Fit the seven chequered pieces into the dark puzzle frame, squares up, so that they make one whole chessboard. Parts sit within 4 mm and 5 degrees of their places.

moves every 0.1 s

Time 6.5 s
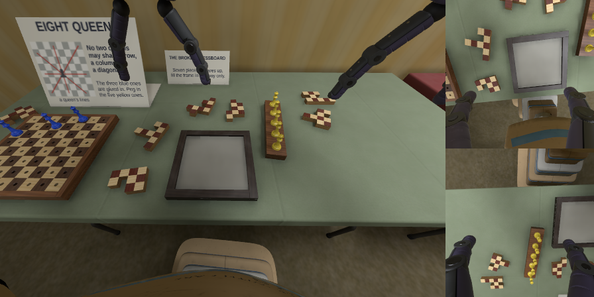C551 R562530300500600500400500509126t500426646i500574647e583469248 L475532318500600500600500491126t500575646i500426647e445473269 E505552

R499499499 L499499499
R499497499 L499498499
R500494498e499496501 L499494498e500494498
R500489498e500490501 L499489498e498488496
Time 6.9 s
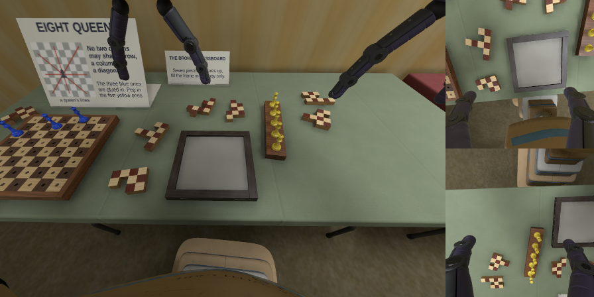C551 R562530300500600499400500509126t500426646i500574647e582469248 L475532318500600500600500491126t500575646i500426647e445472268 E505552

R499484498e499486501 L500484498e498483496
R499480499e497482501 L500480498e499481497
R499476499e495479501 L499476498e501478496
R499472499e492477500 L499472499e503477494
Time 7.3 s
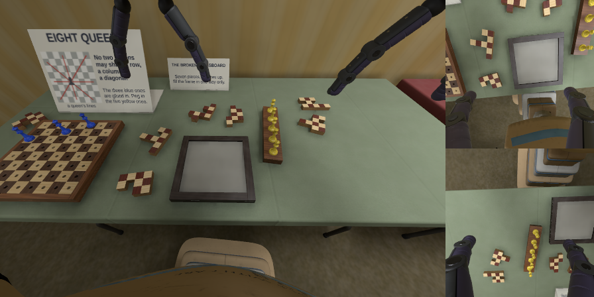C551 R562530302500600500400500509126t500426646i500574647e582470250 L475532320500600500600500491126t500575646i500426647e445473268 E505551

R500472499e490478499 L499471499501500500500e504478494
R500474499e493478500 L499474499e502478497
R499477499e498479501 L499478499e500479500
R499476499e497479501 L500477500e501479499
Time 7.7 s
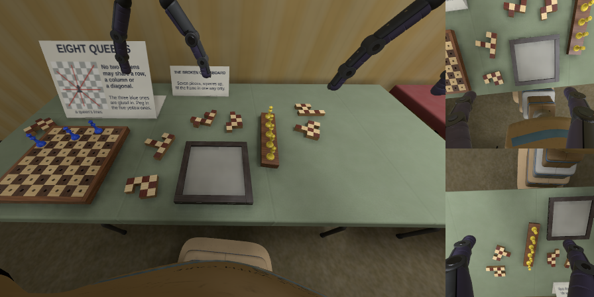C551 R562529303500600500400500509126t500426646i500574647e579470251 L475531322499600500600501491126t500575646i500426647e446473267 E505552

R499476499e496479501 L500476499e501479498
R499479499e499480501 L499478498e500479500
R499479499e500480502 L499479499e500480501
R500477499e498479501 L499477499e500479500
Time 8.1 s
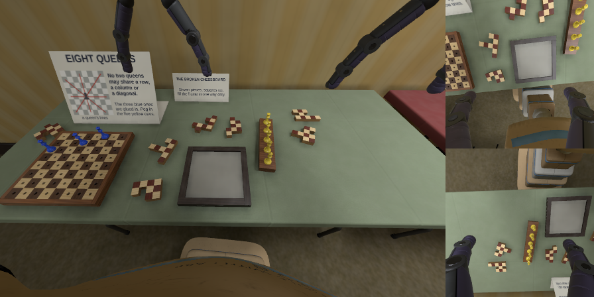C551 R562529305500600500400500509126t500426646i500574647e579470252 L475531323499600500600501491126t500575646i500426647e446473268 E505552

R500476499e498479501 L499477499e501479500
R499477498e498479501 L499477499e500479500
R499478498e498480502 L500477499e501480500
R500478499e498480502 L500477499e501480500
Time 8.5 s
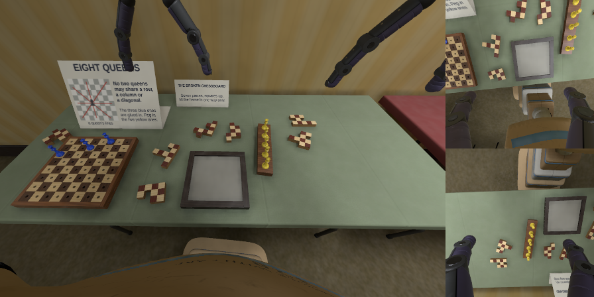C551 R562529306500600499400500509126t500426646i500574647e578470253 L476531324500600500600500491126t500575646i500426647e446472268 E505552

R500478499e498480502 L500478499e500480500
R499478499e498480502 L499479498e500480501
R499478499e498480502 L499478498e500480501
R499478499e497480501 L499477499e500480500
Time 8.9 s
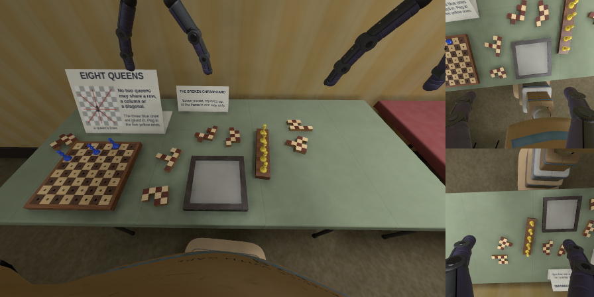C551 R562529307500600500400500509126t500426646i500574647e578470254 L476531325500600500600500491126t500575646i500426647e446472268 E505552

R499479499e498480501 L499479499e500480500
R499478498e499480502 L499479499e500480501
R500479498e500480502 L499479499e500480501
R500482499e502481503 L500481499e499481502
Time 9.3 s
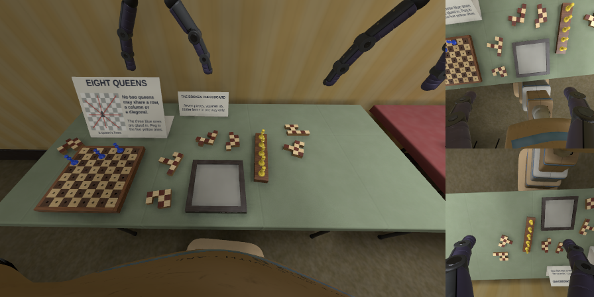C551 R562529307500600499400500509126t500426646i500574647e578469254 L476531326500600500600501491126t500575646i500426647e446471268 E505552

R499485499e506483504 L500485498e498482504
R499490499e504489504 L500490498e499488504
R500495499 L499495499e500496502
Le501501501
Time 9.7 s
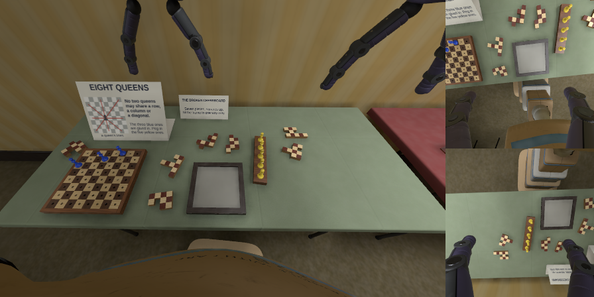C551 R562531308500600499400500509126t500426646i500574647e580470255 L476533326500600500600500491126t500575646i500426647e445471269 E505551

R499498498
hold
hold
hold
E487501
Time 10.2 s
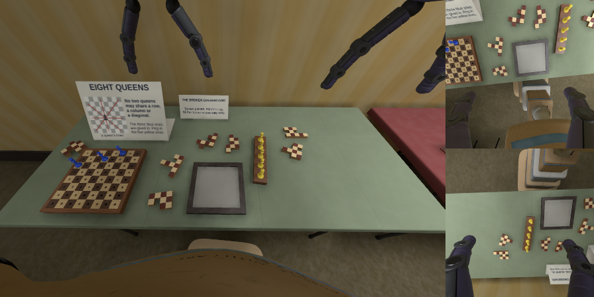C551 R562531308500600499400500509126t500426646i500574647e579470255 L476533326500600500600500491126t500575646i500426647e445471269 E505552

E461502
E427505
E396507
E374508
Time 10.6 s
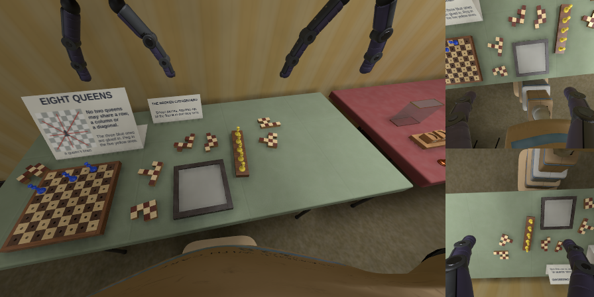C552 R541531321500600499401500484126t500426646i500574647e571470274 L453533317499600500599500516126t500575646i500426647e438471254 E491552

E364508
E369508
E389507
L500499498500500499500 E422505
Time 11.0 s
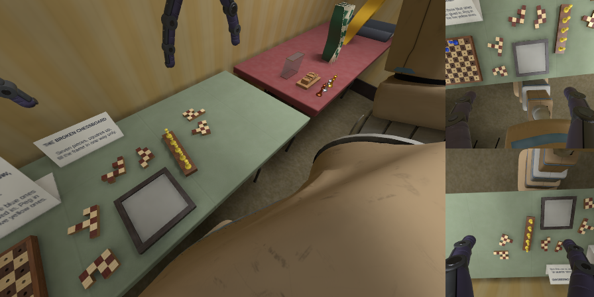C554 R493530330500600499421500439126t500426646i500574647e542469303 L418532284499600500579500561126t500575646i500426647e435470221 E462554

hold
L500499499500500500500
hold
hold
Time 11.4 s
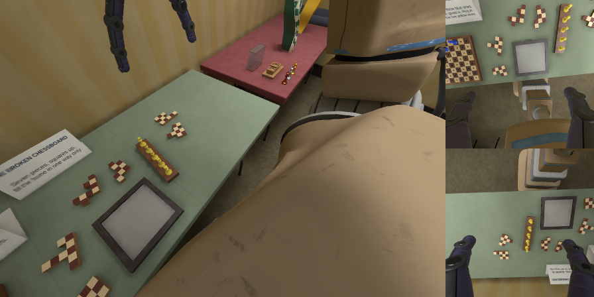C555 R473530327500600499435500424126t500426646i500574647e527469310 L409532267500600500565500576126t500575646i500426647e438470209 E450555

hold
hold
hold
B499502503
B497510513
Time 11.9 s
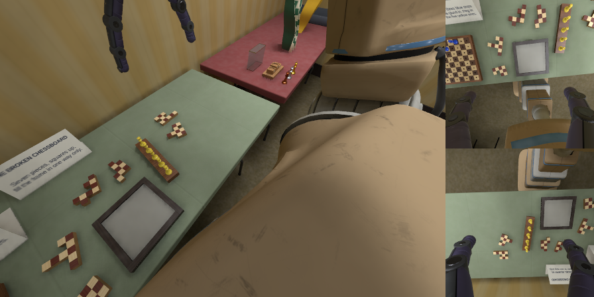C555 R473530327500600499435499424126t500426646i500574647e527469310 L409532266500600500565500576126t500575646i500426647e438470208 E450555

B494521527
B491533541
B488541552
L500499496 B485549563
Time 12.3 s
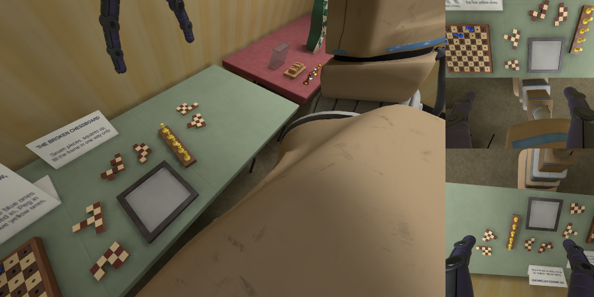C555 R473530326500600499435500424126t500426646i500574647e526469308 L408532265500600500565500576126t500575646i500426647e437470206 E450555

B484553568
B483555570
B483554569
B485548562
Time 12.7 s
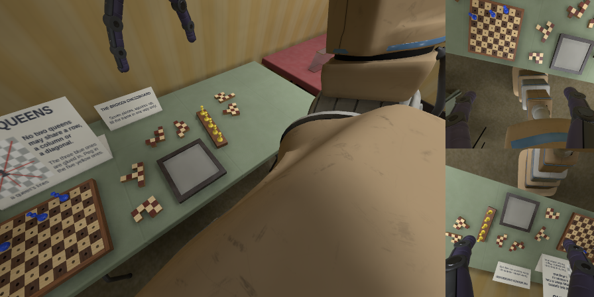C555 R474530327500600500435500424126t500426646i500574647e531469312 L409532266500600500565500576126t500575646i500426647e439470213 E450555

B487542553
B491532541
B494522528
B497511514
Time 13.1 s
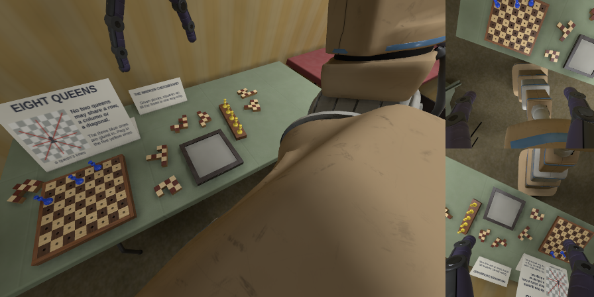C554 R474530327501600500435500424126t500426646i500574647e528469312 L409532267500600500565500576126t500575646i500426647e439470211 E450555

B502507510
B507512519
B512520534
B517528548
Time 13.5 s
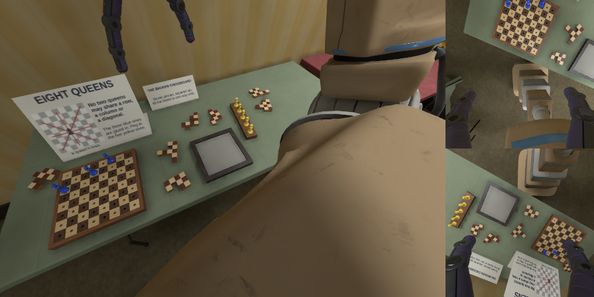C555 R472530326500600499435499424126t500426646i500574647e528469309 L408532266500600500565501576126t500575646i500426647e437470210 E450555

B521535559
B522540566
B523543571
B524543571
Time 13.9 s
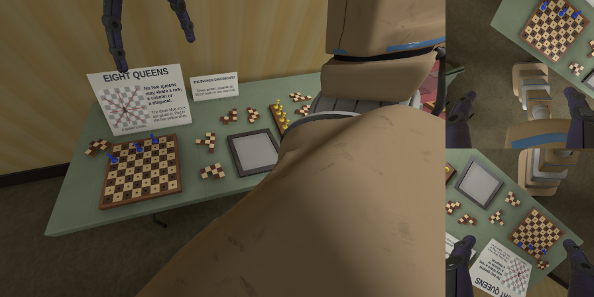C555 R473530326500600499435500424126t500426646i500574647e531469310 L409532266500600500565500576126t500575646i500426647e440470210 E450555

B523542569
B520537562
B517531552
B513523537
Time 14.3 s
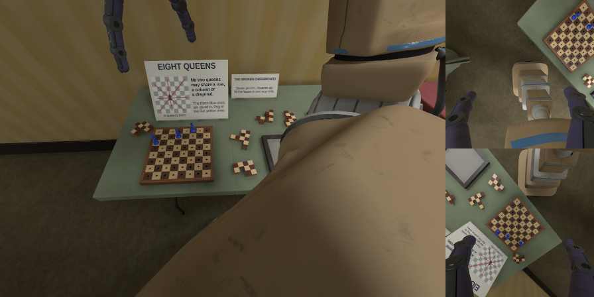C555 R474530326501600500435500424126t500426646i500574647e528469310 L409532266500600500565500576126t500575646i500426647e439470208 E450555

B509514524
B504505510
B505502508
B512502515
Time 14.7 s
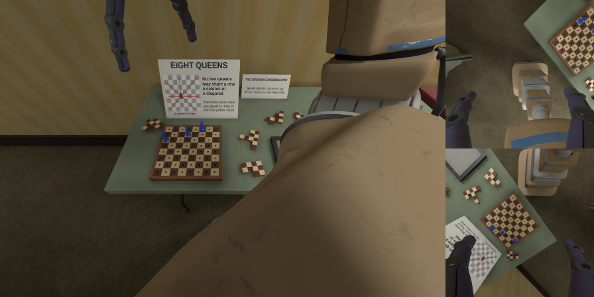C555 R474529327500600499435499424126t500426646i500574647e527469310 L409531266500600500565500576126t500575646i500426647e438470209 E450555

B519504526
B526506535
B533508544
B536509549
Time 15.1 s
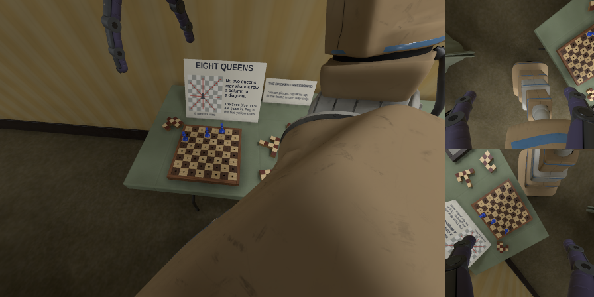C555 R473530327500600499435500424126t500426646i500574647e525469310 L408532267500600500565500576126t500575646i500426647e437470209 E450555

B540510555
B541511557
B543511558
B541510556
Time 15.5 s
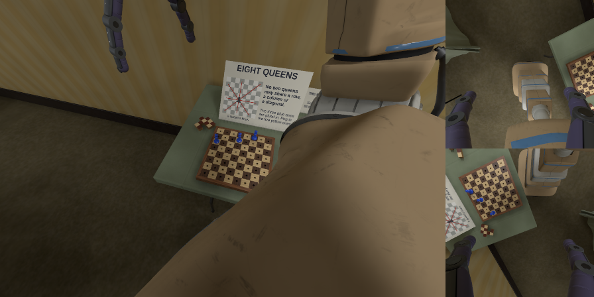C555 R473530327500600499435500424126t500426646i500574647e530469308 L409532266500600500565500576126t500575646i500426647e439470209 E450555

B539510553
B534509545
B528507538
B522505530
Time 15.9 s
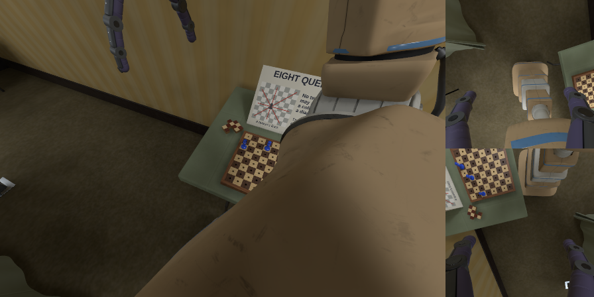C555 R474530326500600499435500424126t500426646i500574647e530469309 L409532266500600500565500576126t500575646i500426647e440470208 E450555

B515503520
B507502509
hold
hold
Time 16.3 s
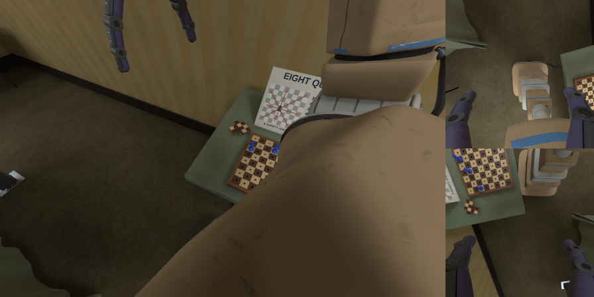C555 R474530326500600500435500424126t500426646i500574647e527469310 L409532266500600500565500576126t500575646i500426647e438470208 E450555

hold
hold
hold
hold
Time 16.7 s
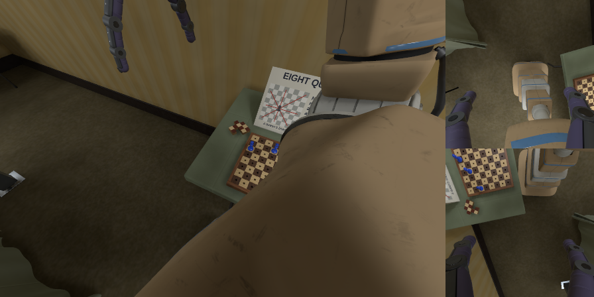C555 R473530327500600499435500424126t500426646i500574647e526469310 L409532266500600500565500576126t500575646i500426647e438470208 E450555

hold
R506510505500501500500t500503500i500497500e508503513
R511523514500502500500t500510500i500495500e516506525
R516533520500503500500t500505500e519511533
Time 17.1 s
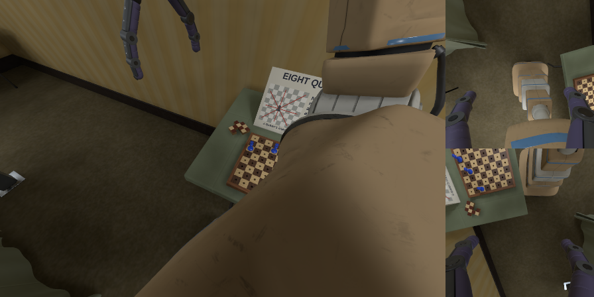C555 R475535330501600499434500425124t500430646i500570647e530470316 L409532266500600500565500576126t500575646i500426647e438470209 E450555

R518538523500504501500t500503500i500496500e519516537
R519540525500504501500t500502500i500496500
R519541525501504500500i500496500
R519541524501504500500i500496501
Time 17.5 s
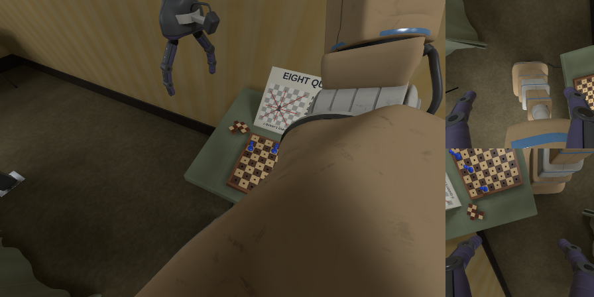C555 R483553340500600499430500429114t500435646i500565647e538478331 L409532266500600500565500576126t500575646i500426647e438470208 E450555

R519541524501504500500t500510502i500482503
R518540524501504500500t500502501i500495501e511527528
R519541524501504500500t500509501i500485501
R519541525501504500500t500495498i500509497
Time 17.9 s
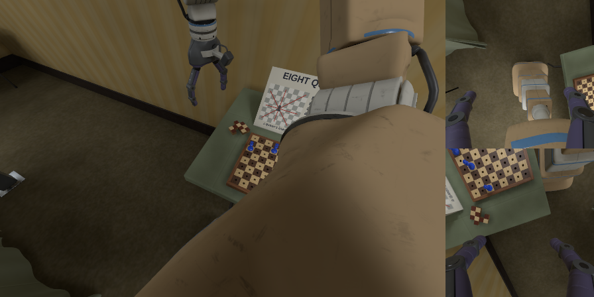C555 R492574353500600499425500434093t500443648i500552649e544489343 L409532266500600500565500576126t500575646i500426647e438470208 E450555

R519541525501504500500
R518541524501504500500e510533521
R518540524501503501500i500505499e511536520
R519540525501504500500e510534516
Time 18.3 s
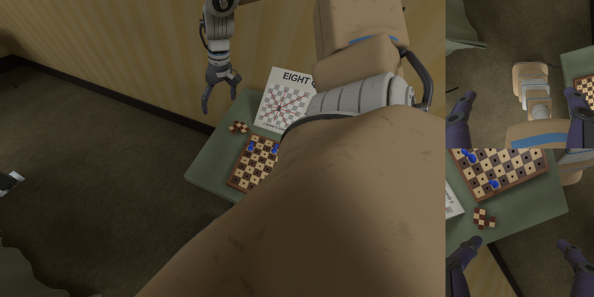C555 R500592364500600499422500438111t500436646i500563646e549503351 L409532266500600500565500576126t500575646i500426647e438470208 E450555

R519540524501504500500e508533513
R518540524501504500500e508535512
R518540525501504500500e507535510
R518539525501504501500e505531507
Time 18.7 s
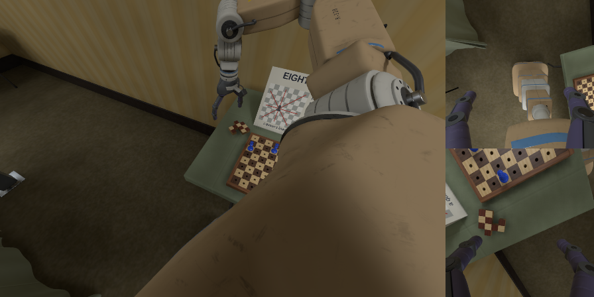C555 R508611375500600499418500443111t500436646i500564646e553517356 L409532266500600500565500576126t500575646i500426647e438470208 E450555

R518540525501504501500e504531506
R518540525501504500500e500532505
R518540524501504500500e498532504
R516539522502503501500e496528502
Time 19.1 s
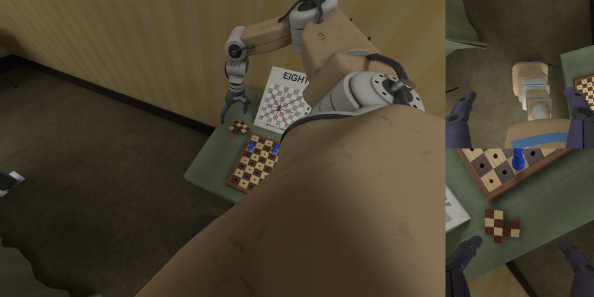C555 R516629387501600499415500448111t500436646i500564646e554531358 L409532266500600500565500576126t500575646i500426647e438470208 E450555

R513535519502503501500e491523501 Le500501504
R507528512
R503521505
R500511500
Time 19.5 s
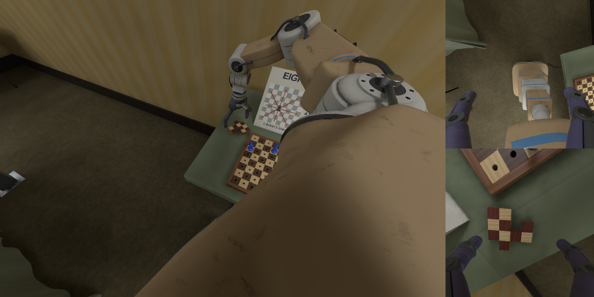C555 R520641391500600500413500450111t500436646i500564646e551539358 L409532266500600500565500576126t500575646i500426647e438470207 E450555

hold
hold
hold
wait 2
R499496498
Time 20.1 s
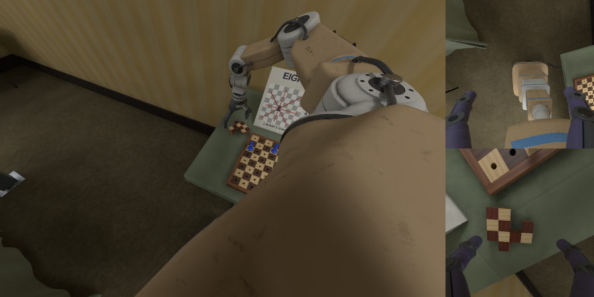C555 R519642391500600500413500450111t500436646i500564646e551540358 L409532266500600500565500576126t500575646i500426647e437470208 E450555

hold
R500497498
hold
hold
R506509503500501500500
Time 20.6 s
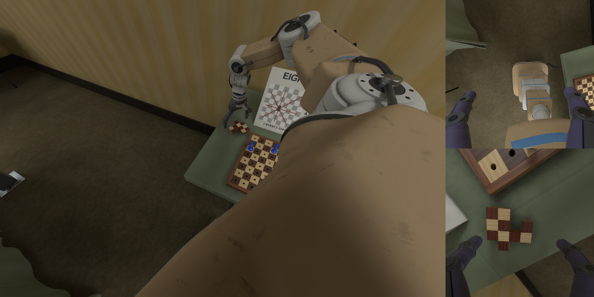C555 R519641391500600500413500450111t500436646i500564646e551539358 L409532266500600500565500576126t500575646i500426647e437470208 E450555

R512519507500503500500
R512524506
R508523503
R504519501
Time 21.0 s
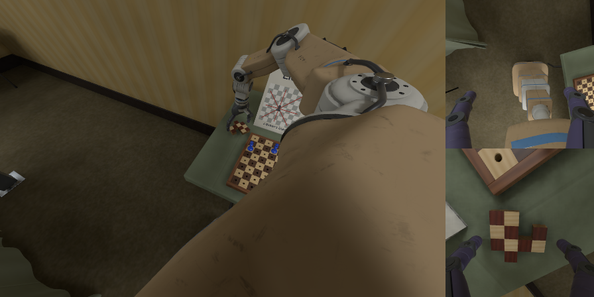C555 R523651394500600500412500452112t500436646i500564646e548546358 L409532266500600500565500576126t500575646i500426647e437470208 E450555

R501513499
R500506498
hold
hold
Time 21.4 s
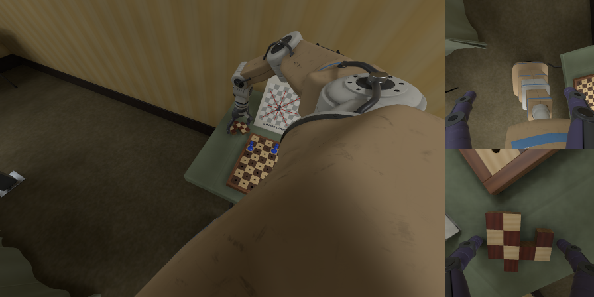C555 R524656394500600500412500452112t500436646i500564646e546549357 L409532266500600500565500576126t500575646i500426647e438470208 E450555

R500498499500501500500
hold
R500498498
Rt500508500i500495500
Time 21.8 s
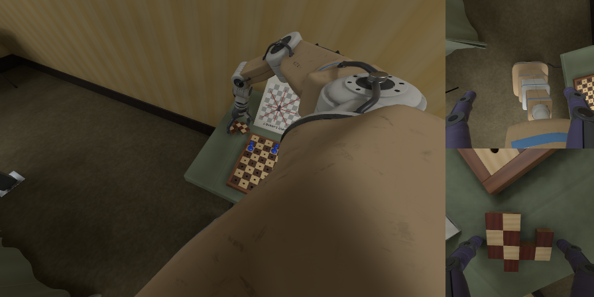C555 R524656394500600500412500453111t500436646i500564646e546549357 L409532266500600500565500576126t500575646i500426647e438470208 E450555

hold
Ri500495500
Rt500501500i500494500
Ri500494500
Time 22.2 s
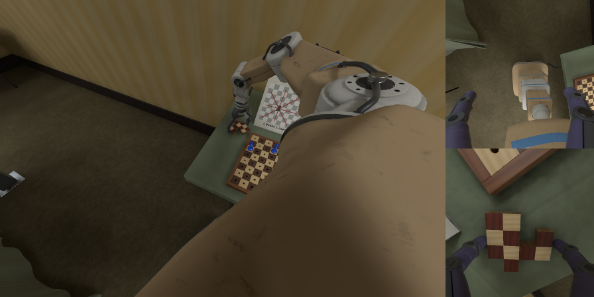C555 R524656394500600500412500453098t500443646i500557646e546549357 L409532266500600500565500576126t500575646i500426647e437470208 E450555

Rt500501500i500494500
Rt500503500i500494500
Rt500504500i500494500
Rt500503501i500493501
Rt500511501i500481500
Rt500520500i500470498
Rt500522500i500467497
R501496498t500524499i500466496
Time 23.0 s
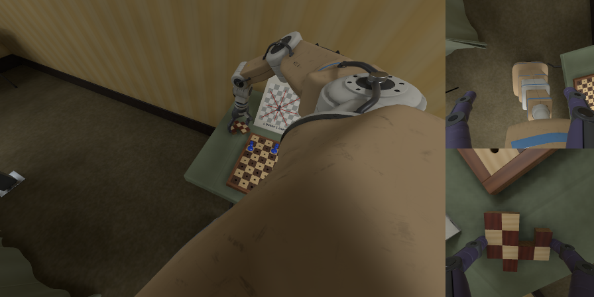C555 R524656394500600500412500453089t500445646i500551647e546549357 L409532266500600500565500576126t500575646i500426647e438470208 E450555

R501484498
R500470499
R500457498
R501451498
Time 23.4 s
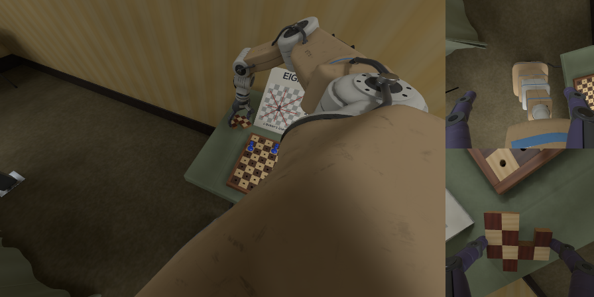C555 R524642394500600501412500453089t500445646i500551647e552542358 L409532266500600500565500576126t500575646i500426647e437470207 E450555

R501452498
R500455498
R500463498
R500472498
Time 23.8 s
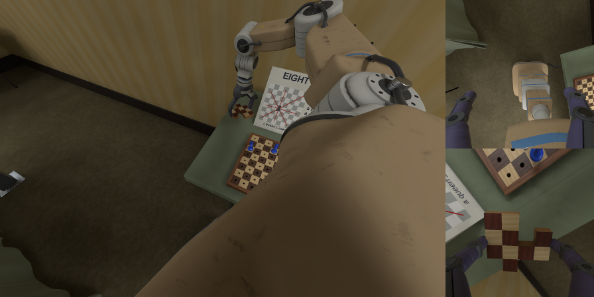C555 R524625394500600500412500453089t500445646i500551647e557533358 L408532266500600500565500576126t500575646i500426647e437470208 E450555

R501485498
R500494498
hold
hold
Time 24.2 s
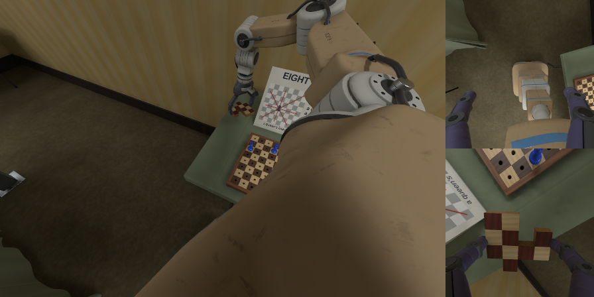C555 R524623394500600500412500453089t500445646i500551647e558532358 L409532266500600500565500576126t500575646i500426647e437470208 E450555

hold
B494498499
B484495497
B474492494
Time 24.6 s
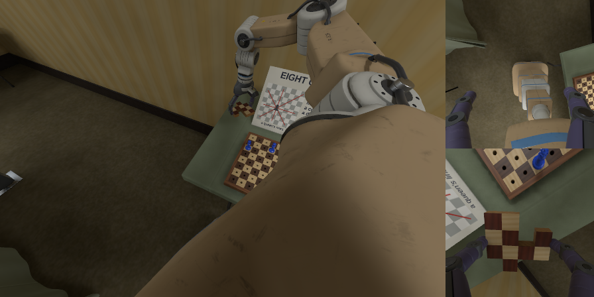C555 R525623394500600500412500453089t500445646i500551647e558532358 L409532266500600500565500576126t500575646i500426647e438470207 E450555

B464489492
B454487490
B447485488
B441483487
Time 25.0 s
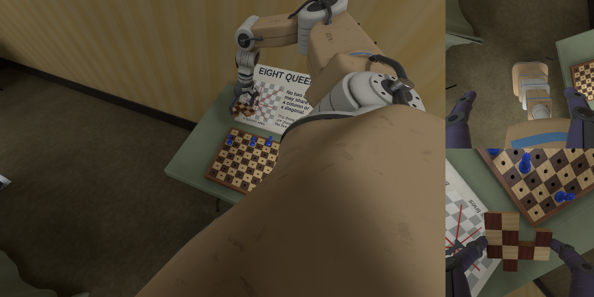C555 R524623394500600500412500453089t500445646i500551647e555532359 L409532266500600500565500576126t500575646i500426647e435470208 E450555

B437482486
B437482486
B438482487
R499498499 B442483488
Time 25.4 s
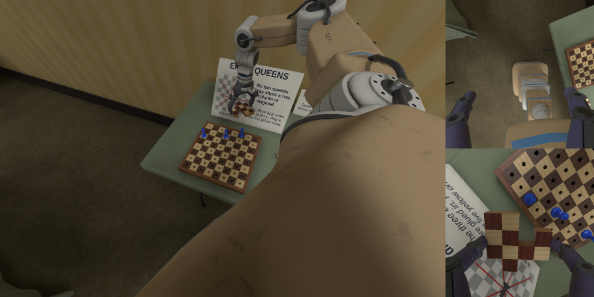C555 R523623394500600500412500453089t500445646i500551647e553532359 L408532266500600500565500576126t500575646i500426647e434470209 E450555

B447484488
B452486489
B461488492
B473492494
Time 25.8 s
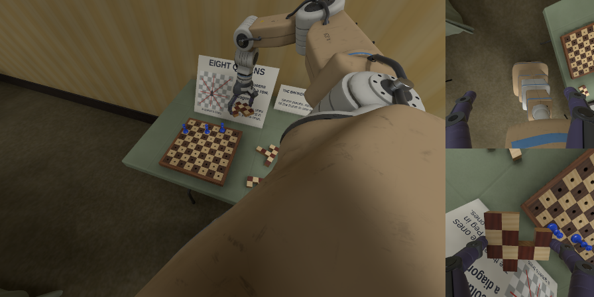C555 R523623395500600500412500453089t500445646i500551647e554532359 L408532266500600500565500576126t500575646i500426647e434470209 E450555

B483495496
B492497498
B493497498
B485493496
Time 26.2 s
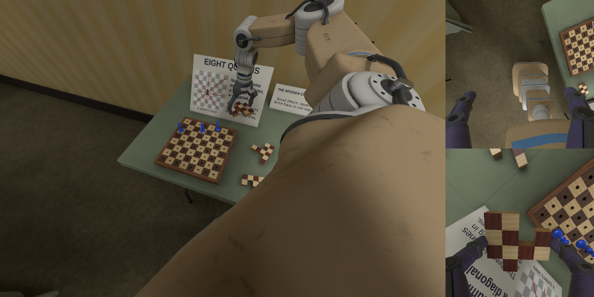C555 R524623394500600500412500453089t500445646i500551647e557532358 L408532266501600500565500576126t500575646i500426647e437470208 E450555

B475488494
B466485492
B457481490
B450477488
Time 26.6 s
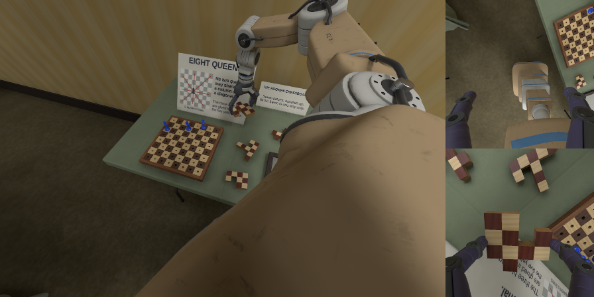C555 R524623394500600500412500453089t500445646i500551647e555532358 L409532266500600500565500576126t500575646i500426647e436470207 E450555

B446476486
B443475486
B442474486
B442474485
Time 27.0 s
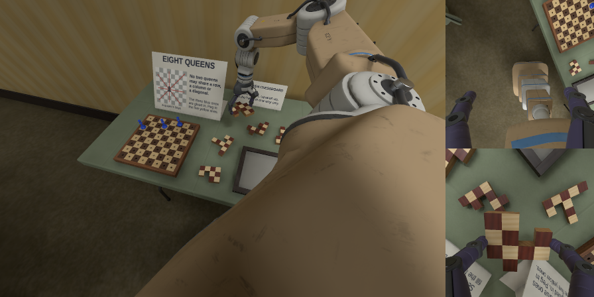C555 R524623394500600500412500453089t500445646i500551647e554532359 L409532266500600500565500576126t500575646i500426647e434470208 E450555

B445476486
B449477487
B456480489
B464484491
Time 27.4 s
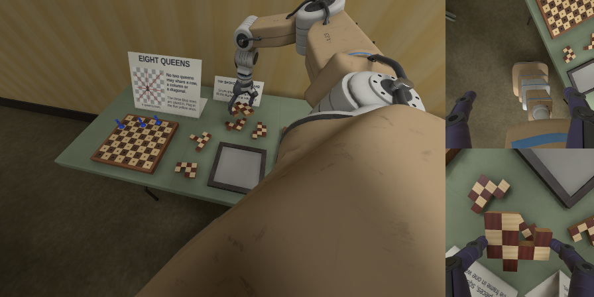C555 R523623394500600500412500453089t500445646i500551647e553532359 L408532266500600500565500576126t500575646i500426647e434470208 E450555

B472488493
B483492496
B493496499
hold
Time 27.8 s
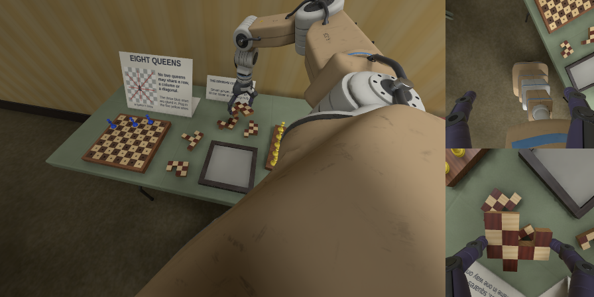C555 R523623394500600500412500453089t500445646i500551647e555532358 L408532266500600500565500576126t500575646i500426647e436470208 E450555

hold
hold
hold
hold
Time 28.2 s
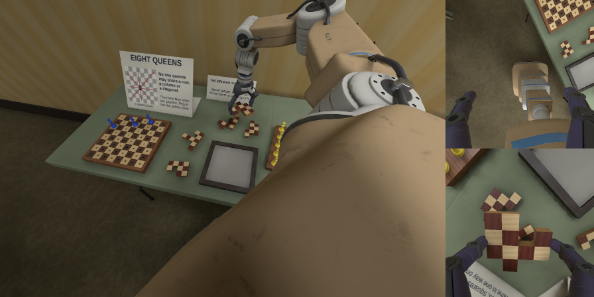C555 R524623394500600500412500453089t500445646i500551647e558532358 L409532266500600500565500576126t500575646i500426647e438470207 E450555

hold
hold
R499502489500490500500
R499508478500478500500
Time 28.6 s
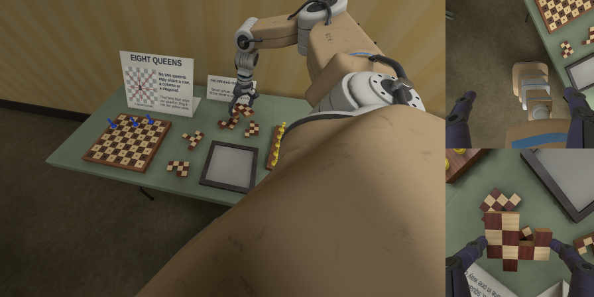C555 R524624393500600500415500448089t500445646i500551647e558532357 L408532266500600500565500576126t500575646i500426647e438470208 E450555

R499513467500470500500
R497517460500465500500
R492521459500462500500
R488525461500464500500 L500499498
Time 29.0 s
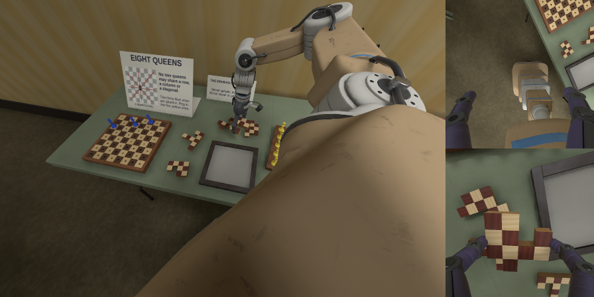C555 R521633376500600500457501410089t500445646i500551647e563535357 L408532266500600500565500576126t500575646i500426647e437470208 E450555

R488525460500472500500
R491523457500480501500
R498517454499489501500
R505511455499496500500
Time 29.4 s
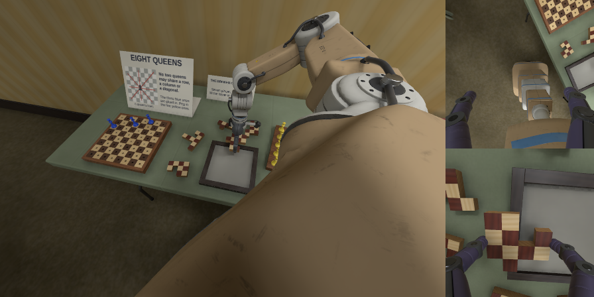C555 R518643357500600500482500402089t500445646i500551647e560539357 L409532266500600500565500576126t500575646i500426647e438470208 E450555

R506512465
R505514479
R502509490
hold
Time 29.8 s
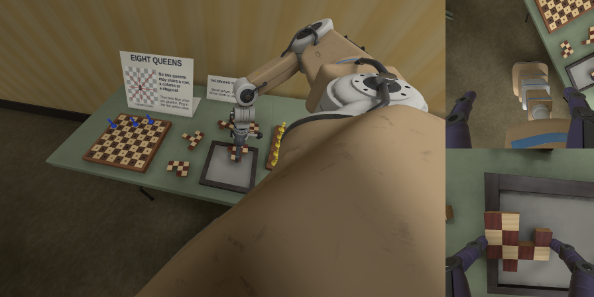C555 R520648350500600500482500402089t500445646i500551647e560542357 L409532266500600500565500576126t500575646i500426647e438470208 E450555

R500498498500500501500
R501498499
R501498499
hold
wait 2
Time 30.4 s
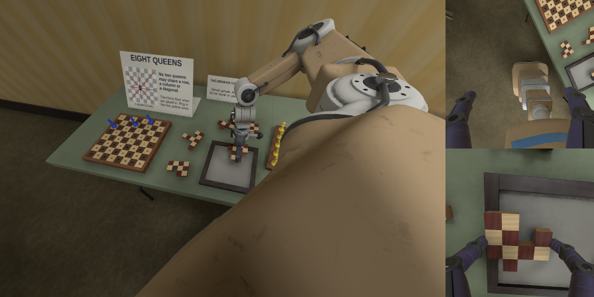C555 R520648350500600500482500402089t500445646i500551647e561542357 L409532266500600500565500576126t500575646i500426647e437470208 E450555

R501499499
hold
hold
hold
R506497493500501500500
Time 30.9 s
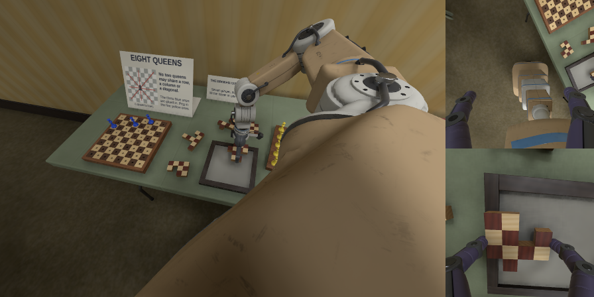C555 R520648350500600500482500402089t500445646i500551647e561543357 L409532266500600500565500576126t500575646i500426647e437470208 E450555

R512497488500503500500
R513497487501503500500
R511497488500502500500
R507499493
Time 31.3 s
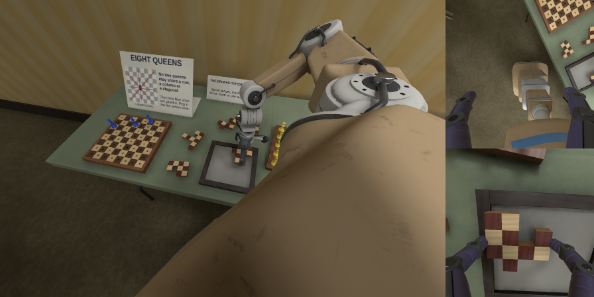C555 R525647345500600500478500402089t500445646i500551647e565543356 L409532266500600500565500576126t500575646i500426647e437470208 E450555

R502502497500501500500
hold
hold
hold
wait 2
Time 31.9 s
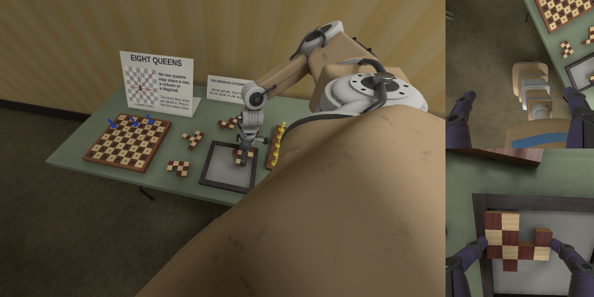C555 R525648344500600500478500403089t500445646i500551647e566543356 L409532266500600500565500576126t500575646i500426647e437470208 E450555

R500501499
R500503499
R500504499
R500503499
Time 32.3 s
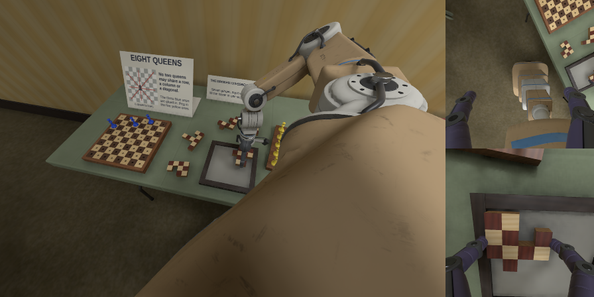C555 R525650345500600500478500403089t500445646i500551647e565544356 L409532266500600500565500576126t500575646i500426647e437470208 E450555

hold
hold
hold
R502498499
R503498500
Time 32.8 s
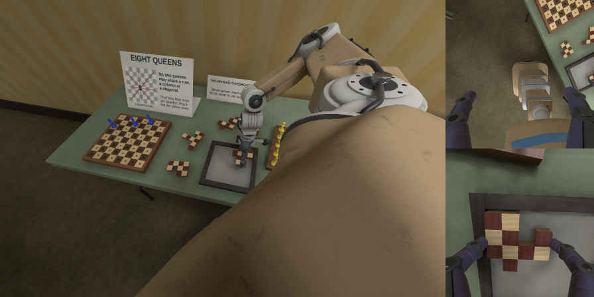C555 R525651345500600500478500403089t500445646i500551647e565544356 L409532266500600500565500576126t500575646i500426647e437470208 E450555

hold
hold
hold
R500499498t500512500i500483499
R500500498t500499500i500500501
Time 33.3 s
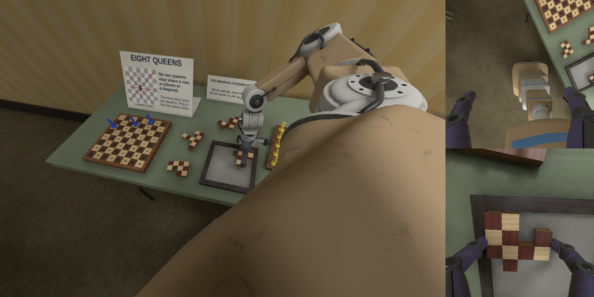C555 R526651345500600500478500403090t500445646i500551647e565544355 L409532266500600500565500576126t500575646i500426647e437470208 E450555

R500499499t500498500i500502500
R500496499t500496500i500504500
R500492499t500495500i500506500
R501488499i500506500
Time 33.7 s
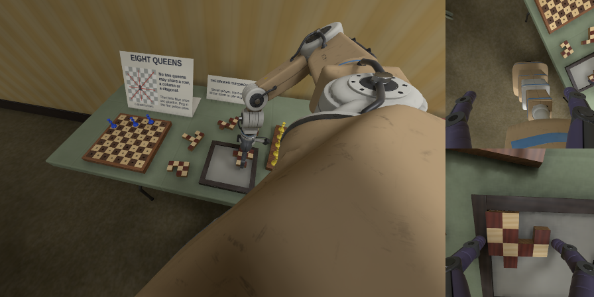C555 R526649345499600500478500403101t500440646i500557647e566544355 L409532266500600500565500576126t500575646i500426647e437470208 E450555

R501482499t500499500
R500479498t500501500i500501500
R500485499
Rt500501500
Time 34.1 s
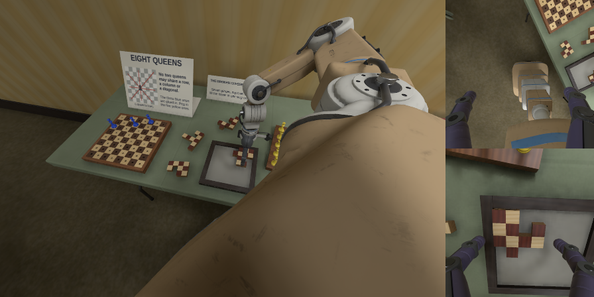C555 R526643345499600500478500403102t500440646i500559647e569541355 L409532266500600500565500576126t500575646i500426647e437470208 E450555

hold
hold
hold
R502498512t500495500i500505500
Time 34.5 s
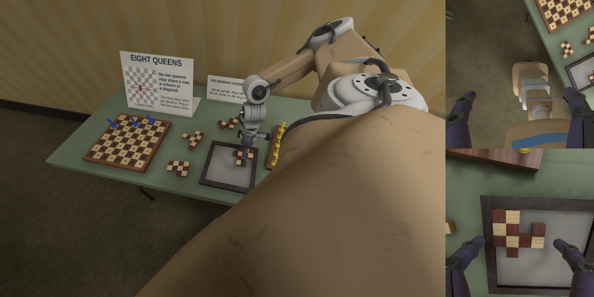C555 R526643345500600500478500403102t500440646i500559647e569541355 L409532266500600500565500576126t500575646i500426647e437470208 E450555

R504498527500499500500
R510498539
R517498544501499500500
R523497544501498500500
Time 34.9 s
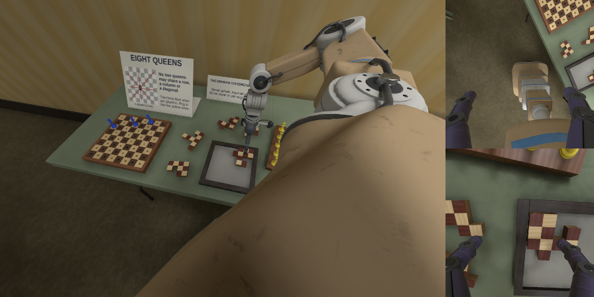C555 R532643363499600500479500402112t500435646i500564647e573540353 L409532266500600500565500576126t500575646i500426647e437470208 E450555

R526497542501498499500
R525497545501498499500
R521497546501498500500e492497504
R519497544501498500500
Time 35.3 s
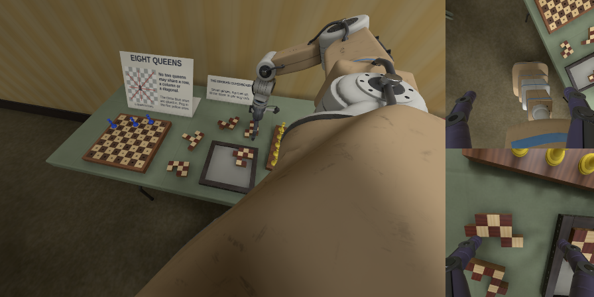C555 R541643380500600499482499402112t500435646i500564647e574539353 L408532266500600500565500576126t500575646i500426647e437470208 E450555

R517496539
R513497530501499499500
R510498522
R505498511501499500500
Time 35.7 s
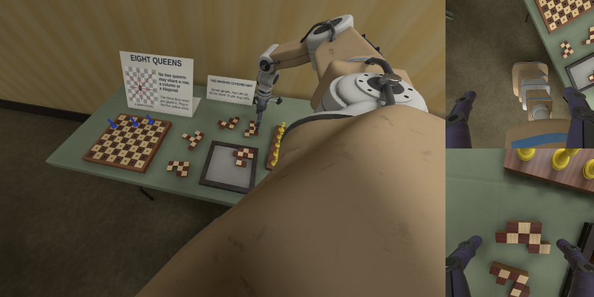C555 R547642395500600500484500401112t500435646i500564647e568540355 L408532266500600500565500576126t500575646i500426647e437470207 E450555

hold
hold
R500498498
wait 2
R501498498
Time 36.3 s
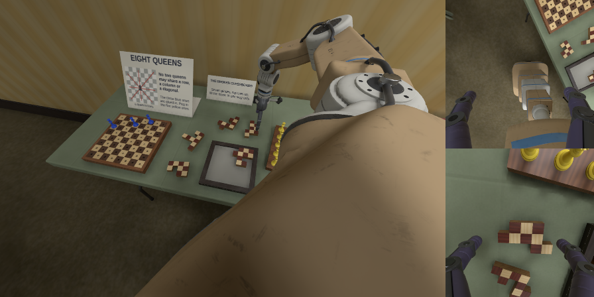C555 R547642396500600500485500401112t500435646i500564647e568540355 L408532266500600500565500576126t500575646i500426647e437470208 E450555

hold
hold
hold
R494509499
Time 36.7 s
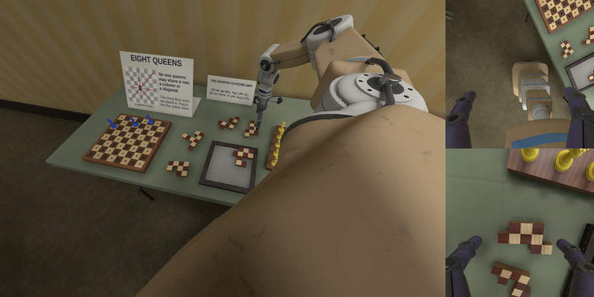C555 R547643396500600500484500401112t500435646i500564647e568540355 L408532266500600500565500576126t500575646i500426647e437470208 E450555

R489520499
R490524499
R494523499
R498518499
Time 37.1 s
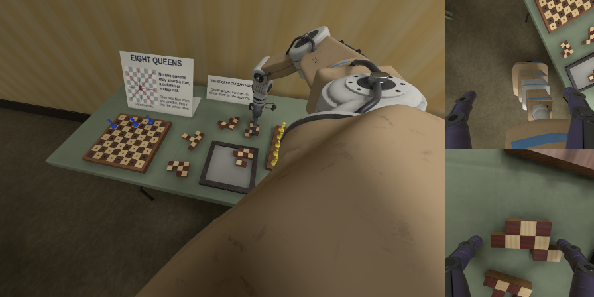C555 R544654396500600500485500401112t500435646i500564647e561546356 L408532266500600500565500576126t500575646i500426647e437470208 E450555

R499512498
R500505498
hold
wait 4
R500497499
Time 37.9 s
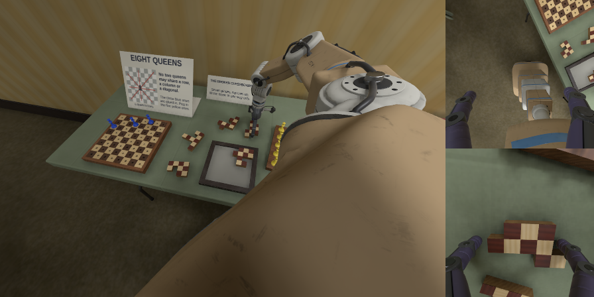C555 R544656396500600500485500401112t500435646i500564647e559549356 L408532266500600500565500576126t500575646i500426647e437470208 E450555

hold
hold
hold
Rt500506500i500496500
hold
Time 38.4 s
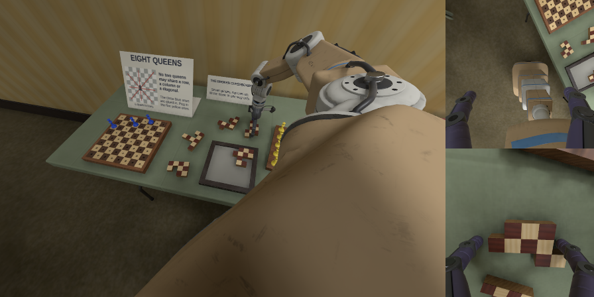C555 R544656396500600500485500401106t500439646i500562647e559548356 L408532266500600500565500576126t500575646i500426647e437470208 E450555

Ri500496500
Rt500502500i500496500
Ri500496500
Rt500502500i500496500
Rt500503500i500496500
Rt500503500i500496500
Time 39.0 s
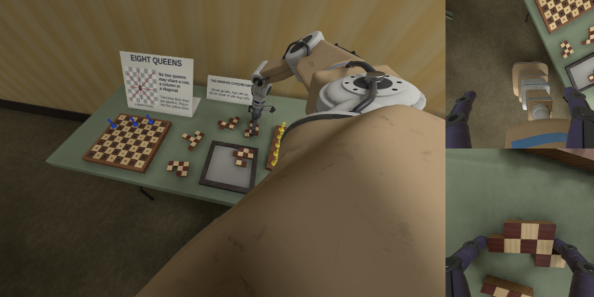C555 R544656396500600500485500401096t500443646i500556647e559548356 L408532266500600500565500576126t500575646i500426647e437470208 E450555

Rt500503500i500496500
Rt500503500i500501500
Ri500494501
Rt500511501i500481500
Rt500518500i500468498
Rt500521500i500467497
R499491496500499500500t500523499i500467496
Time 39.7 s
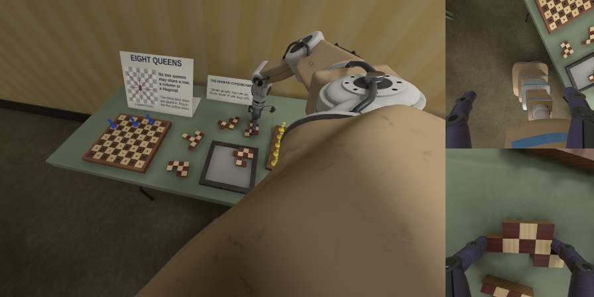C555 R544656396500600500485500401089t500446646i500552647e559548356 L408532266500600500565500576126t500575646i500426647e437470208 E450555

R498477492500496500500
R493468481500490500500
R488468466500481500500
R483476454500475500500
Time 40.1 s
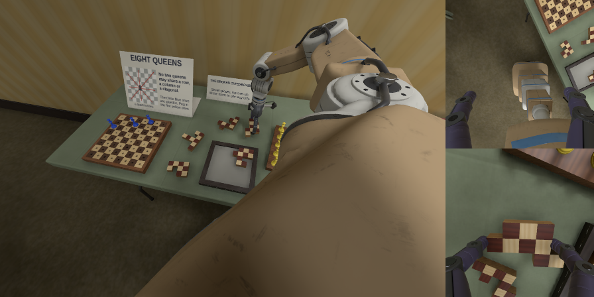C555 R541645388500600501500501400089t500446646i500552647e568541355 L409532266500600500565500576126t500575646i500426647e437470207 E450555

R480487449499471500500
R478495448499469499500
R476499448499468499500
R472499455499466500500
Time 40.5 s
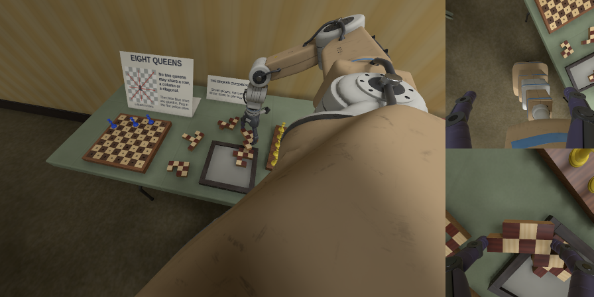C555 R531642367500600501544501410089t500446646i500552647e572539354 L408532266500600500565500576126t500575646i500426647e437470208 E450555

R464498467499464500500e471499510
R464498468499466500500e465499510
R473498458499471500500e470501507
R482499447499475500500e473501506
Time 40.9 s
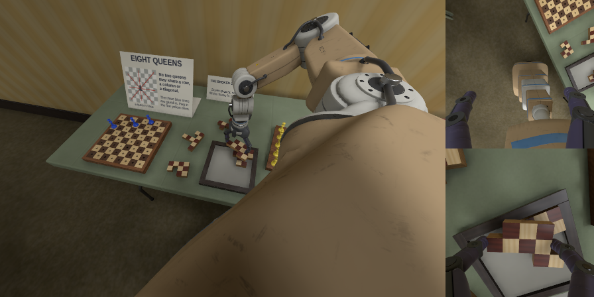C555 R517643351500600500582500443089t500446646i500552647e559540357 L408532266500600500565500576126t500575646i500426647e437470208 E450555

R490499444500479500500
R494498444500480501500
R497500449499482500500
R499505461499486500500
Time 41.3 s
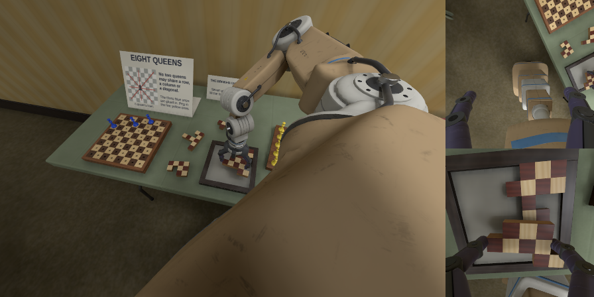C555 R514642328500600501595500470089t500446646i500552647e546542359 L409532266500600500565500576126t500575646i500426647e438470208 E450555

R500513476499491500500
R501514489
R501507496500499500500
hold
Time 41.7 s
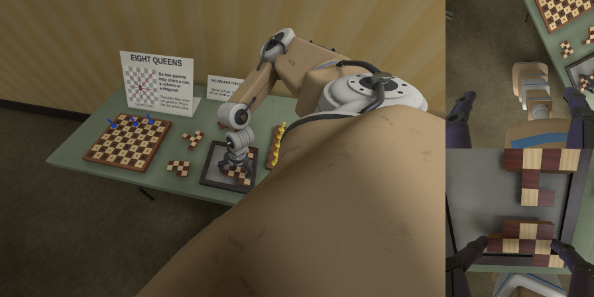C555 R514648322500600500597500478089t500446646i500552647e541547358 L409532266500600500565500576126t500575646i500426647e438470208 E450555

hold
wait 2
R500499499
hold
R500499499
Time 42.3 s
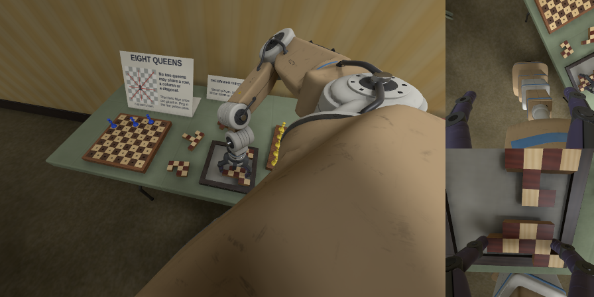C555 R514648322500600500597500478089t500446646i500552647e541547358 L409532266500600500565500576126t500575646i500426647e438470208 E450555

hold
hold
R500500499
R499502498
R499503498
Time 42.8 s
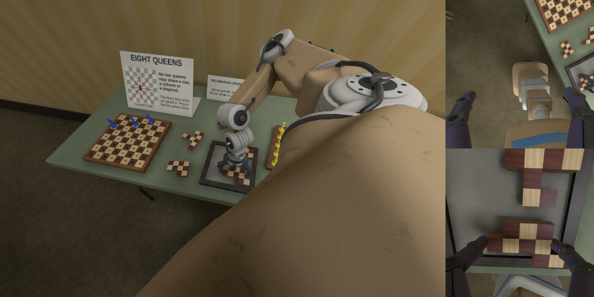C555 R513649322500600500597500478089t500446646i500552647e541548358 L409532266500600500565500576126t500575646i500426647e438470208 E450555

R500504499
R500504499
R500503499
hold
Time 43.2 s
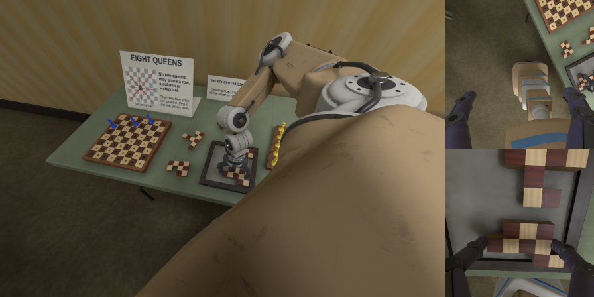C555 R513651322500600500597500478089t500446646i500552647e541550358 L409532266500600500565500576126t500575646i500426647e438470208 E450555

R501499499
hold
hold
R501499497
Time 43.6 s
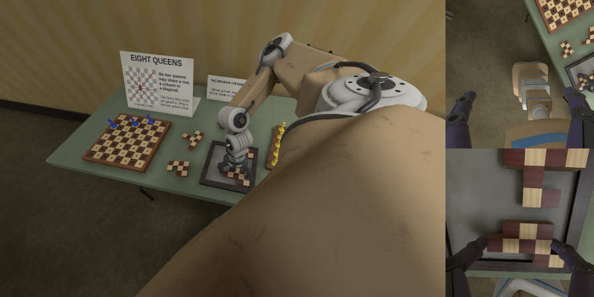C555 R514651322500600500597500478089t500446646i500552647e541550358 L409532266500600500565500576126t500575646i500426647e438470208 E450555

R502499496
R502499496
hold
hold
hold
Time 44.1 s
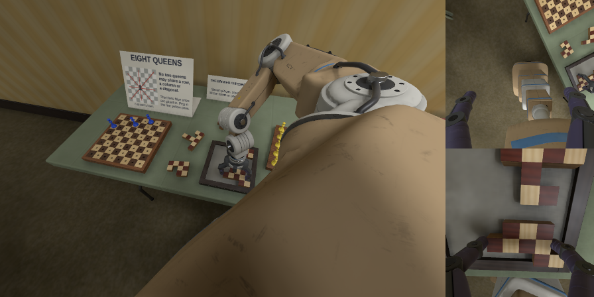C555 R514651321500600500597500478089t500446646i500552647e541550357 L409532266500600500565500576126t500575646i500426647e438470208 E450555

R500500499t500512500i500483500
Rt500501500i500500501
Rt500498500i500502500
R500497499t500496500i500504500
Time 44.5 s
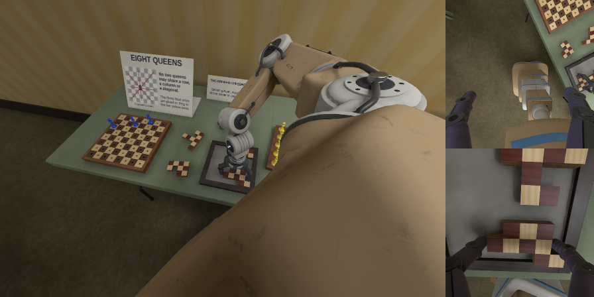C555 R514652321500600500597500478094t500444646i500554647e541550357 L409532266500600500565500576126t500575646i500426647e438470208 E450555

R500493499t500494500i500505500
R500487499t500496500i500505500
R500481499t500499500
R500478499i500501499
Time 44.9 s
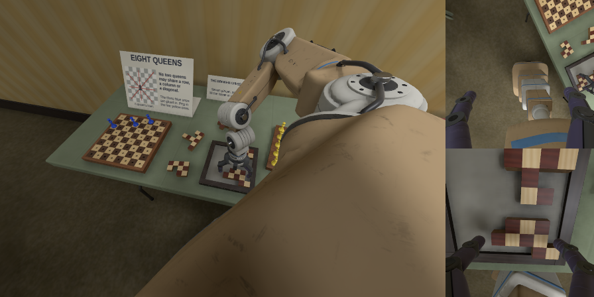C555 R514646321500600500597500478102t500440646i500559647e541547358 L409532266500600500565500576126t500575646i500426647e438470208 E450555

R500485498
hold
hold
hold
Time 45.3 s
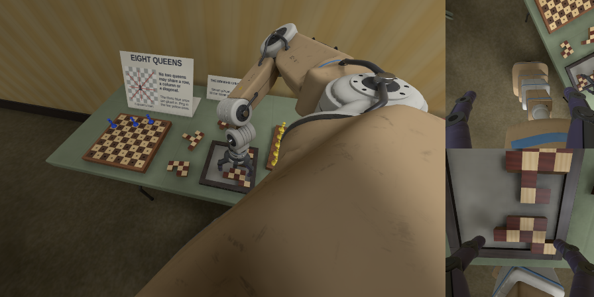C555 R514643321500600500597500478102t500440646i500559646e541545358 L409532266500600500565500576126t500575646i500426647e438470208 E450555

B502500500
R501498499 B508499499
B516499497
B525498496
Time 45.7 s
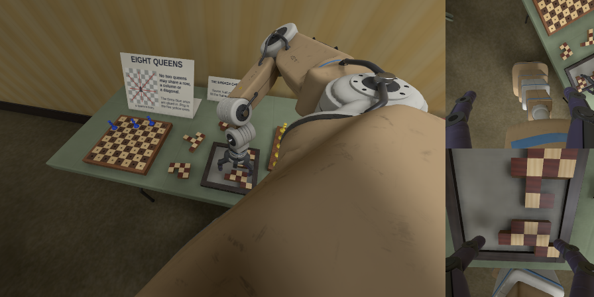C555 R514643322500600500597500478102t500440646i500559646e541545358 L408532267500600500565500576126t500575646i500426647e438470208 E450555

B532498495
B537498495
B540497494
B542497494
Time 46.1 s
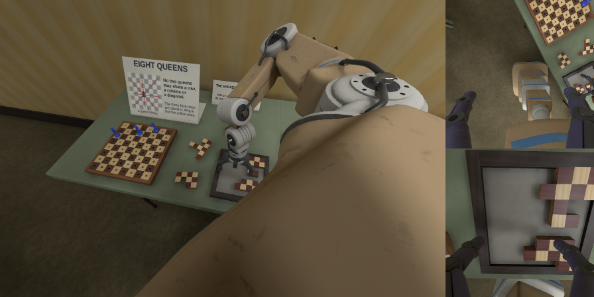C555 R514643322500600500597500478102t500440646i500559646e541545359 L408532266500600500565500576126t500575646i500426647e438470209 E450555

B541497494
B538497494
B533498495
B527498496
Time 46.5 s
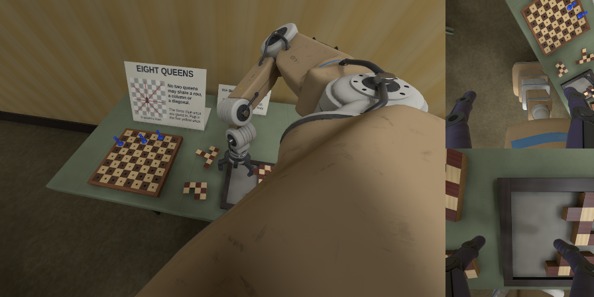C555 R515643321500600500597500478102t500440646i500559646e542545358 L409532266500600500565500576126t500575646i500426647e438470207 E450555

B520498497
B511499499
hold
hold
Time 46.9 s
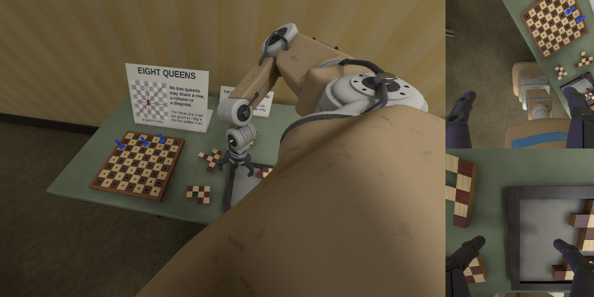C555 R515643321500600500597500478102t500440646i500559646e542545358 L409532266500600500565500576126t500575646i500426647e438470207 E450555

hold
hold
hold
hold
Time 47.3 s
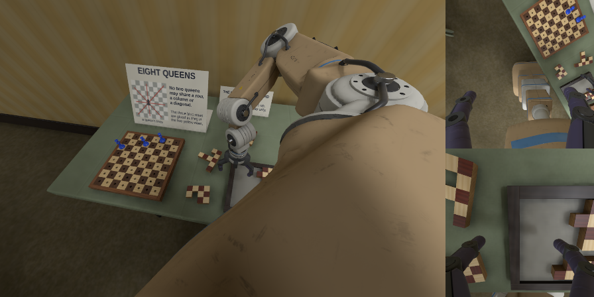C555 R514643321500600500597500478102t500440646i500559646e541545358 L409532266500600500565500576126t500575646i500426647e438470208 E450555

hold
hold
R491498509500501500500t500495500i500505500
R481498520500503500500
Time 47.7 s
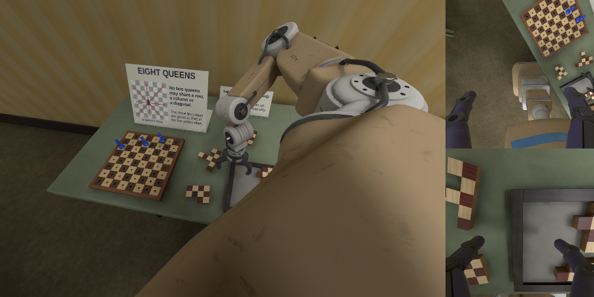C555 R513643323500600500597500477104t500439646i500560646e541545359 L409532266500600500565500576126t500575646i500426647e438470208 E450555

R473498528500504500500
R468498533500505500500
R466497535501507500500
R467496535501508500500
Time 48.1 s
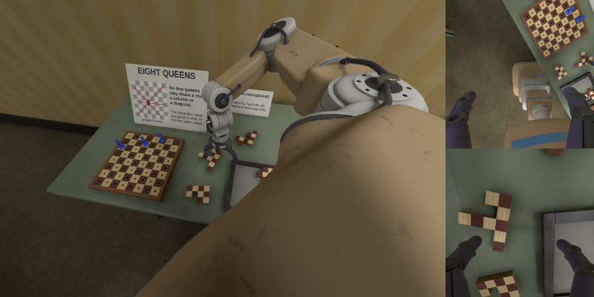C555 R498643339501600500595499468112t500435646i500563646e538542358 L409532266500600500565500576126t500575646i500426647e438470208 E450555

R472496529500510500500
R476496524501511501500e484495498
R482497518501508501500
R485497515501506501500
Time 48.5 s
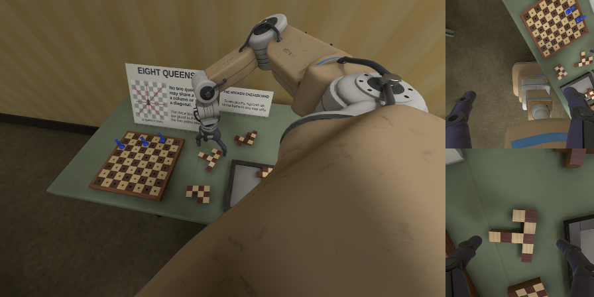C555 R489642350500600499590500456112t500435646i500563646e532540358 L409532266500600500565500576126t500575646i500426647e438470208 E450555

R491498508
R497498502
hold
hold
R496509493
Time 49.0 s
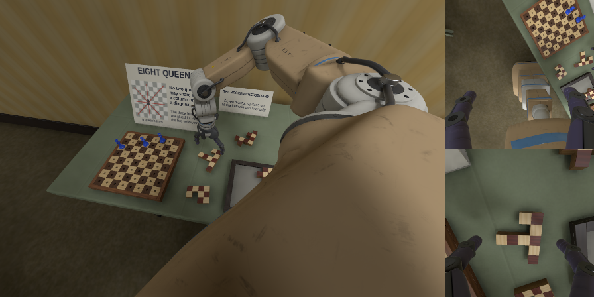C555 R487642351500600500589500454112t500435646i500563646e531540357 L409532266500600500565500576126t500575646i500426647e438470208 E450555

R493520489
R494524490
R496523493
R499518496
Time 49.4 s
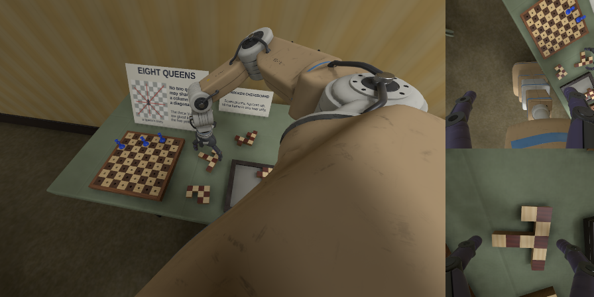C555 R484652348500600500589500454112t500435646i500564646e526547355 L409532266500600500565500576126t500575646i500426647e438470208 E450555

R501512498
R500506499
hold
hold
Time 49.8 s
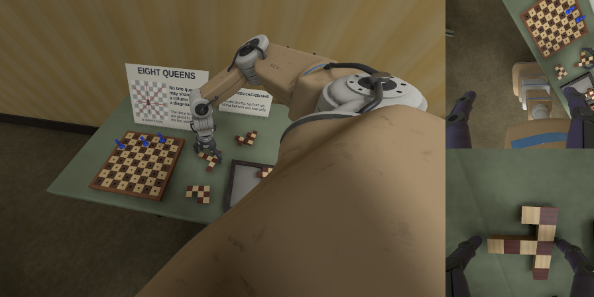C555 R484656348500600500589500454112t500435646i500564646e525550355 L409532266500600500565500576126t500575646i500426647e438470208 E450555

hold
Rt500506500i500495500
hold
Ri500495500
Rt500502500i500494500
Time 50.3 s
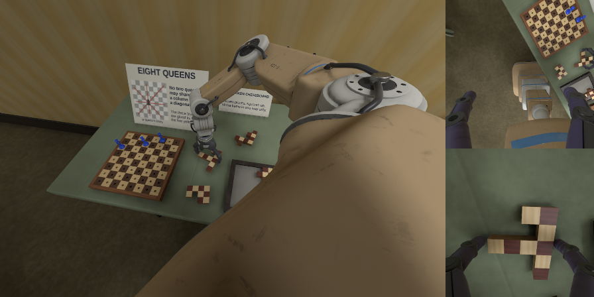C555 R484656348500600500589500454101t500441646i500558646e525550355 L409532266500600500565500576126t500575646i500426647e438470208 E450555

Ri500494500
Rt500502500i500494500
Rt500503500i500494500
Rt500504500i500494500
Rt500499500i500498500
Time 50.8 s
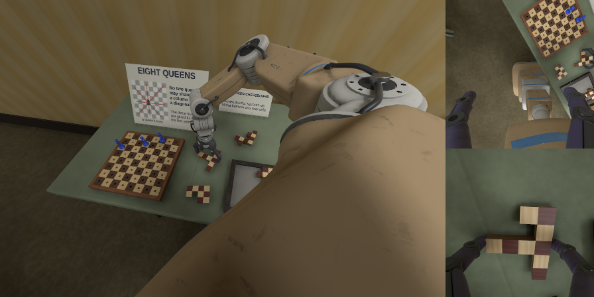C555 R484656348500600500589500454093t500443646i500552646e525550355 L409532266500600500565500576126t500575646i500426647e438470208 E450555

Rt500508501i500486501
Rt500517501i500474499
Rt500523500i500467497
R501492498500499499500
R503481498500497499500t500524499i500466496
R506476496500493500500i500466495
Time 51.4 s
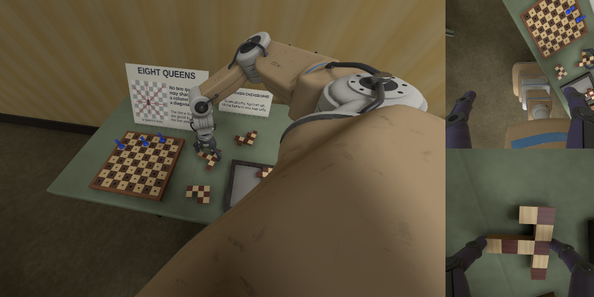C555 R485652348500600500590500456089t500444646i500550647e526547355 L409532266500600500565500576126t500575646i500426647e438470208 E450555

R511479493500488500500
R514483491500485500500
R516485491500484500500
R515487493500483499500
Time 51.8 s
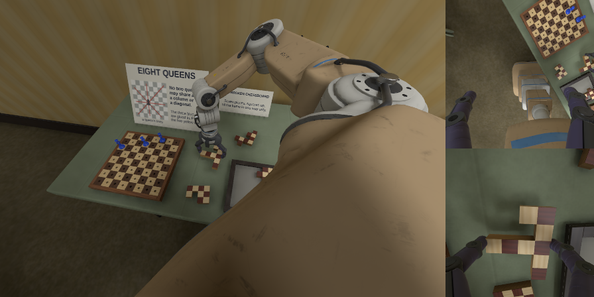C555 R490645345499600501597501475089t500445646i500550647e532542357 L409532266500600500565500576126t500575646i500426647e438470208 E450555

R512491495500483499500
R510493495500484500500
R509496496499486500500
R511498495499488499500
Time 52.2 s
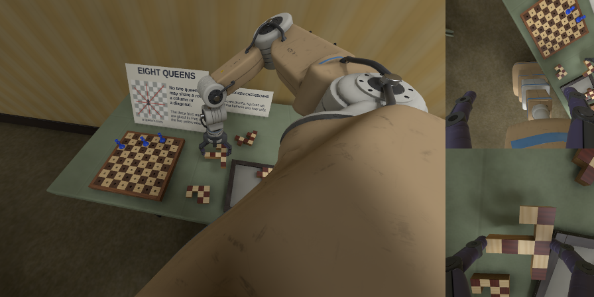C555 R495642343499600500600501499089t500445646i500550647e536540358 L409532266500600500565500576126t500575646i500426647e438470208 E450555

R512499491500491499500e504497501
R511498490500494500500e502497500
R505498494500498500500e500498500
Re500501500
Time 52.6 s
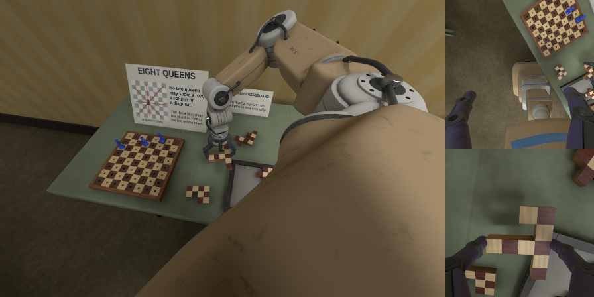C555 R499643340500600500600500509089t500445646i500550647e537539358 L409532266500600500565500576126t500575646i500426647e438470208 E450555

R500498499
hold
hold
B497501496
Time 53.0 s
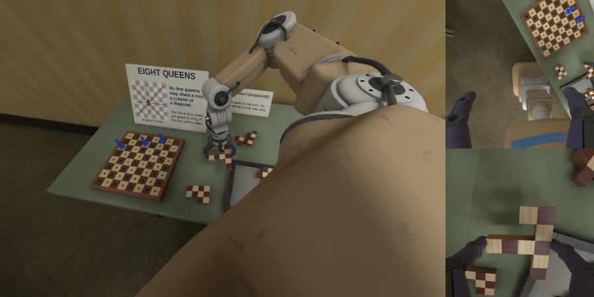C555 R499643340500600500600500508089t500445646i500550647e537540358 L409532266500600500565500576126t500575646i500426647e438470208 E450555

B486503485
B471507470
B458511456
B450514448
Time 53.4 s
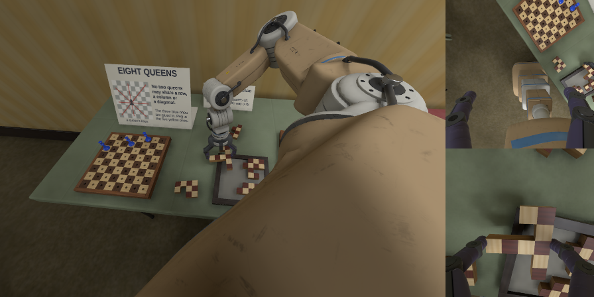C555 R500643340500600500600500508089t500445646i500550647e534539361 L410531265500600500565500576126t500575646i500426647e437469207 E450555

B446515444
B448514446
B458511456
B468508467
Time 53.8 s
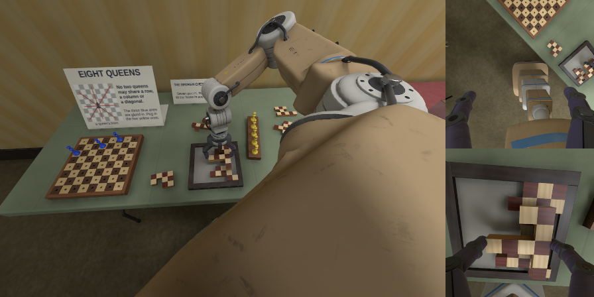C555 R498643341500600500600500508089t500445646i500550647e533540361 L408532266500600500565500576126t500575646i500426647e436470210 E450555

B483504483
hold
hold
hold
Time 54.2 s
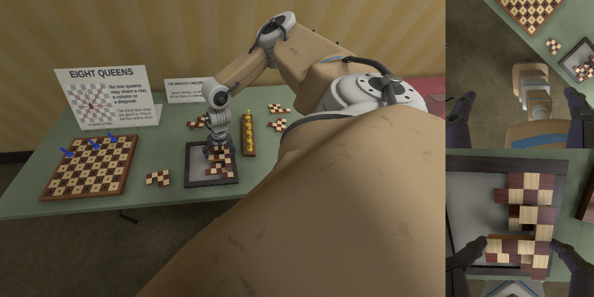C555 R499643341500600500600500508089t500445646i500550647e537540358 L408532267500600500565500576126t500575646i500426647e438470208 E450555

hold
hold
hold
hold
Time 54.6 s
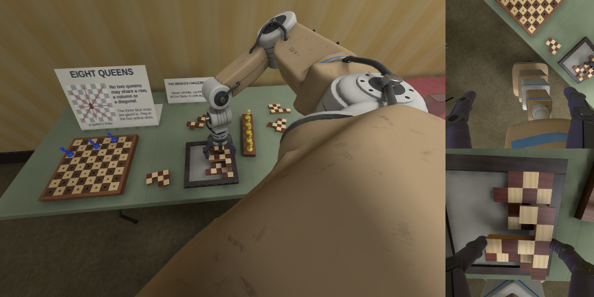C555 R499643341500600500600500508089t500445646i500550647e537540359 L409532266500600500565500576126t500575646i500426647e438470208 E450555

hold
hold
R503503499
R506508499501500501500
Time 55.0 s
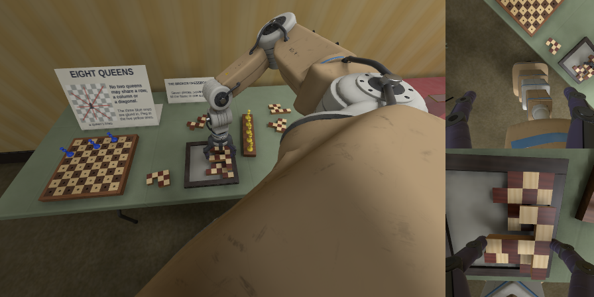C555 R500644341500600500600500508089t500445646i500550647e538540358 L409532266500600500565500576126t500575646i500426647e438470208 E450555

R505508499
R502504499
R500501499
hold
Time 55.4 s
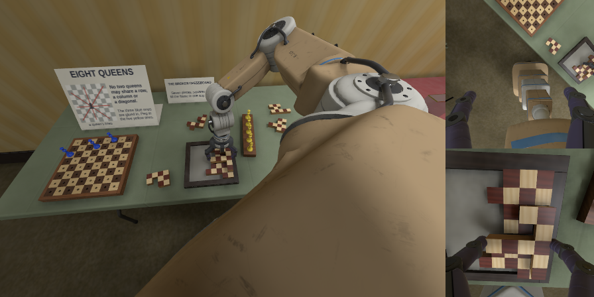C555 R500647341499600500600501508089t500445646i500550647e539542358 L409532266500600500565500576126t500575646i500426647e438470208 E450555

hold
hold
R501498499
hold
R500500499
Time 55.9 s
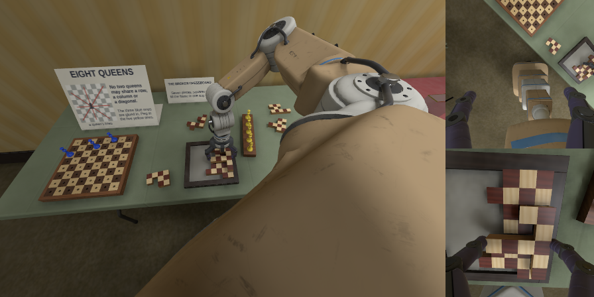C555 R500647341499600500600501508089t500445646i500550647e539542358 L409532266500600500565500576126t500575646i500426647e438470208 E450555

R500502499
R500503499
R500503499
hold
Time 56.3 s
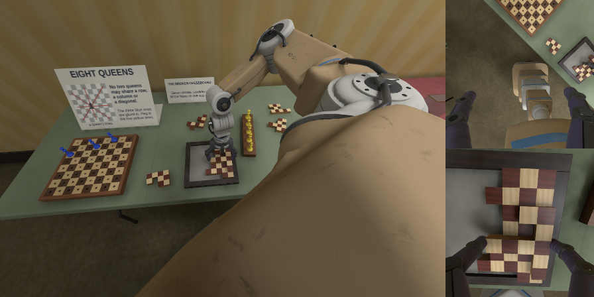C555 R500648341499600500600501508089t500445646i500550647e538543358 L409532266500600500565500576126t500575646i500426647e438470208 E450555

R501499498
hold
hold
R500501498
R500503498
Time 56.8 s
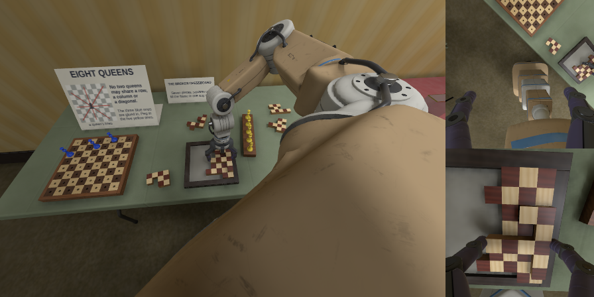C555 R500649341499600500600501508089t500445646i500550647e538544358 L409532266500600500565500576126t500575646i500426647e438470208 E450555

R500503499
R500502499
R500501499
hold
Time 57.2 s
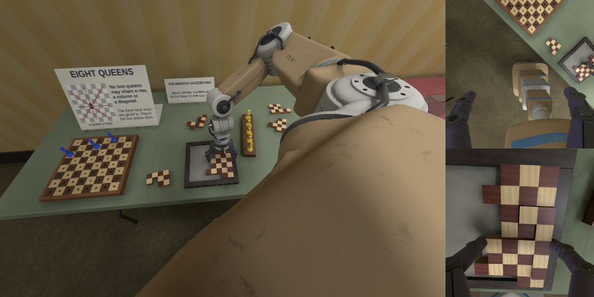C555 R500651341499600500600501508089t500445646i500550647e538545358 L409532266500600500565500576126t500575646i500426647e438470208 E450555

hold
hold
R500500499t500512500i500483499
Rt500499500i500500501
Rt500498500i500502500
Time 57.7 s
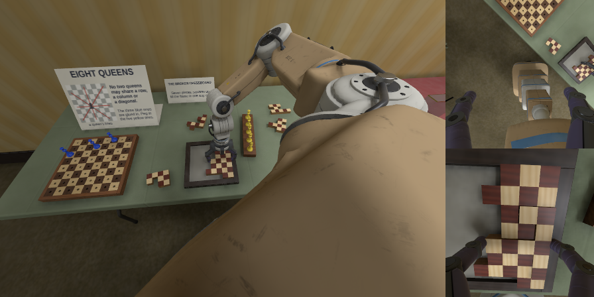C555 R500651341499600500600501508091t500444646i500551647e538545358 L409532266500600500565500576126t500575646i500426647e438470208 E450555

R501497499t500496500i500504500
R501493499t500495500i500508500
R500488499
R500482498t500500499i500504500
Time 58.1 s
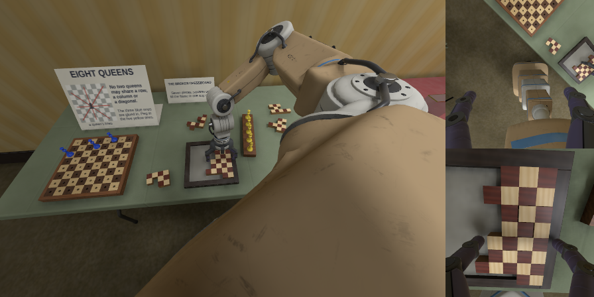C555 R500649341499600500600501508103t500438646i500558647e538544358 L409532266500600500565500576126t500575646i500426647e438470208 E450555

R500479498t500502500
R500486499
hold
R500498499
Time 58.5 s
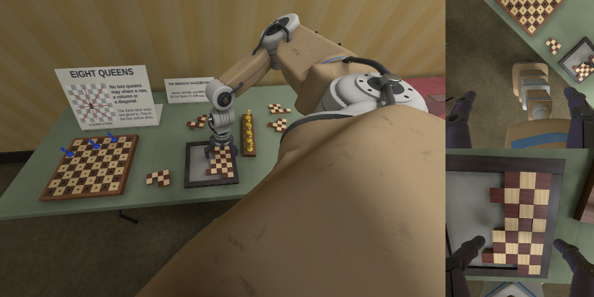C555 R500644341499600500600501508102t500440646i500559647e540541359 L409532266500600500565500576126t500575646i500426647e438470208 E450555

hold
R499497501501502500500t500495500i500505500
R492494512501510500500
R485489525500519500500t500497500
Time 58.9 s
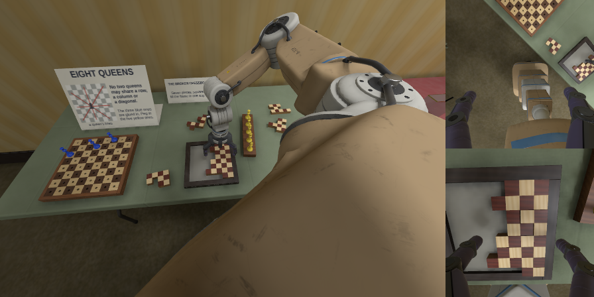C555 R498642345499600501600501498111t500436646i500563647e539540359 L409532266500600500565500576126t500575646i500426647e438470208 E450555

R486484536499529500500
R493481543500536500500
R506479545500539500500
R519479544500539500500e518490502
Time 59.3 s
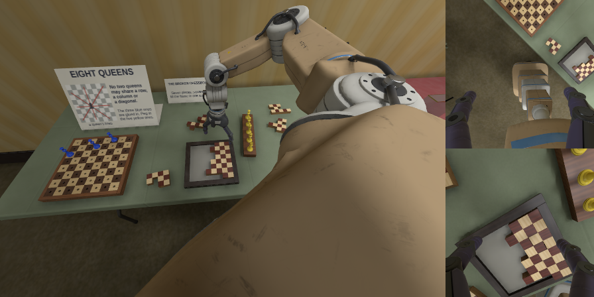C555 R498634364500600500585500447111t500436646i500564647e542537359 L409532266500600500565500576126t500575646i500426647e438470208 E450555

R532481541501537500500e527492500
R541485536501534500500e532494499
R549491532500531499500
R552496528500528499500
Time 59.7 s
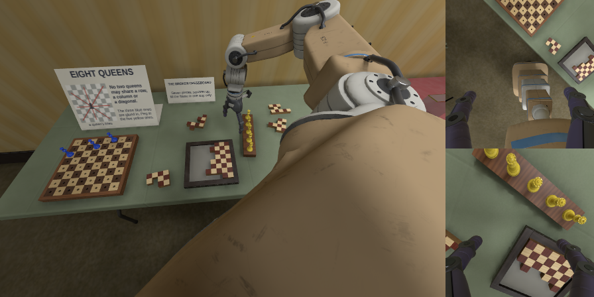C555 R516630380500600500548500412111t500436646i500564647e556534358 L409532266500600500565500576126t500575646i500426647e437470208 E450555

R554498524501525500500
R556498521501524500500
R557498519500522499500
R557498518500520499500
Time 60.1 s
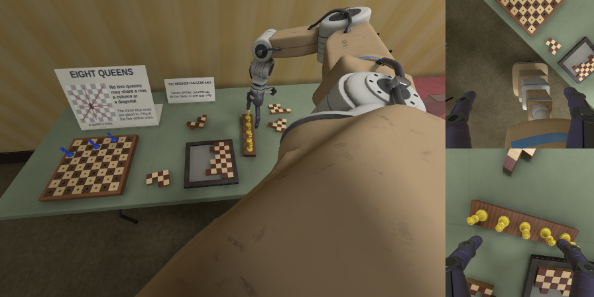C555 R540630389500600499515499401111t500436646i500564647e571536354 L409532266500600500565500576126t500575646i500426647e437470208 E450555

R557500516501519499500
R558503515501518500500
R555510513500516500500
R555517512500515499500
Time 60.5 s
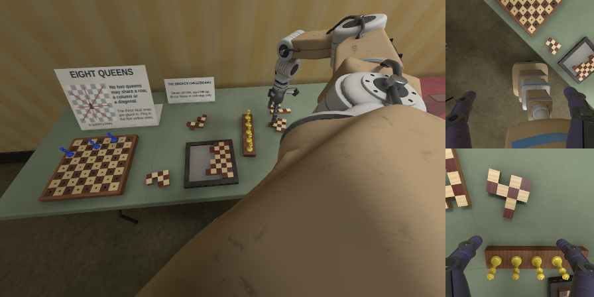C555 R565634396500600499489499401111t500436646i500564647e579538350 L408532266500600500565500576126t500575646i500426647e437470208 E450555

R551520511501514499500
R545518509501512499500
R538514506501510499500
R525509504501507500500
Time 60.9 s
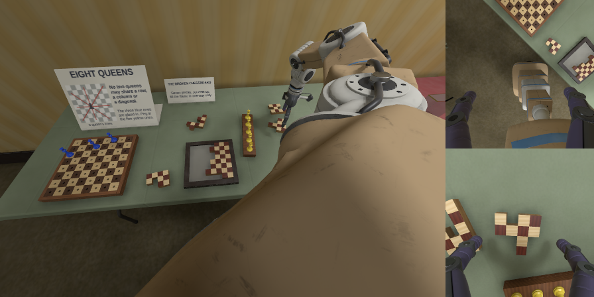C555 R583641400500600499472499404111t500436646i500564647e576542351 L408532266500600500565500576126t500575646i500426647e437470208 E450555

R514504501
hold
hold
hold
hold
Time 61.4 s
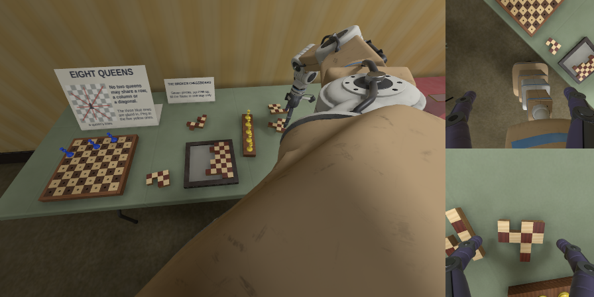C555 R586642400500600499471500404111t500436646i500564647e575544351 L408532266500600500565500576126t500575646i500426647e437470208 E450555

hold
hold
R499497497
hold
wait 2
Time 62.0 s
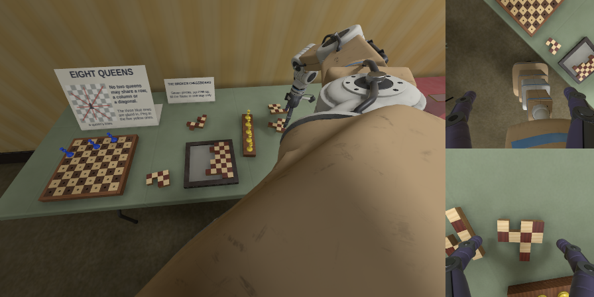C555 R585642400500600499471500404111t500436646i500564647e576544351 L408532266500600500565500576126t500575646i500426647e437470208 E450555

R494509499
R489519501
R491523501
R495523500
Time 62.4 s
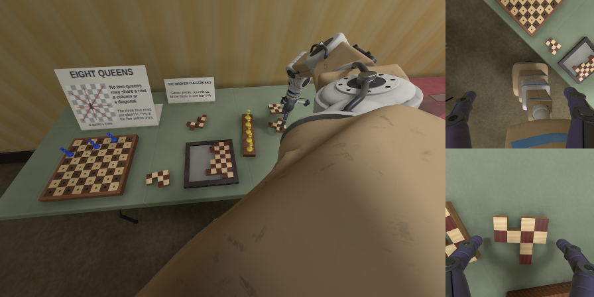C555 R582650401500600499471499404111t500436646i500564647e571550353 L408532266500600500565500576126t500575646i500426647e437470208 E450555

R498518498501500500500
R499512497
R499505498
hold
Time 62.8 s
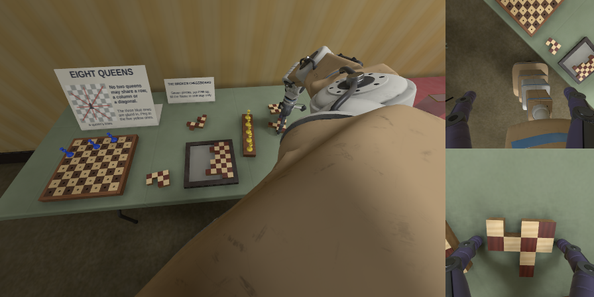C555 R582656401500600499471499404111t500436646i500564647e568555352 L408532266500600500565500576126t500575646i500426647e437470207 E450555

hold
R500497498
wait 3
R501497498
hold
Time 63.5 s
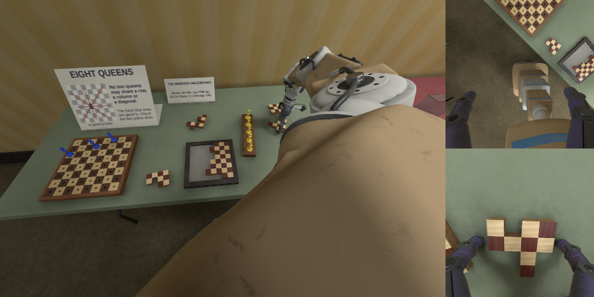C555 R582656401500600500471500404111t500436646i500564647e568555352 L408532266500600500565500576126t500575646i500426647e437470208 E450555

hold
hold
Rt500506500i500496500
hold
Ri500496500
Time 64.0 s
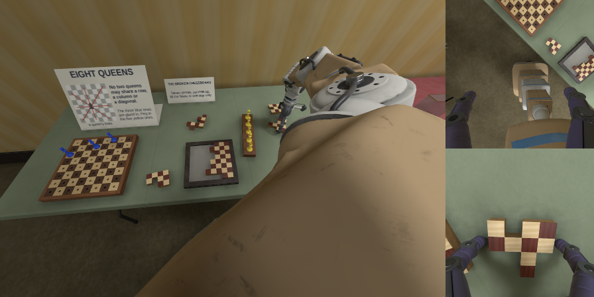C555 R582656401500600500471500404102t500441646i500560647e568555352 L408532266500600500565500576126t500575646i500426647e437470208 E450555

Ri500496500
Rt500501500i500496500
Rt500502500i500496500
Rt500503500i500496500
Rt500503500i500496500
Rt500503500i500496500
Rt500503500i500501500
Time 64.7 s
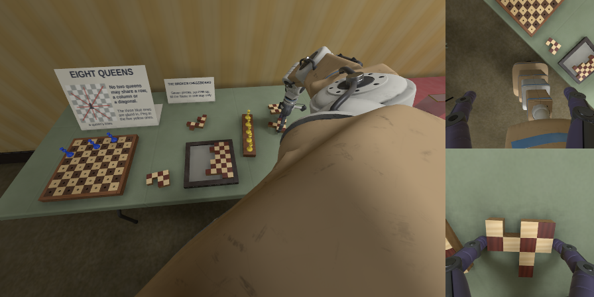C555 R582656401500600500471500404093t500445646i500555647e568555352 L408532266500600500565500576126t500575646i500426647e437470208 E450555

Ri500494501
Rt500510501i500481500
Rt500518500i500468498
Rt500521500i500467497
R499490497t500524499i500467496
R497477497
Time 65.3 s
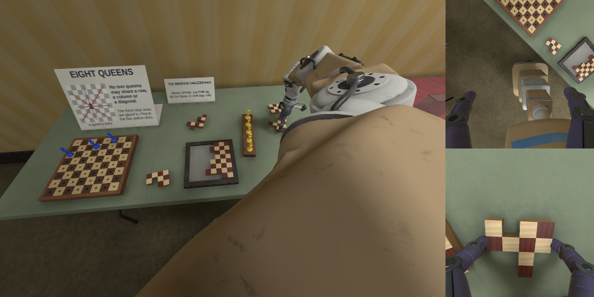C555 R582655401500600500471500404089t500446646i500552647e569554352 L408532266500600500565500576126t500575646i500426647e437470208 E450555

R491465495
R482458491500499500500
R476455488499498500500
R473454488499498500500
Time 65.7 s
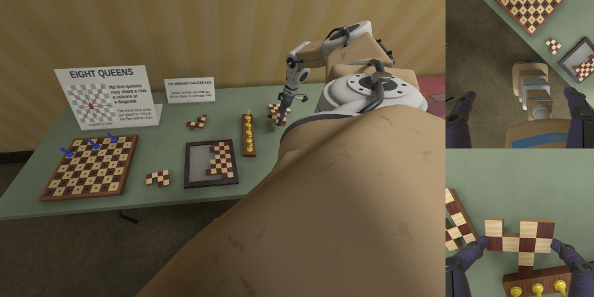C555 R575639399500600501472501404089t500446646i500551647e578541350 L408532266500600500565500576126t500575646i500426647e437470208 E450555

R467462486499498500500
R459478484499497500500
R453490482499497500500
R450496481499497500500
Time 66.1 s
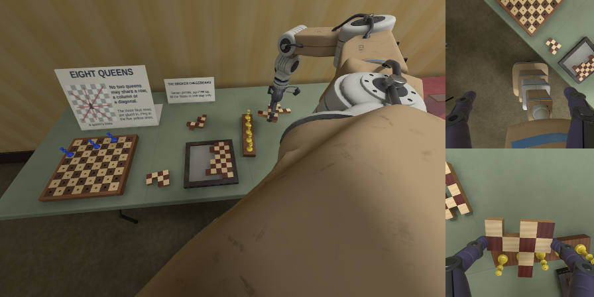C555 R561629394500600501475501403089t500446646i500552647e581537349 L408532266500600500565500576126t500575646i500426647e437470208 E450555

R451498480499497500500
R452498480499497501500
R451497480500496501500e478496510
R451498479500496501500
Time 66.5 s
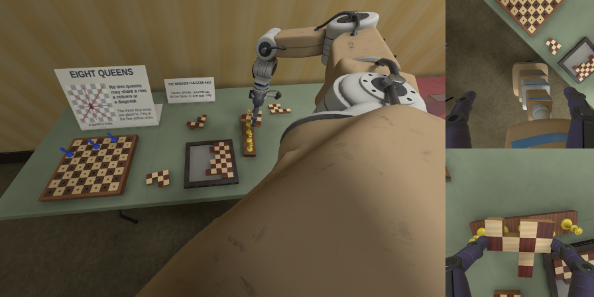C555 R540628386500600500480500402089t500446646i500552647e573536353 L408532266500600500565500576126t500575646i500426647e437470208 E450555

R451497479500496500500
R452498478499496500500
R453499478499496501500
R452500477500495501500
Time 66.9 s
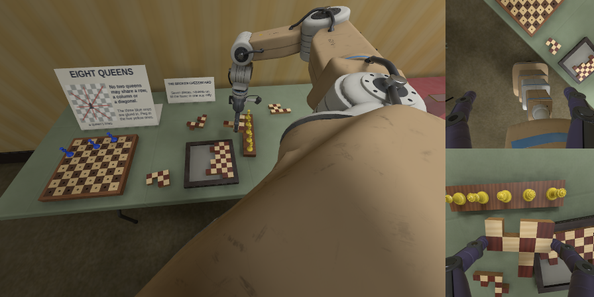C555 R516628377501600500486500401089t500446646i500552647e560536357 L409532266500600500565500576126t500575646i500426647e438470208 E450555

R454503476500495500500
R456507475500495500500
R457511474500494501500e460504500
R458515472500493501500
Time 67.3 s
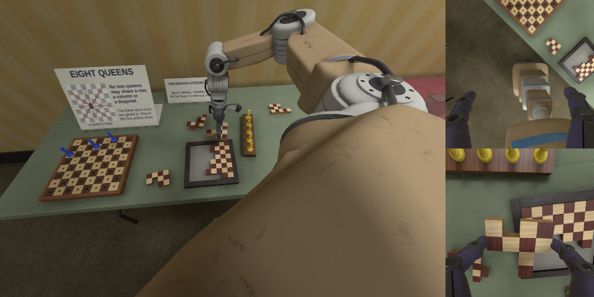C555 R496632367501600500494500400089t500446646i500552647e543538359 L409532266500600500565500576126t500575646i500426647e438470208 E450555

R463517471500492501500
R473519471500492500500
R482519476500493500500
R492519485500495501500
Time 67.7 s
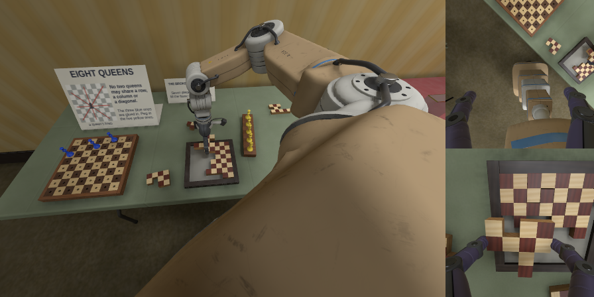C555 R484641355501600500506500400089t500446646i500552647e529543357 L409532266500600500565500576126t500575646i500426647e438470208 E450555

R498515492
R500506496
hold
hold
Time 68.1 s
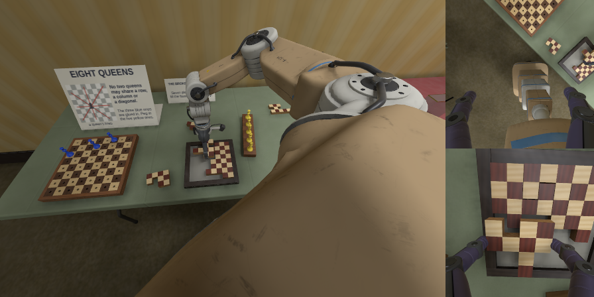C555 R483645353500600500508500400089t500446646i500552647e528546356 L409532266500600500565500576126t500575646i500426647e438470208 E450555

hold
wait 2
R501499500
hold
hold
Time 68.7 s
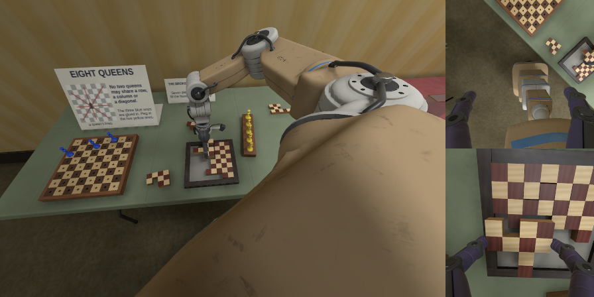C555 R483645354500600500508500400089t500446646i500552647e528546356 L409532266500600500565500576126t500575646i500426647e438470208 E450555

hold
R501498497
R502498495
R502500496
R501502498
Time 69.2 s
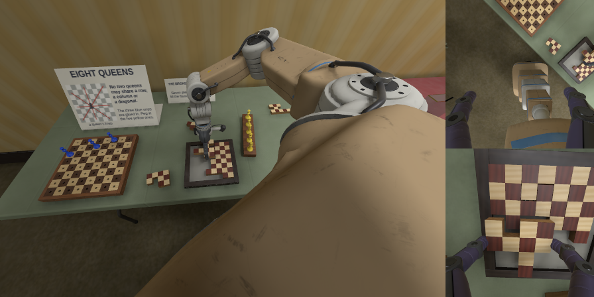C555 R483646353500600500508500400089t500446646i500552647e528546356 L409532266500600500565500576126t500575646i500426647e438470208 E450555

hold
hold
R500498498
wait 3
R500498499
hold
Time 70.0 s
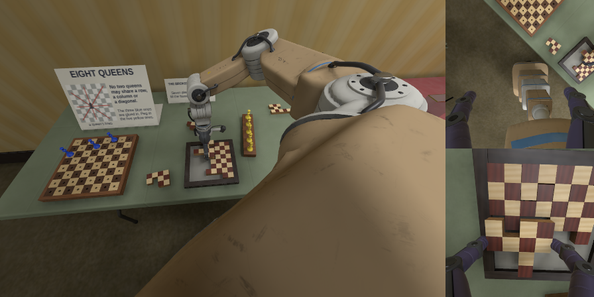C555 R483646353500600500508500400089t500446646i500552647e528547356 L409532266500600500565500576126t500575646i500426647e438470208 E450555

R500500499
R500502499
R500503499
R500503498
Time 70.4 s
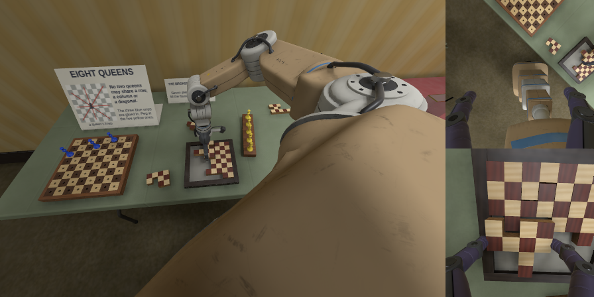C555 R483648353500600500508500400089t500446646i500552647e528547356 L409532266500600500565500576126t500575646i500426647e438470208 E450555

R500502498
hold
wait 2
R501499499
R501501499
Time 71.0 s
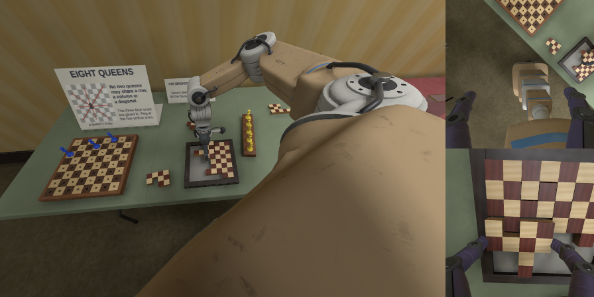C555 R483649353500600500508500400089t500446646i500552647e527548356 L409532266500600500565500576126t500575646i500426647e438470208 E450555

R501502498
R501502498
R501501499
R502500499500499500500
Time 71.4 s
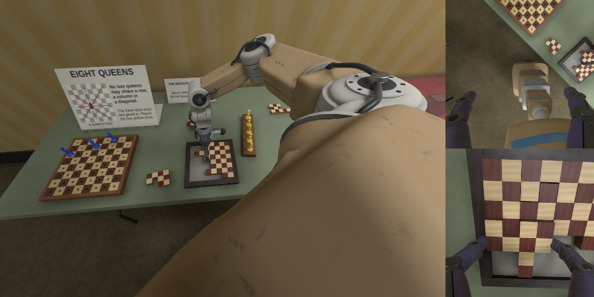C555 R484650353500600500508500400089t500446646i500552647e527549355 L409532266500600500565500576126t500575646i500426647e438470208 E450555

R502499499
hold
hold
R500499499t500517500i500475499
R500500499t500506500i500491500
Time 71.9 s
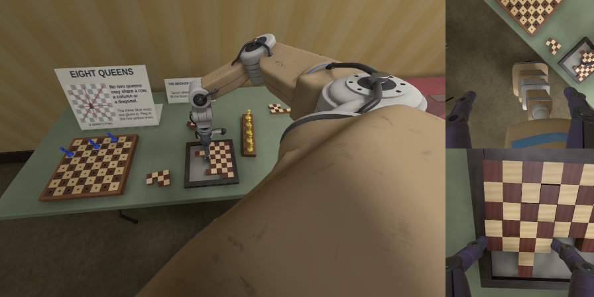C555 R484651353500600500509500400089t500446646i500552647e528549355 L409532266500600500565500576126t500575646i500426647e438470208 E450555

R501499498t500499500i500501500
R501496498t500497500i500503500
R500492499t500495500i500504500
R500487499t500495500i500506500
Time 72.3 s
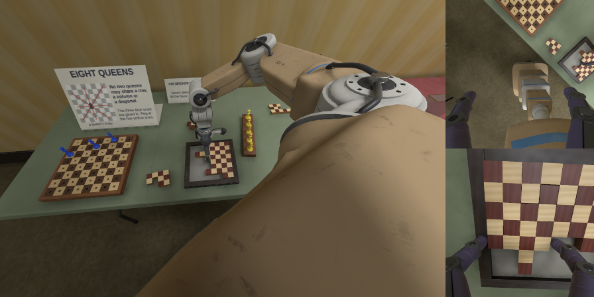C555 R484650353500600500509500400096t500442646i500555647e528549356 L409532266500600500565500576126t500575646i500426647e438470208 E450555

R500482499t500497500i500504500
R500480499
R501486498t500501500
hold
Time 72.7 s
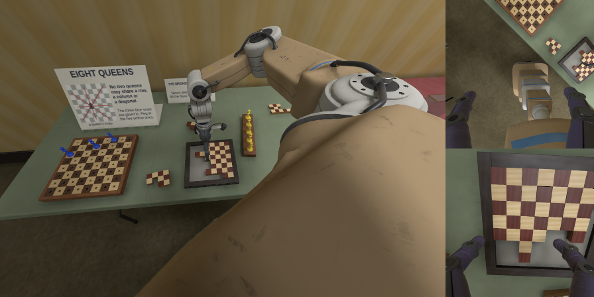C555 R484643353500600500509500400102t500440646i500559647e530545357 L409532266500600500565500576126t500575646i500426647e438470208 E450555

hold
hold
R510494507t500505500i500496500
R522489515
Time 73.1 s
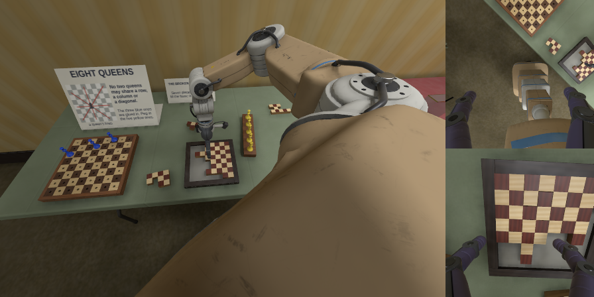C555 R487642355500600500509500400097t500443646i500557647e531545357 L409532266500600500565500576126t500575646i500426647e438470208 E450555

R532485522i500496500
R536484526t500502500i500496500
R537483528e531486503
R538483528i500501500
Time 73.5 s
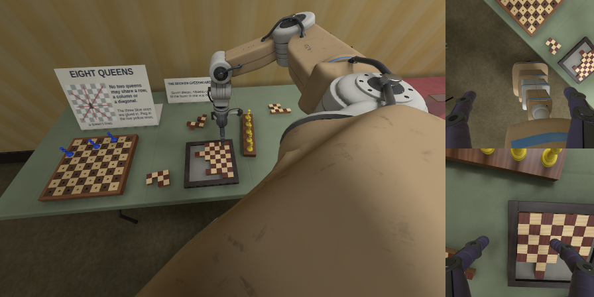C555 R502635367500600500509500400090t500446646i500553647e546539359 L409531266500600500565500576126t500575646i500426647e438470208 E450555

R535483525t500504500i500492500
R532484522t500502500i500499500
R526488518t500506500i500489500
R519491513t500499500i500503500
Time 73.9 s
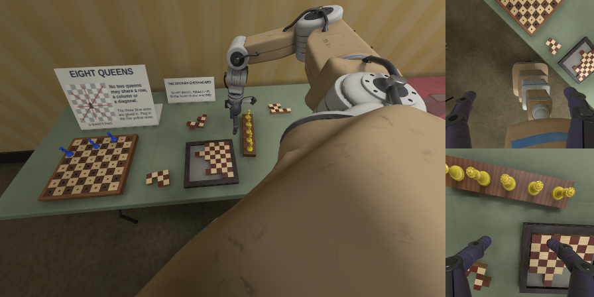C555 R515630376500600500509500400080t500450646i500547647e558536358 L409531266500600500565500576126t500575646i500426647e438470208 E450555

R510494506
hold
R500498499
hold
hold
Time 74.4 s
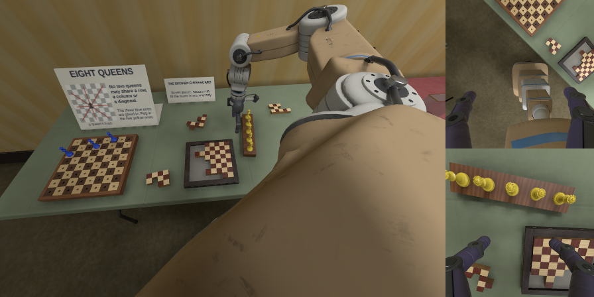C555 R517629378500600500509500400088t500448646i500552647e560535357 L409531266500600500565500576126t500575646i500426647e438470208 E450555

B499494500
B497485500
B494475501
B492466501
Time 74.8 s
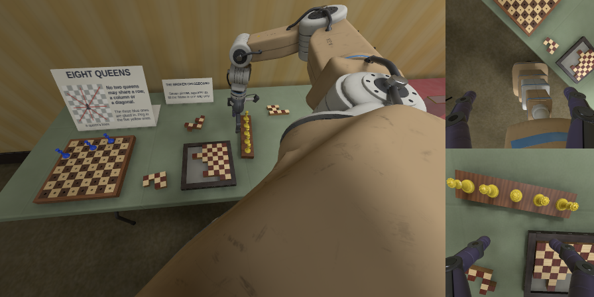C555 R517629378500600500509500400088t500448646i500552647e561536358 L409532266500600500565500576126t500575646i500426647e439470209 E450555

B491457501
B490453501
B489448501
B489447501
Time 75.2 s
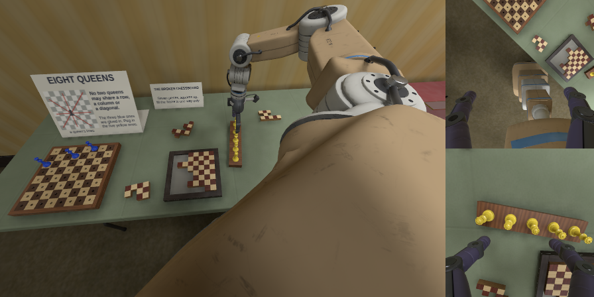C555 R517629378500600500509500400088t500448646i500552647e560536357 L409531266500600500565500576126t500575646i500426647e438470208 E450555

B490449501
B491455501
B491461501
B493469501
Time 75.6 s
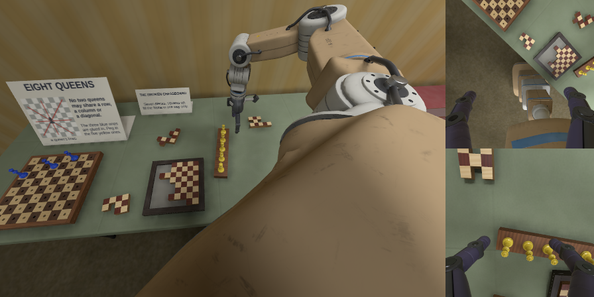C555 R516629377500600500509500400088t500448646i500552647e559535357 L408531266500600500565500576126t500575646i500426647e437470207 E450555

B496479501
B498488500
hold
hold
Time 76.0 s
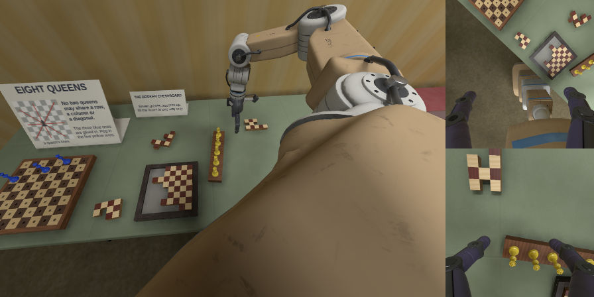C555 R516629377500600500509500400088t500448646i500552647e559535357 L408531265500600500565500576126t500575646i500426647e437470207 E450555

hold
hold
hold
hold
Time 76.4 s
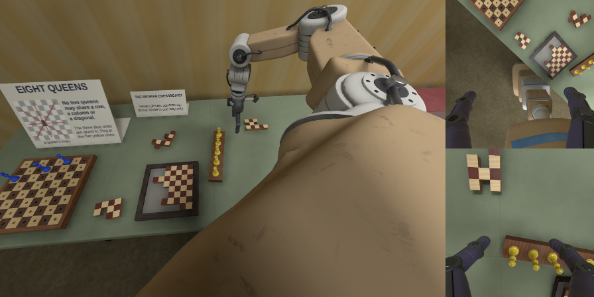C555 R517629378500600500509500400088t500448646i500552647e560535357 L409531266500600500565500576126t500575646i500426647e438470208 E450555

hold
R510502506
R522506515
R532510522
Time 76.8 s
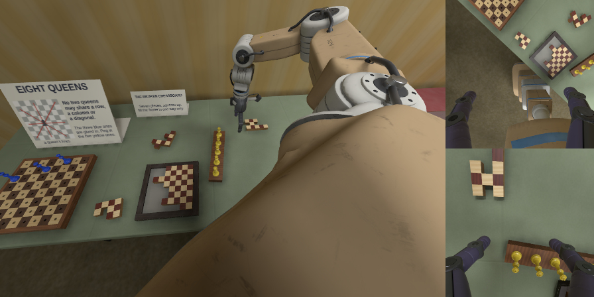C555 R521631381500600500509500400088t500448646i500552647e562536357 L409531266500600500565500576126t500575646i500426647e438470208 E450555

R537512526
R539512528
R538512527501501500500 L500499498
R535511525
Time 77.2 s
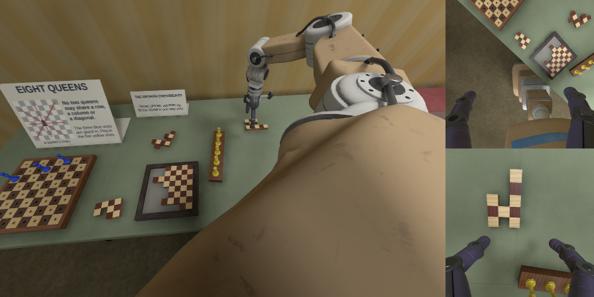C555 R537637393500600499508499400088t500448646i500552647e565539356 L409531266500600500565500576126t500575646i500426647e437470208 E450555

R533510523
R526507518
R519505513
R510502506
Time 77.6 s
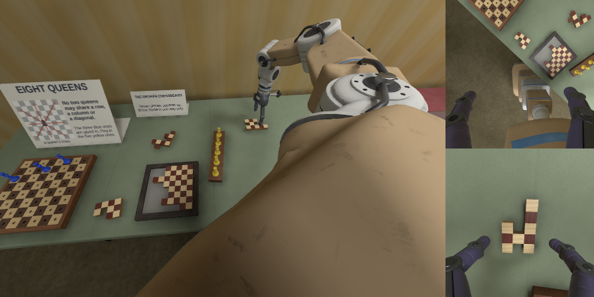C555 R549641402500600500508500400088t500448646i500552647e563542356 L409531266500600500565500576126t500575646i500426647e437470208 E450555

hold
hold
hold
hold
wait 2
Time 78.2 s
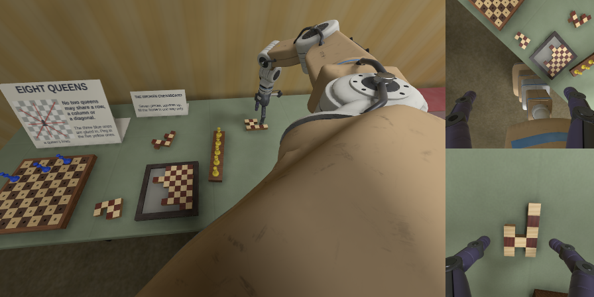C555 R550642402500600500508500400088t500448646i500552647e563543356 L409531266500600500565500576126t500575646i500426647e438470208 E450555

hold
R494509497
R489520496
R490524496
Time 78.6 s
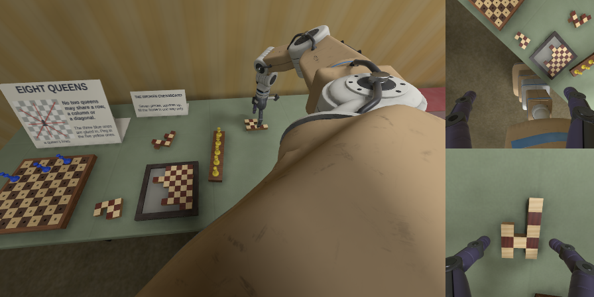C555 R547648402500600500508500400088t500448646i500552647e559546357 L409531266500600500565500576126t500575646i500426647e438470208 E450555

R494522497
R498518497
R500512498
R500506498
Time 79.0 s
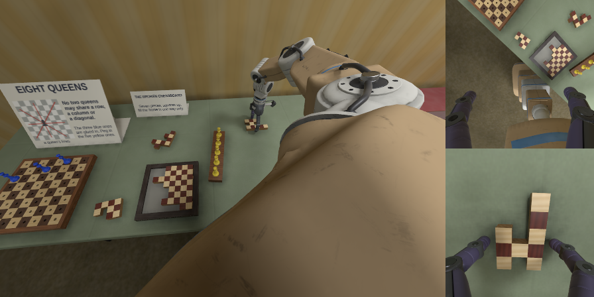C555 R546656401500600500508500400088t500448646i500552647e555552356 L409531266500600500565500576126t500575646i500426647e438470208 E450555

hold
hold
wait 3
R501497499
hold
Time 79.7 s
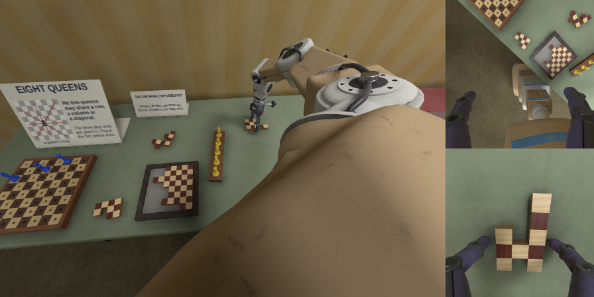C555 R546656402500600500508500400088t500448646i500552647e555552356 L409531266500600500565500576126t500575646i500426647e438470208 E450555

R500497498
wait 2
Rt500506500i500496500
hold
Ri500496500
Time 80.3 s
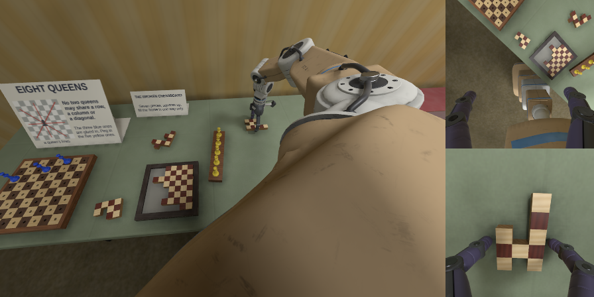C555 R546655402500600500508500400081t500452646i500550647e555552356 L409531266500600500565500576126t500575646i500426647e438470208 E450555

Ri500496500
Ri500496500
Rt500501500i500496500
Rt500502500i500496500
Rt500503500i500495500
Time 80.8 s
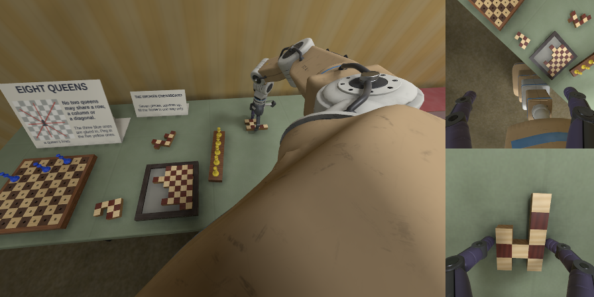C555 R546655402500600500508500400074t500454646i500544647e555552356 L409531266500600500565500576126t500575646i500426647e438470208 E450555

Rt500503500
Rt500504500i500495500
Rt500499500i500500499
Rt500507500i500489499
Rt500515498i500477496
Rt500522496i500469493
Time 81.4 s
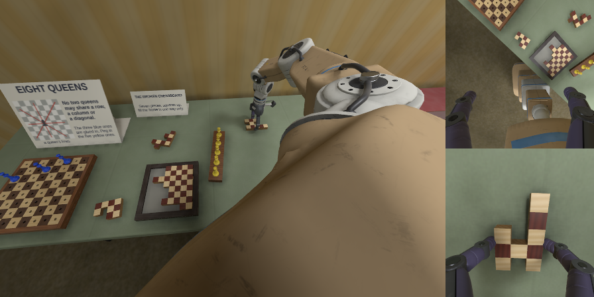C555 R546655402500600500508500400066t500457646i500540647e555552356 L409531266500600500565500576126t500575646i500426647e438470208 E450555

R500495498
R499483495t500523496i500468492
R496470490500501500500t500522496
R491462479500502500500
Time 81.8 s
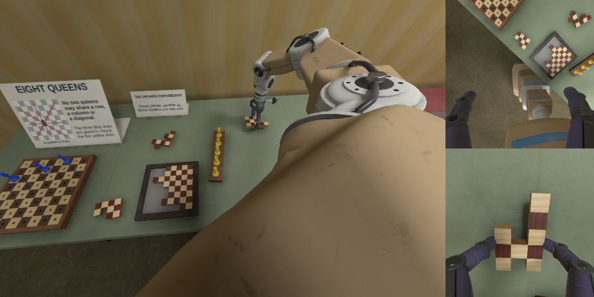C555 R545647399500600501507501400065t500459646i500540646e560547356 L409531266500600500565500576126t500575646i500426647e438470207 E450555

R486459470500503500500e528472497
R484460467499503500500e523478494
R485465469499503500500
R489472475
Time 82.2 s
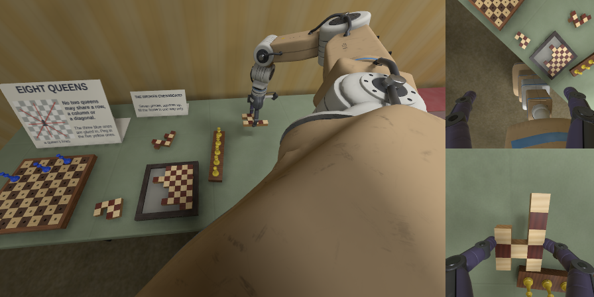C555 R538632387500600502503502400065t500459646i500540646e572537354 L409531266500600500565500576126t500575646i500426647e438470208 E450555

R492478481499502500500
R495488490
R498495495
hold
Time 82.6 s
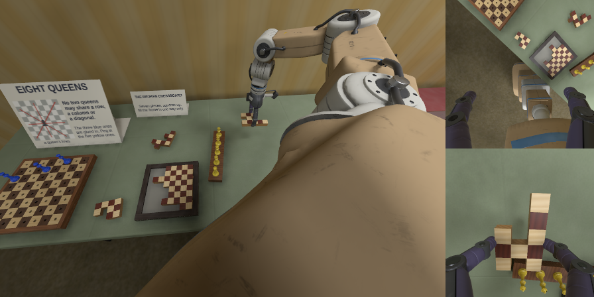C555 R536628383500600501501501400065t500459646i500540646e575536352 L409531266500600500565500576126t500575646i500426647e438470208 E450555

hold
hold
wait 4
B501503502
B504512509
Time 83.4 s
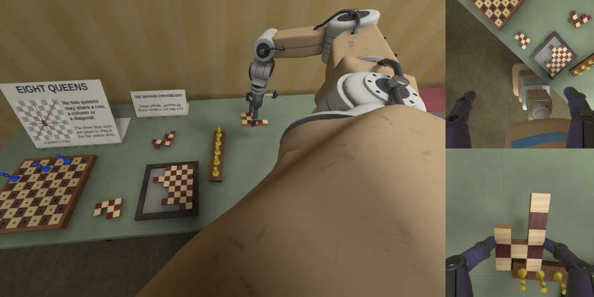C555 R536628383500600500501500400065t500459646i500540646e574536352 L409531266500600500565500576126t500575646i500426647e437470208 E450555

B508525519
B511538528
B514547534
R500498497 B517555540
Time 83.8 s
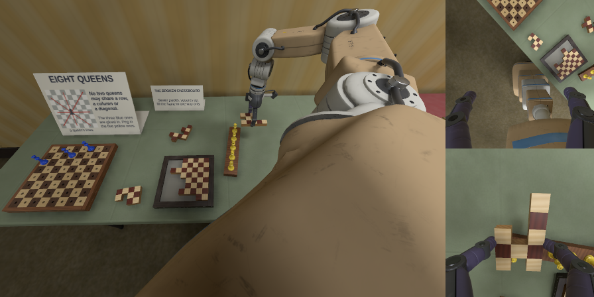C555 R535628383500600500501500400065t500459646i500540646e573536352 L407531265500600500565500576126t500575646i500426647e436470207 E450555

B517558542
B516558542
R502499499500500500500 B516554540
B514546534
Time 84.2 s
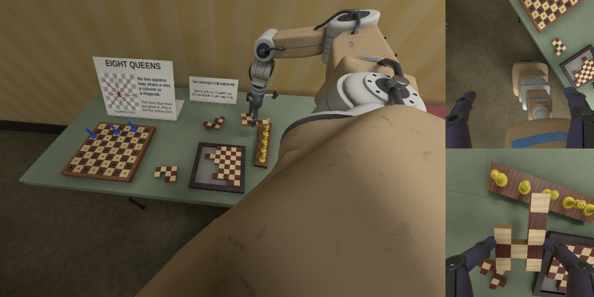C555 R536628383500600500501500400065t500459646i500540646e575536353 L409531266500600500565500576126t500575646i500426647e438470208 E450555

B511535526
R503499500 B507524518
B503511508
hold
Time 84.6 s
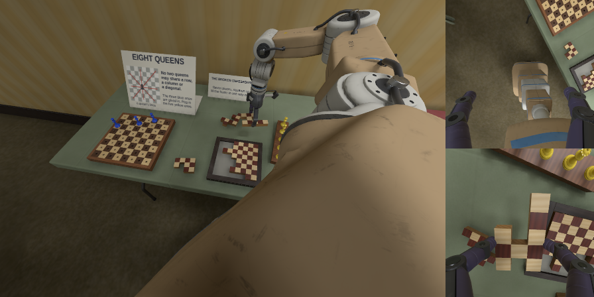C555 R537627383500600500501500400065t500459646i500540646e576536353 L409532266500600500565500576126t500575646i500426647e439470208 E450555

hold
hold
hold
hold
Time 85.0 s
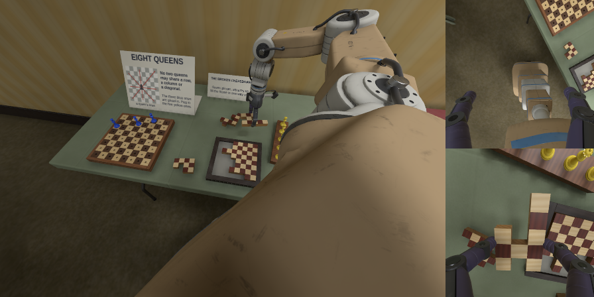C555 R536628383500600500501500400065t500459646i500540646e574536352 L409531266500600500565500576126t500575646i500426647e437470208 E450555

hold
hold
hold
hold
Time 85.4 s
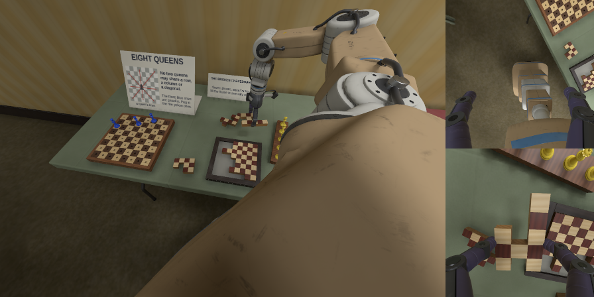C555 R536628383500600500501500400065t500459646i500540646e574536353 L409531266500600500565500576126t500575646i500426647e438470208 E450555

R493501486500501500500
R486504472500503500500
R481507462500504500500
R478509457500504500500
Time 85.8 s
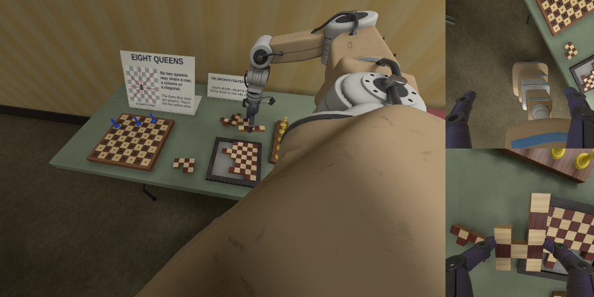C555 R531630374500600501498501400065t500459646i500540646e574537353 L409531266500600500565500576126t500575646i500426647e437470208 E450555

R474510455500505500500
R470510459499505501500
R463511465499505501500
R461511469499505500500e457506510
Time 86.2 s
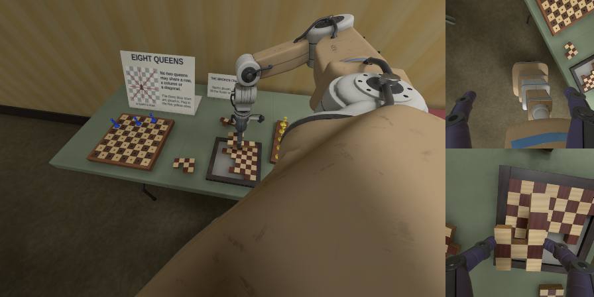C555 R517636357500600501490501400065t500459646i500540646e563540356 L409531266500600500565500576126t500575646i500426647e438470208 E450555

R470509462500505500500e461506507
R483507454500504501500e471507503
R493506452500503501500
R497506456499503500500
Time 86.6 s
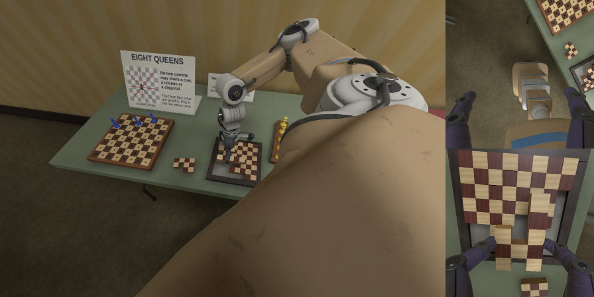C555 R508640339500600501484501401065t500459646i500540646e549543358 L409531266500600500565500576126t500575646i500426647e438470208 E450555

R499510468499502500500
R500513482
R500509492
R501502497
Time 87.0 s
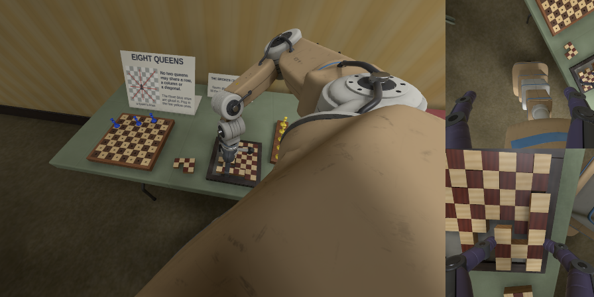C555 R508645330500600500482500402065t500459646i500540646e544548358 L409531266500600500565500576126t500575646i500426647e438470208 E450555

hold
hold
R500500498500501500500
R500502497
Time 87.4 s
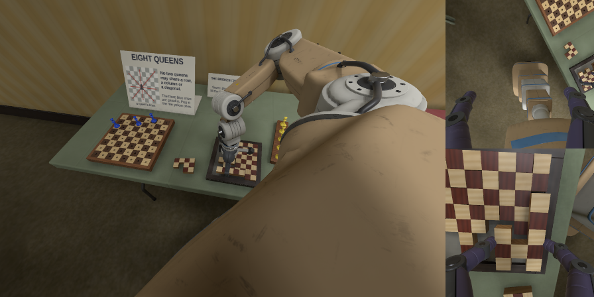C555 R508645330500600500482500402065t500459646i500540646e544548358 L409531266500600500565500576126t500575646i500426647e438470208 E450555

R500503497500501500500
R500504498
R500504499
R500503499
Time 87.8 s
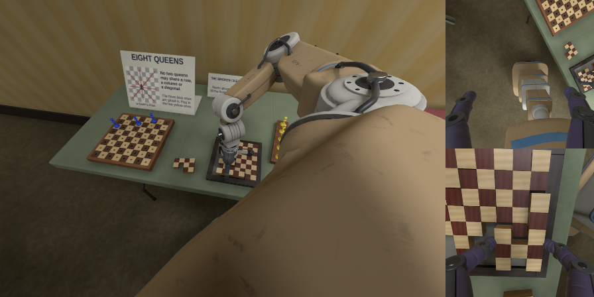C555 R508647329500600500481500402065t500459646i500540646e543549358 L409531266500600500565500576126t500575646i500426647e438470208 E450555

R501501499
hold
hold
hold
R499501498
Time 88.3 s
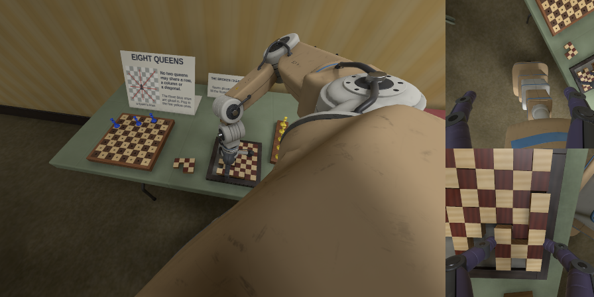C555 R508648329500600500481500402065t500459646i500540646e544550358 L409531266500600500565500576126t500575646i500426647e438470208 E450555

R500503498
R501503498
R503502498
hold
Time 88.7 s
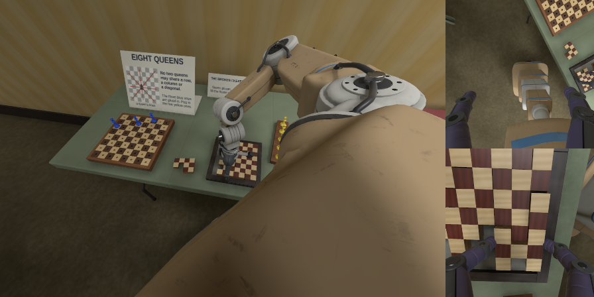C555 R509650329500600500481500402065t500458646i500540646e544551357 L409531266500600500565500576126t500575646i500426647e438470208 E450555

hold
hold
R500500499t500511499i500483498
R500501499t500501500i500500501
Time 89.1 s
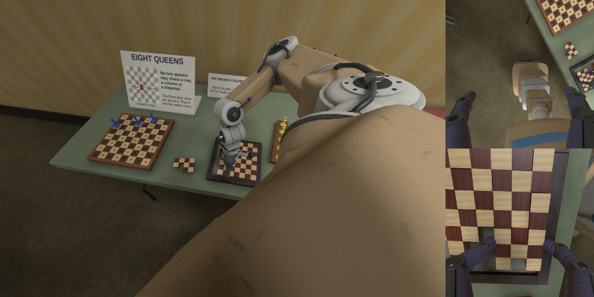C555 R509651329500600500481500402066t500458646i500540646e544551357 L409531266500600500565500576126t500575646i500426647e438470208 E450555

R500499498t500498500i500502500
R500497498t500496500i500504500
R500493499t500495500i500506500
R500488499t500496500
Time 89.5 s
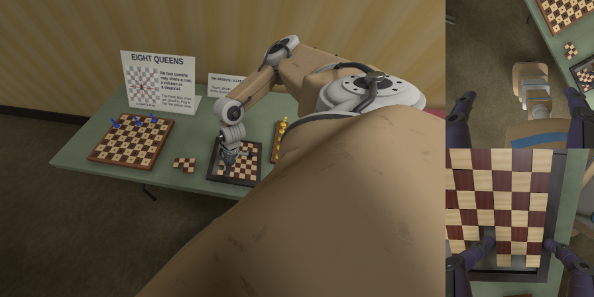C555 R509649329500600500481500402076t500453646i500545647e544551357 L409531266500600500565500576126t500575646i500426647e438470208 E450555

R500483499t500499500i500503500
R500481499
R501487499
hold
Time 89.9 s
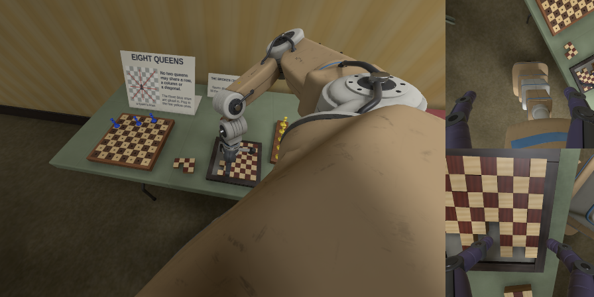C555 R509643329500600500481500402078t500452646i500547647e545547358 L409531266500600500565500576126t500575646i500426647e438470208 E450555

hold
hold
hold
R487498503500506500500t500494500i500506500
R473498509500514500500t500484500i500517500
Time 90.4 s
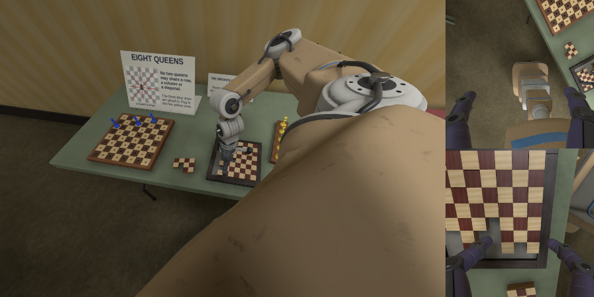C555 R505643330500600500475500403085t500448646i500550647e543547358 L409531266500600500565500576126t500575646i500426647e438470208 E450555

R462497513500520500500t500485500
R457497513501525500500t500490500e466498496
R460497504501529500500e467499495
R467497495500532501500e470501493
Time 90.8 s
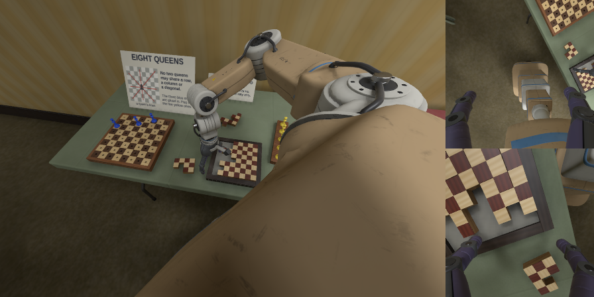C555 R490643334501600500444500417111t500435646i500563647e530547356 L409532266500600500565500576126t500575646i500426647e438470208 E450555

R470497493500534501500e473504492
R468497495501534500500
R464497499501534500500
R459497502500534501500
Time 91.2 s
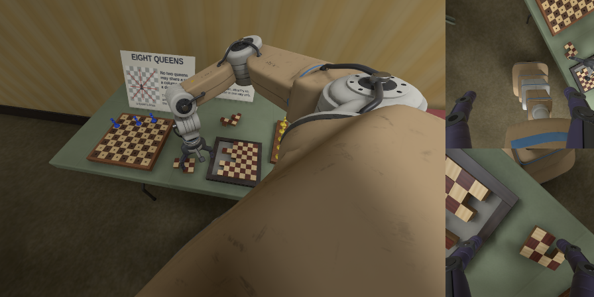C555 R473642333501600500408501461112t500435646i500564647e518549352 L409531266500600500565500576126t500575646i500426647e438470208 E450555

R462497504500530501500
R466497503501527501500
R473497502501522500500
R481498501501516500500
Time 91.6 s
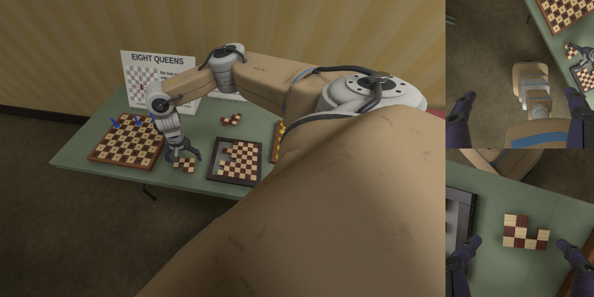C555 R461642335501600500400501495112t500435646i500564647e507550346 L409531266500600500565500576126t500575646i500426647e439470208 E450555

R490498500501508501500
R497498499
R500498499500500501500
hold
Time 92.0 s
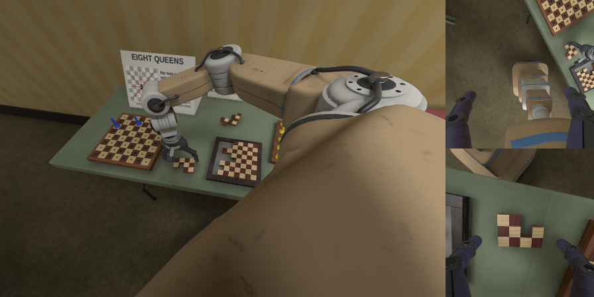C555 R458642335500600500400500503112t500435646i500564647e505550345 L409531266500600500565500576126t500575646i500426647e439470208 E450555

R501501500
R500510503
R499519506
R499523505
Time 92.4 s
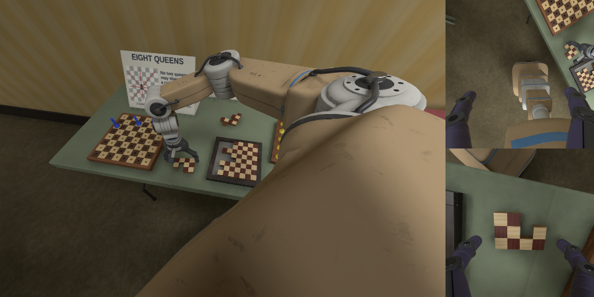C555 R457646337500600500400500502112t500435646i500564647e504553344 L409531266500600500565500576126t500575646i500426647e439470208 E450555

R500523502
R500517500
R501512499
R501506499
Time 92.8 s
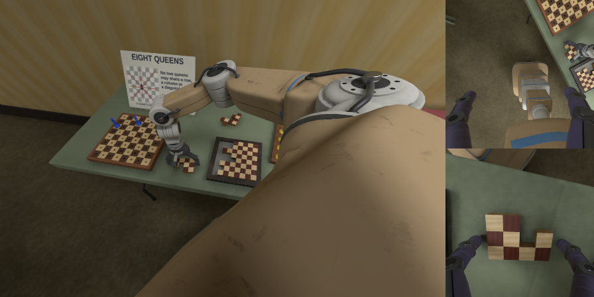C555 R457655338500600500400500502112t500435646i500564647e503558341 L409531266500600500565500576126t500575646i500426647e439470208 E450555

hold
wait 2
Rt500506500i500496500
hold
Ri500496500
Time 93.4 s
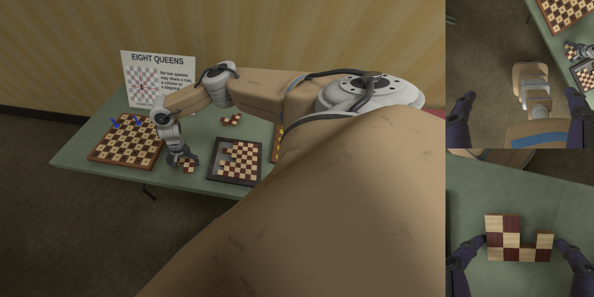C555 R457656338500600500400500502107t500438646i500562647e503558341 L409531266500600500565500576126t500575646i500426647e439470208 E450555

Rt500502500i500496500
Ri500496500
Rt500497500i500495500
Ri500495500
Ri500495500
Ri500495500
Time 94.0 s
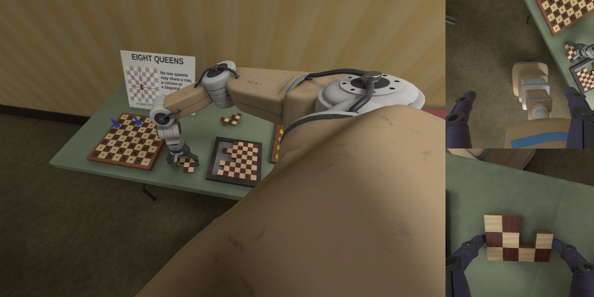C555 R457655338500600500400500502099t500438646i500554647e503558341 L409531266500600500565500576126t500575646i500426647e439470208 E450555

Ri500495500
Ri500495500
Ri500495500
Ri500495500
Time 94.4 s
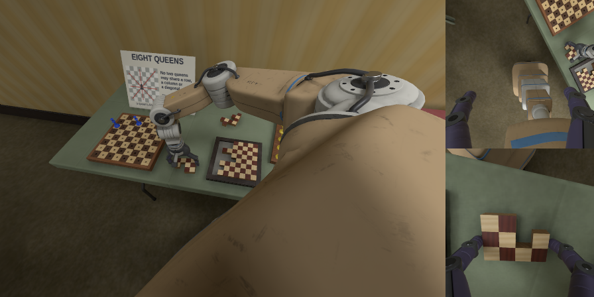C555 R457655338500600500400500502095t500438646i500549647e503558341 L409531266500600500565500576126t500575646i500426647e439470208 E450555

Rt500507500i500495500
Rt500516501i500484499
Rt500523500i500472496
R502491500500498500500t500524500i500467495
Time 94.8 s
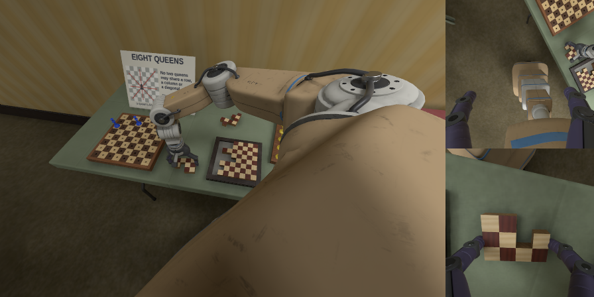C555 R457656338500600500400500502090t500442646i500548646e503558341 L409531266500600500565500576126t500575646i500426647e439470208 E450555

R506478501500495500500t500524500i500465494
R516470505500487500500t500524500i500464494e513477517
R528469511500476500500e525474523
R538475515500468499500i500465494
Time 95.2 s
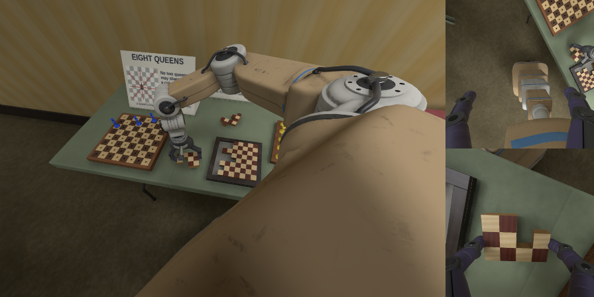C555 R462647340499600500401499488089t500442646i500548646e511550349 L409531266500600500565500576126t500575646i500426647e439470208 E450555

R542487516500465499500
R543494517500464499500
R542497517500464499500
R542498517500464499500
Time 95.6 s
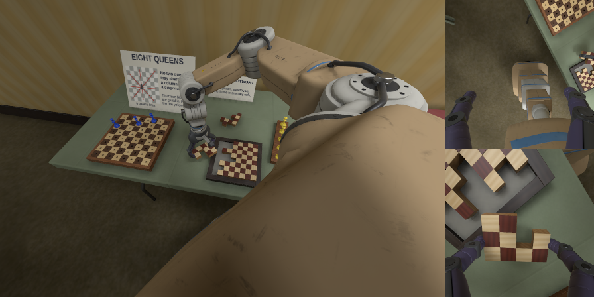C555 R482642348500600500424500434089t500442646i500548646e527545356 L409531266500600500565500576126t500575646i500426647e438470208 E450555

R541497517500465499500
R540497516500466499500e533489506
R536498514500469499500
R529502510500475499500
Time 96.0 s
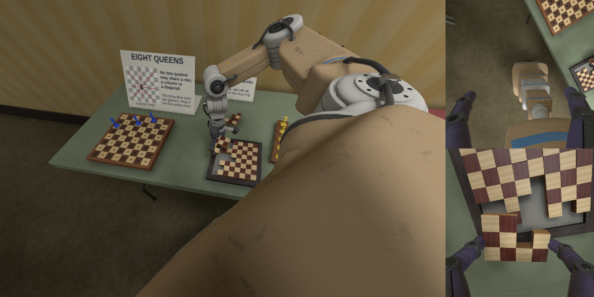C555 R497641355500600500460500408089t500442646i500548646e543540359 L409531266500600500565500576126t500575646i500426647e438470208 E450555

R519508506500484499500
R510510503500491500500
R504504501
hold
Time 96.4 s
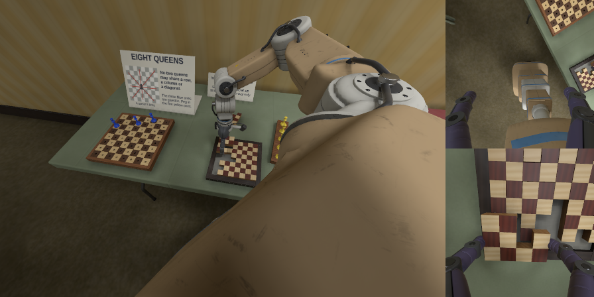C555 R504645358500600500481500402089t500442646i500548646e547541359 L409531266500600500565500576126t500575646i500426647e438470208 E450555

hold
hold
R498498496
R497499494
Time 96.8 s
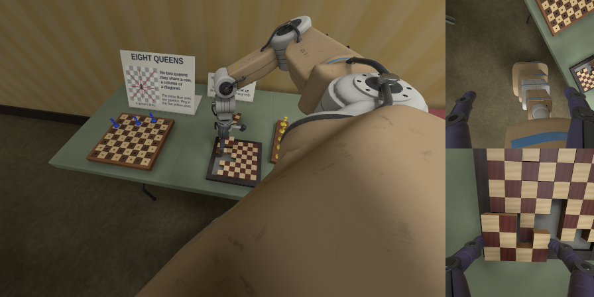C555 R503645357500600500481500402089t500442646i500548646e546541359 L409531266500600500565500576126t500575646i500426647e438470208 E450555

R498501495
R500502497
hold
hold
hold
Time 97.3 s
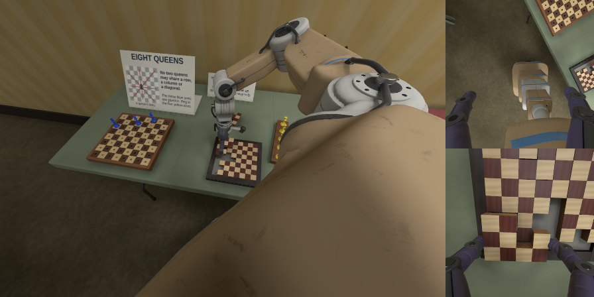C555 R503646356500600500481500402089t500442646i500548646e546542359 L409531266500600500565500576126t500575646i500426647e438470208 E450555

R500498499500499500500
hold
R500500499
R500503498
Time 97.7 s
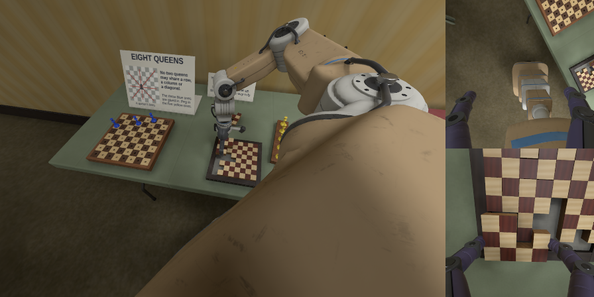C555 R503646356500600500482500402089t500442646i500548646e546542359 L409531266500600500565500576126t500575646i500426647e438470208 E450555

R500504498
R500503499
hold
hold
hold
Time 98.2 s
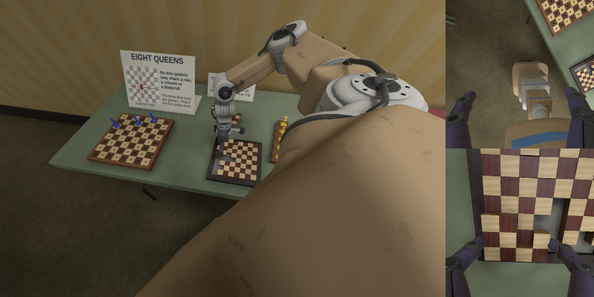C555 R503648356500600500482500402089t500442646i500548646e545543358 L409531266500600500565500576126t500575646i500426647e438470208 E450555

R501500498
R501502498
R501503499
R500502499
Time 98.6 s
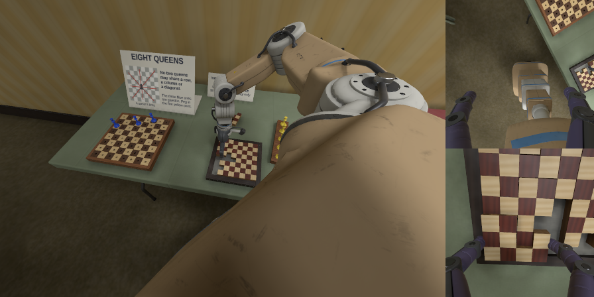C555 R503649356500600500482500402089t500442646i500548646e545544358 L409531266500600500565500576126t500575646i500426647e438470208 E450555

hold
hold
hold
R500500499t500512501i500482499
Rt500499500i500500501
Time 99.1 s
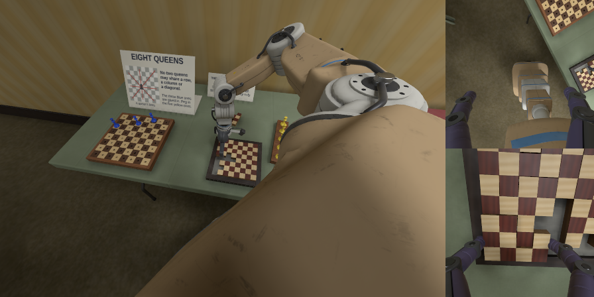C555 R503650356500600500482500402090t500442646i500548647e545545358 L409531266500600500565500576126t500575646i500426647e438470208 E450555

Rt500498500i500502500
R500496498t500496500i500504500
R501492498t500494500i500510500
R501488499t500497500i500510500
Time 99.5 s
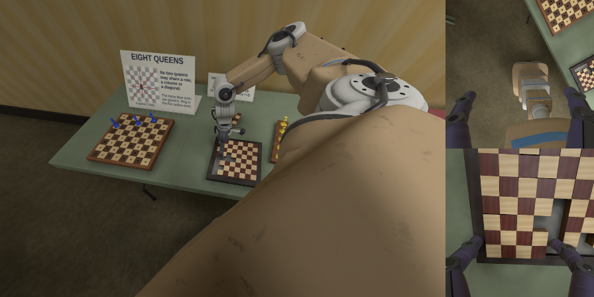C555 R503648356500600500482500402104t500436646i500556647e545544358 L409531266500600500565500576126t500575646i500426647e438470208 E450555

R500483499t500503500i500506500
R500480499
R500486499
hold
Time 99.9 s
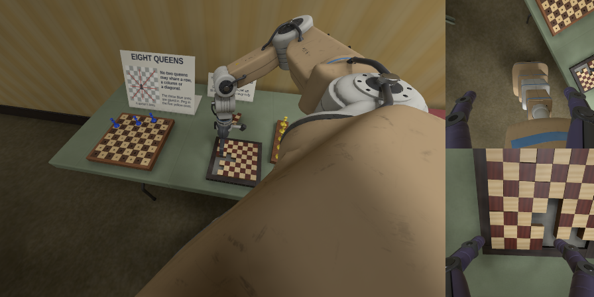C555 R503643356500600500482500402103t500439646i500559647e547541359 L409531266500600500565500576126t500575646i500426647e438470208 E450555

R500498499t500501500
hold
B501499500
B506493500
B515482500
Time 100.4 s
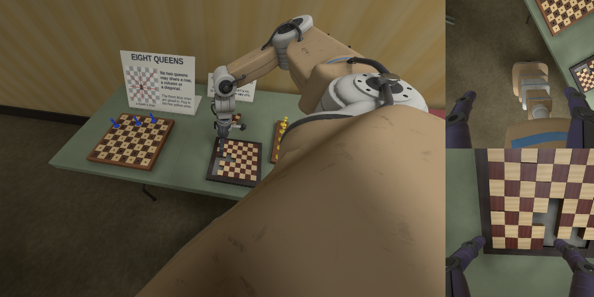C555 R503642357500600500482500402102t500440646i500559647e547541360 L409531266500600500565500576126t500575646i500426647e438470209 E450555

B524471500
B530463500
B532460499
B530463499
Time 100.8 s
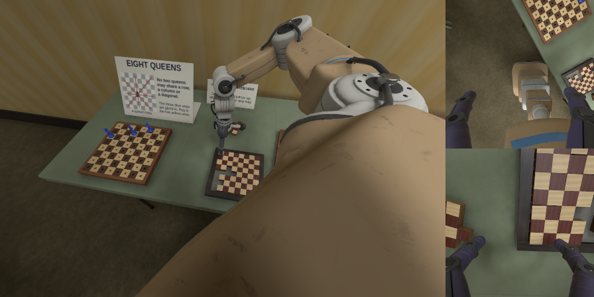C555 R503643356500600500482500402102t500440646i500559647e547541358 L409531267500600499565500576126t500575646i500426647e438470208 E450555

B525470500
B516481500
hold
hold
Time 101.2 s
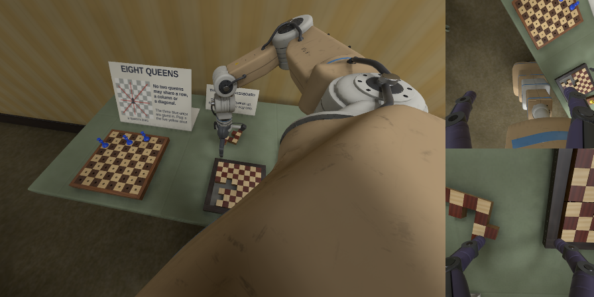C555 R503643355500600500482500402102t500440646i500559647e547541357 L409531265500600500565500576126t500575646i500426647e438469205 E450555

hold
hold
hold
hold
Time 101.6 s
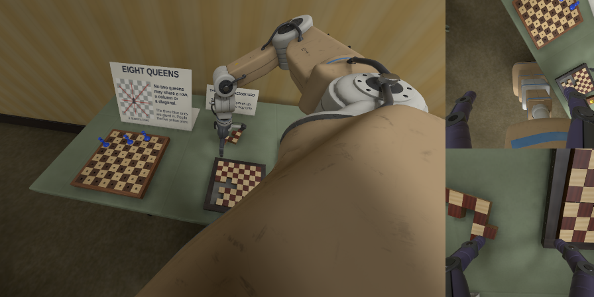C555 R503643356500600500482500402102t500440646i500559647e547541359 L409531266500600500565500576126t500575646i500426647e438470209 E450555

hold
hold
R507497508500503500500t500505500i500496500
R515497519500507500500
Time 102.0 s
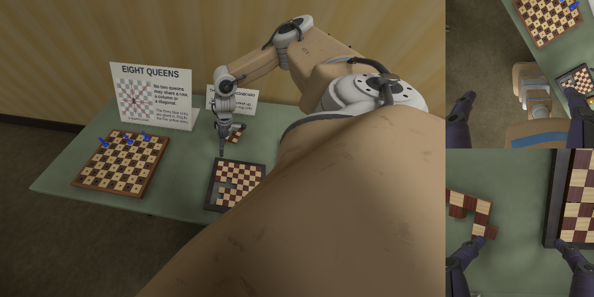C555 R504642358500600500480500402100t500442646i500558647e548541359 L409531266500600500565500576126t500575646i500426647e438470208 E450555

R521497527500510500500i500496500
R524496531500512500500t500502500i500496500
R523495530501511500500
R520495527501510500500t500502500
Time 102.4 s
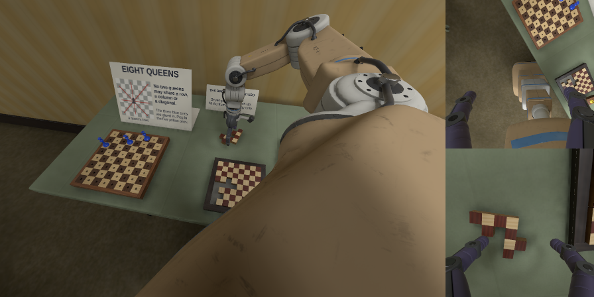C555 R513642369500600499466499406092t500446646i500554647e556540358 L409531266500600500565500576126t500575646i500426647e438470208 E450555

R516496521501508500500t500503500i500493500
R512497515501506500500t500501500i500499500
R507498508t500506501i500489500
R503498502500501499500t500499500i500502500
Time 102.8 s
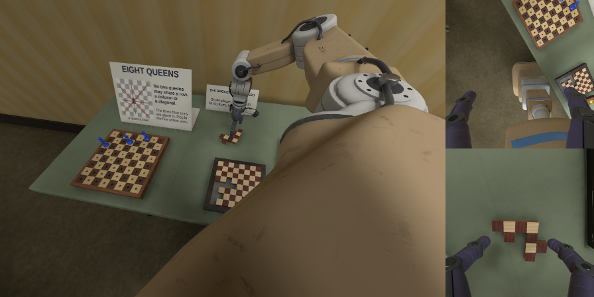C555 R519641378499600500456500410083t500449646i500549647e559540357 L409531266500600500565500576126t500575646i500426647e438470208 E450555

Rt500499500
hold
R499500498
R493509500
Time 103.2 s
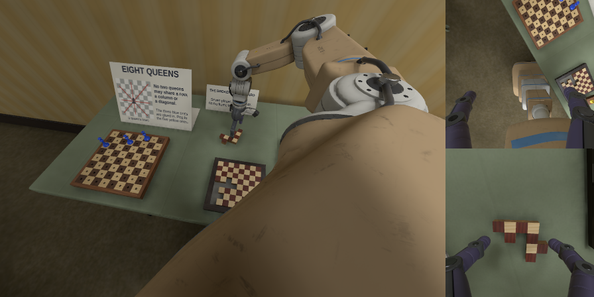C555 R519641378500600500456500410087t500448646i500551647e558540357 L409531266500600500565500576126t500575646i500426647e438470208 E450555

R488518502
R489522502
R494523500
R498518499501500501500
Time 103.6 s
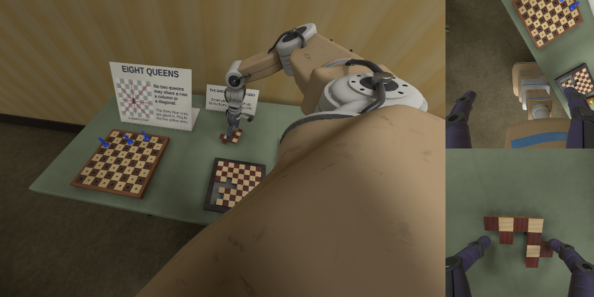C555 R515651379501600499456500410087t500448646i500551647e551546358 L409531266500600500565500576126t500575646i500426647e438470208 E450555

R500512499 L501499498
R500505499e494502500
hold
hold
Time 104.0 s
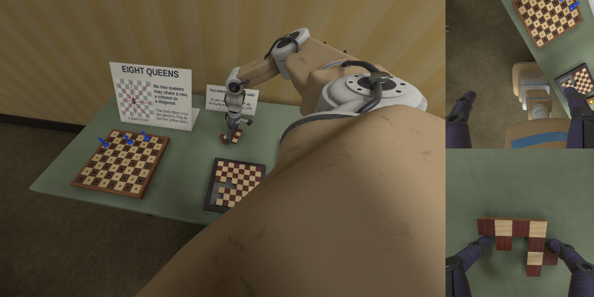C555 R515655380500600500456500410087t500448646i500551647e549547358 L409531266500600500565500576126t500575646i500426647e438470208 E450555

hold
hold
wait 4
Rt500506500i500496500
hold
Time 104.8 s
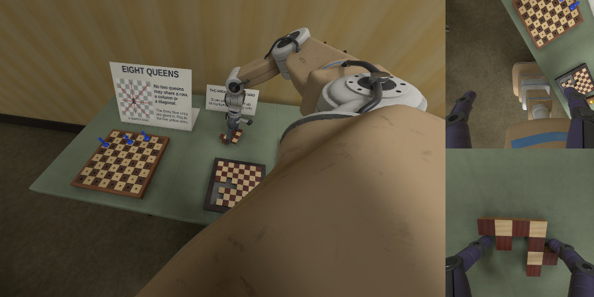C555 R515655380500600500456500410082t500451646i500550647e549547358 L409531266500600500565500576126t500575646i500426647e438470208 E450555

Ri500496500
Ri500496500
Ri500496500
Rt500496500i500496500
R500498499i500496500
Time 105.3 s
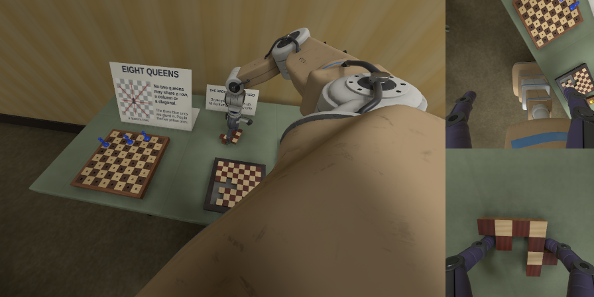C555 R515655380500600500456500410075t500453646i500545647e549547358 L409531266500600500565500576126t500575646i500426647e438470208 E450555

Ri500495500
hold
Ri500495500
Ri500495500
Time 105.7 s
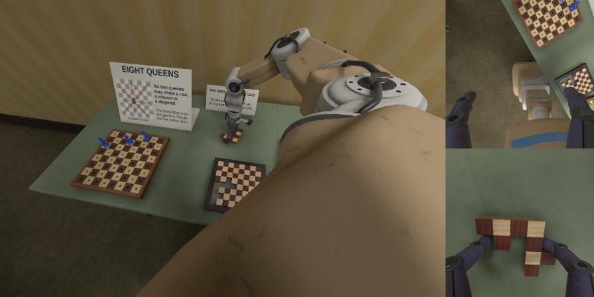C555 R515655380500600500456500410074t500450646i500541647e549547358 L409531266500600500565500576126t500575646i500426647e438470208 E450555

Ri500495500
Ri500495500
Ri500495500
Ri500499500
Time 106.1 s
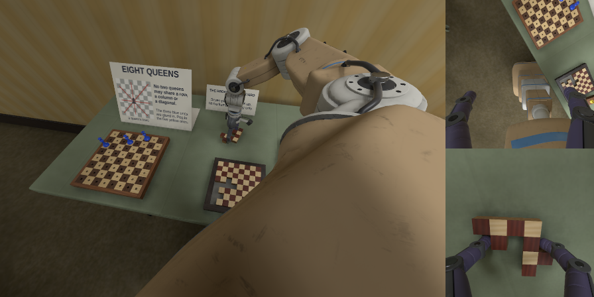C555 R515655380500600500456500410070t500449646i500536647e549547358 L409531266500600500565500576126t500575646i500426647e438470208 E450555

Rt500510500i500489498
Rt500519499i500478495
Rt500524497i500470490
R500491496500497500500
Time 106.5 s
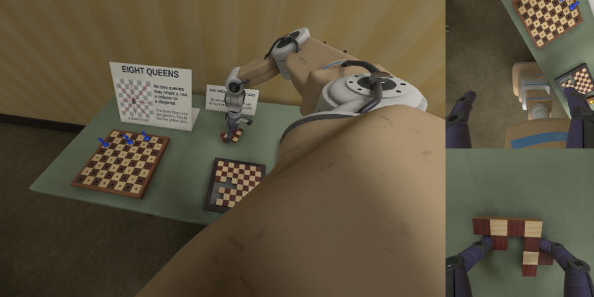C555 R515655380500600500456500410066t500453646i500535647e549547358 L409531266500600500565500576126t500575646i500426647e438470208 E450555

R499478492500491500500t500523497i500468490
R497471485500482500500
R497475476500471500500
R495481470500464500500
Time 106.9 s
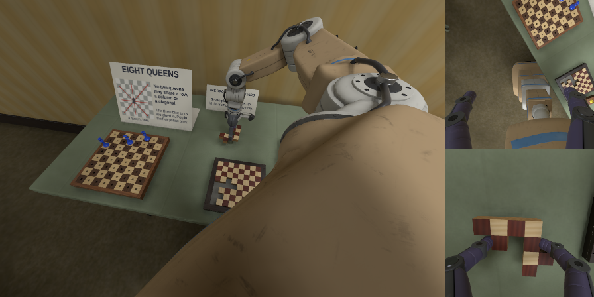C555 R514645374499600501482500402065t500453646i500535647e554541358 L409531266500600500565500576126t500575646i500426647e438470208 E450555

R495485469500461499500
R494489469499460499500
R494494469499461500500e494495501
R493497471500461500500
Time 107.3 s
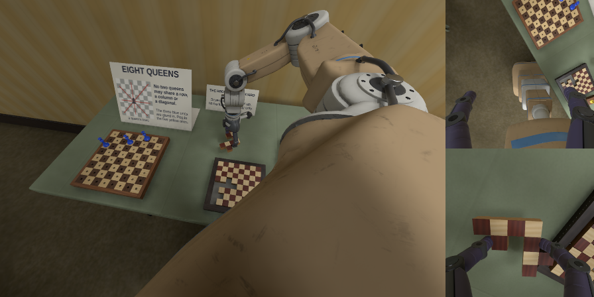C555 R511641361500600500540500408065t500453646i500535647e554538358 L409531266500600500565500576126t500575646i500426647e438470208 E450555

R491498476500461500500e489502501
R488498480499461499500e486505501
R484498484499462500500e481502501
R481497486500461500500
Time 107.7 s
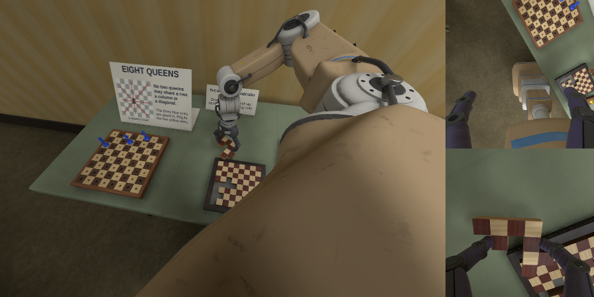C555 R506641352500600500584500446065t500453646i500535647e549539359 L409531266500600500565500576126t500575646i500426647e438470208 E450555

R480497486500461500500
R480498482500460500500
R481498478500461500500
R486498472500461500500
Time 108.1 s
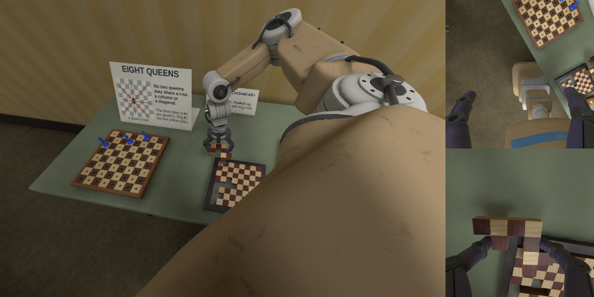C555 R497641345500600500600500503065t500453646i500535647e538538359 L409531266500600500565500576126t500575646i500426647e438470208 E450555

R492498466500461501500
R497498460500461500500e476498496
R500498457500462500500
R502498456500462500500
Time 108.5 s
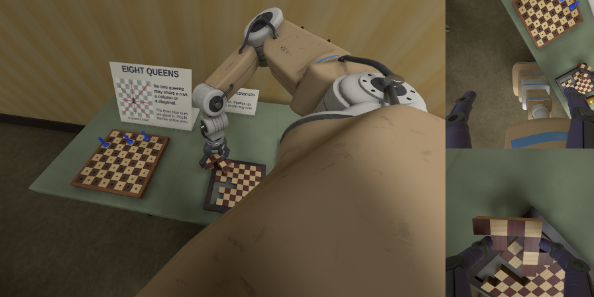C555 R495640332500600500586500552065t500453646i500535647e528538357 L409531266500600500565500576126t500575646i500426647e439470208 E450555

R506498454500460500500
R509498457499462500500
R511498460499465500500
R511502468500472500500
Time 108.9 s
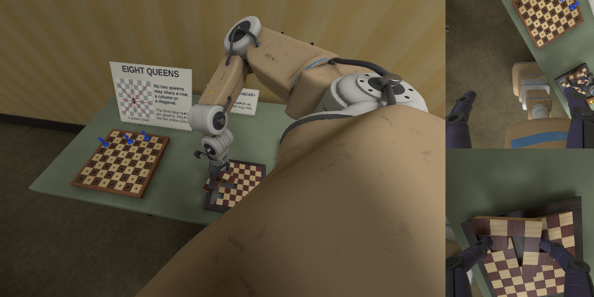C555 R498640311500600500537501593065t500453646i500535647e516541353 L409531266500600500565500576126t500575646i500426647e439470209 E450555

R508509477500480500500
R504510487500490499500e489510493
R502505494500496500500e495504496
R501500498500499500500
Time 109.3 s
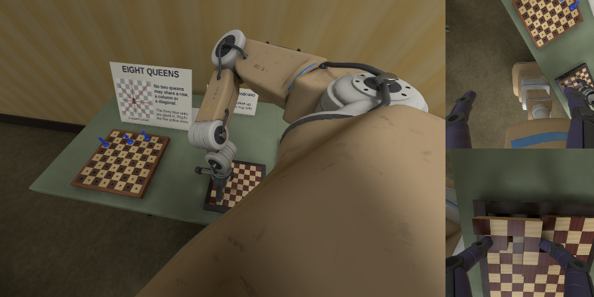C555 R501644305500600500518500598065t500453646i500535647e510546349 L409531266500600500565500576126t500575646i500426647e439470209 E450555

hold
hold
hold
hold
R500499500
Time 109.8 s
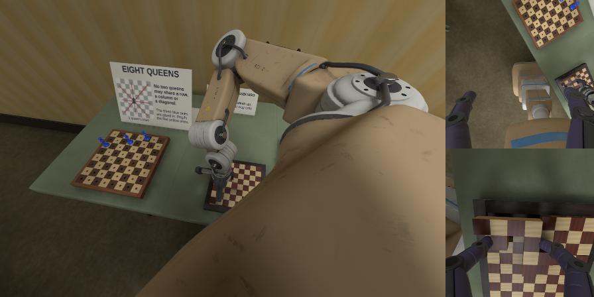C555 R501644305500600500518500598065t500453646i500535647e510545349 L409531266500600500565500576126t500575646i500426647e439470209 E450555

hold
hold
hold
R500498501
R500499503500499500500
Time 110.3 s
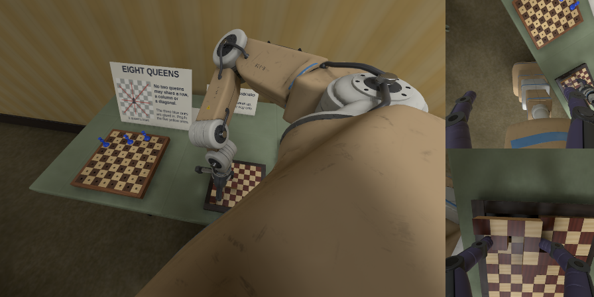C555 R501644306500600500518500598065t500453646i500535647e511545350 L409531266500600500565500576126t500575646i500426647e439470209 E450555

R500501502
R501502500
hold
hold
R500499498
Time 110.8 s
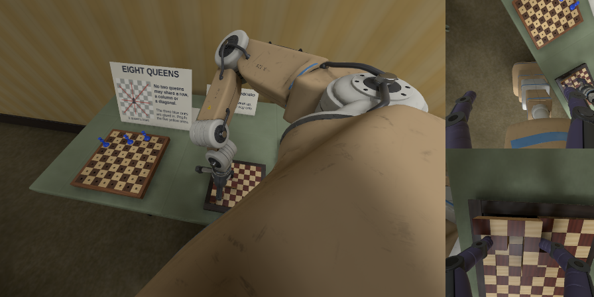C555 R501645307500600499517500598065t500453646i500535647e512546350 L409531266500600500565500576126t500575646i500426647e439470209 E450555

hold
hold
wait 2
R500500499
R500503499e504507501
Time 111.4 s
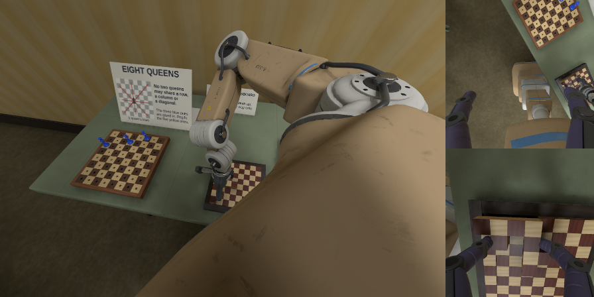C555 R501646306500600499517500598065t500453646i500535647e512546350 L409531266500600500565500576126t500575646i500426647e439470209 E450555

R501504499e507511501
R501503499e506509501
R500501499e503505500
hold
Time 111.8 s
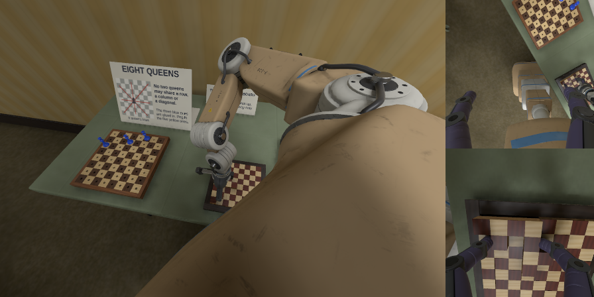C555 R501647306500600499517500598065t500453646i500535647e514550350 L409531266500600500565500576126t500575646i500426647e439470209 E450555

R500499499
hold
Rt500517498i500476494
Rt500506500i500492499
Rt500499500i500501500
Rt500497500i500503500
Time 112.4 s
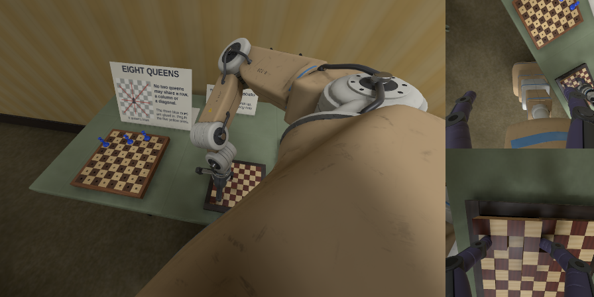C555 R501647306500600500517500598068t500451646i500536647e514550351 L409531266500600500565500576126t500575646i500426647e439470209 E450555

Rt500496500i500505500
Rt500495500i500513500
Rt500498500i500514500
Rt500503500i500513499
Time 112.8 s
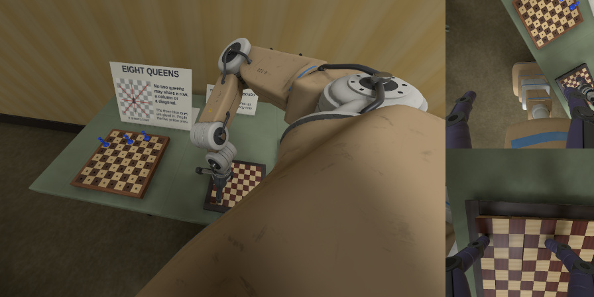C555 R501647307500600500517500598084t500447646i500548647e514550351 L409531266500600500565500576126t500575646i500426647e439470209 E450555

Rt500506500i500508499
R501495499i500500499
R500491499i500496500
R500487498i500495501
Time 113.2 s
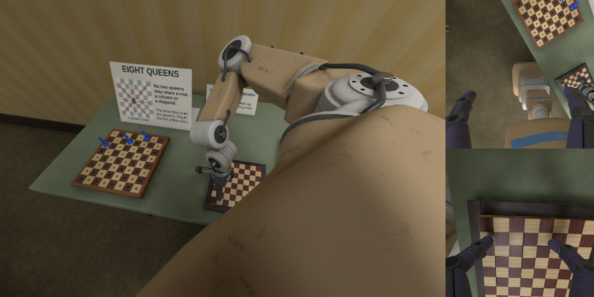C555 R501646307500600499517500598081t500452646i500550646e514549351 L409531266500600500565500576126t500575646i500426647e439470209 E450555

R500486498
R500490498
R500496499
hold
hold
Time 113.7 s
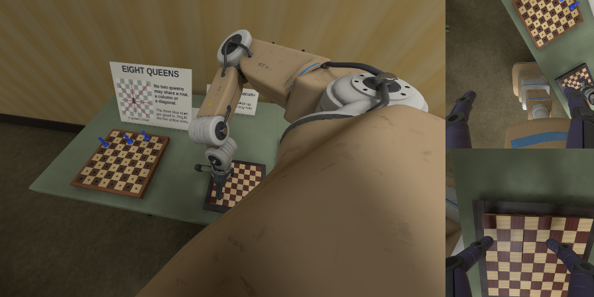C555 R501642306500600499517500598078t500452646i500547647e513546351 L409531266500600500565500576126t500575646i500426647e439470209 E450555

Rt500509500i500488500
hold
Rt500508500i500488500
Rt500511500i500488500
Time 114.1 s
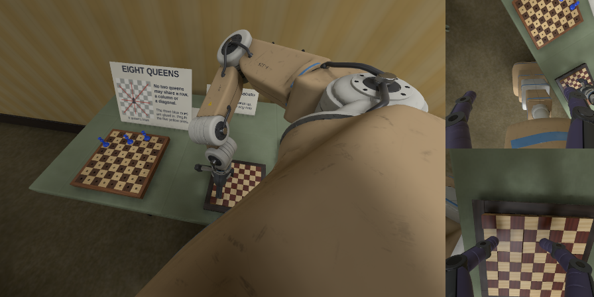C555 R501642306500600500517500598058t500461646i500536647e513546351 L409531266500600500565500576126t500575646i500426647e439470209 E450555

Rt500511500i500488500
Rt500512500i500494500
Rt500505500i500494500
Ri500499500
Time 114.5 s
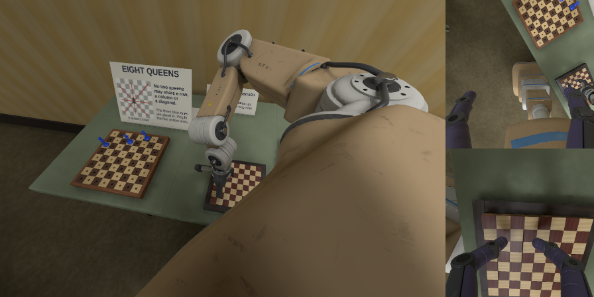C555 R501642306500600500517500598036t500474646i500526647e513546351 L409531266500600500565500576126t500575646i500426647e439470209 E450555

Rt500505499i500491498
Rt500501500i500498500
R500501498t500506499i500491498
R499506496t500500501i500502500
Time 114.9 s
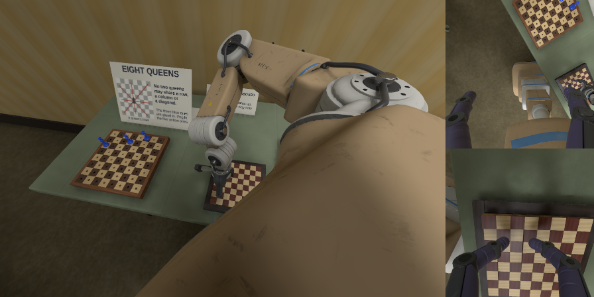C555 R501643306500600499517500598026t500477646i500520646e513546351 L409531266500600500565500576126t500575646i500426647e439470209 E450555

R498509496500501500500t500499500
R499508497
R500505499t500499500i500502501
R499502500
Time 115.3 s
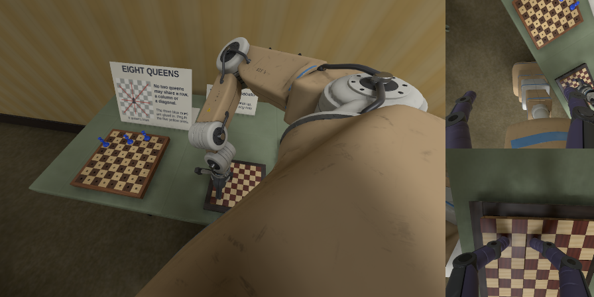C555 R500646306500600499518501598029t500477646i500522646e513550350 L409531266500600500565500576126t500575646i500426647e439470209 E450555

R498500500
R498500499
hold
hold
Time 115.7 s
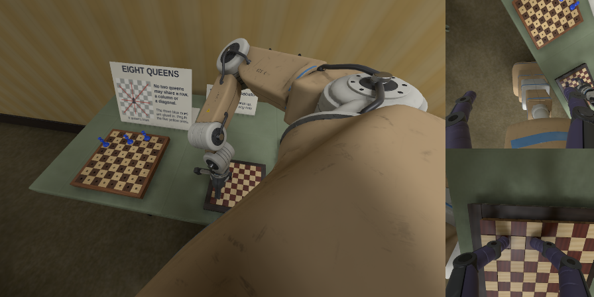C555 R499647306500600499518501598030t500476646i500523647e513550350 L409531266500600500565500576126t500575646i500426647e439470209 E450555

R501499498
hold
hold
R501498499
R501498500
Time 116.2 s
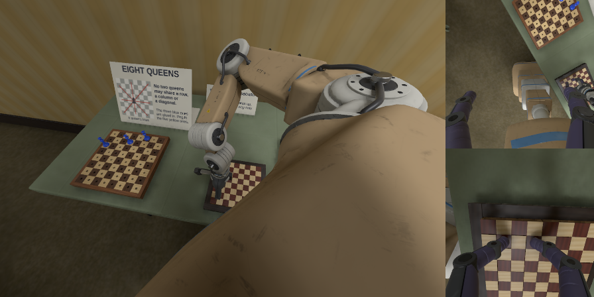C555 R500647306500600499518501598030t500476646i500523647e513550350 L409531266500600500565500576126t500575646i500426647e439470209 E450555

hold
R500500500
R500501499
R500501498
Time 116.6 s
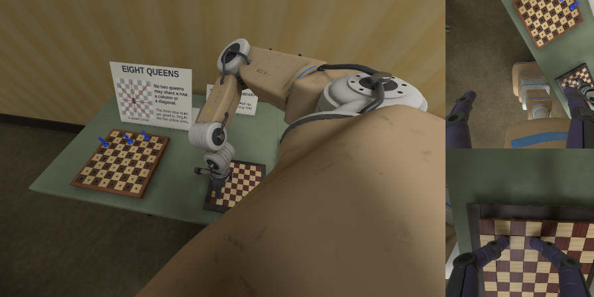C555 R499647306500600500518500598030t500476646i500523646e513550350 L409531266500600500565500576126t500575646i500426647e439470209 E450555

hold
hold
R500495498
R501490499
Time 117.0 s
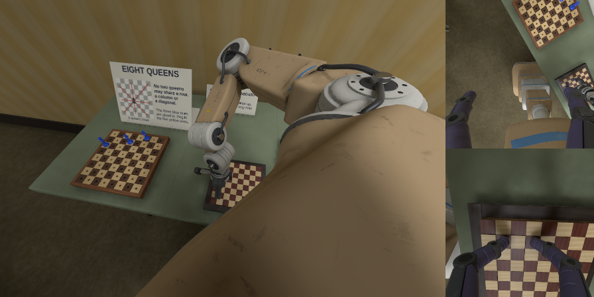C555 R499647306500600500518500598030t500477646i500523647e513550350 L409531266500600500565500576126t500575646i500426647e439470209 E450555

R503486500
R504486500500499500500
R503491500
hold
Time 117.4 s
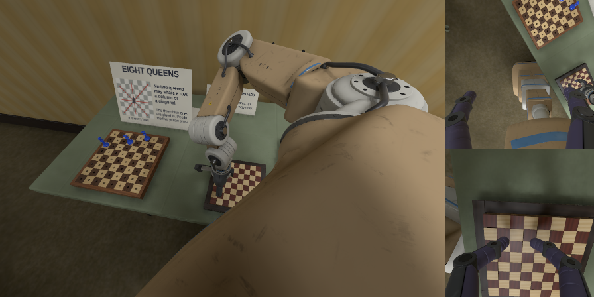C555 R501642306500600499517501598030t500477646i500523647e514546351 L409531266500600500565500576126t500575646i500426647e439470209 E450555

hold
R500487498t500494500i500506500
R500475498t500482500i500518500
R501468499t500472500i500529500
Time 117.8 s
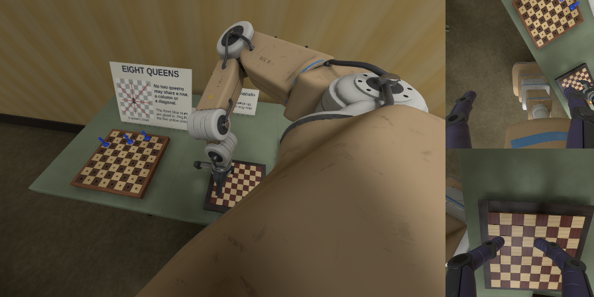C555 R501635306500600499517501599053t500464646i500534647e513542351 L409531266500600500565500576126t500575646i500426647e439470209 E450555

R501468499t500466500i500535500
R500475499t500468500i500535499e498474499
R499483494500499499500t500481500e484462489
R500488496t500492500e472435473
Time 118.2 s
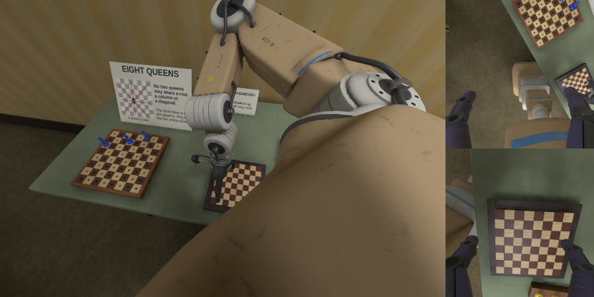C555 R500626305500600499516501599126t500429647i500572647e510529349 L409531266500600500565500576126t500575646i500426647e438470208 E450555

R500491501500501500500t500495499e479442473
R500494502
Rt500499499
R501499500500500500500
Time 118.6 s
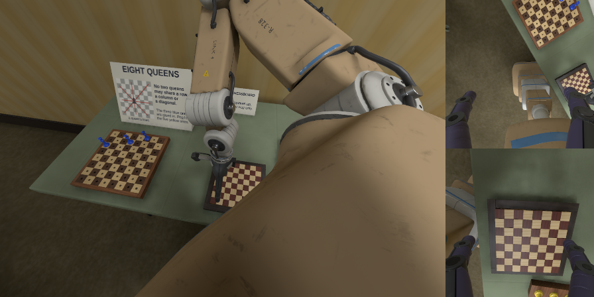C555 R501625306500600499518501598126t500425646i500574646e504514343 L409531266500600500565500576126t500575646i500426647e438470209 E450555

hold
R500499499
hold
hold
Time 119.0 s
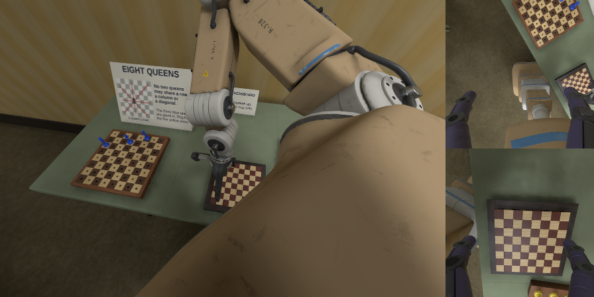C555 R501625307500600500518500598126t500426646i500574646e504514343 L409531266500600500565500576126t500575646i500426647e439470209 E450555

hold
hold
hold
hold
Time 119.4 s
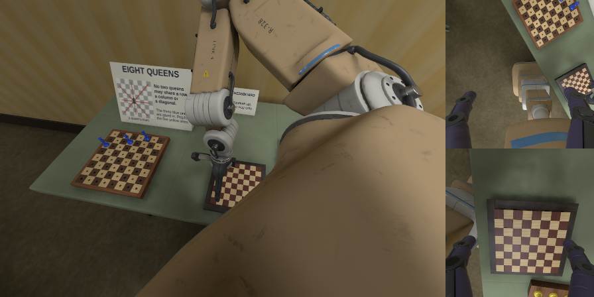C555 R501625307500600500518500598126t500426646i500574646e504514343 L409531266500600500565500576126t500575646i500426647e439470209 E450555

hold
hold
hold
hold
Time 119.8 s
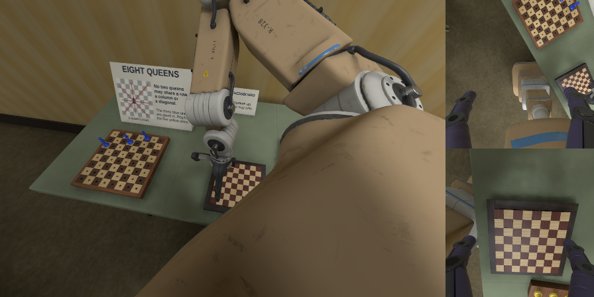C555 R501625307500600500518500598126t500426646i500574646e504514343 L409531266500600500565500576126t500575646i500426647e439470209 E450555

done
